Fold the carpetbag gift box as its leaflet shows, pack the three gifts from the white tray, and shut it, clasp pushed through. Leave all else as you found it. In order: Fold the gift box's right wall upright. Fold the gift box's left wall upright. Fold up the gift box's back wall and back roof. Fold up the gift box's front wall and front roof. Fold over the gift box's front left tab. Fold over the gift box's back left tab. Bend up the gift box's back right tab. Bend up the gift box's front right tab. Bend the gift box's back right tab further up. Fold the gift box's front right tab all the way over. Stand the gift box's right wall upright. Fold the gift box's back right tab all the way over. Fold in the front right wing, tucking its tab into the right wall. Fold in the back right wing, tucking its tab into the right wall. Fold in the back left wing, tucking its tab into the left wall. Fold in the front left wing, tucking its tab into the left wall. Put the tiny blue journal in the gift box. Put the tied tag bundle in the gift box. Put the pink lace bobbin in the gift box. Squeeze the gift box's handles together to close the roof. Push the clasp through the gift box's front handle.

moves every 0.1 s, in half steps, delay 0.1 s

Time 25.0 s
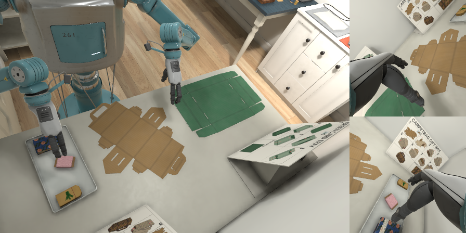C555 R445669335500600500540500408096t515488623i521606624m504606625e372657366 L533667396500600500460500592096t515512623i521394624m504394625e554658473

hold
Lt507496501i500497499m500499500
Lt537473501i501491496m500491499
Lt557443487i503475486m500478495
Lt549419466i505470479m500461483
Lt510413453i504473478m500465479
Lt486439463i503484485
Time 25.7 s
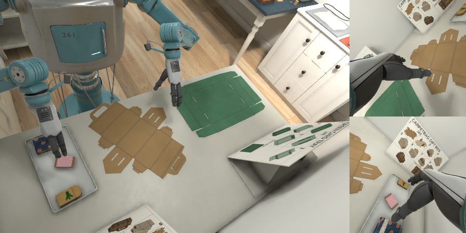C555 R445669335500600500540500408096t515488623i521606624m504606625e372657366 L533667396500600500460500592074t573460612i524373613m504369620e554658473

Lt480467479i501494494m500492492
Lt488489494i501497497m500499499
Lt496503506i501509508m500524517
Lt491511514i503515513m501582518
Lt483518517i502527518m501606478
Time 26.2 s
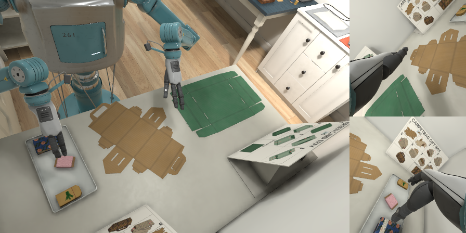C555 R445669335500600500540500408096t515488623i521606624m504606625e372657366 L533667396500600500460500592027t559399577i527361602m504354609e554658473

Lt477516512m501579442
Lt481510505i500514507
Lt491507502i500506503
Lt497503499m500499493
Lt500503501m500499497
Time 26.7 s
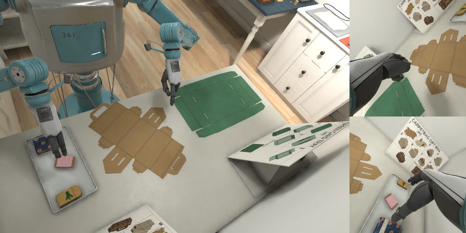C555 R445669335500600500540500408096t515488623i521606624m504606625e372657366 L533667396500600500460500592000t533419594i529389621m505460567e554658473

Rt507504501i500503499m500501500
Rt537527501i501509496m500509499 Lt500502501
Rt558557487i503525486m500522495
Rt550581466i505530479m500538482
Rt510587453i504527478m500535479
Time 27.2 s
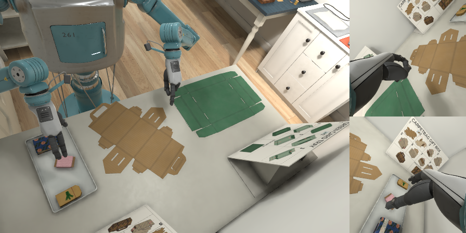C555 R445669335500600500540500408089t553512623i522615620m504617624e372657366 L533667396500600500460500592000t533422595i529390622m505459564e554658473

Rt485561464i503516485m500519487
Rt479532481i501506494m500507494
Rt487511495i501503497m501499501
Rt495497506i501491508m501469518
Rt491489513i502485513m501415512
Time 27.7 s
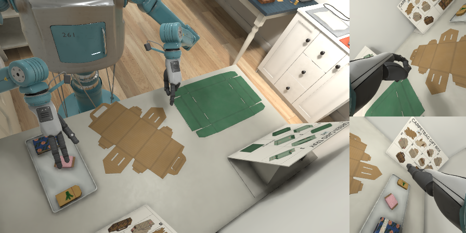C555 R445669335500600500540500408031t561600576i526641600m504650605e372657366 L533667396500600500460500592000t533422595i529390622m505459564e554658473

Rt484483515i502473518m501397469
Rt477485511m501428441
Rt482489505i501486507m501475450
Rt490495501i500494503m500498479
Rt498497499m500500494
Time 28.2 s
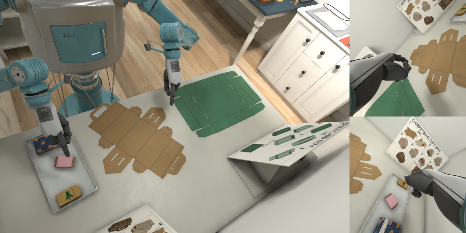C555 R445669335500600500540500408000t535583594i529613620m506540571e372657366 L533667396500600500460500592000t533422595i529390622m505459564e554658473

Rt500497501m500500497
R500494500 L500494500
R500480500t500498501e508492511 L500480500e499482503
R501462502e513480520 L498464501e495462507
R499450503e514466522 L499450503e494450506
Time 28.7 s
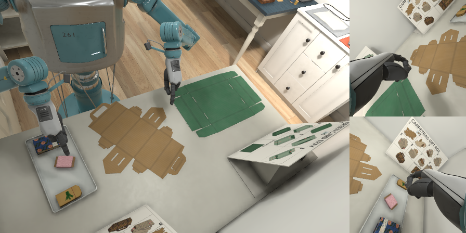C555 R445667334500600500540500408000t533579595i529610622m506540564e373656367 L533665396500600500460500592000t533422595i529390622m505459564e554656472

R499444503e514462518 L499444503e496450500
R499448498e513462516 L502446499e496452500
R500454500e510462515 L499452498e495454503
R500458500e508464516 L500458500e494456506
R500462500e509468518 L500462500e492460506
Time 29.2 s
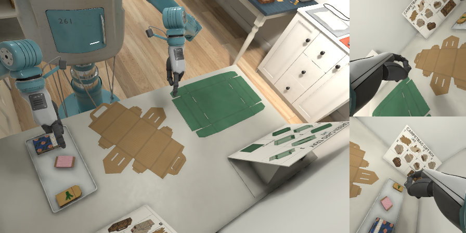C555 R445653335500600500540500408000t533578594i529610622m506540564e377646372 L533651396500600500460500592000t533422595i529390622m505459564e552643473

R501472497e507472521 L501472497e492464511
Re507488517 Le493478508
hold
hold
hold
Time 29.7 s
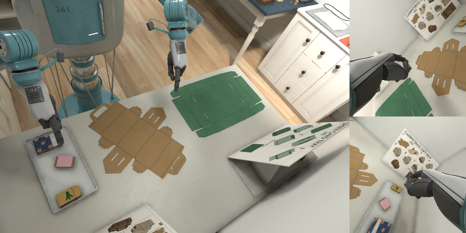C555 R445647335500600500540500408000t533578594i529610622m506540564e379641376 L533646396500600500460500592000t533422595i529390622m505459564e551636474

hold
hold
B501507506
B502522518
B504536530
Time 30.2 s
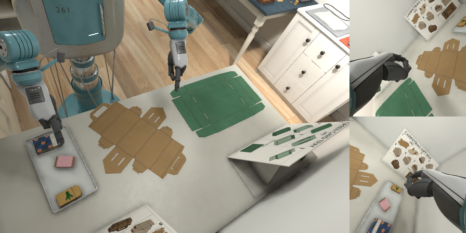C555 R445647335500600500540500408000t533578594i529610622m506540564e380641376 L533645396500600500460500592000t533422595i529390622m505459564e552636475

B504543536
B504540533
B503528523
hold
hold
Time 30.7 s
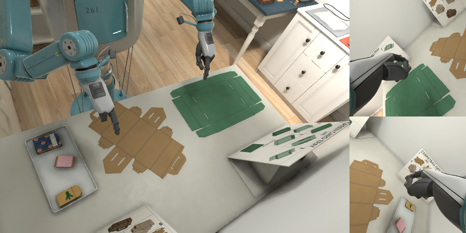C555 R480647344500600500550500413000t533578594i529610622m506540564e410641378 L560646415500600500450500587000t533422595i529390622m505459564e569636496

hold
hold
hold
hold
hold
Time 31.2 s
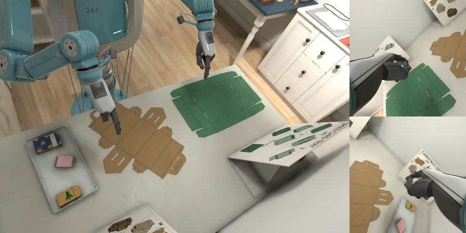C555 R481647345500600500550500414000t533578594i529610622m506540564e410641378 L561646416500600500450500586000t533422595i529390622m505459564e569636496

R481520512511508492500 L462522493501514502500
R466540525521514484500 L428544488502528504500
R456548528526518482500 L410554484503532505500
R455546526528518481500 L411552481503532505500
R458548527528518481500 L413554480503534505500
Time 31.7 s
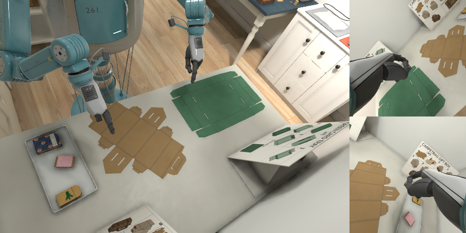C555 R475653349510599512543507410000t533578594i529610622m506540564e404647382 L549653414498600501464498593000t533422595i529390622m505459564e566640495

R458548527526518482500 L413554480503534505500
R456546528526516482500 L413554480503534505500
R455546526526516482500 L412554479504532507500
R457548525526518482500 L413554476504532507500
R457548525526518482500 L413554476503534505500
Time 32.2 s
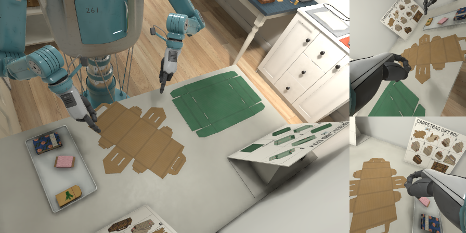C555 R466664356528591531532521408000t533578594i529610622m506540564e391658396 L528666410495600505491494599000t533422595i529390622m505459564e558649488

R455546526528518481500 L412554474503534505500
R455546526528516481500 L413554471501532506500
R456548523526516482500 L413554471501532506500
R458548522526518482500 L412556474503532505500
R465554519526518482500 L413560480503534505500
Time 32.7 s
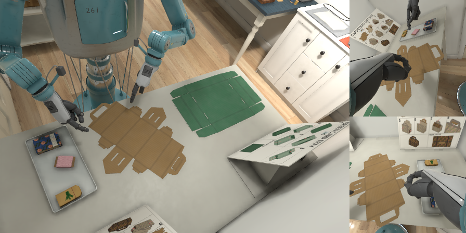C555 R454677364551572547522541412000t533578594i529610622m506540564e379664413 L502682402492599511525492597000t533422595i529390622m505459564e548655479

R475562513526518482500 L418566491503534505500
R487566505526518482500 L428576509501532506500
R496562500525516482500 L440578523501530506500
R500540500515510490500 L465550519502518504500
R502516499 L488518507501506502500
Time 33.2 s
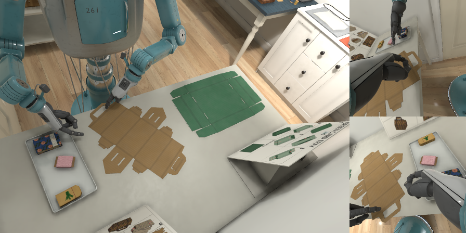C555 R448692367570549552518558421000t533578594i529610622m506540564e378667426 L481700402491598516553491585000t533422595i529390622m505459564e538660474

hold
hold
L502510504
L501522506
L502520508
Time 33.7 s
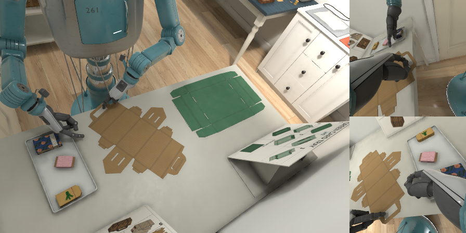C555 R449694367572547552517560422000t533578594i529610622m506540564e378667427 L480703403491598516555491583000t533422595i529390622m505459564e537660475

L501510511
L500508525501496502500i500501500
L496510540505492504500
L498512548506490506500
L500514552506488506500i500505502
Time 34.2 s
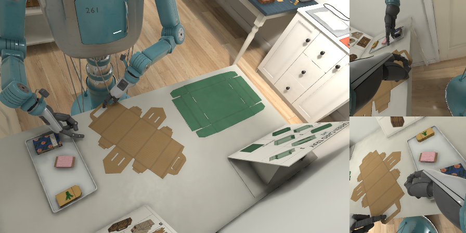C555 R449694367571547552517560422000t533578594i529610622m506540564e378667427 L479706406488598515553493584000t533422595i529387620m505459564e537662481

L504516554506488506500
L507512555506488506500i500505502
L509508556504490507500i500501500
L513506554504490507500
L516506555504488507500i500499500
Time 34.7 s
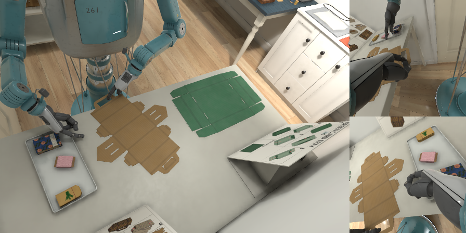C555 R449694367571547552517560422000t533578594i529610622m506540564e378667427 L480709422479596517544494590000t533422595i529391622m505459564e540663496

L519504553504488507500
L520504551504488507500
L522504547504490507500
L522504542503490510500
L521504539503488510500
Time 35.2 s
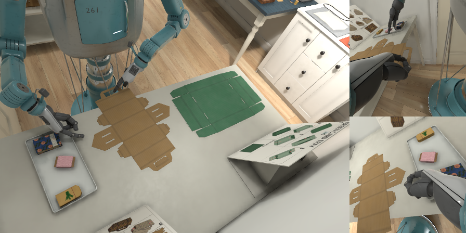C555 R449694367571547552517560422000t533578594i529610622m506540564e378667427 L485710435471594517534493594000t533422595i529390622m505459564e545659512

L519502533504488507500
L517500527503490505500
R500502500 L511498512502494504500
R500504500 L500492500503494505500
R500506500 L489472497506476515500
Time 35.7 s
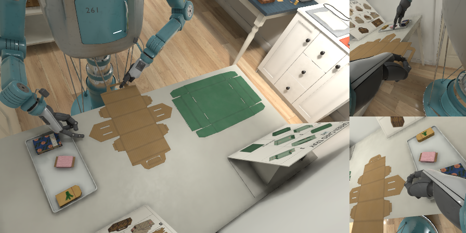C555 R449694367571547552517560422000t533578594i529610622m506540564e378667427 L489710443464592517526493596000t533422595i529390622m505459564e548654521

R498508501 L481458499510456528500
R498506501 L483468493514446535500
R500506500 L487488484513444538500
R500506500 L491500475512444536500
R501506502 L492500472513448534500
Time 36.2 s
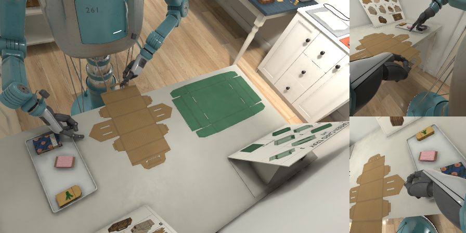C555 R449696367571547552517560422000t533578594i529610622m506540564e378667427 L484703441438578506492486599000t533422595i529390622m505459564e541655529

L493500483508468520500
L497500495502488508500
hold
hold
R501500502 L506508499
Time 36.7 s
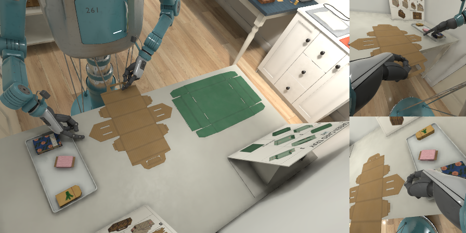C555 R449697367571547552517560422000t533578594i529610622m506540564e379667427 L483702436426567493471477593000t533422595i529390622m505459564e533658532

R501502506 L511516499
R503504510 L509524500
R505502509 L503528501
R504502507 L501530502
R507504510 L501528502
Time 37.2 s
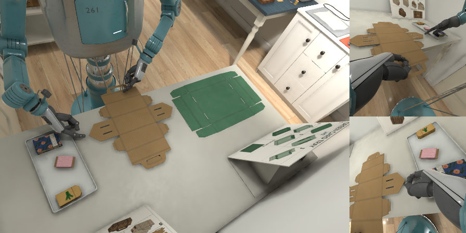C555 R449697369571547552517560422000t533578594i529610622m506540564e379668429 L484707436426567493471477593000t533422595i530390622m505459564e534657531

R534506525 L500518500
R557506535 L500502500i499500499
R545502526 L500466500
R518500509 L503436496
L513440473i500499500
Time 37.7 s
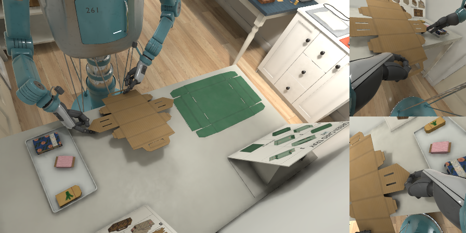C555 R458698375571547552517560422000t533578594i529610622m506540564e383669432 L485708436426567493471477593000t533422595i529391621m505459564e534658531

R500500500502500499500 L528462447
L536480431
L540494429
L538506430
L534518437
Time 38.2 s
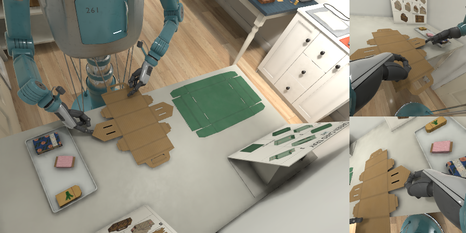C555 R458698375572547552517560422000t533578594i529610622m506540564e383669432 L490698425426567493471477593000t533422595i529390621m505459564e538660520

L521532459
R501498502500502500500 L509540484
R514484504499514503500e503502514 L502528499
R528466510497524504500e504502520
R535448515491518505500e507502512
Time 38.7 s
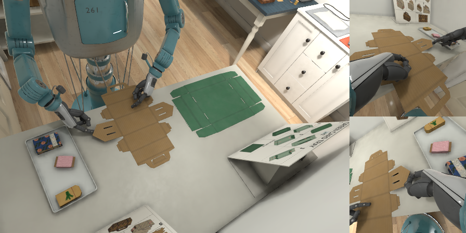C555 R458698375572547550515560422000t533578594i529610622m506540564e383669433 L497704414426566493471478593000t533422595i530391621m505459564e539662512

R540440520488504507500e512502498 L499508503
R549444528486494507500e509502479 Li496500501
R560454536483492507500e515502476
R567472541480488508500e524504481
R573490543474486511500e525502478 Li495499500
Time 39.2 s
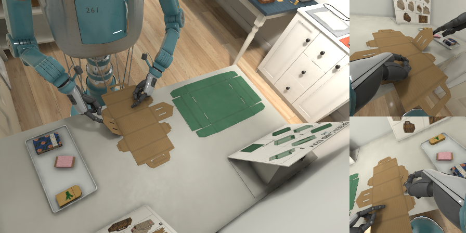C555 R471684381572557539506551414000t533578594i529610622m506540564e386670432 L497705414426567492471479593000t533422595i532391622m505459564e539662512

R571516544472484510500e522502486 Li494500500
R563538539471482509500e514502493
R550558530475482509500e508500498 Li494499499
R534566521481484508500e499498494 Li494498499
R521564514488490507500e495498496 Li493499499
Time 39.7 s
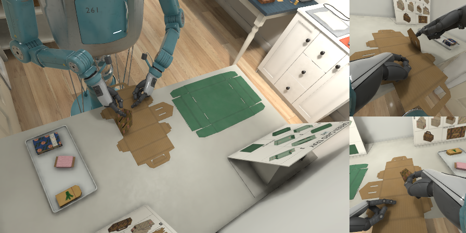C555 R488690391561572533515530406000t533578594i529610622m506540564e391670429 L497705414426567492471479593000t533422595i531390622m505459564e539662512

R510554506491494505500e498500501
R505536502e500502504 L499508503506500499500
R503520501e502502504 Li493500500
Re501500502 Li493501501
hold
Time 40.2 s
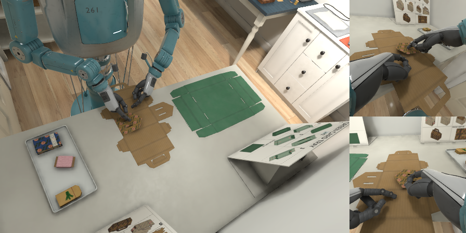C555 R491702394557576531520524405000t533578594i529610622m506540564e391670429 L496705414426567492471480594000t533422595i530390621m505459564e539662512

hold
R500502500 L502510504
Li493500500
R500502500501500502500i499500499
hold
Ri498499500
R501496497
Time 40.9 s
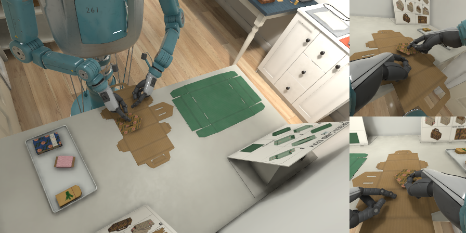C555 R490702394556577531520524405000t533578594i530611621m506540564e391670429 L496704414426567492471480594000t533422595i529390621m505459564e539662512

R497466490505498497500i498498501
R492434481511498494500i499499501
R473426471519504492500
R454438463524512490500i501501500 L503506505507498501500
R433466459519510492500 L513482507511492503500
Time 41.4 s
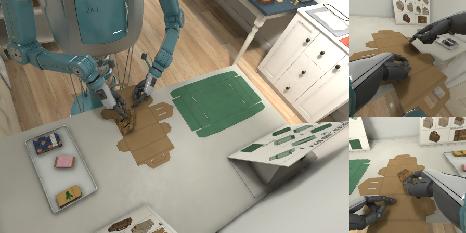C555 R488691390559572536520530407000t533578594i528609622m506540564e390670425 L496704414426567492471480594000t533422595i529390621m505459564e539662512

R419492462505500497500 L526458511514484509500
R412506488486470503500 L541452517513478511500i499501500
R413510514471440509500 L550464526513478511500i505500500
R418512530463426511500 L557472526511478512500i506500500
R431510532463422511500 L560476523511480512500
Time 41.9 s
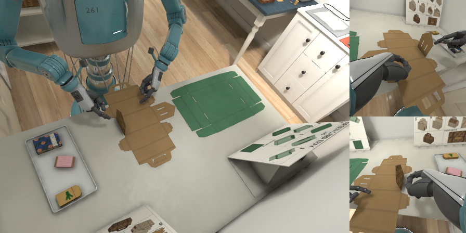C555 R467688386552573544536528411000t533578594i529610621m506540564e368661418 L504696418423562487461469587000t533422595i524390621m505459564e542659518

R455508535463422511500 L563478521510480511500
R479510538463422511500 L564484518510480511500
R499508537463424511500 L567488515508478511500
R510506536463424511500 L566492510508478511500
R517504536463422511500 L568494509510480511500
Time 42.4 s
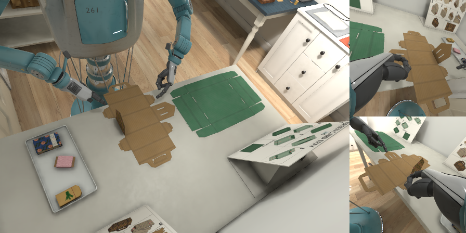C555 R455691395513592537586508450000t533578594i529610621m506540564e357649406 L521691422420555477449457575000t533422595i529390621m505459564e548652525

R523504535463422511500 L568494509511480512500
R528512532463424511500 L569496507508478511500
R534522530463424511500 L564502505508478511500
R540532524463422511500 L547526495510480511500
R541534521466428509500 L527546488510482511500
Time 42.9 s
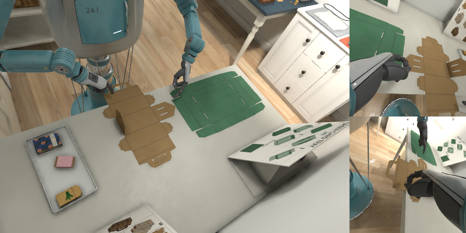C555 R461694403488599503598511515000t533578594i529610621m506540564e372651395 L538689424420549466441445559000t533422595i529390621m505459564e553647528

R527522513478454505500 L511536490506488506500
L503514496
hold
hold
R508510507 L499500498
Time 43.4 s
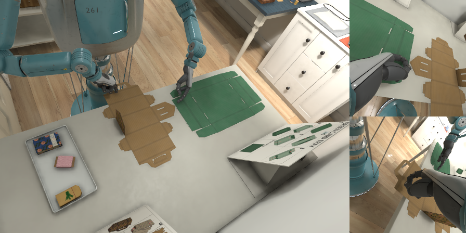C555 R466699405487597481587520545000t533578594i529610621m506540564e382654392 L542696422421547461439440552000t533422595i529390621m505459564e551650525

R515518512 L499502498
R512524510 L499502498
R505526504 L499504498
R498526501
R498524501 L494504497
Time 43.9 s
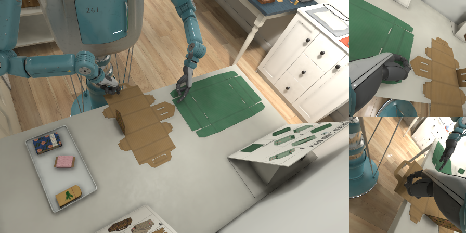C555 R468703406487597482587520545000t533578594i529610621m506540564e384656394 L542696422421547461439440552000t533422595i529390621m505459564e551650525

R499516498 L467504481
R500502500i500499500 L442506467
R500470500 L453504475
R503440494 L481500490
R517442473
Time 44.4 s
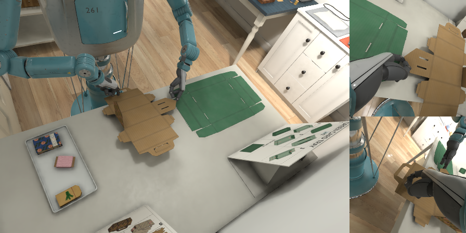C555 R468704406487597482587520545000t533578594i529610621m506540564e384656395 L534697417421547461439440552000t533422595i529390621m505459564e547654521

R530462450
R538482435
R541494431
R541506431
R537518437
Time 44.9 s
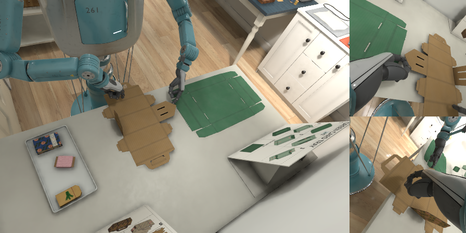C555 R476695394487597482587520545000t533578594i529609621m506540564e392652388 L533697417421547461439440552000t533422595i529390621m505459564e547654521

R522532461
R509540484 L499498498500498500500
R501530497 L491484491502492499500
L482466483503486496500
Ri500501500 L474450480502490490500
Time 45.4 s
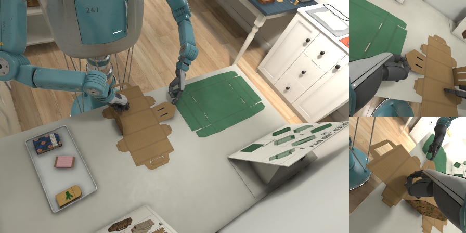C555 R481702384487598482587520545000t533578594i529609621m506540564e397652387 L533697416421547460438440551000t533422595i529390621m505459564e546655521

R498506501 L464442478500500487500
L449444472498506483500
Ri500502500 L439452466497508481500
L430472462497512477500
Ri500502499 L425492460497514472500
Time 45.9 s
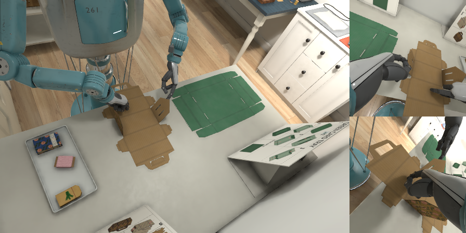C555 R481702385488598483587519545000t533578594i529609622m506540564e397652387 L522683409429557458430449549000t533422595i528390621m505459564e543659514

Ri500503499 L426516462496516471500i501500500
L432538466494518472500
Ri500503499 L448558475494518476500
Ri500503498 L466566482496514480500e481510490
Ri500503498 L479564491499510485500i499500500
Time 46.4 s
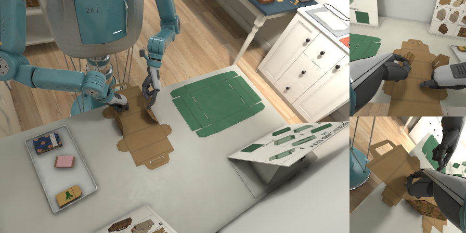C555 R481702384488598483587519545000t533578594i529610622m506540564e397652387 L504689400440572465427470562000t533422595i529390621m505459564e534666502

Ri500502498 L489552492501506488500
Ri500502499 L494536497
L497520499
hold
L503504501
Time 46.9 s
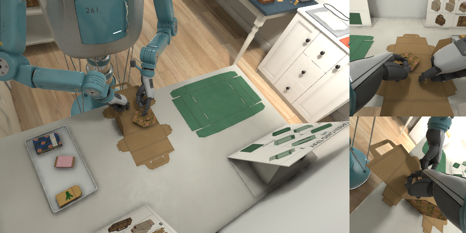C555 R481702384488598483587519545000t533578594i529611620m506540564e397652387 L501701399445577467428476565000t533422595i529390621m505459564e531667501

Ri500500501
hold
L500500500
hold
hold
Ri500500499 L512468501500502504500
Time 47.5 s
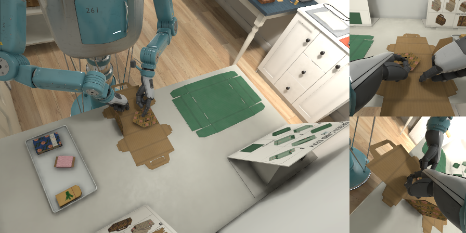C555 R481702385488598483587519545000t533578594i529610622m506540564e397652387 L501701399445577467428476565000t533422595i529390621m505459564e531667501

L526436502501500511500
Ri500501499 L544428511502494521500
R498502501i501500500 L558438524503486528500
R497484499i500499500 L571466540501490520500e552468547
R497466499 L577492543500496509500e556460554
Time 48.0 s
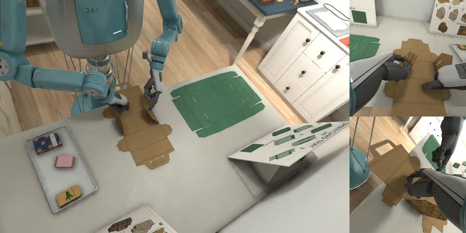C555 R481702385488598483587519545000t533578594i529611621m506540564e397652387 L509688401437569465429466562000t533422595i529390621m505459564e539664503

R491466514 L578508506500504509500e551464519
R482480530i500500501 L573514464500510513500
R478492539 L574514438502512517500
R477498542 L572514435502512517500
R478502543 L564516432500510518500
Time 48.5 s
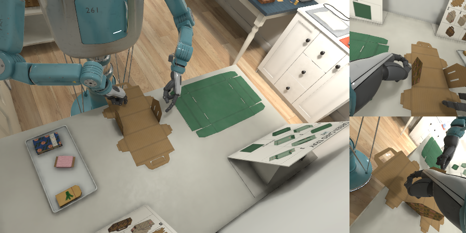C555 R478696388487597482587520545000t533578594i529610621m506540564e394651387 L527688401429563468435458564000t533422595i528390621m505459564e551655504

R476502544 L555520428499510516500
R476500544 L545524422499510516500
R477502542 L538526421499510516500
R482508534 L530524432500508513500
R486512525 L525522444501508511500
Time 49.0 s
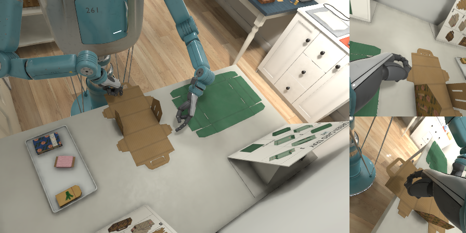C555 R472696401487597482587520545000t533578594i529610622m506540564e388653390 L542693380416548477451448570000t533422595i528390621m505459564e552652479

R489514522 L524520451502506508500
R491510514 L515514467501504506500
hold
L503504501
R501500502
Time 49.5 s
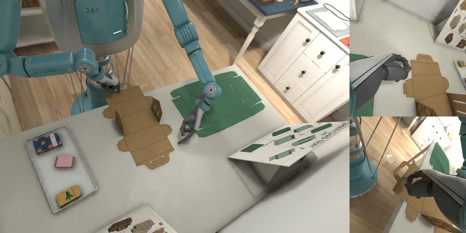C555 R469699406487597482587520545000t533578594i529610622m506540564e385655393 L546696370411542482460444573000t533422595i528390621m505459564e548644459

hold
hold
R500510500 L498504501
R500520500 L497506499
R500528500 L495508498
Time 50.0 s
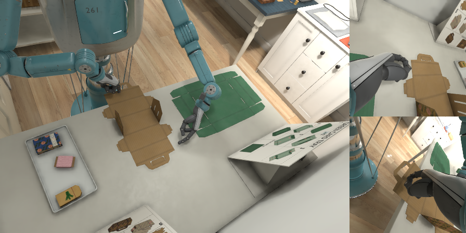C555 R469699406487597482587520545000t533578594i529610622m506540564e385655393 L546697370411542482459444572000t533422595i528390621m505459564e548644459

R500528500 L490506494
R500520500 L463506481
R500504500 L440506468
R500476500i500500499 L453504475
R503454494
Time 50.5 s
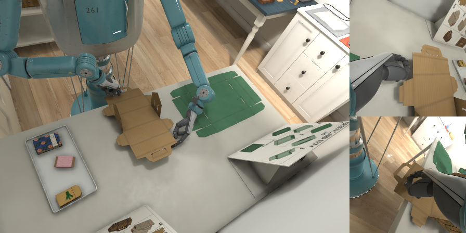C555 R469704406487597482587520545000t533578594i529610622m506540564e385656394 L538699365411542482459444572000t533422595i528390621m505459564e545645457

R524454465 L499500498
R548464436i500501500
R566480424
R576494426
R581500430
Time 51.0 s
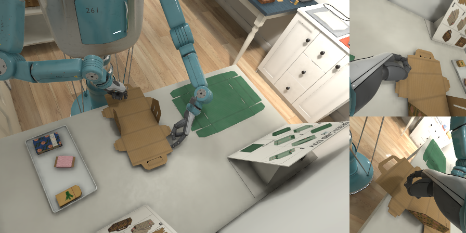C555 R480695393487597482587520545000t533578594i529610621m506540564e394652388 L537699365411542482459444572000t533422595i528390621m505459564e544645456

R580502428
R574508425
R564518428
R539532454
R515540481 L499494503
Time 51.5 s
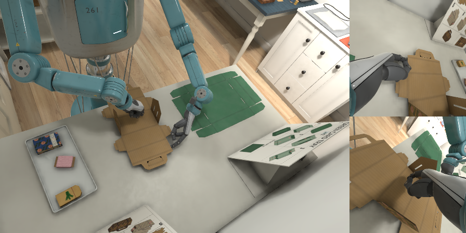C555 R499698374487598482587520545000t533578594i529610621m506540564e415647384 L537699365411542482459444572000t533422595i528390621m505459564e544645456

R501530497 L496464509500498500500
R498512501 L489434517500496500500
L477422534500492500500
L465424550500490500500
L455430565500488500500i501501500
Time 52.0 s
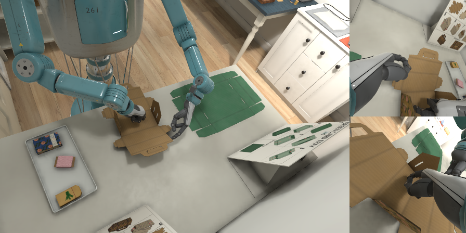C555 R500702373488598482587519545000t533578594i529610621m506540564e417647385 L534686370412543478455444570000t533422595i528389621m505459564e548649467

Ri499500500 L448440573499488503500e522516593
L445456581499488503500i501502501
L449470579499492503500i500502501
L480492526499496503500
L519514458
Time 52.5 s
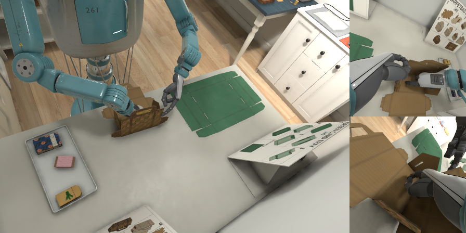C555 R500702373488598482587519545000t533578594i529610621m506540564e417648385 L522674389415543469448445565000t533422595i529390621m505459564e553654491

R497506499 L539532423
L540546427
L541554449i499500500
L547554469
Ri499499501 L559538505
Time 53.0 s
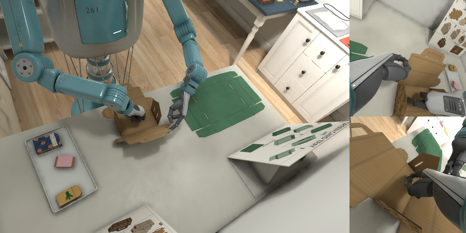C555 R500702373488598482587519545000t533578594i529610621m506540564e417648385 L531684374415542469449444565000t533422595i529391621m505459564e550653478

L568514543
L550502578
L515500594
L483500597
Ri499500500 L468500594
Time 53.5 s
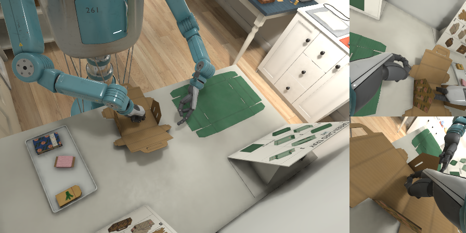C555 R500702373488598483587519545000t533578594i529610622m506540564e417648385 L542688390415542468448444565000t533422595i528391621m505459564e554653490

L475500565
L489500526
hold
hold
hold
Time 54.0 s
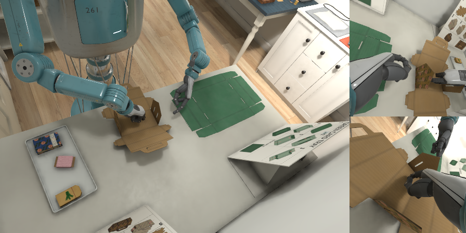C555 R500702373488598483587519545000t533578594i529610622m506540564e417648385 L537687400415542468448444565000t533422595i528391621m505459564e554653505

hold
L480504535499498503500
L461508572497496504500
L453510590498494505500
L452508589498496505500e490474593
Ri500500499 L451508587498496505500
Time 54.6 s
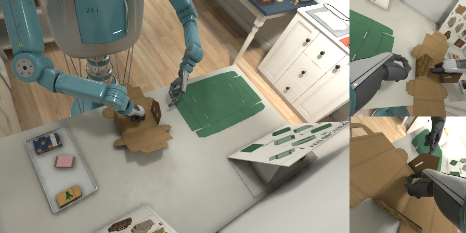C555 R500702373488598483587519545000t533578594i528610622m506540564e417648385 L531689413415540466448444564000t533422595i528391621m505459564e553651518

L452508589497496506500
L452510589497496508500
Ri500499501 L450512585497496508500
L444526575498496505500
Ri500498501 L440542557498498505500
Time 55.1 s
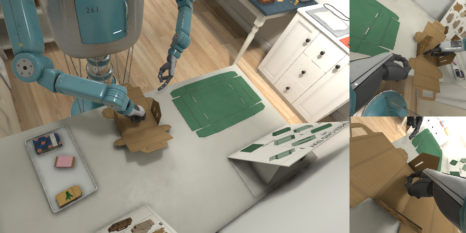C555 R500702373488598482587519545000t533578594i529610621m506540564e417648385 L518691436415534461448442563000t533422595i528391621m505459564e548641541

Ri500499500 L438562528497496508500
L441570499
L431548476499498503500
Ri500499501 L425514465
Ri499498501 L450472474500502500500
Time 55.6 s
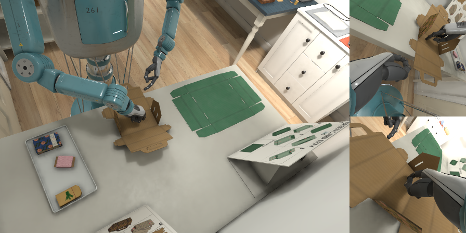C555 R500702373488598482587519545000t533578594i529610621m506540564e417648385 L503703442414530458449441563000t533422595i528391621m505459564e534649544

Ri499499501 L488440486500506500500
R498506501 L513416486502512499500
Ri500498501 L524406476503520496500i501499500
L532408458502526495500
L541422445500526496500i501500500
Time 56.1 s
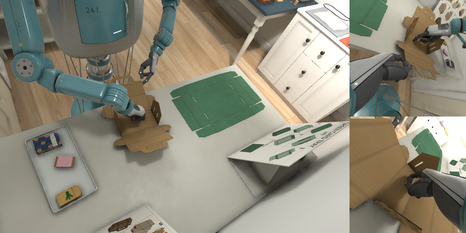C555 R500702373488598482587519545000t533578594i529610622m506540564e417648385 L497688436412531465453441566000t533422595i528390621m505459564e534651541

L541440433502520495500
L540456425503514492500
Ri499499500 L538472421503504492500
L529486430501496493500
L502502490500498496500
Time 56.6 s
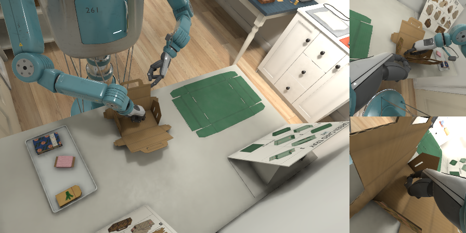C555 R500702373488598483587519545000t533578594i529610622m506540564e417648385 L507674419409537480460442572000t533422595i529390621m505459564e549654518

L474518554499504498500
L465532584499504503500
R496500502 L468542580499500507500
R490470503503506501500 L483550566501490506500
R485438510505512497500 L502552551506482503500
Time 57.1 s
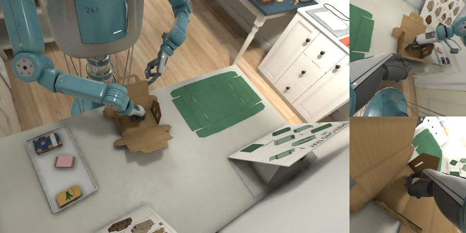C555 R500702374488598482587519545000t533578594i528610621m506540564e417648385 L503679429409537480461442572000t533422595i529390621m505459564e546651529

R486432537508514494500i501501500 L533538523513478500500
R490448566509514495500 L563524496517478498500
R500468581509514495500 L575522474519478497500
R510488587511514494500 L566526463520476499500
R523516583511514494500 L532532458521476498500
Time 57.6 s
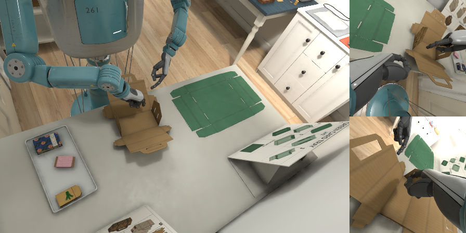C555 R497688386490599490593513536000t533578594i529610621m506540564e411649385 L513689432414540468449435556000t533422595i529390621m505459564e545649535

R533536571509514495500 L501536459519478497500
R524528542505508497500 L490526473512486496500
R510510515
hold
R500502500
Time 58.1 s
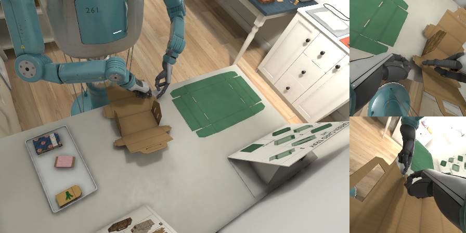C555 R503693400493600497596507528000t533578594i529610621m506540564e413655392 L517696424420546461440430539000t533422595i529390621m505459564e540656527

L499500498
R501508502499502498500 L493502490500502500500
R499516507499504498500 L484504483500504500500
R495530516 L486504487
R492540523
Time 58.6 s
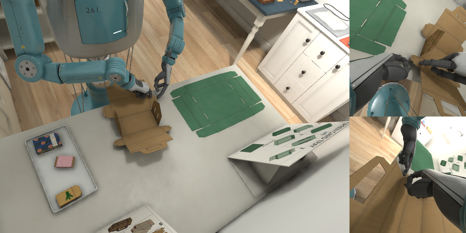C555 R503695401494600497596507526000t533578594i529610621m506540564e413656394 L515696423420546462441430540000t533422595i529390621m505459564e540658525

R491550521 L501500502
R494552514 L504500503
R497536506 L505500502
R496518502501500502500 L505500502
L497498499i500501500
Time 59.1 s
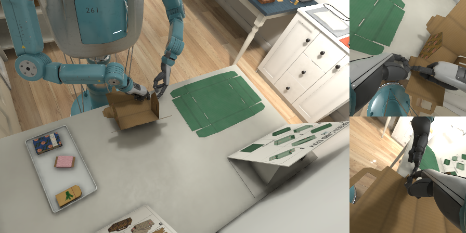C555 R502705405495600497596505526000t533578594i529611621m506540564e410659398 L515696422420546462441430540000t533422595i529390621m505459564e540658524

R498510501i500498500 L491494496
L487492493
Ri500497501 L485494492
L485498492i500501501
L487502493
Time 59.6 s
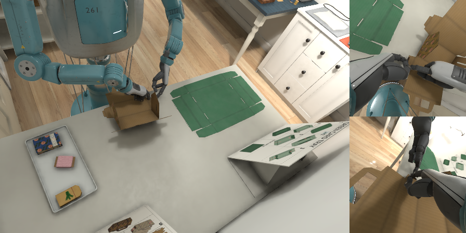C555 R502705405496600498596504526000t533578594i528611620m506540564e410660398 L513695422420546462441430540000t533422595i529390621m505459564e539659523

L491504496
Ri501496502 L496508497i499502501
L500516500
L501522502
L501518502
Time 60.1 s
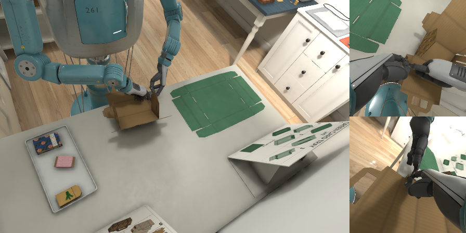C555 R502705405496600498597504526000t533578594i528611621m506540564e409660398 L511696420420546462441430541000t533422595i529393623m505459564e537660522

Ri501496501 Li498497499
Li497496499
Li497495498
L496506502i497494498
Ri501495502 L500490504505502504500i496492497
R498506501 L511474508i496491497
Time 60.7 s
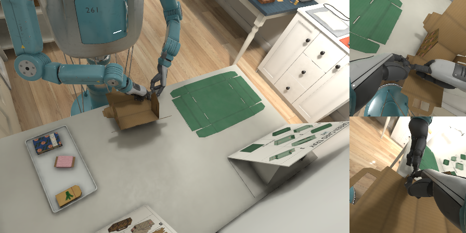C555 R502705405496600498597504526000t533578594i529611621m506540564e410660398 L511697420420546461440432541000t533422595i531397623m505459564e537660523

R499488498 L535470515i496491496
R501466493 L554480517i500497499
R506452486 L561496479i502501501
R506448477498502501500i499502499 L560506434i502503502
R486448456499508498500i499504499 L555508408
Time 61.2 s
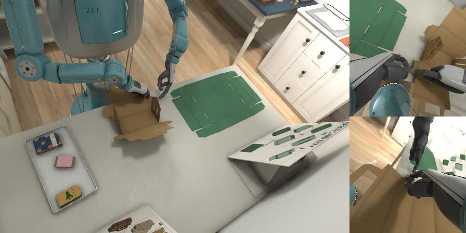C555 R502699404494600497596506526000t533578594i530606623m506540564e411658396 L521693421419546462441430540000t533422595i527387620m505459564e544656523

R465450435498514496500 L551506403i501502500
R472464417497518495500 L548504402
R495478410496520493500 L545504401
R518492405496518493500 L536508397
R532502406497518495500 L523512402
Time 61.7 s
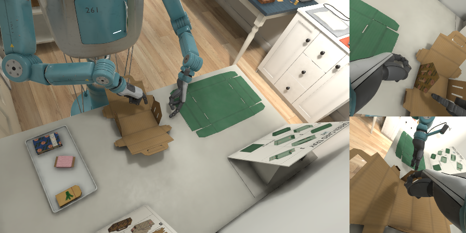C555 R498688386498600496599503513000t533578594i529610622m506540564e406654389 L534694396419545463442429541000t533422595i529390621m505459564e547659497

R546508415497518495500 L510508438
R560514430496520493500
R579524465496520493500
R587532497496518493500
R559524509495510496500
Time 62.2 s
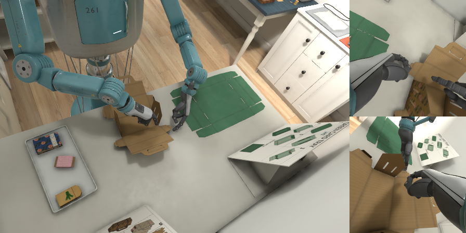C555 R512691367502600494600498496000t533578594i529610622m506540564e418650388 L537696382419546463442430541000t533422595i529390621m505459564e546657483

R523508506
hold
hold
R504512495500498500500 L486504496500498500500
R510522488 L475504491500496500500
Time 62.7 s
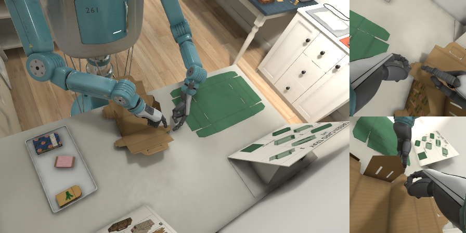C555 R519694368504600492600496491000t533578594i529610622m506540564e424650391 L537696382419546463441430541000t533422595i529390621m505459564e546657483

R511532483500498500500 L477502492
R511540478
R510552481 L501502502
R507556487i500501499 L504502503i500501501
R502538495 L505500502
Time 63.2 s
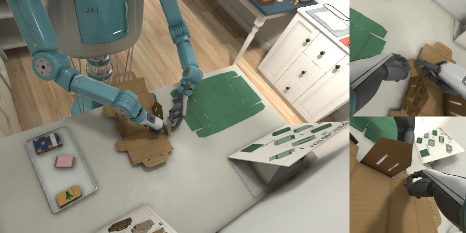C555 R522704363503600492600496493000t533578594i529610622m506540564e430649392 L534696381420546461441430539000t533422595i529390621m505459564e544658482

R497522499 L505500502i499501501
R497514499499500503500i500497501 L499498498
L492494493
R498512501 L486494491
L485494492
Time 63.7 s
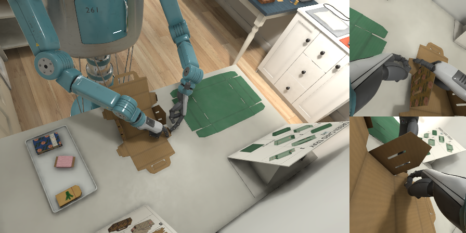C555 R523707362507599492600493493000t533578594i529612620m506540564e431649393 L534696381420546461441430539000t533422595i528389621m505459564e544658482

Ri499496502 L485498492
L487502493i501501500
Ri499495502 L493506495
Ri499495502 L496510497i501501500
L499516498
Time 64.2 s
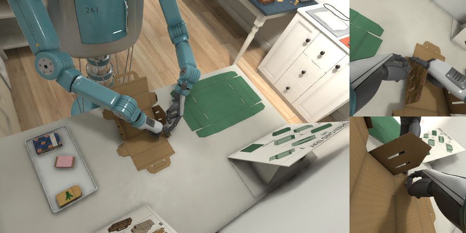C555 R523707363507599492599492493000t533578594i529612621m506540564e431649393 L530695380420546461441430540000t533422595i529391622m505459564e543659481

Ri499495502 L502522499
L503518501i499499500
Ri499494502
Li498495498
Li497494498
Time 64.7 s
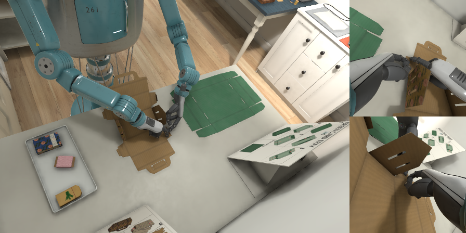C555 R523707363507599492599492493000t533578594i529611621m506540564e431649393 L531697379421546460440431540000t533422595i531396623m505459564e542659481

Ri500493503 L498508501i497493498
L504490503i497491497
R496508500 L513474507i496491497
R495488503 L535472515i496492497
R493464508 L552476525499504498500i499499500
R490450515i499495501 L547470538492524484500i501503501
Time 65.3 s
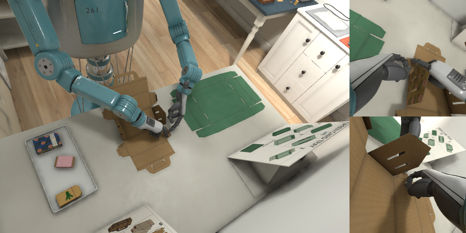C555 R523706363506600492600494493000t533578594i529608622m506540564e430649392 L534693381420546461440430540000t533422595i527387620m505459564e545658483

R485446519i500503499 L532456544484544470500
R464436517i500503499 L510448536480554463500
R442428510504504500500i501505498 L491448521479556461500
R428444504523526497500 L477452508479558461500
R422468503542550494500 L470458498479558461500
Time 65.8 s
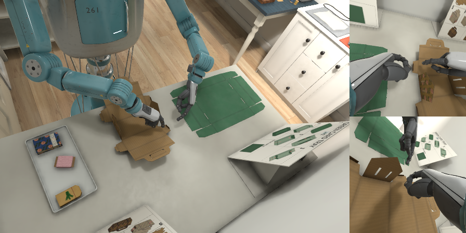C555 R515690367505600492600495492000t533578594i529607622m506540564e420651389 L540683391424563482445453569000t533422595i528390621m505459564e554652489

R423482500550562492500 L467470488478556462500
R427486498553564493500 L460482480478556462500
R432484495554566492500 L456496473479556461500
R435482493554566492500 L455508467479556461500
R439480491553566493500 L456516464479556461500
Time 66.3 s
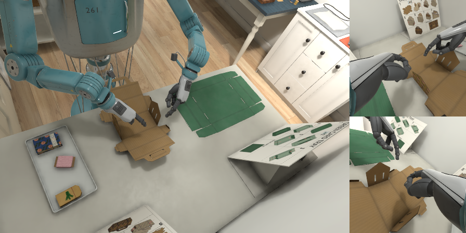C555 R498684368516595526584501446000t533578594i529609621m506540564e403658394 L532677389445583501474482595000t533422595i528390621m505459564e557648482

R442478488553566493500 L457516462479556461500
R446484483553566493500 L457514457477556460500
R450494479553566493500 L455514454477556460500
R459512474553566493500 L456514451479556461500
R469528471552566491500 L455516449480554463500
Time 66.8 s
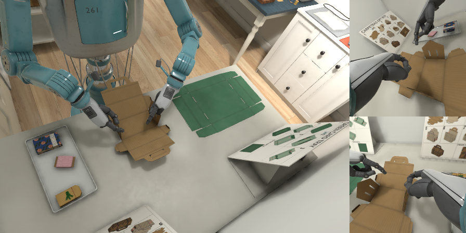C555 R482678365551570550536536414000t533578594i529609621m506540564e395663404 L521682377484599502528503596000t533422595i528390621m505459564e553646468

R480542470553566490500 L452530448485540472500
R493552470550560492500 L452544448490522485500
R516572478531538495500e513506511 L455556449494510494500
R532582488511516499500e509500500 L461560453
R524556494501504502500 L475540470
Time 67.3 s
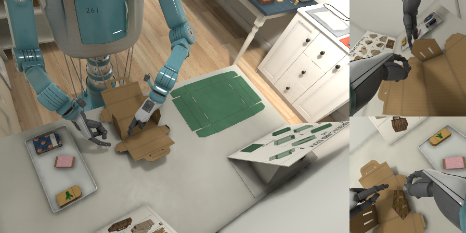C555 R480689357580545540497570429000t533578594i529609621m506540564e398667412 L509691363504600493556504583000t533422595i528390621m505459564e542645454

R509520500
hold
R501500502
R501500497 L501502497500498500500
R505500484500492500500 L503504492500494500500
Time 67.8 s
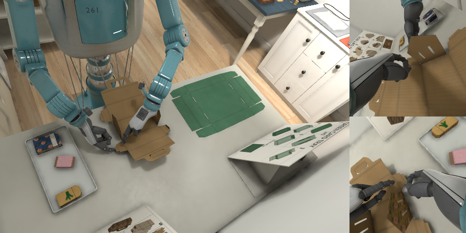C555 R483696357580545539495570429000t533578594i529609621m506540564e399667412 L506696360504600492556504582000t533422595i528390621m505459564e537645451

R510498472500484500500 L502508487500492500500
R517498482500488500500 L503510485501490502500
R522500502 L505512484500490500500
R516502509 L508520485500494500500
R507500505 L508534485
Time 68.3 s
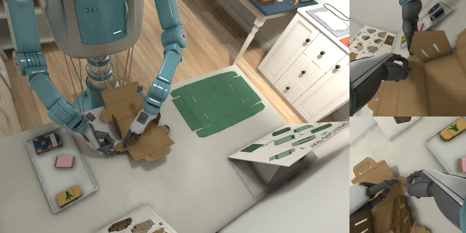C555 R486696354577545545500570429000t533578594i529609621m506540564e402665406 L507698356505600493550504586000t533422595i528390621m505459564e535645449

R500500500 L507546487
R497500499 L504550491i500501501
R495500498i499500500 L503534496
R495500498 Li500502501
R502498499 L502520504i500504502
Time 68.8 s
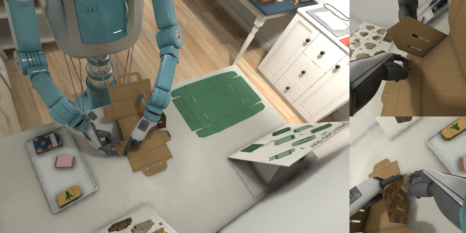C555 R487696354577545545500570429000t533578594i529612620m506540564e403665407 L508706353503600491550506587000t533422595i529388620m505459564e530644446

R508496503i499496502
R514494506 L502518504506498494500i499505502
R518494509i500494503e499498494 Li499506502
R519496510e494496489
R518500509i502490504e496496493
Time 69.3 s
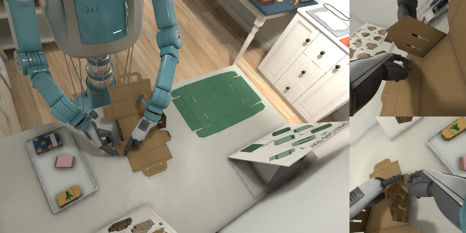C555 R487695355577546544499570429000t533578594i527616619m506540564e403665406 L508706353502599489549509587000t533422595i530388621m505459564e530645447

R515502508i502489504e501498497 Li499506502
R514506506i502488504 Li500506502
R511514503i503488504
R509522504
R509520504i502491503 Li502505502
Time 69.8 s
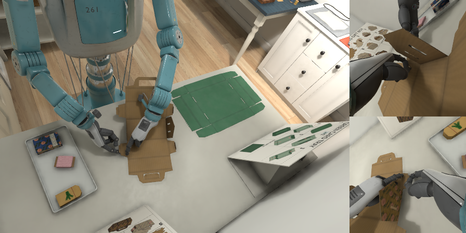C555 R489696355577547543498570428000t533578594i528611621m506540564e402664406 L509706353502599489549509587000t533422595i527390621m505459564e530645447

Ri500494502
Li503505502
R509508509i499498501
Ri499499501 Li504505502
R508506507i498500500
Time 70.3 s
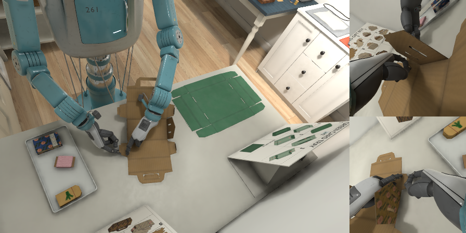C555 R489698355578547542498569427000t533578594i531605623m506540564e402665406 L509706353502599488548509587000t533422595i527390621m505459564e531645447

R505492504
R504480503i497500500 Li504505501
R505482502i497499501
R511490503 L495520507
R511498503
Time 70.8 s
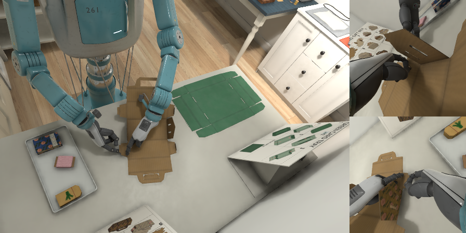C555 R489696356577546544499570429000t533578594i527613620m506540564e402664405 L509706352502599488548509587000t533422595i529390621m505459564e531645447

R508506503i501493503
R507516501i502492503
R505524502i502492502 Li503506502
R507522505i503495501
R508516507
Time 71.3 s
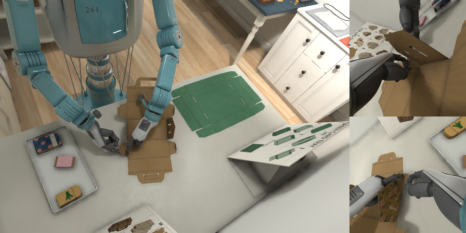C555 R489697355578546543499569428000t533578594i528607622m506540564e402664406 L509706353502599488548509587000t533422595i528390621m505459564e530645447

Ri500498500
Ri499499500
R508506507 Li504506502
R503490505i498500501
R495472498i498500501 L495516507
R473470483i498498501 L494496510
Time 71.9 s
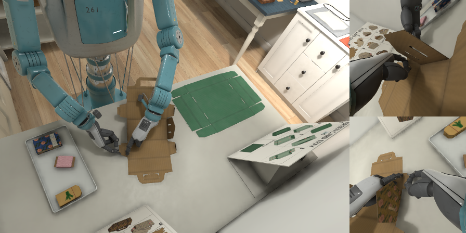C555 R489697356577546543499569428000t533578594i529608621m506540564e402665406 L509706352502599488548509587000t533422595i529390621m505459564e531645447

R450476474i501498501 L493472513
R437494513 L488454515
R432506561i501502500 L492446523504502498500i498497499
R435510586 L509448543505508497500i499496499
R440508593i501501499 L529452559506514499500i497495499e563492539
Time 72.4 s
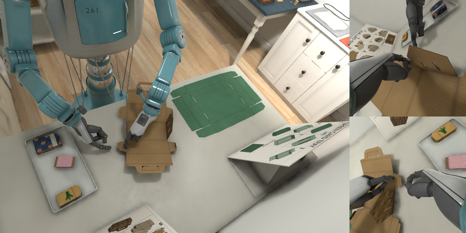C555 R477693359577545545500570429000t533578594i528609622m506540564e391665409 L507698356504600492549505587000t533422595i532395623m505459564e535645449

R445508592 L525460573506516499500
R448508595 L508470579506516499500
R455510599 L484484581507516501500
R467510596 L470494579507516501500
R484508560 L462498579508516498500
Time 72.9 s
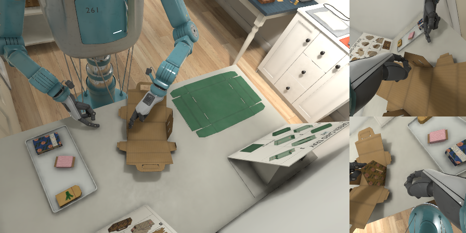C555 R462695384577546544500570429000t533578594i529610621m506540564e373666431 L510688375505600496560500580000t533422595i529390622m505459564e549645461

R496504522 L460500575508516498500
L449510558507516501500
L436522541507516501500
L423528513506516499500
L423532495506514499500
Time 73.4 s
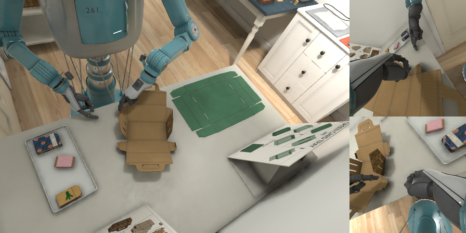C555 R460696392577545545500570429000t533578594i529610621m506540564e369665438 L497690392506600501571495570000t533422595i529390622m505459564e550649468

L452522491504510500500
L482508496
hold
L500500500
R505498502500502500500 L509498500500504500500
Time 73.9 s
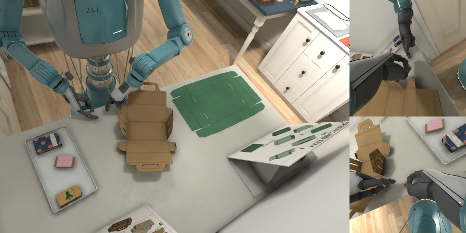C555 R460696392577545545500570429000t533578594i529610621m506540564e369665438 L487694391506600504576493564000t533422595i529390622m505459564e543651463

R529484516500516500500 L543480500500524500500
R555470532500530500500e553518553 L582466497500546500500
R573476540500540500500e557516552 L600490497500556500500
R578494540500540500500e552512538 L593522496501556502500
R574516538500540500500e551510536 L557526497501536502500
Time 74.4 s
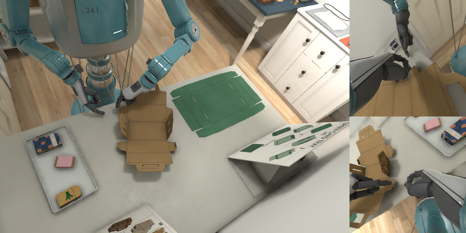C555 R470692397584545530487570430000t533578594i529610621m506540564e378668446 L501691391507600502591493541000t533422595i529390622m505459564e550644462

R567530533500538500500e552506538
R542522521500524500500e534502525
hold
R499502498
hold
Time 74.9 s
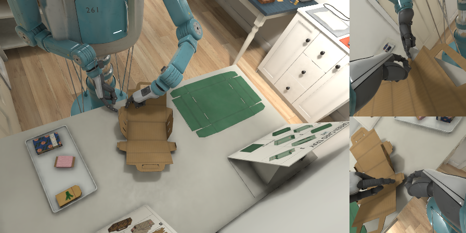C555 R484696403589545508470570436000t533578594i529610621m506540564e388669453 L508694391507600501596493526000t533422595i529390622m505459564e551642460

hold
hold
R516502501e507504487 L499508503
R529504503e514508475 L500518509
R524502503e509506479 L501530515500502500500
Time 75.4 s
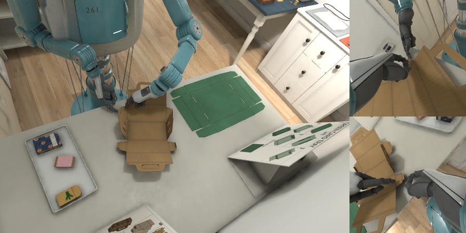C555 R485696402589545508470571436000t533578594i529610621m506540564e388669452 L508695391507600501596493526000t533422595i529390622m505459564e551642461

Re502502490 L499538519
R499500498 L498544517
R496502500i500499501e489500488 L499546512
R495500498e485500481 L500530504i500500499
Ri500500501e485500481 L499518503499500498500
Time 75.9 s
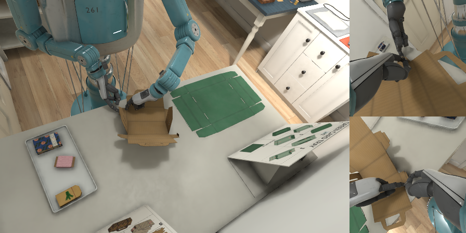C555 R488696403589545508470570436000t533578594i529610621m506540564e389670448 L508704394506600501596494526000t533422595i529390622m505459564e550646464

R502496499e494502480 Li500501500
R509494500i499500500e501504481
R516492501e509504482 Li500502501
R519492501499500498500e510504481
R521496500i502496501e509504479
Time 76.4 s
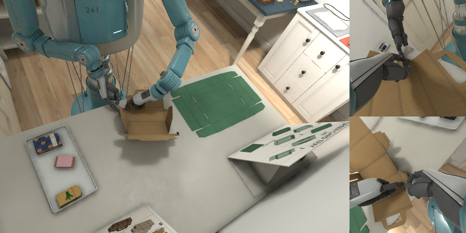C555 R489696403589546508469570436000t533578594i527613620m506540564e388670443 L508704394504600499597497526000t533422595i529389621m505459564e550646465

R520500499i502494502e507502478
R516502501i503492503e504500478 L499516503503500492500i499501501
R513508502i503493503e499500480 L497516504i500501501
R512516501i503492503e497500486
R512522501i503492503 Li500499500
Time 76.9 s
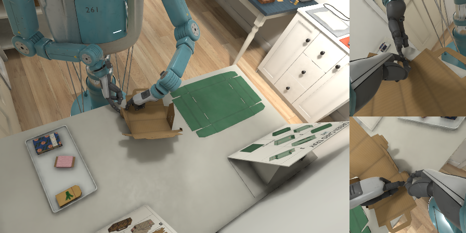C555 R491696403588546506468569436000t533578594i528615619m506540564e389671439 L508704394504600499596497526000t533422595i528392622m505459564e550646465

R510520502i501492503 L499518503i501498499
Ri499493503 Li501497499
Ri498493503
R511510503 Li501497499
R511506503i497495502 Li502496499
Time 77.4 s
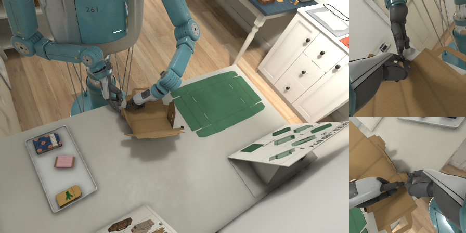C555 R491698403588546505467568435000t533578594i533608621m506540564e389670439 L508704394503600499596497526000t533422595i528392622m505459564e550646465

R506492503i496496502
R504480503i495497502
R508482503i495495502e501500484 Li502496498
R513490502i496493502e505500479 Li501496498
R514498504i498492503e506500486
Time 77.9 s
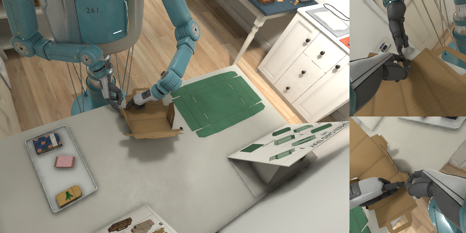C555 R491696403588546506468570436000t533578594i528613620m506540564e389671437 L508704394503600499596497526000t533422595i529390622m505459564e550646465

R511504503i499490504
R509514504i500489504
R507524505i500488504
R509522504i500489504
hold
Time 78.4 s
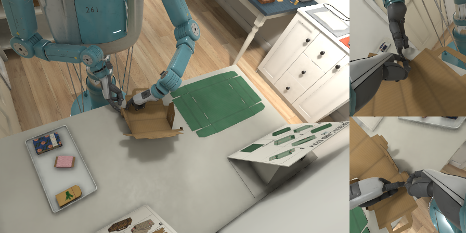C555 R491696402589546505468569435000t533578594i528611621m506540564e388670437 L508704394504600499596497526000t533422595i529391621m505459564e550646465

hold
Ri496496501
hold
R511506508i496498501
R506490506i495498501
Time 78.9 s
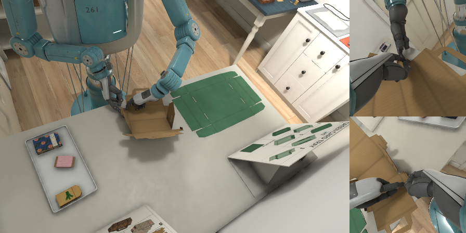C555 R491698402588546504467568434000t533578594i530605623m506540564e388670437 L508704394503600499596497526000t533422595i529391621m505459564e550646465

R494472506i495499501 L496514502i501495498
R469470501i496497501 L496496500
R450478499e447488490 L497472495
R462496502499498498500 L500452482i499500500
R489504506495498496500i503502499 L507450474i499503501
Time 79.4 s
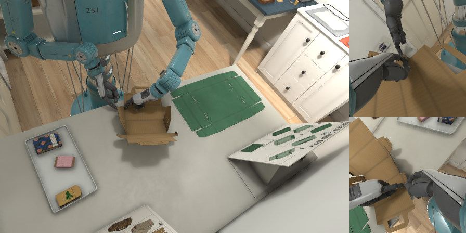C555 R485693403589545507470570435000t533578594i525606623m506540564e382669436 L508702394506600500596495526000t533422595i530386620m505459564e551645464

R506508511494498494500i503504499 L527452465499502494500i499504502
R506510511494498494500i503504499 L547456457497506490500
R506510511495500496500 L552468443495508491500
R507510510495500496500 L543484432495506491500
R507508510494500494500 L530504423496506488500
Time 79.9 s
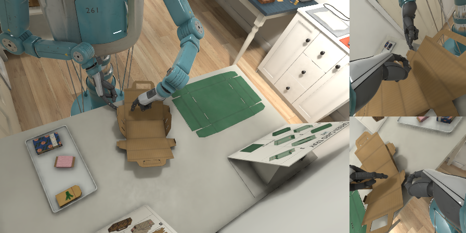C555 R485694405591542506473568432000t533578594i529610622m506540564e379668438 L516690384511599498597489523000t533422595i529390621m505459564e551638455

R506510511494498494500 L518520423496506488500
R505510509494498494500 L513544448494506489500
R506508508495500496500 L514558475494506489500
R506506506496500497500 L512544493
L505518497498502496500
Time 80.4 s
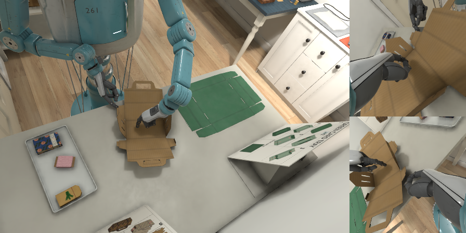C555 R486696407593537505477566429000t533578594i529610622m506540564e378668442 L522697368520598494597481518000t533422595i529390622m505459564e539633441

hold
hold
hold
hold
R499500503 L497500504 B501500500
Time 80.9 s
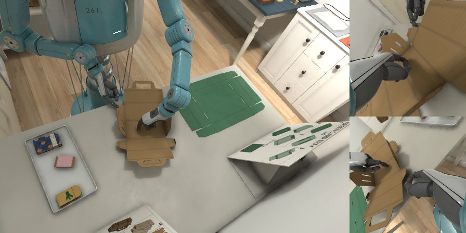C555 R487697407593537505478566428000t533578594i529610622m506540564e378668442 L523700368521597493596480517000t533422595i529390622m505459564e538633441

R495500507 L495500507 B503500500
R493500513 L493502513 B507500500
R491500516 L491502516 B510500500
R490500519 L488500520 B512500500
R487502523 L489500522 B512500500
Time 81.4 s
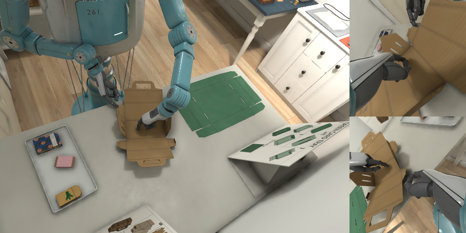C555 R487696407593537505478566428000t533578594i529610622m506540564e378667442 L523700368522597493596480517000t533422595i529390622m505459564e541635441

R488500520e486492512 L489500522 B512500500
R490500519e488494507 L489500517 B510500500
R493500513 L491500514 B508500500
R496500509 B505500500
R497500504 L497500504
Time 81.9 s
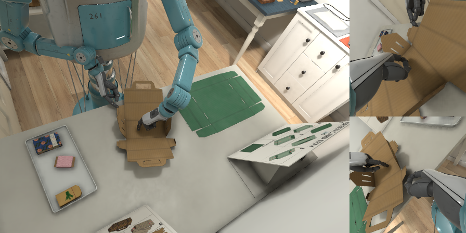C555 R487697407593537505478566428000t533578594i529610622m506540564e378666440 L523700368522597493596480517000t533422595i529390622m505459564e548638441

hold
hold
hold
hold
R497500495504498503500 L493478526502496504500
R495498491506498506500 L484456556503492510500
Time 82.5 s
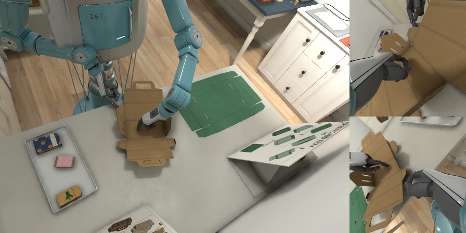C555 R487697407593537505478566428000t533578594i529610622m506540564e378666440 L523700368521597493596480517000t533422595i529390622m505459564e548638441

R494498489506498508500 L481456576504490512500
R494498489506498508500 L477470580506488511500
R493498488507496505500 L467484579506488511500
R492498489507496505500 L455494569506490511500
R493498488506496508500 L437512544506490511500
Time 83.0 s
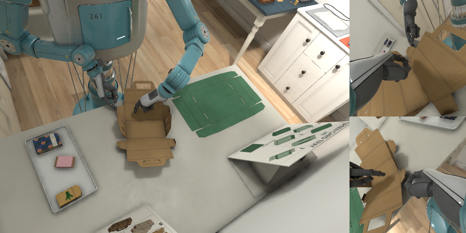C555 R485696405590542510476568431000t533578594i529610622m506540564e378666435 L517691386514599498596488526000t533422595i529390622m505459564e559642457

R494498489506498508500 L430526521506490511500
L450526508
R499500498 L481520508
R500500500 L498526513
L499534516
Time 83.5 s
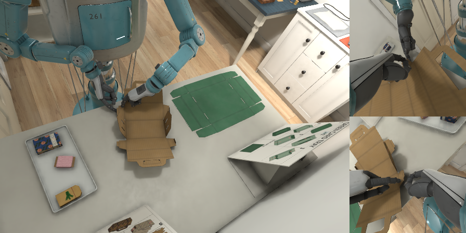C555 R484696403588545513474570434000t533578594i529610622m506540564e379667431 L504696393507600501595493531000t533422595i529390622m505459564e556647460

R497500499 L499542514
L499544512
R496500500 L499534507
L499522503500500500500
L501516502
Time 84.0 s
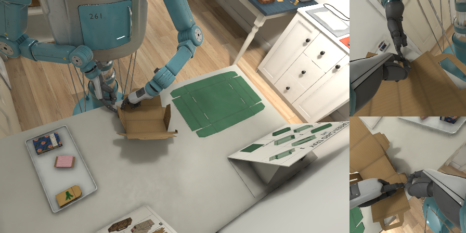C555 R483696403588545513474570434000t533578594i529611621m506540564e378666431 L503705396506600501595494532000t533422595i528389621m505459564e555650464

hold
Li500502500
hold
Ri501500500
R507496501 Li500503501
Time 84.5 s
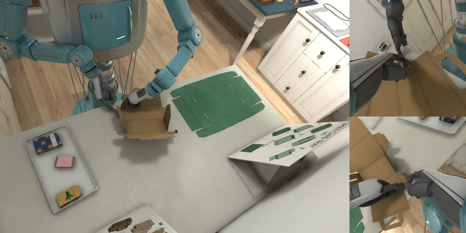C555 R483696403588545513473570434000t533578594i529611621m506540564e378666431 L503705396504600501595496532000t533422595i529389620m505459564e555651465

R513494502
R517492502i500499500
R519494501 Li500503502
R516498501i500498500
R514502501i500498500 Li500504502
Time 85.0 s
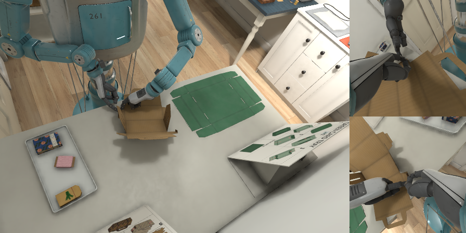C555 R486695403588545513473570434000t533578594i529611621m506540564e381668432 L503705396504600501595496532000t533422595i529389620m505459564e555651465

R509506500i500497500
R504508500e503500492
R502516499i499500500
R499520498
R497516499
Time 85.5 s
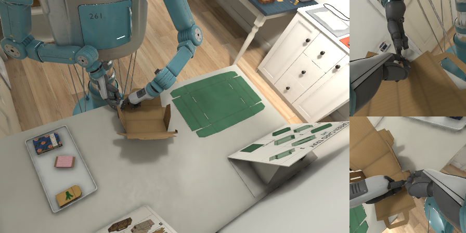C555 R488697403588545513474570434000t533578594i529608621m506540564e383668431 L503705396504600500595496532000t533422595i529389621m505459564e555651465

Ri499503500
Ri498505499 Li500504502
Ri497506499
R501506502i497508498
R496488502i497509498
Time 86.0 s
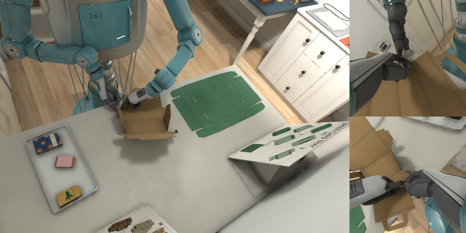C555 R488697403588545511473569433000t533578594i530604623m506540564e382668432 L503705396504600500595496532000t533422595i529390622m505459564e555651465

R486472499i496509497 L501508502i500503501
R462470493i497507497 L505488497
R446482483i501499500 L509466491i500503501
R460496449i502497501e460482453 L509450482
R486506413 L511448478499498498500i500499499
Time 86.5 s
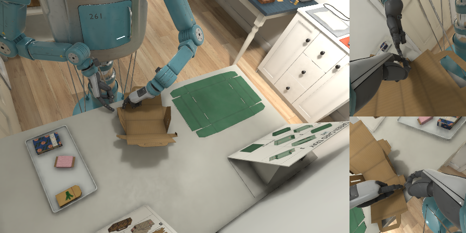C555 R480693401588546513473570434000t533578594i528612620m506540564e376666431 L504700395506600501595494532000t533422595i529392622m505459564e556650464

R503508390 L537450480497494499500i500498499
R509506389 L563454483496488502500
R513504391e521490424 L566464467495484503500
R518504393 L554476444495484503500
R527508393 L539488423496484502500
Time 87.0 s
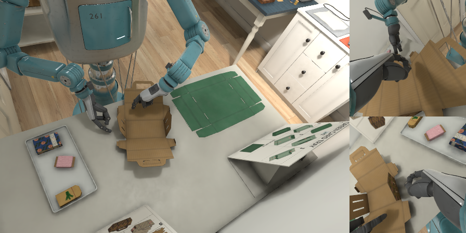C555 R481694373588545513474570434000t533578594i529610621m506540564e377664411 L516689388505600498591496540000t533422595i529390621m505459564e561644463

R536510406 L523498415497484504500
R526506443 L517502412495486503500
R510502481 L511504410492484502500
L492512416494484501500
L469522424495484503500
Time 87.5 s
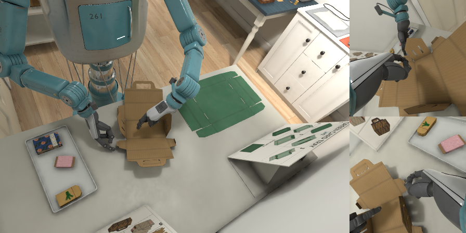C555 R487695357588545513474570434000t533578594i529610621m506540564e386663400 L522689365502600495585501553000t533422595i529390621m505459564e554641449

L443530440495484503500
L430534458494486501500
L449524480496492500500
hold
L498502501498498501500
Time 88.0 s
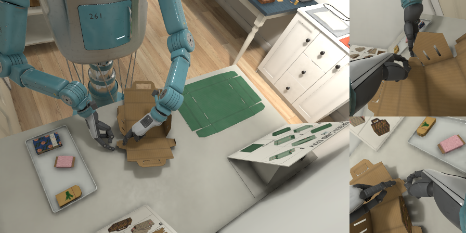C555 R487695357588545513474570434000t533578594i529610621m506540564e386663400 L509695353501600492579504562000t533422595i529390621m505459564e541641439

hold
L500500500
R502502499 L501502497
R513504502 L502508495
R525504505 L502514490
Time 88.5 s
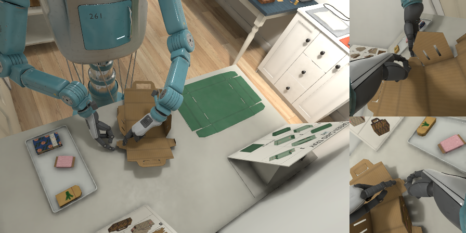C555 R487696357588545513474570434000t533578594i529610621m506540564e387663400 L509695353501600492578504562000t533422595i529390621m505459564e541642439

R520502503 L502526483
L505536479
L502544483
R496500500 L501546488499500498500e472488476
L502536495e482488483
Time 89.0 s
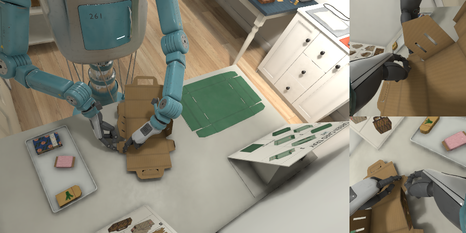C555 R490696357588545513474570434000t533578594i529610621m506540564e390664401 L510704349501600492578505562000t533422595i529390621m505459564e535640435

R497500499 L504526498e488494490
Ri500498501 L501518502e493500495
hold
Li499503501
R500500500 Li498504502
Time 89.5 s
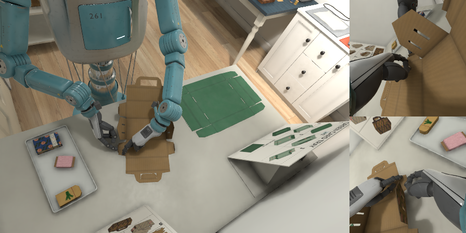C555 R490696358588545513474570434000t533578594i529611621m506540564e389664401 L510707348499599490578507562000t533422595i530388620m505459564e533639433

Ri501498500
R506498499 Li498505502
R513494500
R517492502i500498501 Li498505502
R517494502i500498501 Li498505502
R516500501e511498492
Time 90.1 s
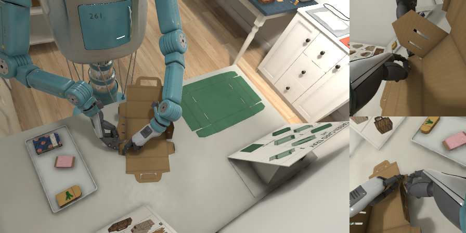C555 R492695358588545513474570434000t533578594i529609621m506540564e391664400 L510707348499599489578508562000t533422595i529389621m505459564e533639433

R513504500e510498493 Li498506502
R508506498i500501500
R504508498 Li498506502
R501516497 Li498506502
R499522498 Li498507503
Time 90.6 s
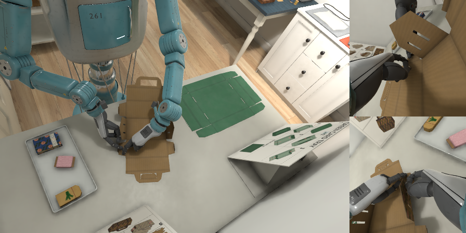C555 R495696358588545513474570434000t533578594i529609622m506540564e393664400 L510707348499599489578508562000t533422595i529389621m505459564e533639433

R500518500
Ri498504499
hold
Ri497505498 Li499507502
R500506500
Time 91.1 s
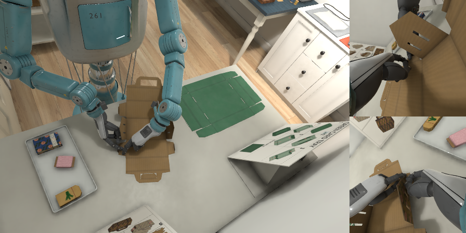C555 R494697358588545512473569432000t533578594i531606623m506540564e393665401 L509707348499599489578508562000t533422595i528390621m505459564e532639433

R497488499i496506498
R492468497i496507497
R478466496i497504498
R463478495i501500500 L504510503
R455494492i502498501 L503488505
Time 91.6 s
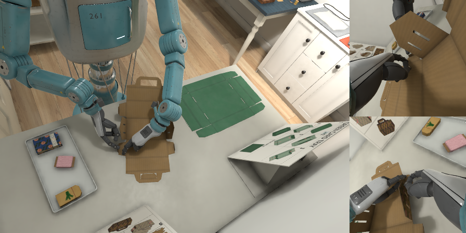C555 R491692358588545513474570433000t533578594i527612620m506540564e391664399 L509707348498599489578508562000t533422595i529390621m505459564e533639433

R456502498 L501464511i499508503
R464508539e456496523 L498448517
R471510583e457504547 L502446526501502497500i501496499
R476510605e462508565 L530450532504508498500i501494498
R481508610e468508571 L561452538505512497500i501494498
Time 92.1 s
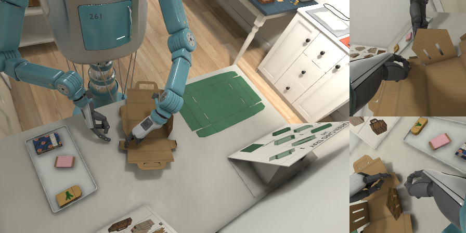C555 R481693368588545513474570434000t533578594i529610621m506540564e380663405 L510696352502600491579504561000t533422595i528394623m505459564e542640437

R485506609e473506573 L560460554505514497500
R487506609e478504575 L542472571505516497500
R499508609 L517484584506516499500
R512512600 L499494589505516497500
R512508561 L490498593505516497500
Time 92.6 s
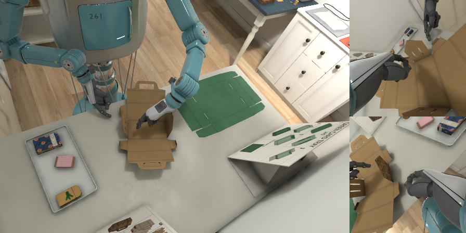C555 R479695397588545513474570434000t533578594i529610621m506540564e373664425 L521688370503600495587500550000t533422595i529390622m505459564e557638449

R505502522 L487500591508516498500
L472508580508516498500
L452520568507516496500
R500502500 L432530547505516497500e489514501
L424532524505514497500
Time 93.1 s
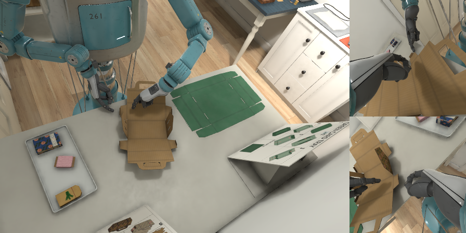C555 R480695402588545513474570434000t533578594i529610621m506540564e374665431 L513690391506600499593494537000t533422595i529390622m505459564e563641462

L448522509
L480508504503504501500
L498502501501502502500
L502500499
hold
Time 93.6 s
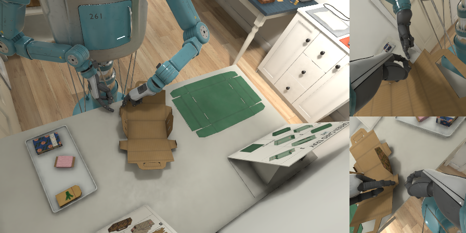C555 R480696402588545513474570434000t533578594i529610621m506540564e374665431 L505694393507600501595493531000t533422595i529390622m505459564e560643459

hold
R518502504500502500500 L511506503500504500500
R531504506500506500500 L519514506500506500500
R525502505 L514528513
R508500503 L502538517
L497546515
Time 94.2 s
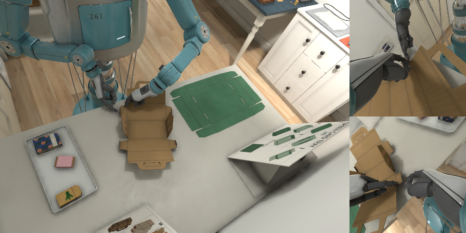C555 R484696403589545510472570435000t533578594i529610621m506540564e379667434 L507697394507600501595493529000t533422595i529390622m505459564e560644461

R500500500 L499548512
R507500501 L501532506
R512500501e511504494 L501514502
R513498500e515506494
R513494500e517506498 Li500502500
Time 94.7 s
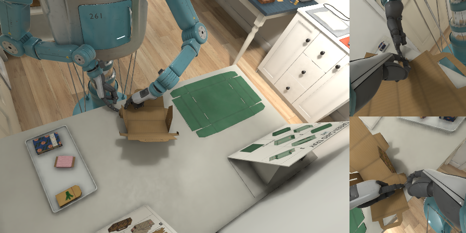C555 R485696403589545510472570434000t533578594i529610621m506540564e381667434 L507705397505600500596495529000t533422595i529389621m505459564e559647464

R514494501e518506500
R516494501i500499501e518504500
R514498501e516504501 Li499502501
R512502501e512502501 Li499503501
R507506501e507502501
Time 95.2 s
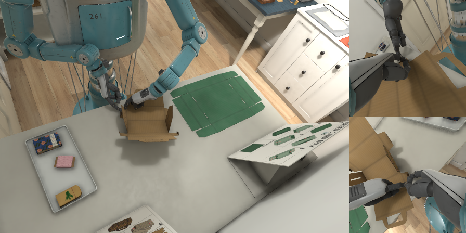C555 R489695404589545510472570434000t533578594i529611621m506540564e385669433 L507705397504600500596496529000t533422595i529389620m505459564e559647464

R504508500i499500500e503500501 Li499503502
R501516502e498500501 Li500502502
R500520500e496498500 Li499504502
R498520501503500501500i499501499e497500499 Li499503501
Ri497502499 Li500503501
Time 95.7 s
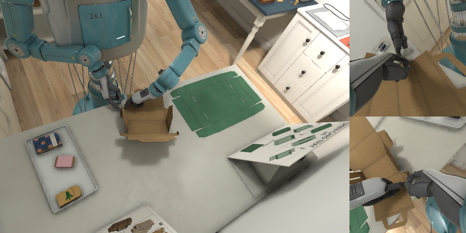C555 R490696404589545509472569434000t533578594i531607622m506540564e385669434 L507705397504600500596496529000t533422595i529390621m505459564e559647464

R504514503i497504498
Ri497505498
Ri496506498
Ri496505499
R504508503i495505499
R501488502i495506498
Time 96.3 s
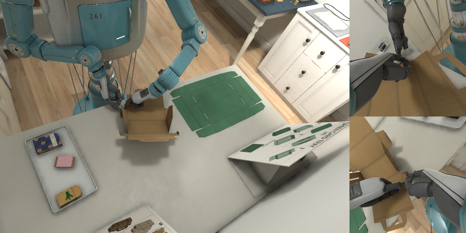C555 R490697404589546508471569433000t533578594i532606622m506540564e385669434 L507705397504600500596496529000t533422595i529390621m505459564e559647464

R498468501i495507498
R482466496i495506498
R466480495i500501500 L501506502
R456494494i502498501e452484491 L502486499
R457500491500500500500i503497501e452482487 L501464493
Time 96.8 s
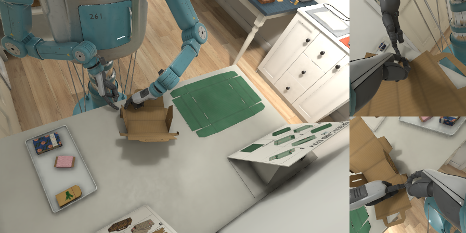C555 R486692403588546510471570435000t533578594i526613620m506540564e383668434 L507705397504600500596496529000t533422595i529390621m505459564e559647464

R469494480495498503500 L502450483i500501500
R485486467491494505500 L508450480499498498500i500498499
R497482461488492507500 L532452488496484497500
R501480459488494507500 L559458501493470495500
R509478461488494507500 L573472505490462494500
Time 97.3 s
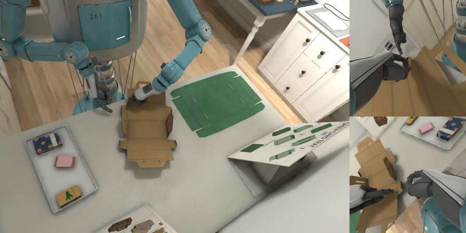C555 R479689396586549511472564429000t533578594i529610621m506540564e376666428 L512692393508600499593493536000t533422595i529391621m505459564e562643462

R515480465488494507500 L573488498490460494500
R523482466488494507500e530506462 L569506489490458494500
R528484467488492507500 L562522485490460494500
R531484468488492507500 L548544488489460492500
R528484472489494506500 L530560493492462493500
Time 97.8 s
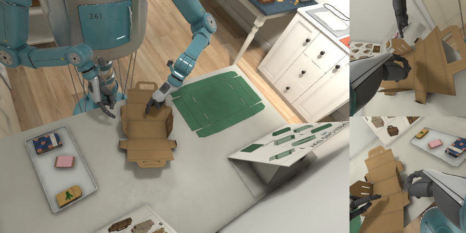C555 R485684387583556510473554420000t533578594i529610621m506540564e383667418 L530693391515599494573493568000t533422595i529390621m505459564e568641474

R517490482 L512544498494476497500
L503518501496492497500
hold
hold
R511498503 L501518497
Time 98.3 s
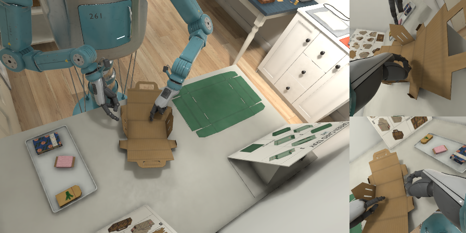C555 R488682384581557510474551418000t533578594i529610621m506540564e388668414 L533700391518598493562494578000t533422595i529390621m505459564e566645478

R525494505498498501500 L501534497500502500500
R550496510490494507500 L500528500
R572502512482490517500e585508482
R582518513477486521500e588502478
R574538511477484521500
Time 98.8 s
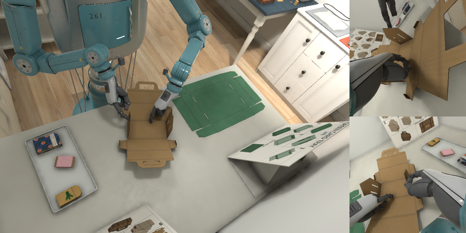C555 R499682386576564508475541412000t533578594i529610621m506540564e400669413 L533704391517598492563495578000t533422595i528389621m505459564e565646478

R556556511483484518500 Li501501501
R538564507485484515500
R524562503489490510500
R513552500493494508500e510500497
R507536501e505500497 Li502500500
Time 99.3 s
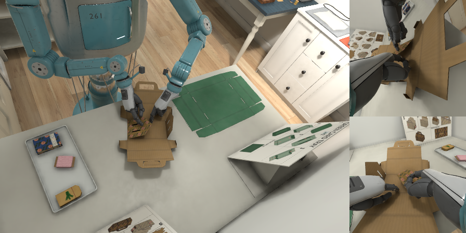C555 R511698388565576507481525405000t533578594i529610621m506540564e412669411 L533704391517598492563496578000t533422595i528390622m505459564e565646479

R503520501e502500499
Li502499499
R500502500
Li501500500
Li501502500
hold
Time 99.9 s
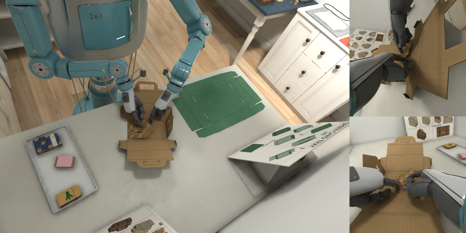C555 R511701388564576507482524405000t533578594i529610621m506540564e413669411 L533704391517598492563496578000t533422595i529389621m505459564e565646479

hold
R487468498504504498500 Li501502501
R473436496508508494500 Li501503501
R455428492515512485500
R438440490518516479500e440502502 Li501503501
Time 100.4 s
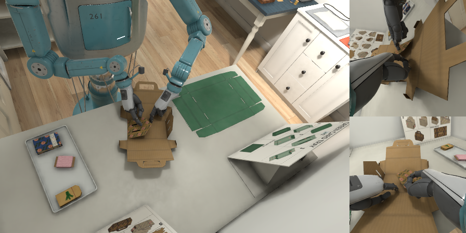C555 R509695388566575507479527406000t533578594i529610621m506540564e411669411 L533704390517598492563496578000t533422595i529389621m505459564e565646479

R419466493512512485500e417498501
R411494490508506494500e405492500 L500500500504502498500i501504502
R421508462513508491500e412484492 L500468487503506501500
R440514430524514485500e429480481 L498436467503512505500
R461522410531518481500e453480475 L491434435501514506500i499499500
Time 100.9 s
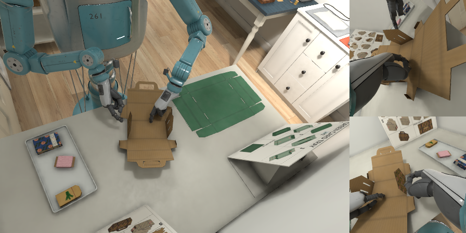C555 R489687383576565509475541413000t533578594i529610621m506540564e390668411 L533702390517598492564495577000t533422595i530393622m505459564e566645477

R479532405530520480500e478486475 L483454412502514508500i499497499
R503540408530522480500e508494476 L477470401502514508500
R521540419529520482500 L473478401500514509500
R520524451519512488500 L458490407499514507500
L444506419499514507500
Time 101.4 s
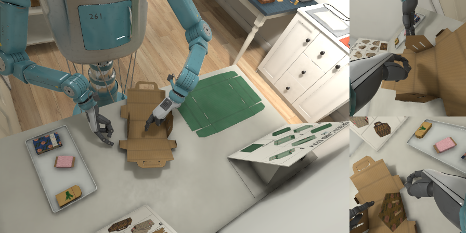C555 R486694362587549510471566431000t533578594i529610621m506540564e387665404 L528691370509599492573499569000t533422595i529391622m505459564e560640455

R500500500 L428524436499514507500
R500500500 L427536455499512507500
L451528476
L483510493498502501500
L500502500
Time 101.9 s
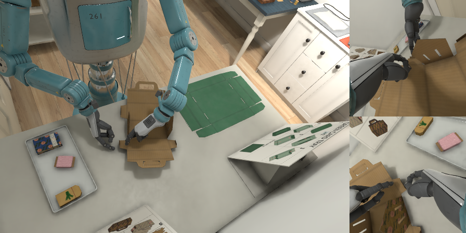C555 R488696358589545510471570435000t533578594i529610621m506540564e389665404 L512695353501600492581504559000t533422595i529390621m505459564e543639438

L503502501500500500500
hold
hold
R505502502 L501506497
R512504501 L503516492
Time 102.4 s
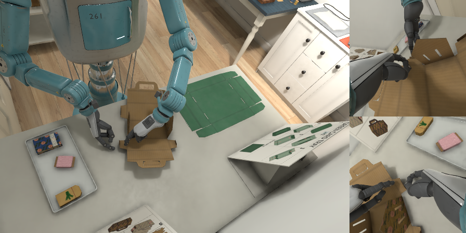C555 R488696358589546510471570435000t533578594i529610621m506540564e389665404 L511695352501600491581504559000t533422595i529390621m505459564e543639438

L502528483
L502538478
L500548482
R501500502 L501552488500500500500e455484470
R505500502 L502536495e470486477
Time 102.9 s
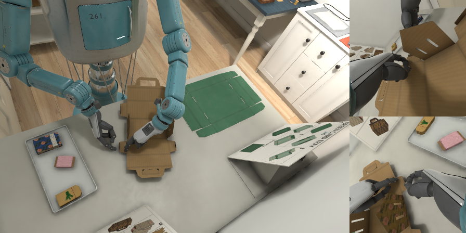C555 R489696358589546510471570435000t533578594i529610621m506540564e390665404 L511704349501600492581504559000t533422595i529390621m505459564e535638433

R512498501 Le489494492
R515498499
R515496499 Li498503501
R514494501
R516494501 Li497504502
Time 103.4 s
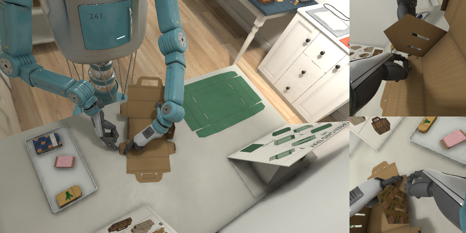C555 R492696358589546510471570435000t533578594i529610621m506540564e393666404 L511707348498600490581507558000t533422595i530388620m505459564e532636430

R515498499i500499501
R511504499 Li497504502
R507506501 Li497505502
R506508499
R502516499 Li497505502
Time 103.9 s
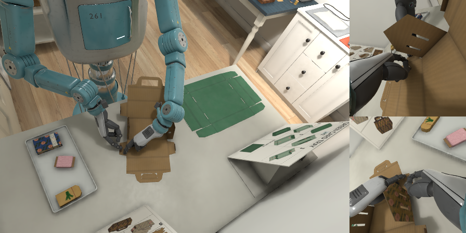C555 R495695359588546509471570435000t533578594i529610621m506540564e396666403 L511707348498599490581507558000t533422595i530389621m505459564e532636430

R499522498
R497520499 Li497506502
Ri498502499
R500512500i497503499
hold
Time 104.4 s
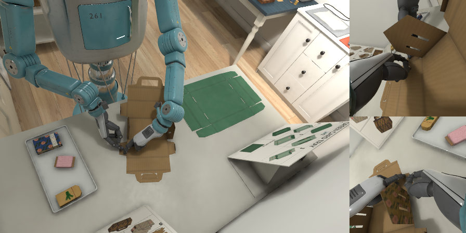C555 R495697358589545509471569434000t533578594i531605623m506540564e396667404 L511707348498599490581507558000t533422595i529389621m505459564e532636430

Ri497506498
Ri496506498 Li497506503
Ri496507497e496496493
Ri496508497e487488475
Ri495509497e481480460 Li498506502
Ri495510497e479476452 Li498505502
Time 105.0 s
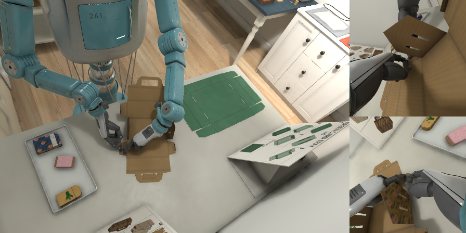C555 R495697358589545508471569434000t533578594i531605622m506540564e395666402 L511707348498599490581507558000t533422595i529389621m505459564e531636430

R497510499i494510497e480474454
R496494500i494510496e485478463
R493474499i494510496e487484475 Li498507502
R478468496i495509496
R467476493i500501499 L503512501
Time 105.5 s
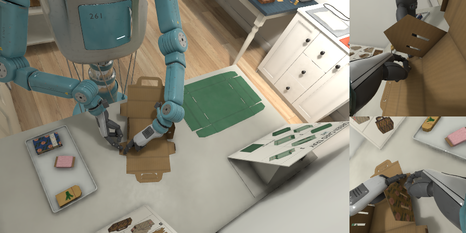C555 R495695359588546509471570434000t533578594i525614620m506540564e391660393 L511707348498599490581508558000t533422595i529389621m505459564e532636430

R459492495i504495502 L504492503
R456500498i504494503 L504468507
R463506529499500498500i503496502 L501452515i499504501e560498527
R472510571495500496500i501498501 L500446525501500497500i501497499
R479510597494500494500e463512558 L519450531502510495500i502495498
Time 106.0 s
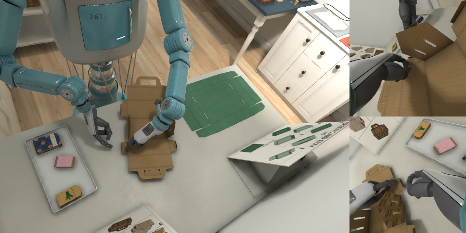C555 R485692360589545509471570435000t533578594i528611621m506540564e381658394 L511701349501600491581505559000t533422595i527396623m505459564e539637434

R483508601494498494500 L544454536503522489500i502495498
R487508600495498496500 L550466544506528486500
R488508601495498496500 L541478553507528483500
R488508601494500494500e478510575 L525496559507530483500
R491508599494500494500e481506576 L509512561505530484500
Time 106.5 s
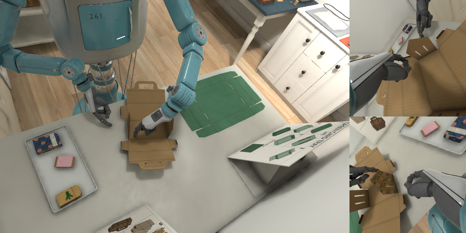C555 R480694386591542508475568431000t533578594i528610621m506540564e372661411 L521691360510599493590494543000t533422595i529390621m505459564e552633440

R515506592494498494500e505514574 L501536545506530486500
R540504581495498496500e532522560 L500556525506528486500
R538504550496500497500e532518531 L500546509503518489500
R517502520 L500520500502508495500
hold
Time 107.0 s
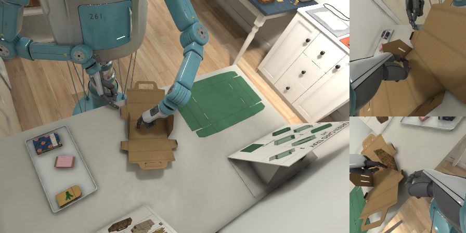C555 R485695407592538506478566428000t533578594i528610621m506540564e375665428 L522699370521598493596481520000t533422595i529390621m505459564e553634442

hold
hold
hold
R523498497500496500500 L501516502500496500500
R542496498500494500500 L502530504501494502500
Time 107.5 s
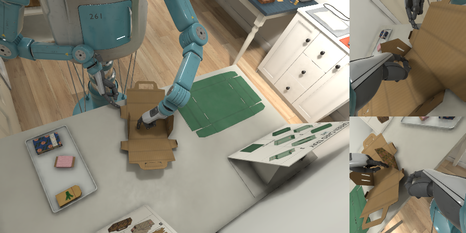C555 R486695408592538507478566428000t533578594i528610621m506540564e375665428 L523700370522597493596480519000t533422595i529390621m505459564e553634441

R537492497 L504524503
R516486492500498500500 L503514501
R504470478 Li499501501
R504458464e509500466 L500512500500498496500
R506458452e512500455 L501512502
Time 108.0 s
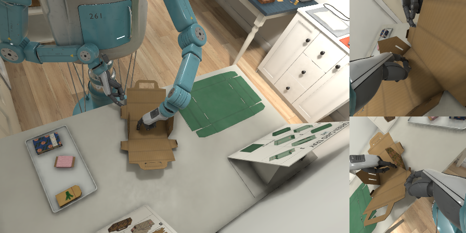C555 R492690405592538509480566427000t533578594i528610621m506540564e382668425 L523702370519598494596482521000t533422595i530390621m505459564e552636442

R508466446e512498455
R506480452i501499500e510496463 Li498500500
R504490464
R503498476
R502500483
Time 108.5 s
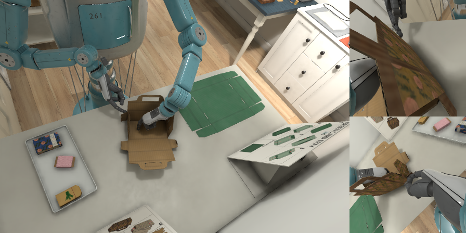C555 R493684394592538509480566427000t533578594i528609622m506540564e384667415 L523702370519598494596483522000t533422595i529390621m505459564e552636442

Ri502501500
hold
Ri503503499
hold
hold
R503500492i503503499 Li499501501
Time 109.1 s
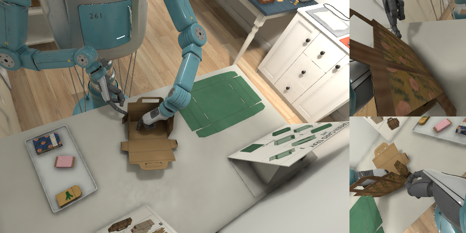C555 R493684393592538509480566427000t533578594i528608622m506540564e384667414 L523702370519598494596483522000t533422595i528390621m505459564e552636442

R503500485500498500500
R507502483i504503498
R510502485 Li501500500
R507502492 Li501501500
Ri501501500 Li502501500
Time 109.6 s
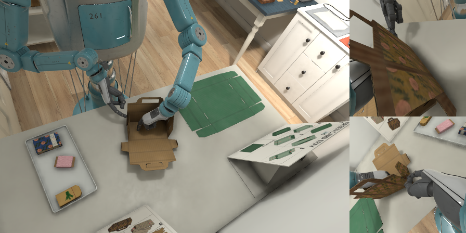C555 R494684390592538510480566427000t533578594i530612620m506540564e385667412 L523702370519598494596483522000t533422595i527390622m505459564e552636442

R502500499 Li502500500
Li502501500
R497500495500498500500i500498501
R469502471503494501500i499498501 Li502501500
R442506442504490503500i499498501e433458442
R448510414505488504500e442450424
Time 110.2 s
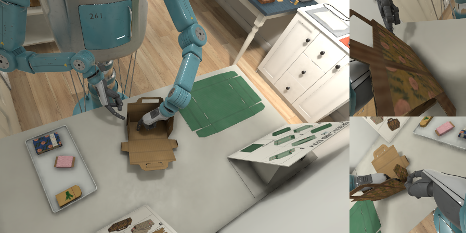C555 R490684386591538512482566427000t533578594i530611621m506540564e383665410 L523702370519598493596483522000t533422595i528389621m505459564e552636442

R470516400505490504500i499499500e471452423
R491522396505490504500
R500532398505490504500 Li502502501
R510540402505490504500
R516542415505492504500
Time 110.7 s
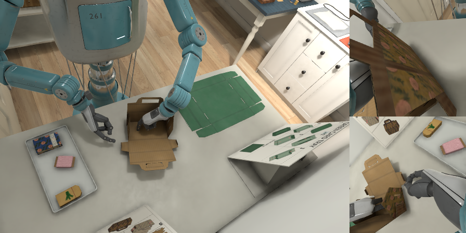C555 R485691361588541523487569429000t533578594i529610621m506540564e376654391 L523702370519598493596483522000t533422595i528390621m505459564e552636442

R528526454502494504500
R537506494 Li502502501
R547492516
R551482519
R532468526e520504496 Li502502500
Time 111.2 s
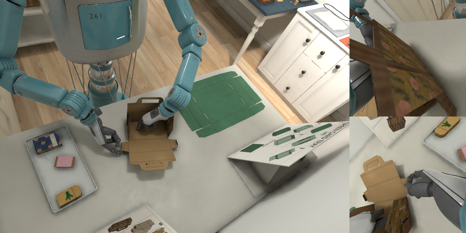C555 R493694354586542527488569429000t533578594i529610621m506540564e386654385 L523702369519598493596483523000t533422595i529390622m505459564e552636442

R507454535
R492456545
R490466553
R492480549
R494490540i500499501 Li502503501
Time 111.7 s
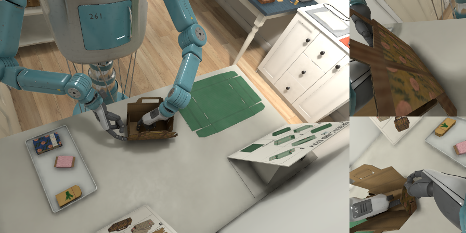C555 R495684365587543526488569429000t533578594i529611621m506540564e387655387 L523702369519598493596483523000t533422595i529390621m505459564e552636442

R495498525
R499500514
Ri499497501
R502500504 Li502503502
hold
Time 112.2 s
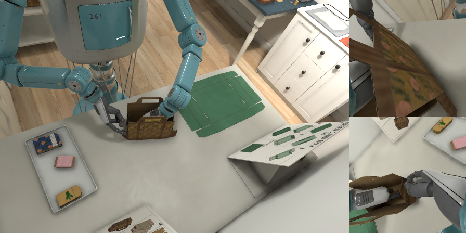C555 R494683370587543526488569429000t533578594i530612621m506540564e385656389 L523702369519598494596483523000t533422595i529390621m505459564e552636442

R501500502i498496502
hold
Ri498495502 Li502501500
Ri499497501
Ri499497501
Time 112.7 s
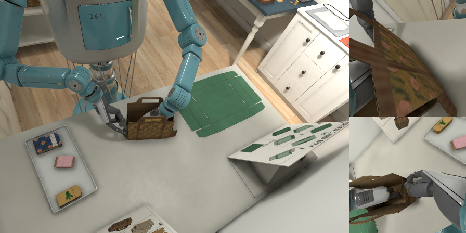C555 R494683370587543526488569429000t533578594i529611621m506540564e385657389 L523702369519598493596483523000t533422595i529390622m505459564e552636442

Ri499497501 Li501502500
R501502502i499496501
R502502508
R502500512 Li501503501
R505500513
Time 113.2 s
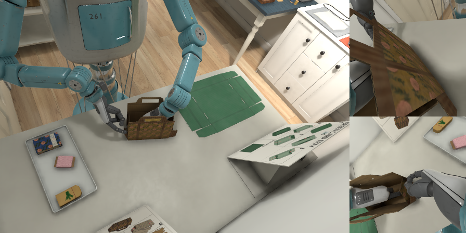C555 R494683371587543526488569429000t533578594i528609621m506540564e385657389 L523702369519598494596483523000t533422595i529390621m505459564e552636442

R507500510i500497501
Li501504502
hold
R503500501502500499500 Li501503502
Ri500498501
R496500500 L502512504
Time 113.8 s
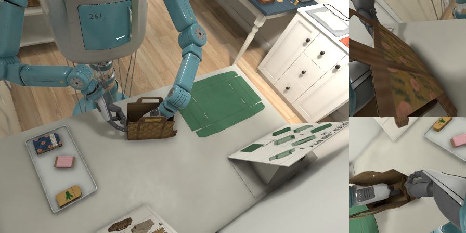C555 R495683373587543526487569429000t533578594i528609621m506540564e386658390 L522702369519598493596483522000t533422595i529391622m505459564e552636442

R478498500
R459498499495490503500i501498501e454476490 L504496503
R450500499479466507500i501501500e443454469 L511448503
R451498501465442511500i500502499 L522396500i501501500
R450496499460430514500 L539376502i499498499
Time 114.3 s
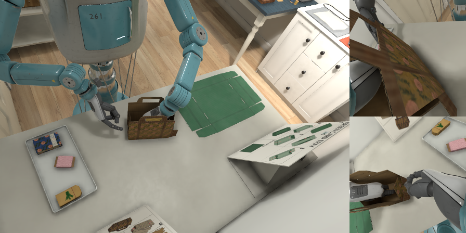C555 R489683373584545530491567426000t533578594i529608622m506540564e378653388 L523701370520598494596482522000t533422595i530392623m505459564e554634443

R451494497458428515500 L554386508503498501500e546442510
R453492493458428515500 L567410515507486505500i499498499
R459490490458428515500 L570438522516472509500
R467486488458428515500 L565468529526450520500
R477480487458430515500 L556490534534434525500
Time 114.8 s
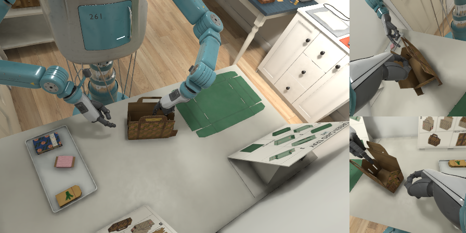C555 R474682373546572552541535416000t533578594i529609621m506540564e369636377 L538672373518598501594482531000t533422595i529390622m505459564e565622446

R488478486458430515500 L550504535537428528500
R497478486458428515500 L545506535537428528500
R505476484458428515500 L540506533537426528500
R509474484457428516500 L536506531537426528500e520502537
R514472484457428516500 L534508523537426528500
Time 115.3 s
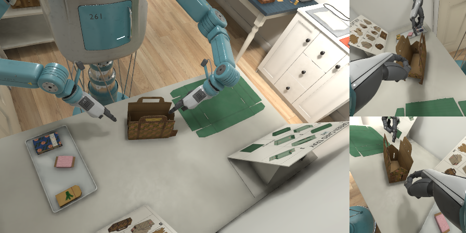C555 R470677368504593535584516448000t533578594i529609621m506540564e374628369 L549671383481592534561484577000t533422595i529390621m505459564e571623455

R517470482458428515500 L528510515539428527500
R521468484458428515500 L519518501539428527500
R535470489464438512500 L508522489536426526500
R566482501479464507500e583490477 L498526479536426526500
R596496510 L492528472537426528500
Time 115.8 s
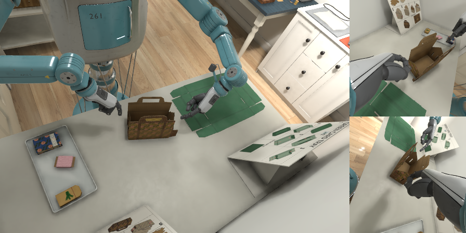C555 R474670363481598493598519502000t533578594i529609621m506540564e388623361 L554674386436569534508462592000t533422595i529390621m505459564e573626461

R608506516 L489528465537426528500
R604518517 L479528461534432525500
R592544515 L453536459525450518500e486516491
R579568513 L439538462515468512500
R564588509 L458522477507484505500
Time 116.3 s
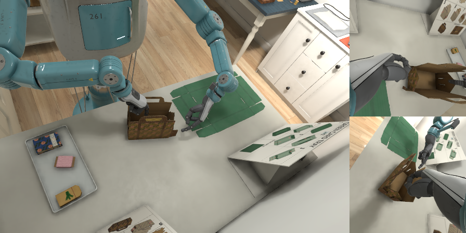C555 R500673366480597489598521506000t533578594i529609621m506540564e415626361 L547681375410544504470433568000t533422595i529390621m505459564e570631461

R549598508499500498500
R535604506
R522596504
R507558501
R500520500
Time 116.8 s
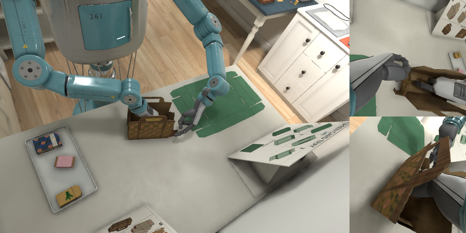C555 R512698368480597489598521507000t533578594i529609621m506540564e427636369 L542683372409542499467431564000t533422595i529390621m505459564e569632460

hold
hold
R503514501 L502500521
R505526504 L503500539
R503520505 L498500539
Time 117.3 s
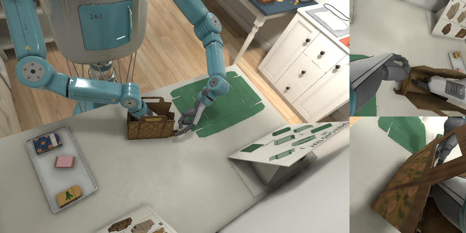C555 R513700368481597489598520506000t533578594i529609621m506540564e428638371 L542683373409542499467431564000t533422595i529390621m505459564e569632462

L491500525
Ri501500500 L486502512
L488502507i499502501
L487502505i499503501
L488502504
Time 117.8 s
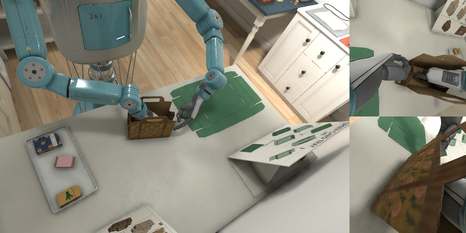C555 R514702369483598489598518507000t533578594i529610621m506540564e428639371 L540683380410543498466431564000t533422595i529389621m505459564e572633469

Li499503501
hold
L497500499i499504501
hold
L502500504
L530502527i499504502
L557502556i499505502
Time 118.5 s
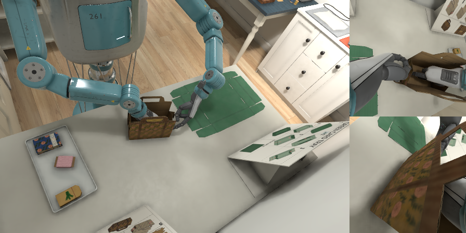C555 R514702369483598489598517507000t533578594i529610621m506540564e427639371 L539683381410543498466431564000t533422595i529389621m505459564e572633470

L554502580i500500501
L527502594498498501500i501498499
L491506595491482505500e519476617
L466508586484470508500
L447504550487476509500i500499500
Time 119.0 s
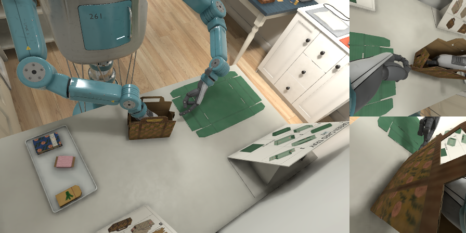C555 R514702369483598489598517507000t533578594i529610621m506540564e427638371 L547684401409542493464432564000t533422595i529391622m505459564e577629491

L445498507
Ri501500501 L466498470
L493500452
L503502458
Ri501502499 L498500471
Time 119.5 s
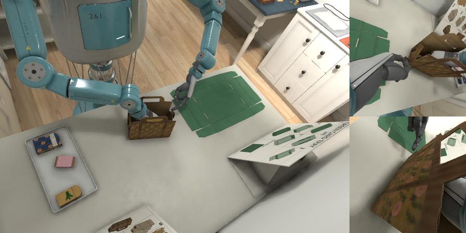C555 R514702369483598489598517506000t533578594i529610622m506540564e427638371 L537684402409537481460434564000t533422595i529390622m505459564e577630497

Ri501501500 L493500483
L491500487
L490502489i501498499
Ri500501499 L491502491
Li501499499
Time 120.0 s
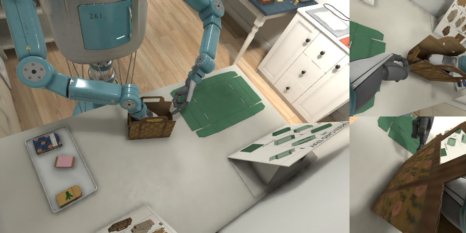C555 R514702369483598489598517506000t533578594i529610623m506540564e427638371 L535684397409537481460434564000t533422595i528390622m505459564e576631493

hold
Ri501502498
Li501500500
Ri501501499 L499500498
L498500496
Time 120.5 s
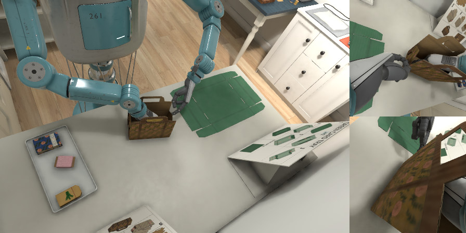C555 R514702369483598489598518507000t533578594i529610621m506540564e427638371 L535684397409537481459434564000t533422595i529390621m505459564e576632492

Ri500499500 L497500495
L497500495
hold
Ri501501500 Li502501501
hold
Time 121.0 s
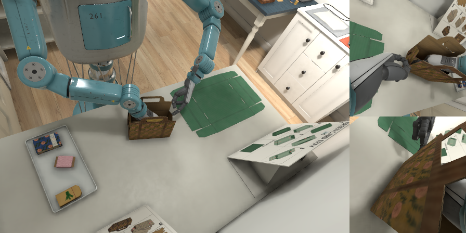C555 R514702369483598489598518506000t533578594i529610621m506540564e428638371 L534684396409537480459434563000t533422595i528389621m505459564e576632492

L502500499
Ri501500501 L520500503
R496502500i500498501 L540498508500502500500
R491458500i500499501e495476482 L554492503504506498500
R485406501i500498501e484456465 L556484495507510496500i499500500
R470376498 L553478490507512496500
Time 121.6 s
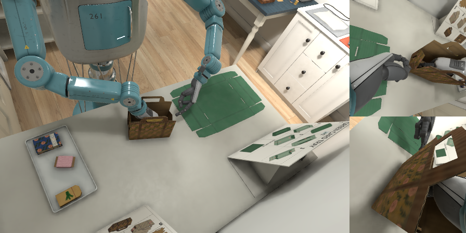C555 R512696369482598489598519506000t533578594i529610622m506540564e427637370 L543683397409538484460434563000t533422595i530390622m505459564e577631492

R452380494 L552480491507514496500
R430396487502500499500i500501500 L554480492507512496500
R411416481502498495500 L550480492507512496500
R390452476502492487500 L530488493
R374488471504488482500 L510496497
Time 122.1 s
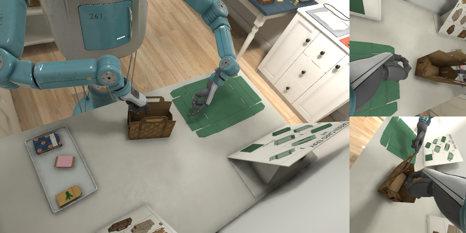C555 R496670366485598488598516508000t533578594i529610622m506540564e411626360 L557678395409542496465431563000t533422595i529390622m505459564e578628484

R367508471507488478500 L500500500502500499500
R377510472507488478500
R423508482
R471504493
R499500498500500500500
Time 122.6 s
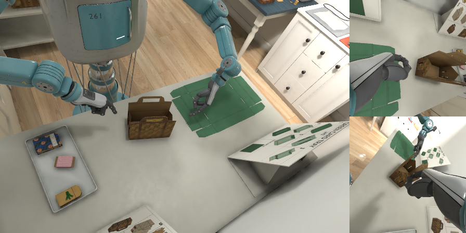C555 R469671360502600491599500517000t533578594i529610622m506540564e374622366 L557677395409542497465430563000t533422595i529390622m505459564e578628483

hold
hold
hold
hold
Rt500498503i499501499m500500501
Rt500482518i498506496m500502513
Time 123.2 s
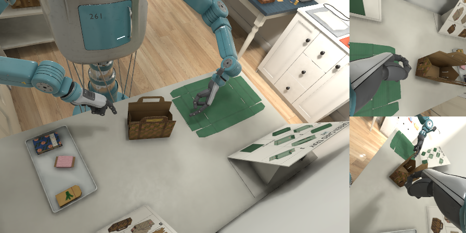C555 R469671360502600491599500517000t533578594i529610622m506540564e374622366 L557678395409542497465430563000t533422595i529390622m505459564e578628483

Rt497440532i495513491m499521541
Rt488409520i494515489m499560549
Rt483407494i495514489m499580531
Rt486441483i497508493m499565505
Rt493471484
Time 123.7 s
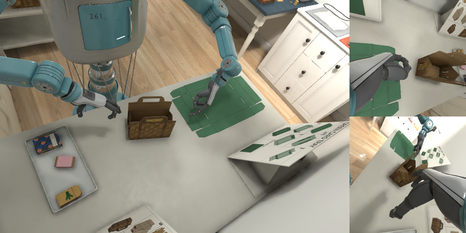C555 R469671360502600491599500517096t520481619i522628609m504606617e374622366 L557678395409542497465430563000t533422595i529390622m505459564e578628483

Rm500516493
Rt499497496
hold
Rt498500498
Rt500500499
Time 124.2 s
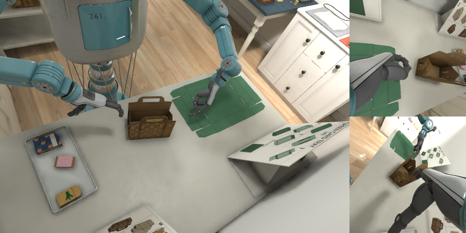C555 R469671360502600491599500517096t515464607i521630607m504630608e374622366 L557678395409542497465430563000t533422595i529390622m505459564e578628483

R500502500e503526510
Re507550521
Re511560526
R500500500500498500500e515560528
Re520562530
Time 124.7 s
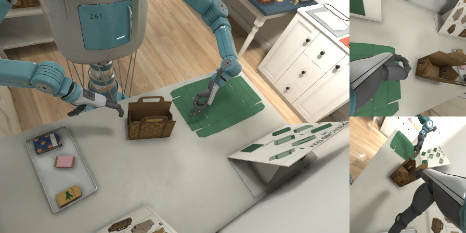C555 R469671360502600491599500517096t515464606i521630607m504630608e375630370 L557678395409542497465430563000t533422595i529390622m505459564e578628483

Re525562534
Re530564536
Re537564539
Re545562542
Re551558545
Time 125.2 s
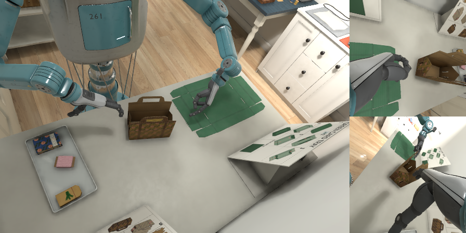C555 R469671360502600492598499518096t515464606i521630607m504630608e382647379 L557678395409542497465430563000t533422595i529390622m505459564e578628483

Re556554547
Re563548546
Re550532535
hold
hold
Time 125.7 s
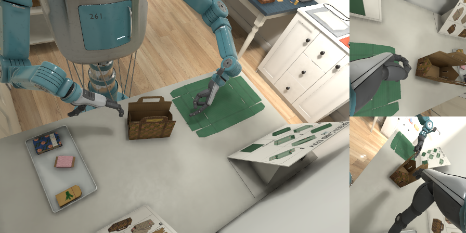C555 R469671360502600492598499518096t515464606i521630607m504630608e396660391 L557678395409542497465430563000t533422595i529390622m505459564e578628483

L500500500
hold
R495500498t500502502i500498502m500498502
R454512486500490500500t500507507i500492507m500492507
R408526472501478502500t500511510i500488510m500488510e432488504
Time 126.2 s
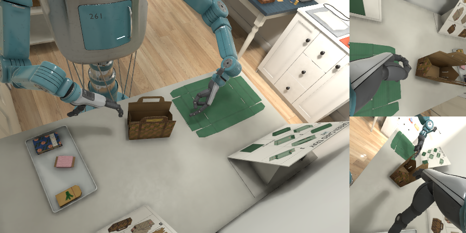C555 R468671359502600491598500519096t515465607i521629608m504629609e396660391 L557678395409542497465430563000t533422595i529390622m505459564e578628483

R383532462501472502500t500510508i500488509m500488509e420482506
R377532461500470500500t500509505i500487508m500487508e423476504
R377532461500470500500t500506503i500494504m500495504e429472503
R382534461500470500500t500504502i500496503m500495503e439470500
R404556467501476502500t500503502i500497502m500497502e459480504
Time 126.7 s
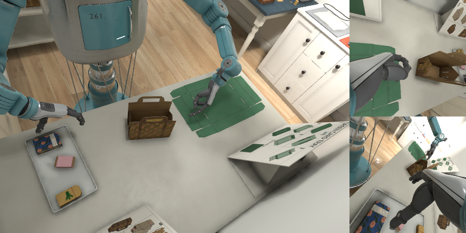C555 R440679351504600492591500541096t515478618i521612620m504613621e377655392 L557678395409542497465430563000t533422595i529390622m505459564e578628483

R432578477501484502500t500503502i500499500m500499500
R463560490t500501499i500494502m500496501
R487524498498498501500t500495497i500499500m500499500
Rt500501501i500501500m500501500
Rt500510504i500498501m500499500
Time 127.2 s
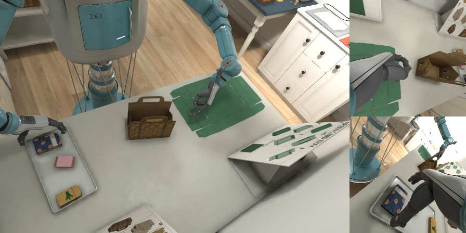C555 R424692345505600493585499552096t515480618i521608622m504609623e371653394 L557678395409542497465430563000t533422595i529390622m505459564e578628483

Rt500520506i500491503m500495501
Rt500501501i500499501m500499501
R500506500t500498501i500500501m500498502
R500512500500502500500m500498502
R501516502t500503501i500497501m500498501
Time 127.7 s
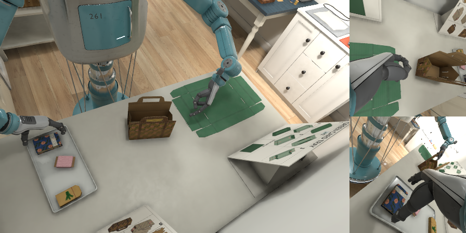C555 R424692345505600493586500552096t515487623i521607624m504608624e371653394 L557678395409542497465430563000t533422595i529390622m505459564e578628483

R501516502500504500500t500501500i500498500
R501516502t500505501i500497501m500499500
R498516501499504503500t500500501i500500501m500498500
R498522501t500498500i500501500m500499500
R500528500500500500500
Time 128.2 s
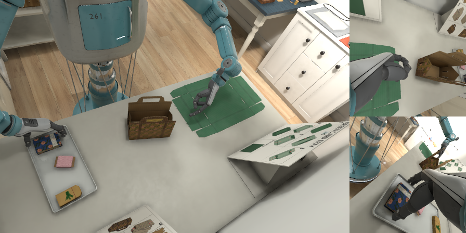C555 R424697346503600492587501549096t515491624i521604625m504605625e371654396 L557678395409542497465430563000t533422595i529390622m505459564e578628483

R500524500m500501500
R500516500
R500510500
hold
hold
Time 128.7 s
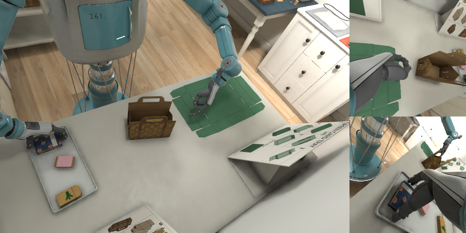C555 R424702346504600493587500549096t515488623i521604625m504605625e372655396 L557678395409542497465430563000t533422595i529390622m505459564e578628483

hold
Rt500507501i500496500m500495500
Rt500513501i500490500m500489500
Rt500514501i500490500m500488500
Ri500493499m500490500
Rt500499500i500502500m499500500
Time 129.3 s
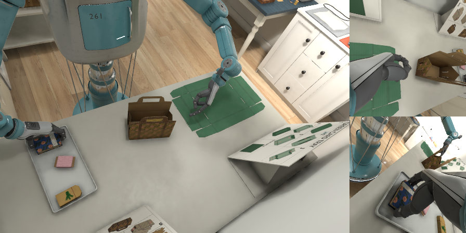C555 R424702346504600493587500549083t515498624i521595625m504596625e372655396 L557678395409542497465430563000t533422595i529390622m505459564e578628483

Rt500503501i500500501m500499500
Rt500508502i500497501m500498500
Rt500511502i500494501m500497500
R500494500m500496500
R500484500i500494501m500495500
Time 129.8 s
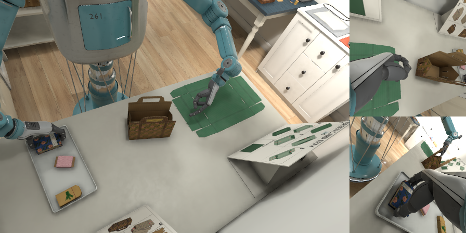C555 R424701346504600493587500549082t515499625i521596626m504596625e372655396 L557678395409542497465430563000t533422595i529390622m505459564e578628483

R504456500
R511414503
R534400514500506500500
R574424529500514500500e528510492
R605452540502520499500e551526498
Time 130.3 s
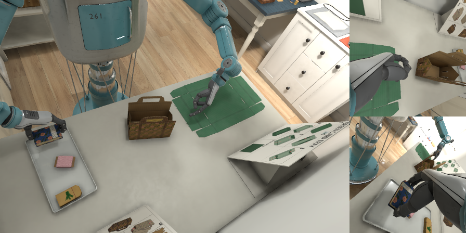C555 R429684348503600492588501547082t515498625i521595626m504596625e370652394 L557678395409542497465430563000t533422595i529390622m505459564e578628483

R617466542502522499500e562530497
R620470543499522498500e568528496
R621472545499522498500e575526497
R619472546501524497500e582520497
R619472546502524499500e590516500
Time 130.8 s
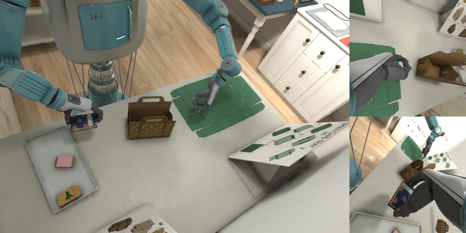C555 R461676359502600491596501528082t515499625i521595626m504596625e387659393 L557678395409542497465430563000t533422595i529390622m505459564e578628483

R597476537500518500500e577510500
R551488520499510498500
hold
hold
hold
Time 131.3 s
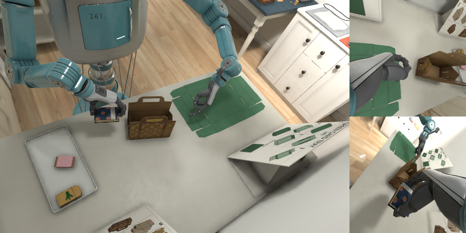C555 R477672365501600491599500517082t515499625i521595626m504596625e402662393 L557678395409542497465430563000t533422595i529390622m505459564e578628483

hold
R544498506
R589498514
R610498519e572480473
R608498520e556466457
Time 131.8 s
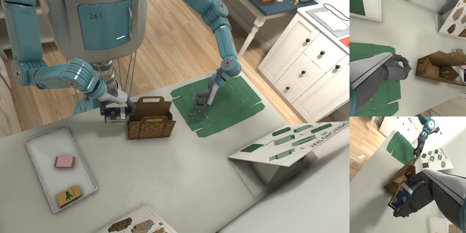C555 R488672367501600492599500517082t515498625i521595626m504596625e409661392 L557678395409542497465430563000t533422595i529390622m505459564e578628483

R605498519e555456450
R605500519e557452454
R600516518e555456467
R584538514e549476490
R548570509
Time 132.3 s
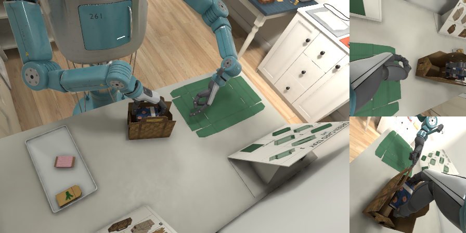C555 R516674372501600491599501517082t515498625i521595626m504596625e425650381 L557678395409542497465430563000t533422595i529390622m505459564e578628483

R513596502
R493610499
R490604498
R495574498
R497538499
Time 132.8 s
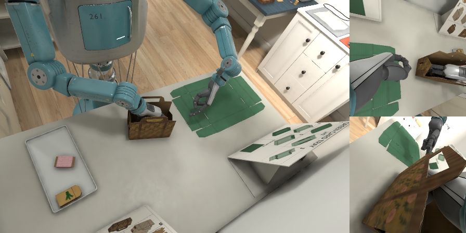C555 R518698372501600491599500517082t515498625i521595626m504596625e426654386 L557678395409542497465430563000t533422595i529390622m505459564e578628483

R500516500
R500510500
hold
hold
hold
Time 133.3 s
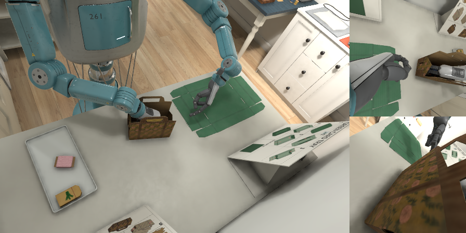C555 R518702372501600491599500517082t515498625i521595626m504596625e425656387 L557678395409542497465430563000t533422595i529390622m505459564e578628483

Rt500505500i500497500m500498500
R500502500t501500500i500499500m500499500
R500500500t500499500i500501500m500501500
R500496500t500499500i500502500m500502500
R500484500t500499500i500502500m500503500
R500468500t500498500i500503500m500503500
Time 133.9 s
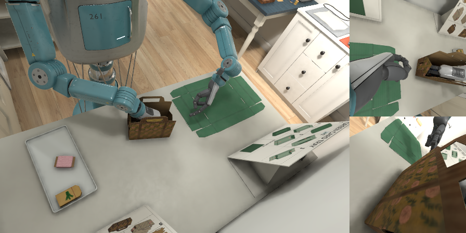C555 R518702372501600491599500517086t515496625i521597626m504597625e425656387 L557678395409542497465430563000t533422595i529390622m505459564e578628483

R501430502t500497500m500504500
R503394501t500497500i500503500m500505500
R502376499t500497500i500503500
R495382498m500502500
R462408493e479470461
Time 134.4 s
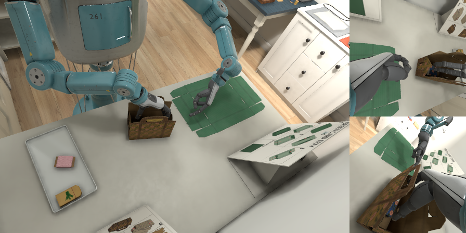C555 R519678372502600491599500517096t515492624i521602626m504603625e427651382 L557678395409542497465430563000t533422595i529390622m505459564e578628483

R423442486t500499500
R393478482i500502499
R382502478
R380514473
R384518464501504502500
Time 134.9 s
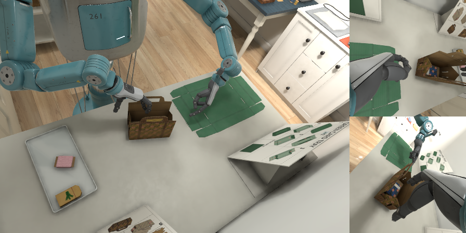C555 R495668368502600491599500517095t515491624i521599626m504603625e410649376 L557678395409542497465430563000t533422595i529390622m505459564e578628483

R404520438501522502500
R427524409501542502500
R446526393500554500500
R452526387500556500500
R454524386500558500500
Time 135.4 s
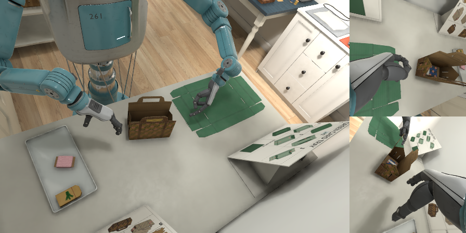C555 R474674347499600491599500486095t515491624i521598626m504603625e388648377 L557678395409542497465430563000t533422595i529390622m505459564e578628483

R455526386498558501500
R455526386498558501500
R455524386498556501500
R455524386498556501500
R459530388498556501500
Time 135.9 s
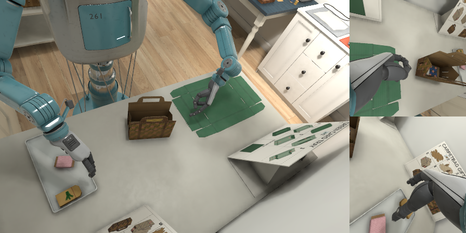C555 R462680317494600494579501438095t515491624i521598626m504603625e388647377 L557678395409542497465430563000t533422595i529390622m505459564e578628483

R467554411498544501500
R477572440497528499500
R489554470497514499500
hold
hold
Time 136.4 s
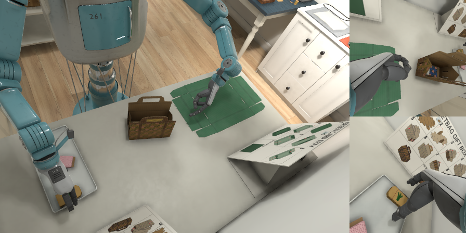C555 R455693300493600495558500418095t515491624i521598626m504603625e395648375 L557678395409542497465430563000t533422595i529390622m505459564e578628483

hold
hold
hold
R502506499t500507501i500500499m500494500
R502510499t500512501i500495499m500489500
R501512497t500512500i500495499m500488500
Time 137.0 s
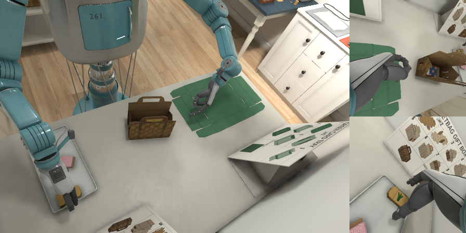C555 R455694300493600495558500418089t515495625i521597627m504600625e396648376 L557678395409542497465430563000t533422595i529390622m505459564e578628483

R499512498t500509499i500496498m500488500
R499512498t500509499i500493499m500488500
R500512500t500504500i500490500m500495500
R500512500t500505500i500495500m500495500
R499514498t500504500i500496500
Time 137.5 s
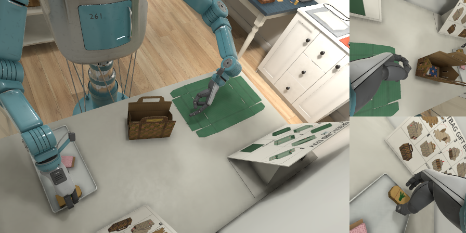C555 R455697300493600495558500419061t515509624i521585626m504584625e397648376 L557678395409542497465430563000t533422595i529390622m505459564e578628483

R499520498t500502500i500499500m500499500
R498524501t500506500i500496500m500498500
R491518514t500501500i501500500m500499500
R484508525t500504500i500497500m500498500
R485502519t500498500i500499500m500501500
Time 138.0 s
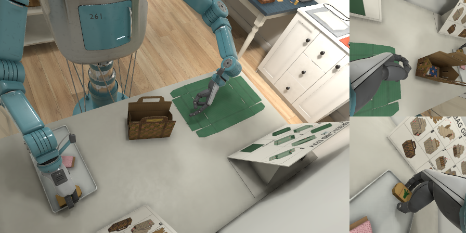C555 R454701301493600495558500419053t515514624i521582626m504581625e397650377 L557678395409542497465430563000t533422595i529390622m505459564e578628483

R493502508i500499500m500501500
R500506500m500501500
R500510500
R501508502
hold
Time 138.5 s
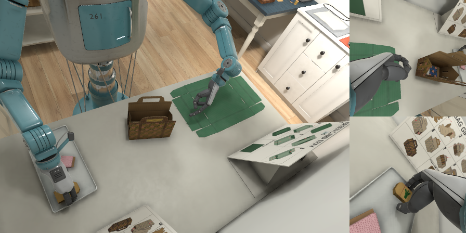C555 R452703303493600495558500418054t515512624i521581626m504582625e394651379 L557678395409542497465430563000t533422595i529390622m505459564e578628483

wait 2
Rt500506500i500494500m500494500
Rt500512500i500489500m500489500
Rt500512500i500488500m500488500
Rt500502500i500498500m500499500
Rt501504499i500498499m500500499
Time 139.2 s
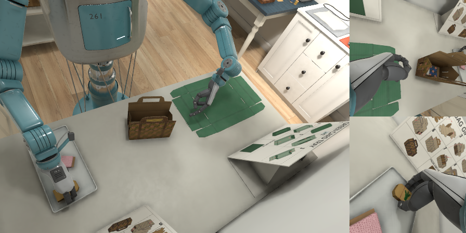C555 R452703303493600495558500418039t515519625i521573626m504573626e394651379 L557678395409542497465430563000t533422595i529390622m505459564e578628483

Rt501509498i500496498
R499494498t501510498i500494499m500498499
R500482500t500510498i499493499m500496499
R501452502i499492499m500495499
R505414509
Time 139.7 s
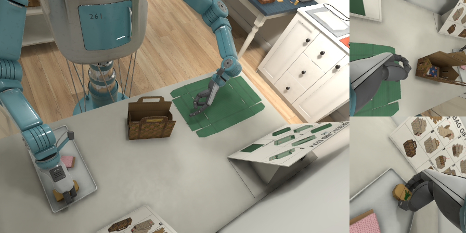C555 R453700303493600495558500419038t515521624i521573625m504574625e393651379 L557678395409542497465430563000t533422595i529390622m505459564e578628483

R513404534500488500500
R529428573501462502500
R538454602501444502500
R542470614503438501500
R544476617502438499500
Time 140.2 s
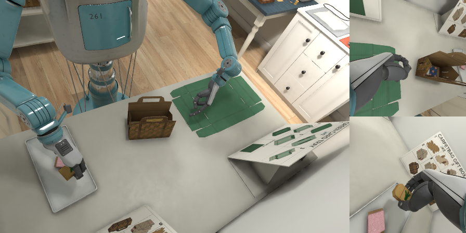C555 R458682316494600493575500434038t515520624i521572625m504573625e386648378 L557678395409542497465430563000t533422595i529390622m505459564e578628483

R545476616502438499500
R545476616503438501500
R545476616503438501500
R545476616502438499500
R545476616502438499500
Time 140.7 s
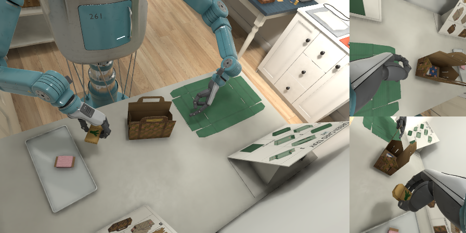C555 R471675350499600491599500489038t515520624i521572625m504573625e383647379 L557678395409542497465430563000t533422595i529390622m505459564e578628483

R535482592503450501500
R518490547502474499500
hold
hold
hold
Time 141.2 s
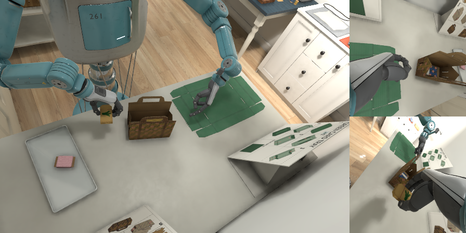C555 R476672365502600491598500518038t515520624i521572625m504573625e387648378 L557678395409542497465430563000t533422595i529390622m505459564e578628483

R544500506
R586500513
R605498519
R602498518
R601498519500500500500
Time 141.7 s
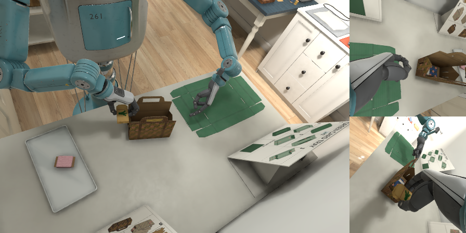C555 R493672368501600492598500517038t515520624i521572625m504573625e401649376 L557678395409542497465430563000t533422595i529390622m505459564e578628483

R600498518
R600508518
R590522516
R556554511
R522584504
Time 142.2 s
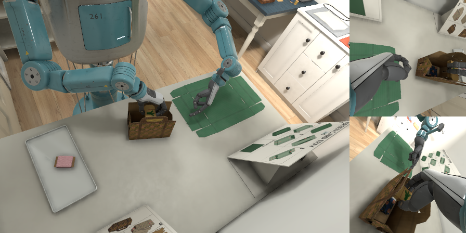C555 R518675372501600492598501518038t515520624i521572625m504573625e426647378 L557678395409542497465430563000t533422595i529390622m505459564e578628483

R499604498
R492600497
R493570499
R496536500
R498516501
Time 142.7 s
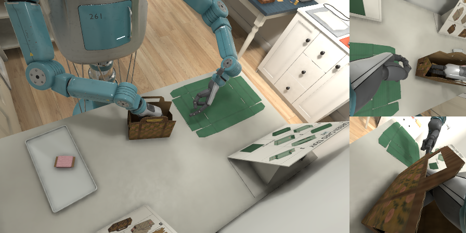C555 R519697372501600492598500517038t515520624i521572625m504573625e425653384 L557678395409542497465430563000t533422595i529390622m505459564e578628483

R500510500
hold
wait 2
R500500500t500505500i500497500m500498500
R500502500t500501500i500499500m500499500
R500500500t500499500i500501500m500501500
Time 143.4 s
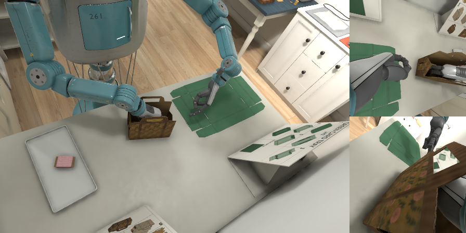C555 R519699373501600492598500517038t515520624i521573626m504573625e425654385 L557678395409542497465430563000t533422595i529390622m505459564e578628483

R500494500t500499500i500502500m500502500
R500484500t500498500i500503500m500503500
R500468500t500497500i500503500m500503500
R502428499t500492500i500509500m500508500
R502390499t500487500i500513500m500513500
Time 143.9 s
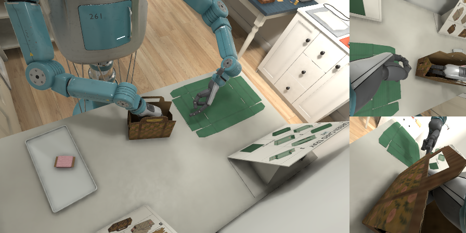C555 R519695373501600492598500517044t515517624i521576626m504576625e425653384 L557678395409542497465430563000t533422595i529390622m505459564e578628483

R493374499t500483500i500517500m500516500
R476384497t501485500i500515500m500515500
R434426487
R395474481
R374504476
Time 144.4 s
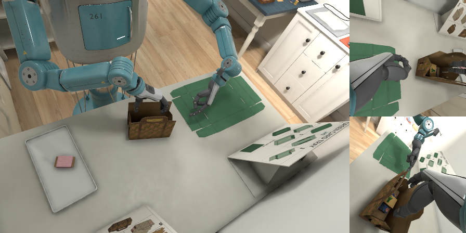C555 R513668371502600491598500517085t515497624i521598626m504597626e423646376 L557678395409542497465430563000t533422595i529390622m505459564e578628483

R372514475t500499500e378514505
R375520464501502502500
R382526452
R392530433501506502500
R402534418500508500500
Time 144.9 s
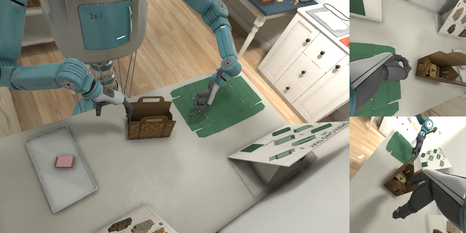C555 R480671363501600492599500516088t515495624i521598626m504598625e392648377 L557678395409542497465430563000t533422595i529390622m505459564e578628483

R408536411500508500500
R409536410500508500500
R410534412499508503500
R412540415499508503500
R430560431500506500500
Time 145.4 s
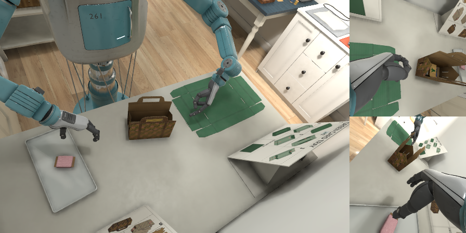C555 R455680340501600492600500509088t515495624i521598626m504598625e374642379 L557678395409542497465430563000t533422595i529390622m505459564e578628483

R450578452500504500500
R474558477498502501500
R492522493
hold
hold
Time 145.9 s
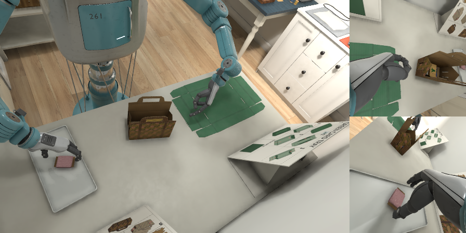C555 R443693329501600492600500506088t515495624i521598626m504598625e372643381 L557678395409542497465430563000t533422595i529390622m505459564e578628483

R502500499500502500500t500503500i500499500m500498500
R503500496500504500500t500505500i500493500m500495500
R503500494500506500500t500505500i500491500
R503500494500506500500t500505500i500497500m500495500
Rt500505500i500498500m500495500
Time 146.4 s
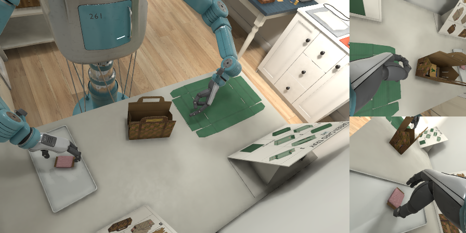C555 R444693328500600492600500504078t516499624i521592626m504594625e372643381 L557678395409542497465430563000t533422595i529390622m505459564e578628483

Rt500503500i500500499m500499500
Rt500507501i500496500m500498500
Rt500501500i500499500
Rt500501500i500501500
R499500503500498500500t499497500i500503500m500502500
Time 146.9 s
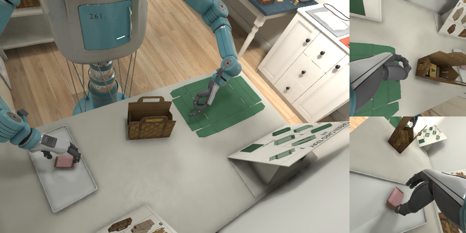C555 R444693328500600491600500502068t516506625i521589626m504590625e372643381 L557678395409542497465430563000t533422595i529390622m505459564e578628483

R497500504500496500500t500493500i500506500m500506500
R497500504500496500500t500491500i500508500m500508500
R497500504500496500500t500492500m500507500
hold
hold
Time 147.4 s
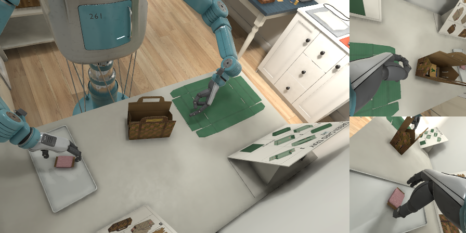C555 R444693329500600491600500505087t515496625i521598626m504598626e372643381 L557678395409542497465430563000t533422595i529390622m505459564e578628483

hold
R502500499500490500500t500501500i500498500m500498500
R502500499500480500500t500507500i500496500m500496500
R503500496500476500500t500509500i500496500m500496500
R503498496500478500500i500496500m500495500
R502500499500486500500t500501499i500496500m500495500
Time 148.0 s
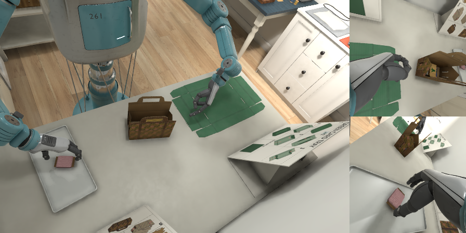C555 R444693328501600492599500517079t515501625i521595626m504595626e374642379 L557678395409542497465430563000t533422595i529390622m505459564e578628483

R500500500t500501500i500496500m500495500
Ri500499500m500499500
Rt500506500i500497500m500499500
R500502500t500503500i500496500m500496500
R500510500m500495500
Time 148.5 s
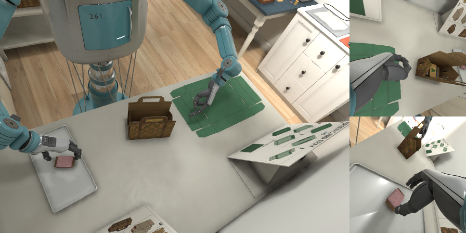C555 R444693328502600492597500523069t515506625i521589626m504590626e376642378 L557678395409542497465430563000t533422595i529390622m505459564e578628483

R500520500t500502500i500496500m500495500
R500524500t500503500i500499500m500500499
R500524500t500500499i500499500m500499500
R500528500t500500499m500499500
R500530500t500504500i500496500m500497500
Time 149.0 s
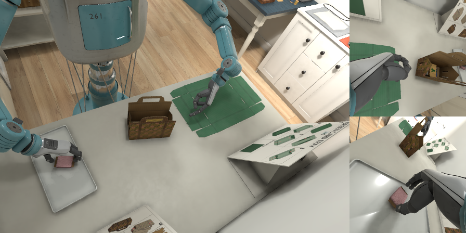C555 R444698328502600492597500523062t515508624i521585626m504586625e377644379 L557678395409542497465430563000t533422595i529390622m505459564e578628483

R500524500t500503500i500499500m500499500
R500516500t500501500
R500510500t500499500
R498506501t500498500
hold
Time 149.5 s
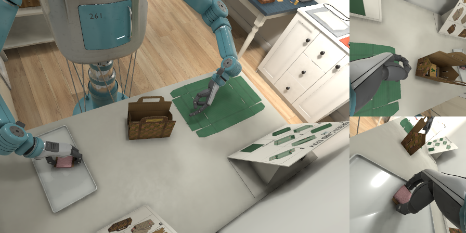C555 R444702328502600491597500523059t515510624i521585626m504584625e378645379 L557678395409542497465430563000t533422595i529390622m505459564e578628483

Ri501500500
hold
hold
Ri500499500
R500504500500500500500t500500501
hold
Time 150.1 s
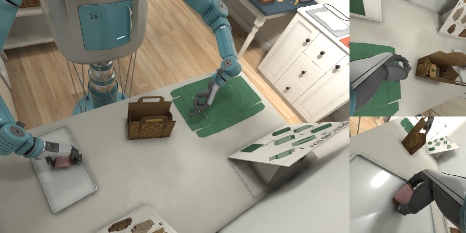C555 R444703328502600491597500523061t515508624i522585626m504584625e378645379 L557678395409542497465430563000t533422595i529390622m505459564e578628483

hold
Rt500501500
hold
Rt500502500
hold
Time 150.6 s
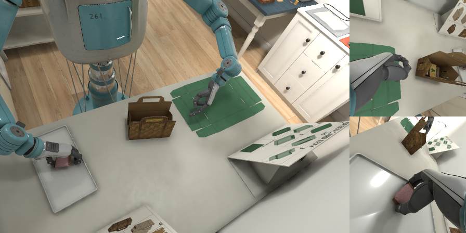C555 R444703328502600491597500523061t515508625i521584626m504584625e378645379 L557678395409542497465430563000t533422595i529390622m505459564e578628483

R500494500t500494500i500506500m500507500
R500484500t500488499i500511500m500512500
R500478500500504500500m500510500
R499480503500512500500t500494500
R497486504500520500500t500499500
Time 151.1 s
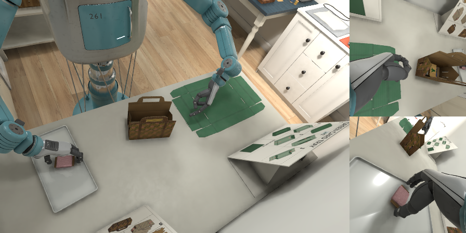C555 R444700328502600491598500521081t515498624i521594626m504595625e377644379 L557678395409542497465430563000t533422595i529390622m505459564e578628483

R497488504500524500500
R499492503500520500500
R500494500
hold
hold
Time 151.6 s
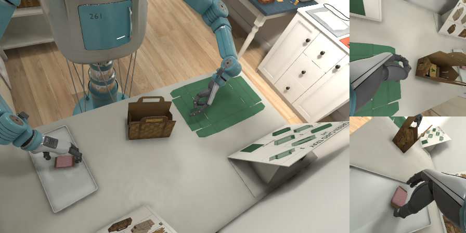C555 R444697329500600491600501506082t515498624i521595626m504595625e373644381 L557678395409542497465430563000t533422595i529390622m505459564e578628483

hold
R498506501500492500500t500502500m500499500
R498514501500484500500t500506501i499497500m500498500
R498518501t500502500i500499500m500499500
R498518501500496500500t500505500i500497500m500498500
R496514502t500498500i500500499m500499500
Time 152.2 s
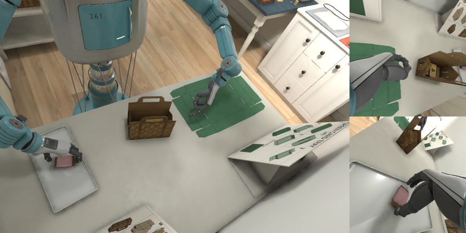C555 R443700329501600491599500513077t515502625i521593626m504594625e375645381 L557678395409542497465430563000t533422595i529390622m505459564e578628483

R496510500i500501500
R497510499t500497500i500501500
R497510499
R500508500
hold
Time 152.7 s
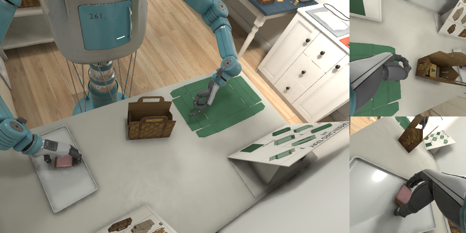C555 R443703329501600491599500513078t515500625i521594625m504593625e375645381 L557678395409542497465430563000t533422595i529390622m505459564e578628483

hold
hold
Rt500504500i500494500m500494500
Rt500510500i500489500m500489500
Rt500510500i500488500m500488500
Rt500509500i500495500m500495500
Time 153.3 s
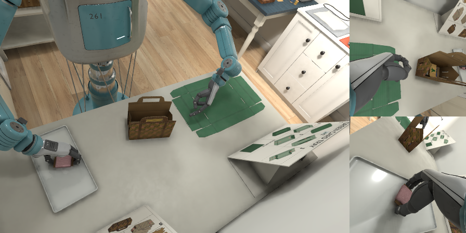C555 R443703329501600491599500513064t515506625i521585625m504585625e375646381 L557678395409542497465430563000t533422595i529390622m505459564e578628483

Rt500499500i500499500m500501500
Rt500504500i500497500m500500499
Rt500508500i500494500m500497499
Rt501510500
R500494500t501511500i500493500m500496500
R500482500
R501456502t500507500
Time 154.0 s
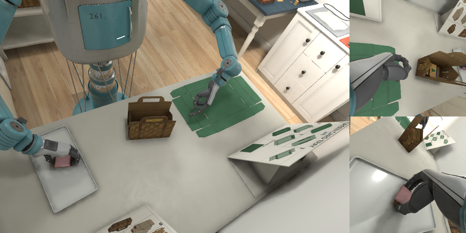C555 R443702329501600491599501513060t515508625i521583626m504583625e375645381 L557678395409542497465430563000t533422595i529390622m505459564e578628483

R506418506t500506499i500494499m500496500
R522404525t499498500i500502500m500499501
R546424548502498499500
R539462540t500497500m500501500
hold
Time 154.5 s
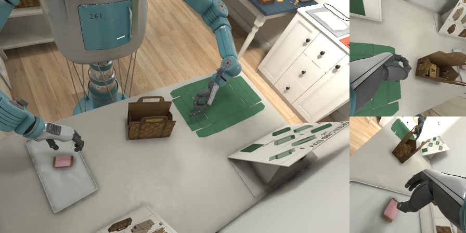C555 R447685334501600491599500514049t515515625i521579625m504579626e371641379 L557678395409542497465430563000t533422595i529390622m505459564e578628483

R501500502
hold
hold
R495510496500534500500t500497500i500504500m500504500
R492520489500568500500t500494500i500507500m500507500
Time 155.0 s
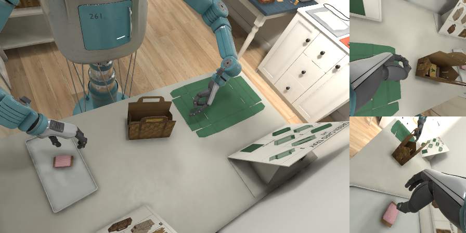C555 R449683336501600492599500514051t515514624i521580625m504580625e372641379 L557678395409542497465430563000t533422595i529390622m505459564e578628483

R489522488500582500500
R489522488500584500500i500503500m500503500e494532540
R491522487499584498500e511544542
R490524485497584499500
R490522485498584501500
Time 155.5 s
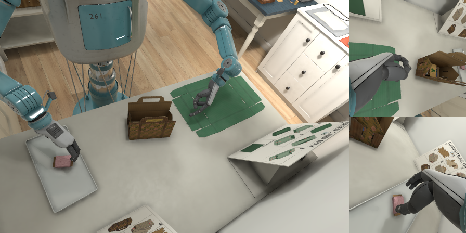C555 R446689333495600494581500441063t515508624i521586626m504586625e369648388 L557678395409542497465430563000t533422595i529390622m505459564e578628483

R490522485500584500500
R488524486500584500500
R488524486498578501500
R494514492498550501500
hold
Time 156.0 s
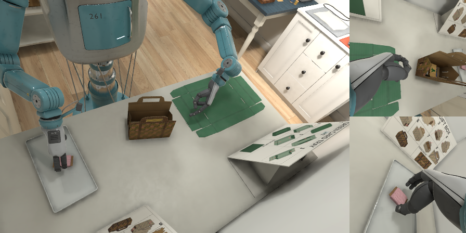C555 R443695329492600498521499402063t515508624i521586626m504586625e383660397 L557678395409542497465430563000t533422595i529390622m505459564e578628483

hold
R500502500501500502500
hold
R500502500t500501500i500498500m500498500
R499512498t500505500m500499500
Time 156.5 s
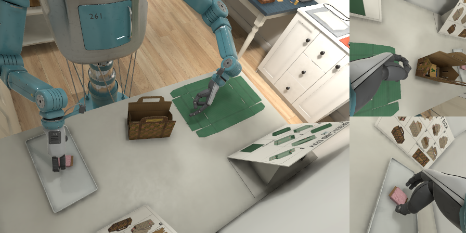C555 R443696329491600498518500402063t515508624i521586626m504586625e385661397 L557678395409542497465430563000t533422595i529390622m505459564e578628483

R498524496t500501500m500499500
R499528498
R500526500
R500522500
R500516500
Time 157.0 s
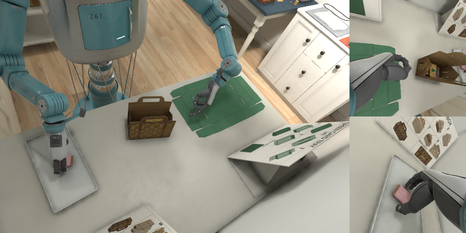C555 R443701329491600498518500402060t515509624i521584626m504585625e385662399 L557678395409542497465430563000t533422595i529390622m505459564e578628483

R500508500
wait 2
R500500500
Rt500502500i500498500m500497500
Rt500508500i500492500m500492500
Rt500512500i500488500m500488500
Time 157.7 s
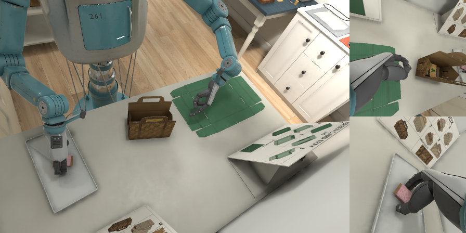C555 R443703329491600498518500402060t515510624i521584626m504584625e386662399 L557678395409542497465430563000t533422595i529390622m505459564e578628483

Rt500511500i500488500m500488500
Rt500509500i500494500m500495500
Rt500500499i500499500m501500500
Rt500504499i500497499m500500499
Rt501508499i500494499m500497499
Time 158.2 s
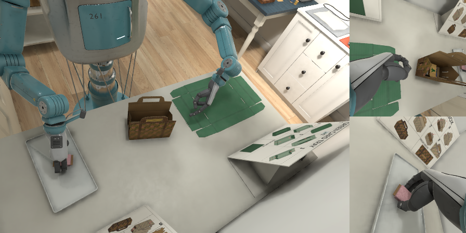C555 R443703329491600498518500402042t515518625i521574626m504574626e386662399 L557678395409542497465430563000t533422595i529390622m505459564e578628483

R500498500t501510499i500493499
R500488500t501511498i499492498m500496499
R500470500t501512498m500495499
R505434504
R513404511500494500500t501511498i500492499
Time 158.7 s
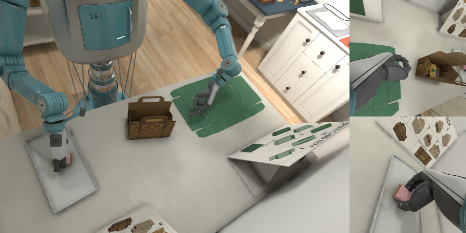C555 R443698329491600498518500402040t515519624i521573625m504573625e385662399 L557678395409542497465430563000t533422595i529390622m505459564e578628483

R530414532500466500500
R548442552503434501500
R557464565503418501500
R561470568500414500500
R563474568500414500500
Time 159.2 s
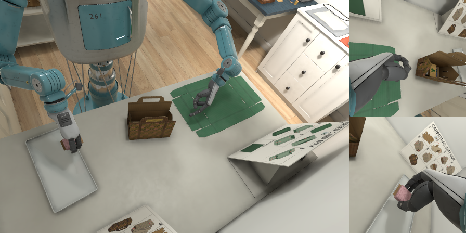C555 R454681340493600495561500421040t515518624i521573626m504573625e382658393 L557678395409542497465430563000t533422595i529390622m505459564e578628483

R563476568502414499500
R561476568502414499500
R561476568502414499500
R562476567502414499500
R559476561504420498500
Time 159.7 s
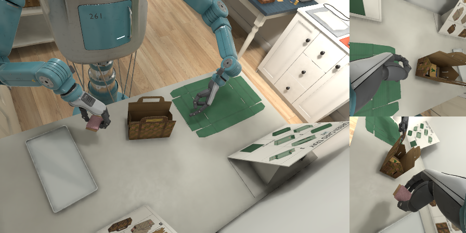C555 R468675356497600491598501479040t515518624i521573626m504573625e382652385 L557678395409542497465430563000t533422595i529390622m505459564e578628483

R538484539504448498500
R515494515
hold
hold
R549500508
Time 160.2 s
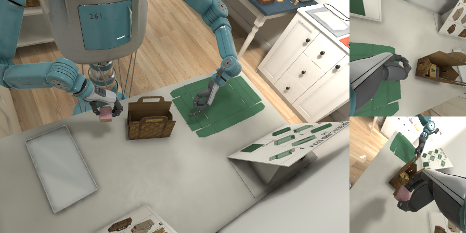C555 R476672365502600492598500518040t515518624i521573626m504573625e389650379 L557678395409542497465430563000t533422595i529390622m505459564e578628483

R597500517
R619498521
R618498522
R615496521
R612502520e598482502
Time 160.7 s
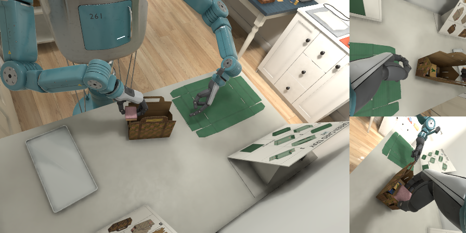C555 R499672369501600492598500517040t515518624i521572626m504573625e410651378 L557678395409542497465430563000t533422595i529390622m505459564e578628483

R594530516e572484503
R567564512e543498513
R531594504
R503604501499500498500
R493580499
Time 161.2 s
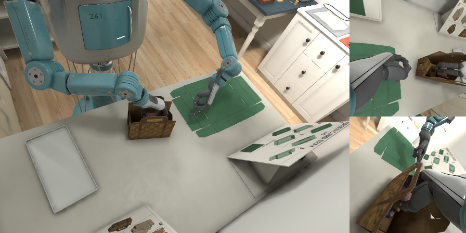C555 R519686373501600492598501517040t515518624i521572626m504573625e427649380 L557678395409542497465430563000t533422595i529390622m505459564e578627483

R496542500
R500518500
R500510500
hold
hold
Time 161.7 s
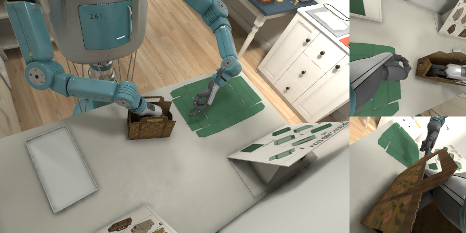C555 R519695373501600492598500518040t515518624i521572626m504573625e425652384 L557678395409542497465430563000t533422595i529390622m505459564e578628483

hold
R500502500t500506499i500496499m500498499
Rt500499500i500499500m500499500
R500500500i500501500m500501500
R500494500t500499500i500502500m500502500
R500484500t500499500i500503500m500503500
R500468500t500498500i500503500m500503500
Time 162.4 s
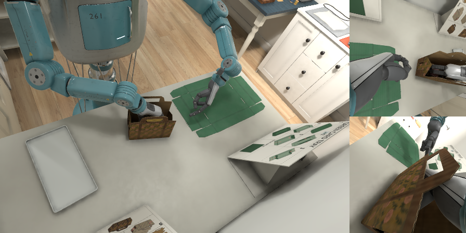C555 R519695373501600492598500518043t515516624i521574626m504574625e425652384 L557678395409542497465430563000t533422595i529390622m505459564e578628483

R499438498t500492500i500509500m500509500
R498408496t500488500i500514500m500513500
R495394496500502500500t500484500i500517500m500517500
R492392497500506500500t500484500i500517500m500517500
R486392496503514501500t500483498i500516499m500517500
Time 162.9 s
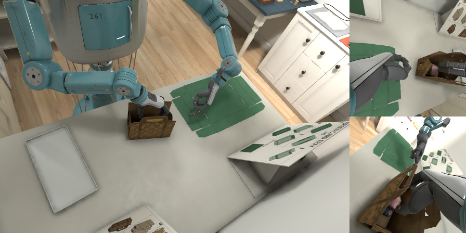C555 R518676372502600492599500517070t515504625i521589626m504589625e426648379 L557678395409542497465430563000t533422595i529390622m505459564e578628483

R482400496504522500500t500484495i500516495m500517497e501458463
R480434497506544499500t500486494i500514493m500516494e491474475
R479472495506566499500t500490495
R479490495506578499500e496506502
R480494497506580499500e503496496
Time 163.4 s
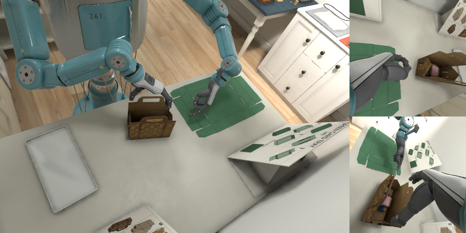C555 R514656371500600494600499492096t515482620i521612621m504613621e426642373 L557678395409542497465430563000t533422595i529390622m505459564e578627483

R479494495506580499500e507486492
R482498496506580499500e513474486
R485502497504580498500e521460480
R489508497502580499500e530452480
R492512497500578500500e542456489
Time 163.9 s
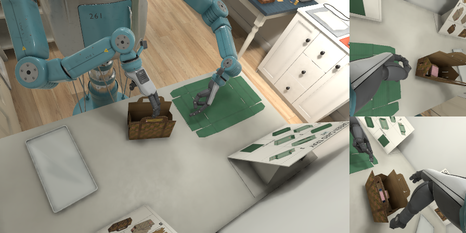C555 R508655370500600500563500422096t515479618i522615619m504616620e428637370 L557677395409542497465430563000t533422595i529390622m505459564e578627483

R495512498500574500500e545456495
R497508499500548500500e530464493
R499502498
R499500498500504500500
hold
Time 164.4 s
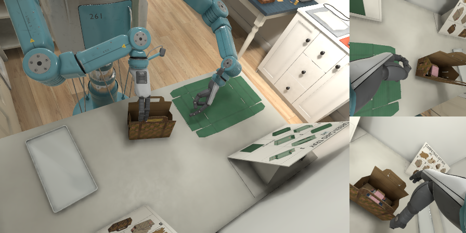C555 R507658370500600500518500402096t515479618i522615619m504616620e437627368 L557678395409542497465430563000t533422595i529390622m505459564e578628483

hold
R501522502t500502501i500499501m500498501e494498497
R499542503502498499500t500505503i500497503m500495503e490496494
R498548501i500496503e489496492
R500546500t500503502i500494504m500496503e493496495
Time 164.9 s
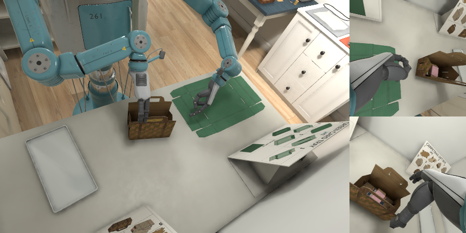C555 R507662370500600500517500402096t515480619i521614620m504614621e436627368 L557678395409542497465430563000t533422595i529390622m505459564e578628483

R500534500t500502501i500496501m501500500e495498498
R500522500t500504501i500494502m500499500
Rt500508502i500493502m500497500
R500504500t500510503i500493503m500496501
Rt500507502
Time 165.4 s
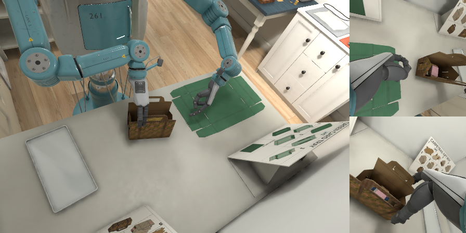C555 R507670370500600501518500402096t515486621i521607623m504611623e434627367 L557678395409542497465430563000t533422595i529390622m505459564e578627483

Rt500495499i500505498m500500501
Ri500508497
Rt500495499i500497500m500500501
R500502500t500505502i500491502m500494501
R499504503t500510502m500489501
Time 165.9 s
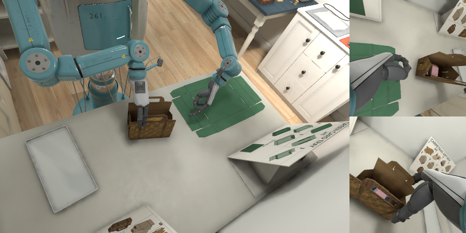C555 R507670370500600501518501402096t515487622i521607623m504608624e434627367 L557678395409542497465430563000t533422595i529390622m505459564e578627483

R499506503t500512502i500493501m500490501
R500508500t500514500i500490500m500489500
R500508500t500511500i500499500m500488500
R500508500i500503500m500488500
R500508500t500501500i500498500m500500501
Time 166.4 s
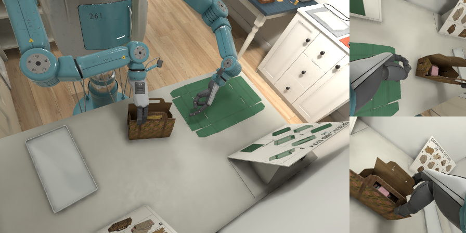C555 R507671370500600501518500402077t515502625i521593625m504594625e434628368 L557678395409542497465430563000t533422595i529390622m505459564e578627483

R500508500t500506500i500491500m500502500
R500508500t501512500i500487501m500500499
R500508500t501515500i500489501m500495500
Rm500496500
Rt500512499i500489499m500492500
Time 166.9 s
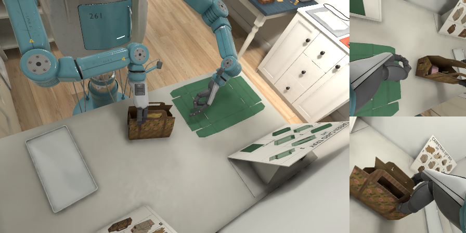C555 R507673370500600501518500402059t515513625i521585626m504589625e434628368 L557678395409542497465430563000t533422595i529390622m505459564e578627483

Rt500511498i500489498m500492499
Rt500512498i499488498m500491499
Rt501512498i499489498m500492499
Rt501511498i500490499m500493500
Rt501510498i500490499m500494500
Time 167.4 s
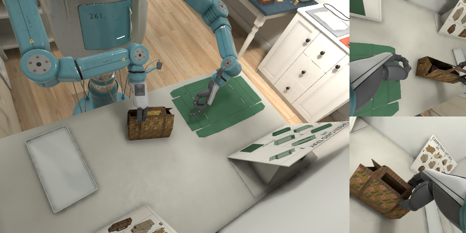C555 R507673370500600501518501402036t515525623i521574625m504577624e434629368 L557678395409542497465430563000t533422595i529390622m505459564e578627483

Rt501510498i500490499m500495500
R500498500t501513497i500489498m500495499
R500492500t501515496i500489497m500496499
R500488500t501516496i499487497m500494499
R500494500m500493499
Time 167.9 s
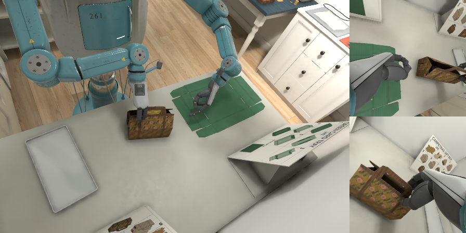C555 R507673370500600501518501402026t515529623i521569625m504571624e434628368 L557678395409542497465430563000t533422595i529390622m505459564e578627483

Ri499489498m500493499
R500504500t501513496i500489497m500494499
R500504500m500495499
R500504500t501513496i500490497m500495499
R500504500m500495499
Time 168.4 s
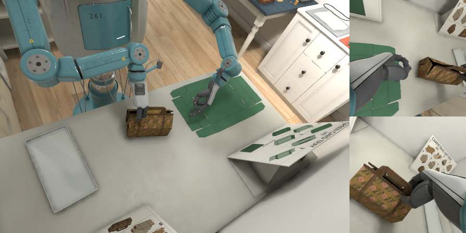C555 R507673370500600501518501402012t516536622i521562624m504564624e434628368 L557678395409542497465430563000t533422595i529390622m505459564e578627483

Rt501512496i500491497
Rt501512496i500491497m500495499
hold
Rt500512496m500495499
Rt500512496i499492498
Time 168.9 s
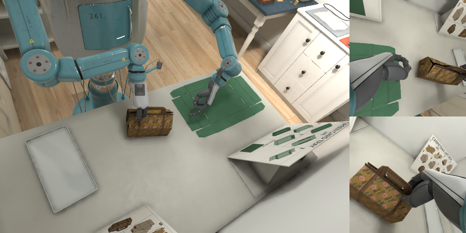C555 R507673370500600501518501402007t516538622i521559623m504562624e434629368 L557678395409542497465430563000t533422595i529390622m505459564e578627483

Rt500513496i499492498
Ri499491497m501495498
Rm501494498
R501504502i500492497
R501514502t501509497i500493498
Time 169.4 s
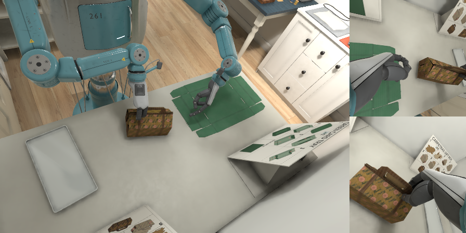C555 R507673370500600501518501402003t515541622i521557624m504560623e434629368 L557678395409542497465430563000t533422595i529390622m505459564e578627483

R498522501
R499524498t500508498i499495499m500497500
R499518498t500506498m500498500
R500512500t500504499i500498500m500500501
Rt500501500i500501500m500502501
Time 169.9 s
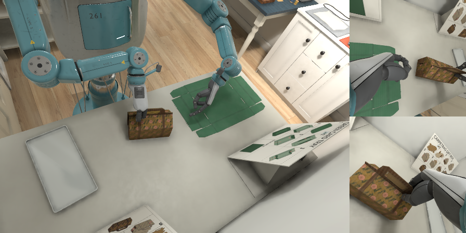C555 R507677370500600500518500402000t515541623i521555624m505556623e433631369 L557677395409542497465430563000t533422595i529390622m505459564e578627483

Rt500499500
Ri500502500
R498508501t500501500i500501501
R498504501t501501500
R498502501i500499500
R500500500
R500498500
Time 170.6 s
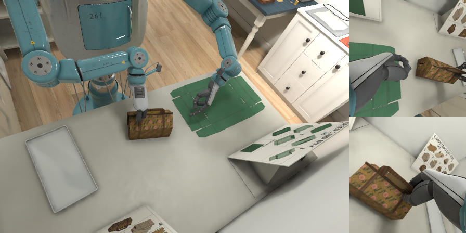C555 R507677370500600500518500402002t515540623i521557625m505558623e434631369 L557678395409542497465430563000t533422595i529390622m505459564e578627483

R500498500
R500498500
hold
hold
hold
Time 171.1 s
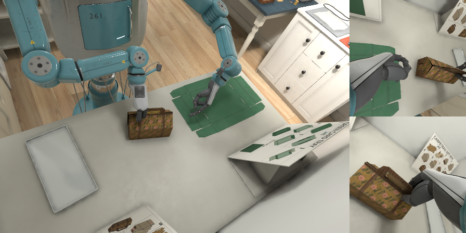C555 R507676370500600501518500402005t515538623i521557625m505559624e434630369 L557678395409542497465430563000t533422595i529390622m505459564e578627483

R500498500
hold
R500498500t501504499i500497499
hold
Rt501507498i500495498m500498499
Rm500497499
Rt502509497i500494498
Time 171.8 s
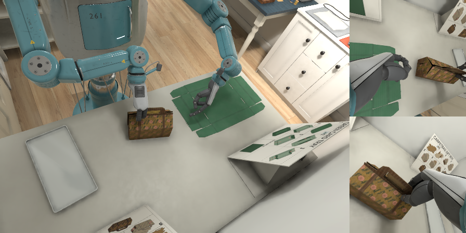C555 R507676370500600501518501402006t515538624i521558625m505559624e434630369 L557678395409542497465430563000t533422595i529390622m505459564e578627483

hold
Rt502510497i499493498m500497499
R500498500t502511496i499493497m500497499
Ri499492497m500496499
Rt501511496i500491497
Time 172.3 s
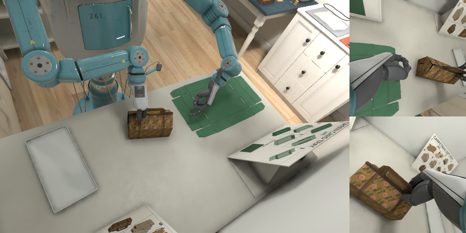C555 R507676370500600501518501402002t516540623i521556624m505558624e434630369 L557678395409542497465430563000t533422595i529390622m505459564e578627483

Rt501508497i500493497
R500502500t500502499i500498499m500500499
R500504500t500499500i500501500m500501500
R500510500
R500516500t500502500e499500498
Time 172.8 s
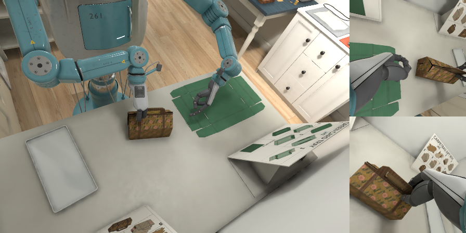C555 R507676370500600500518500402005t515538623i521557625m505558623e434630369 L557678395409542497465430563000t533422595i529390622m505459564e578627483

R498516501
Rt501502500
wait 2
R498506501t500496501i500498501m499504502
R498504501
R500500500t500499500i500501500m500502501
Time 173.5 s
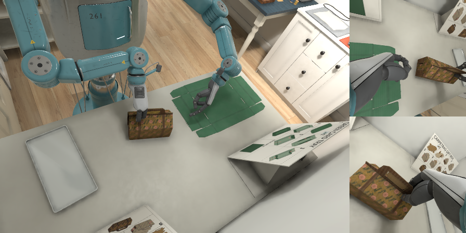C555 R507677370500600500518500402003t515540623i521556625m504558623e434630369 L557678395409542497465430563000t533422595i529390622m505459564e578628483

R498500501t501505499i500500499
R498500501t501507499i500499499m500498500
Rt501506499
R499500498i500497499
R499500498
Ri499496499m500498499
R500500500
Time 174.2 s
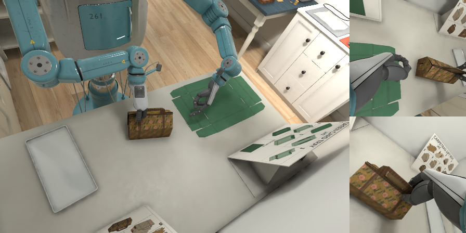C555 R507676370500600501518501402005t515539624i521557625m504560625e434630368 L557678395409542497465430563000t533422595i529390622m505459564e578628483

hold
hold
R502498495500488500500t500506498 L490492498494502506500
R503496489500472500500 L479484495488502511500
R506498481500450500500t500507498i500495498 L475480495485502515500
R510500477500434500500i500494498 L475480495485502515500
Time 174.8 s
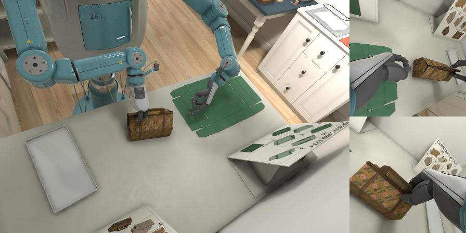C555 R507676369500600501531501405004t515539624i521558625m504559624e432629367 L554675394407537495469432567000t533422595i529390622m505459564e577628484

R517498473500424500500t500508497e448470471 L476480492485502515500
R521498475500420500500t501510497i500493498m500498500e455466474 L476482492483502516500
R524498476501418497500e466466477 L472486494483504516500
R528500481502416499500t501511496i499491497m500497499 L469488494485504515500
R531500486502416499500t501512495i499490496m500497499 L468492490485502515500
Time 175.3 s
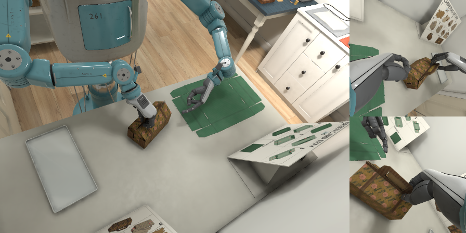C555 R512676362499600500586501448002t515541624i521557625m504558625e420621360 L547670393403524494480439577000t533422595i529390622m505459564e576632486

R533498489502418499500 L468494490485502515500
R533496494501422497500t501512495i500490496m501497499 L466502491485502515500
R530498498499428498500t501513495 L465504489485502515500
R524498503499442498500 L465508489485502515500
R516500505499458498500t501515494i499489495m500496499 L463510490485502515500
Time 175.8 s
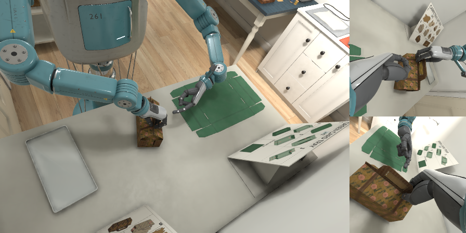C555 R521676360500600500599500516000t515542623i521555625m505557624e426616360 L538669390401510493489449585000t533422595i529390622m505459564e572639485

R508510503500478500500 L463510490485502515500
R503518501t501516493i499487494 L465510489485502515500
R498518501t502518493 L478506493491502509500
Rt502519492m500496499
R498512501501500502500 L502500499
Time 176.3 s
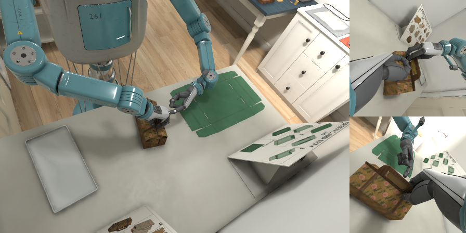C555 R522677361501600500596499529000t515542623i522554624m504556624e430618362 L530670388400498495496457590000t533422595i529390622m505459564e565647482

Rt502520491i498487495
hold
L496502497
Rt503522490i498486493 L478504489498500505500
L458506481498502510500
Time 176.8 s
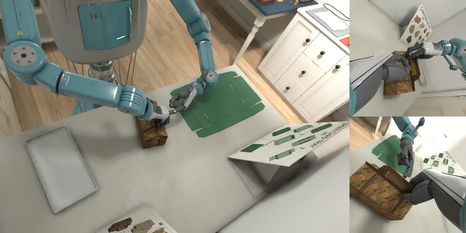C555 R522677361501600500596499529000t515542623i522554625m504556624e430619362 L529671387400498495496457590000t533422595i529390622m505459564e565647482

L457504482500500509500
L464502487e494504492
L473500492
L478498493
L478498493
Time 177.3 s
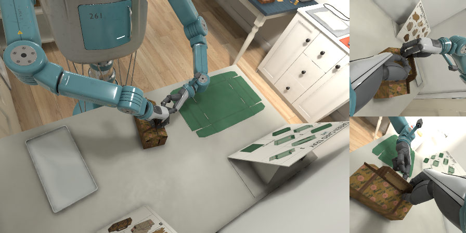C555 R522677361500600500596500529000t515541624i521553624m504556624e430618362 L521671384400493493497458590000t533422595i529391622m505459564e562649480

L481498494
R502512504 L485500497i500499499
Rt504524489i499489495 L487500498
hold
hold
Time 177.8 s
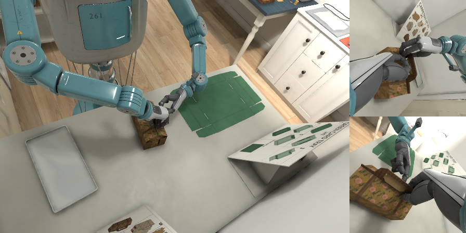C555 R522677361500600500596500529000t514540624i520552624m504556624e430618362 L519671383400494492496457590000t533422595i528389621m505459564e562650480

hold
Li501502501
hold
L489498497
L486498496i501503501
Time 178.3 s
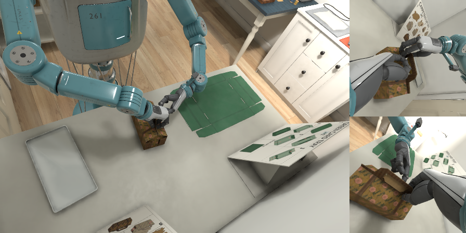C555 R522677361500600500596500529000t514540624i520552624m504556624e430618362 L519671383400494493496457590000t533422595i528388620m505459564e561650480

L484498495
L486498496i501503502
L489498497
Li502504502
Li502502501
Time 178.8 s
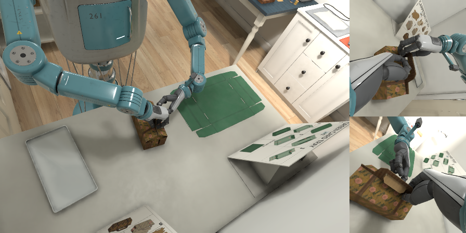C555 R522677361500600500596500529000t514540624i520552624m504556624e430618362 L517671382400493493496457590000t533422595i528389621m505459564e561650479

hold
hold
L492496497i502502500
L490494498
Rt505525488 L490492498
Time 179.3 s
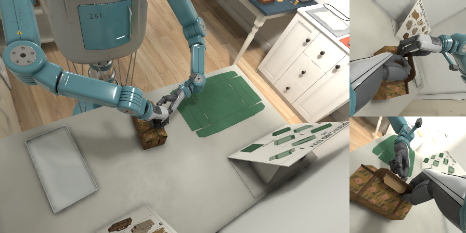C555 R522677361500600500596500529000t514540624i520552624m504556624e430618362 L517671382400493493497457590000t533422595i528389621m505459564e561650479

L492490497i502505501
L494486497
L494486497i502506502
L495486498
L495486498i503506502
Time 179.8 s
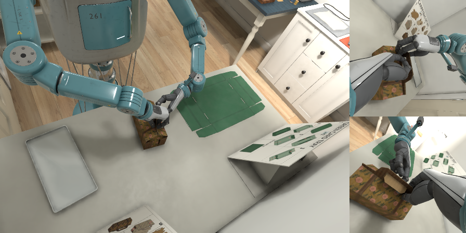C555 R522677361501600500596499529000t514541623i520553624m504556624e430618362 L516669382400493493497456590000t533422595i528389621m505459564e561650479

hold
hold
hold
L501504502i504507502
L510512506
L530512514i503507502
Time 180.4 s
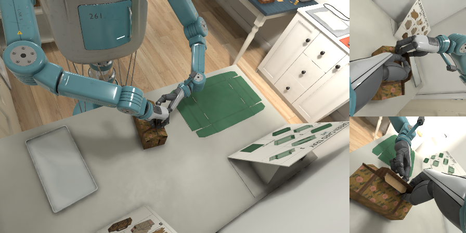C555 R522677361501600500596499529000t515541623i520553624m504556624e430618362 L516669382400493493497456590000t533422595i529390621m505459564e562649479

L545506517i501506502
Rt503525488i500487494 L536504513
Li498496499
L503502501i498493498
L502500499
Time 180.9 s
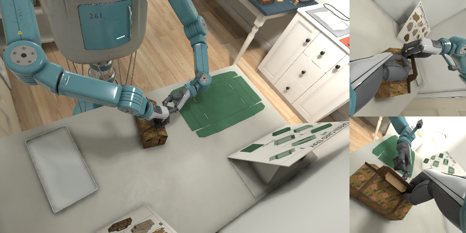C555 R522677361501600500596499529000t515542623i519553624m504556624e430619362 L523671385400493495498458591000t533422595i531397623m505459564e562649480

Li499497499
hold
hold
L501502497
hold
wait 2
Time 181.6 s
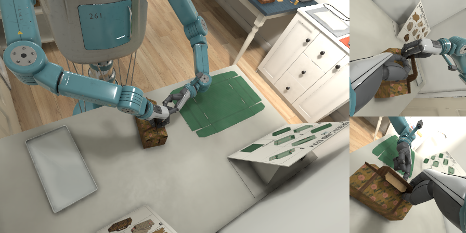C555 R522677361501600500596499529000t515542623i519554624m504556624e430619362 L523671385400493495498458591000t533422595i529390621m505459564e562649480

R497508499t501513495i501493498m500498500 L516498505501498497500
R497504499t500499500i500499500m500499500 L528496510500494496500
R499500498i500501500m500501500 L534492514500490496500
R499498498t500499500i499501499m500502500 L533490515502490495500
R497494499t500498500i499502500m500503500 L534486514
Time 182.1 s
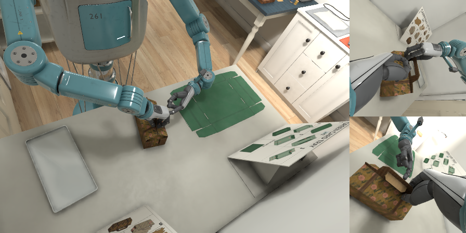C555 R522677361500600500596500529002t515540624i519555625m504557624e430618362 L529670387401496490492458590000t533422595i529390621m505459564e564648483

R497492499t500498500i499502500m500503500 L534484514
R499490498t500489500i500510500m500509500 L534480514
R500484500t500484501i501515501m500514501 L532478513e517480511
R501458502t500480501i502519501m500516501 L532476513
R499430503t501480501i502519501m500517501e493458488 L532476513
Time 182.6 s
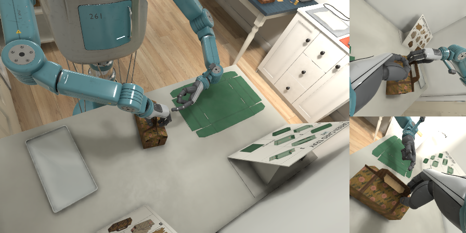C555 R522674361500600500596500529021t515530624i519565625m504566624e430617361 L537666390401497488491457590000t533422595i529390621m505459564e568644488

R496414505t501485500i501513500m500513500 L532478513
R492414511m500507500 L532480513
R487416518 L520486508
R486422521
R490452515
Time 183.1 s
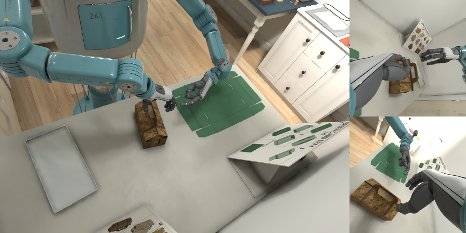C555 R520651364500600500596500529060t515510624i521584626m504584625e427606358 L544660393401497488491457590000t533422595i529390621m505459564e571640490

R496484505
R500500500
hold
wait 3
L498500501
hold
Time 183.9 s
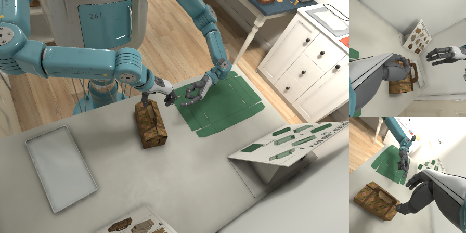C555 R519647365500600500596500529060t515509624i521584626m504584625e426603357 L544660393401497488491457590000t533422595i529390621m505459564e571640490

hold
hold
hold
hold
hold
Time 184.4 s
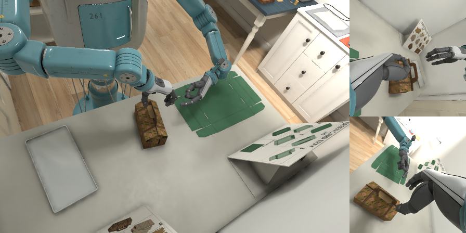C555 R519647365500600500596500529060t515509624i521584626m504584625e426603357 L544660393401497488491457590000t533422595i529390621m505459564e571640490

hold
hold
hold
hold
hold
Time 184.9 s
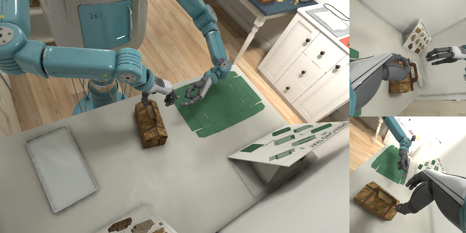C555 R519647365500600500596500529060t515509624i521584626m504584625e426603357 L544660393401497488491457590000t533422595i529390621m505459564e571640490

done
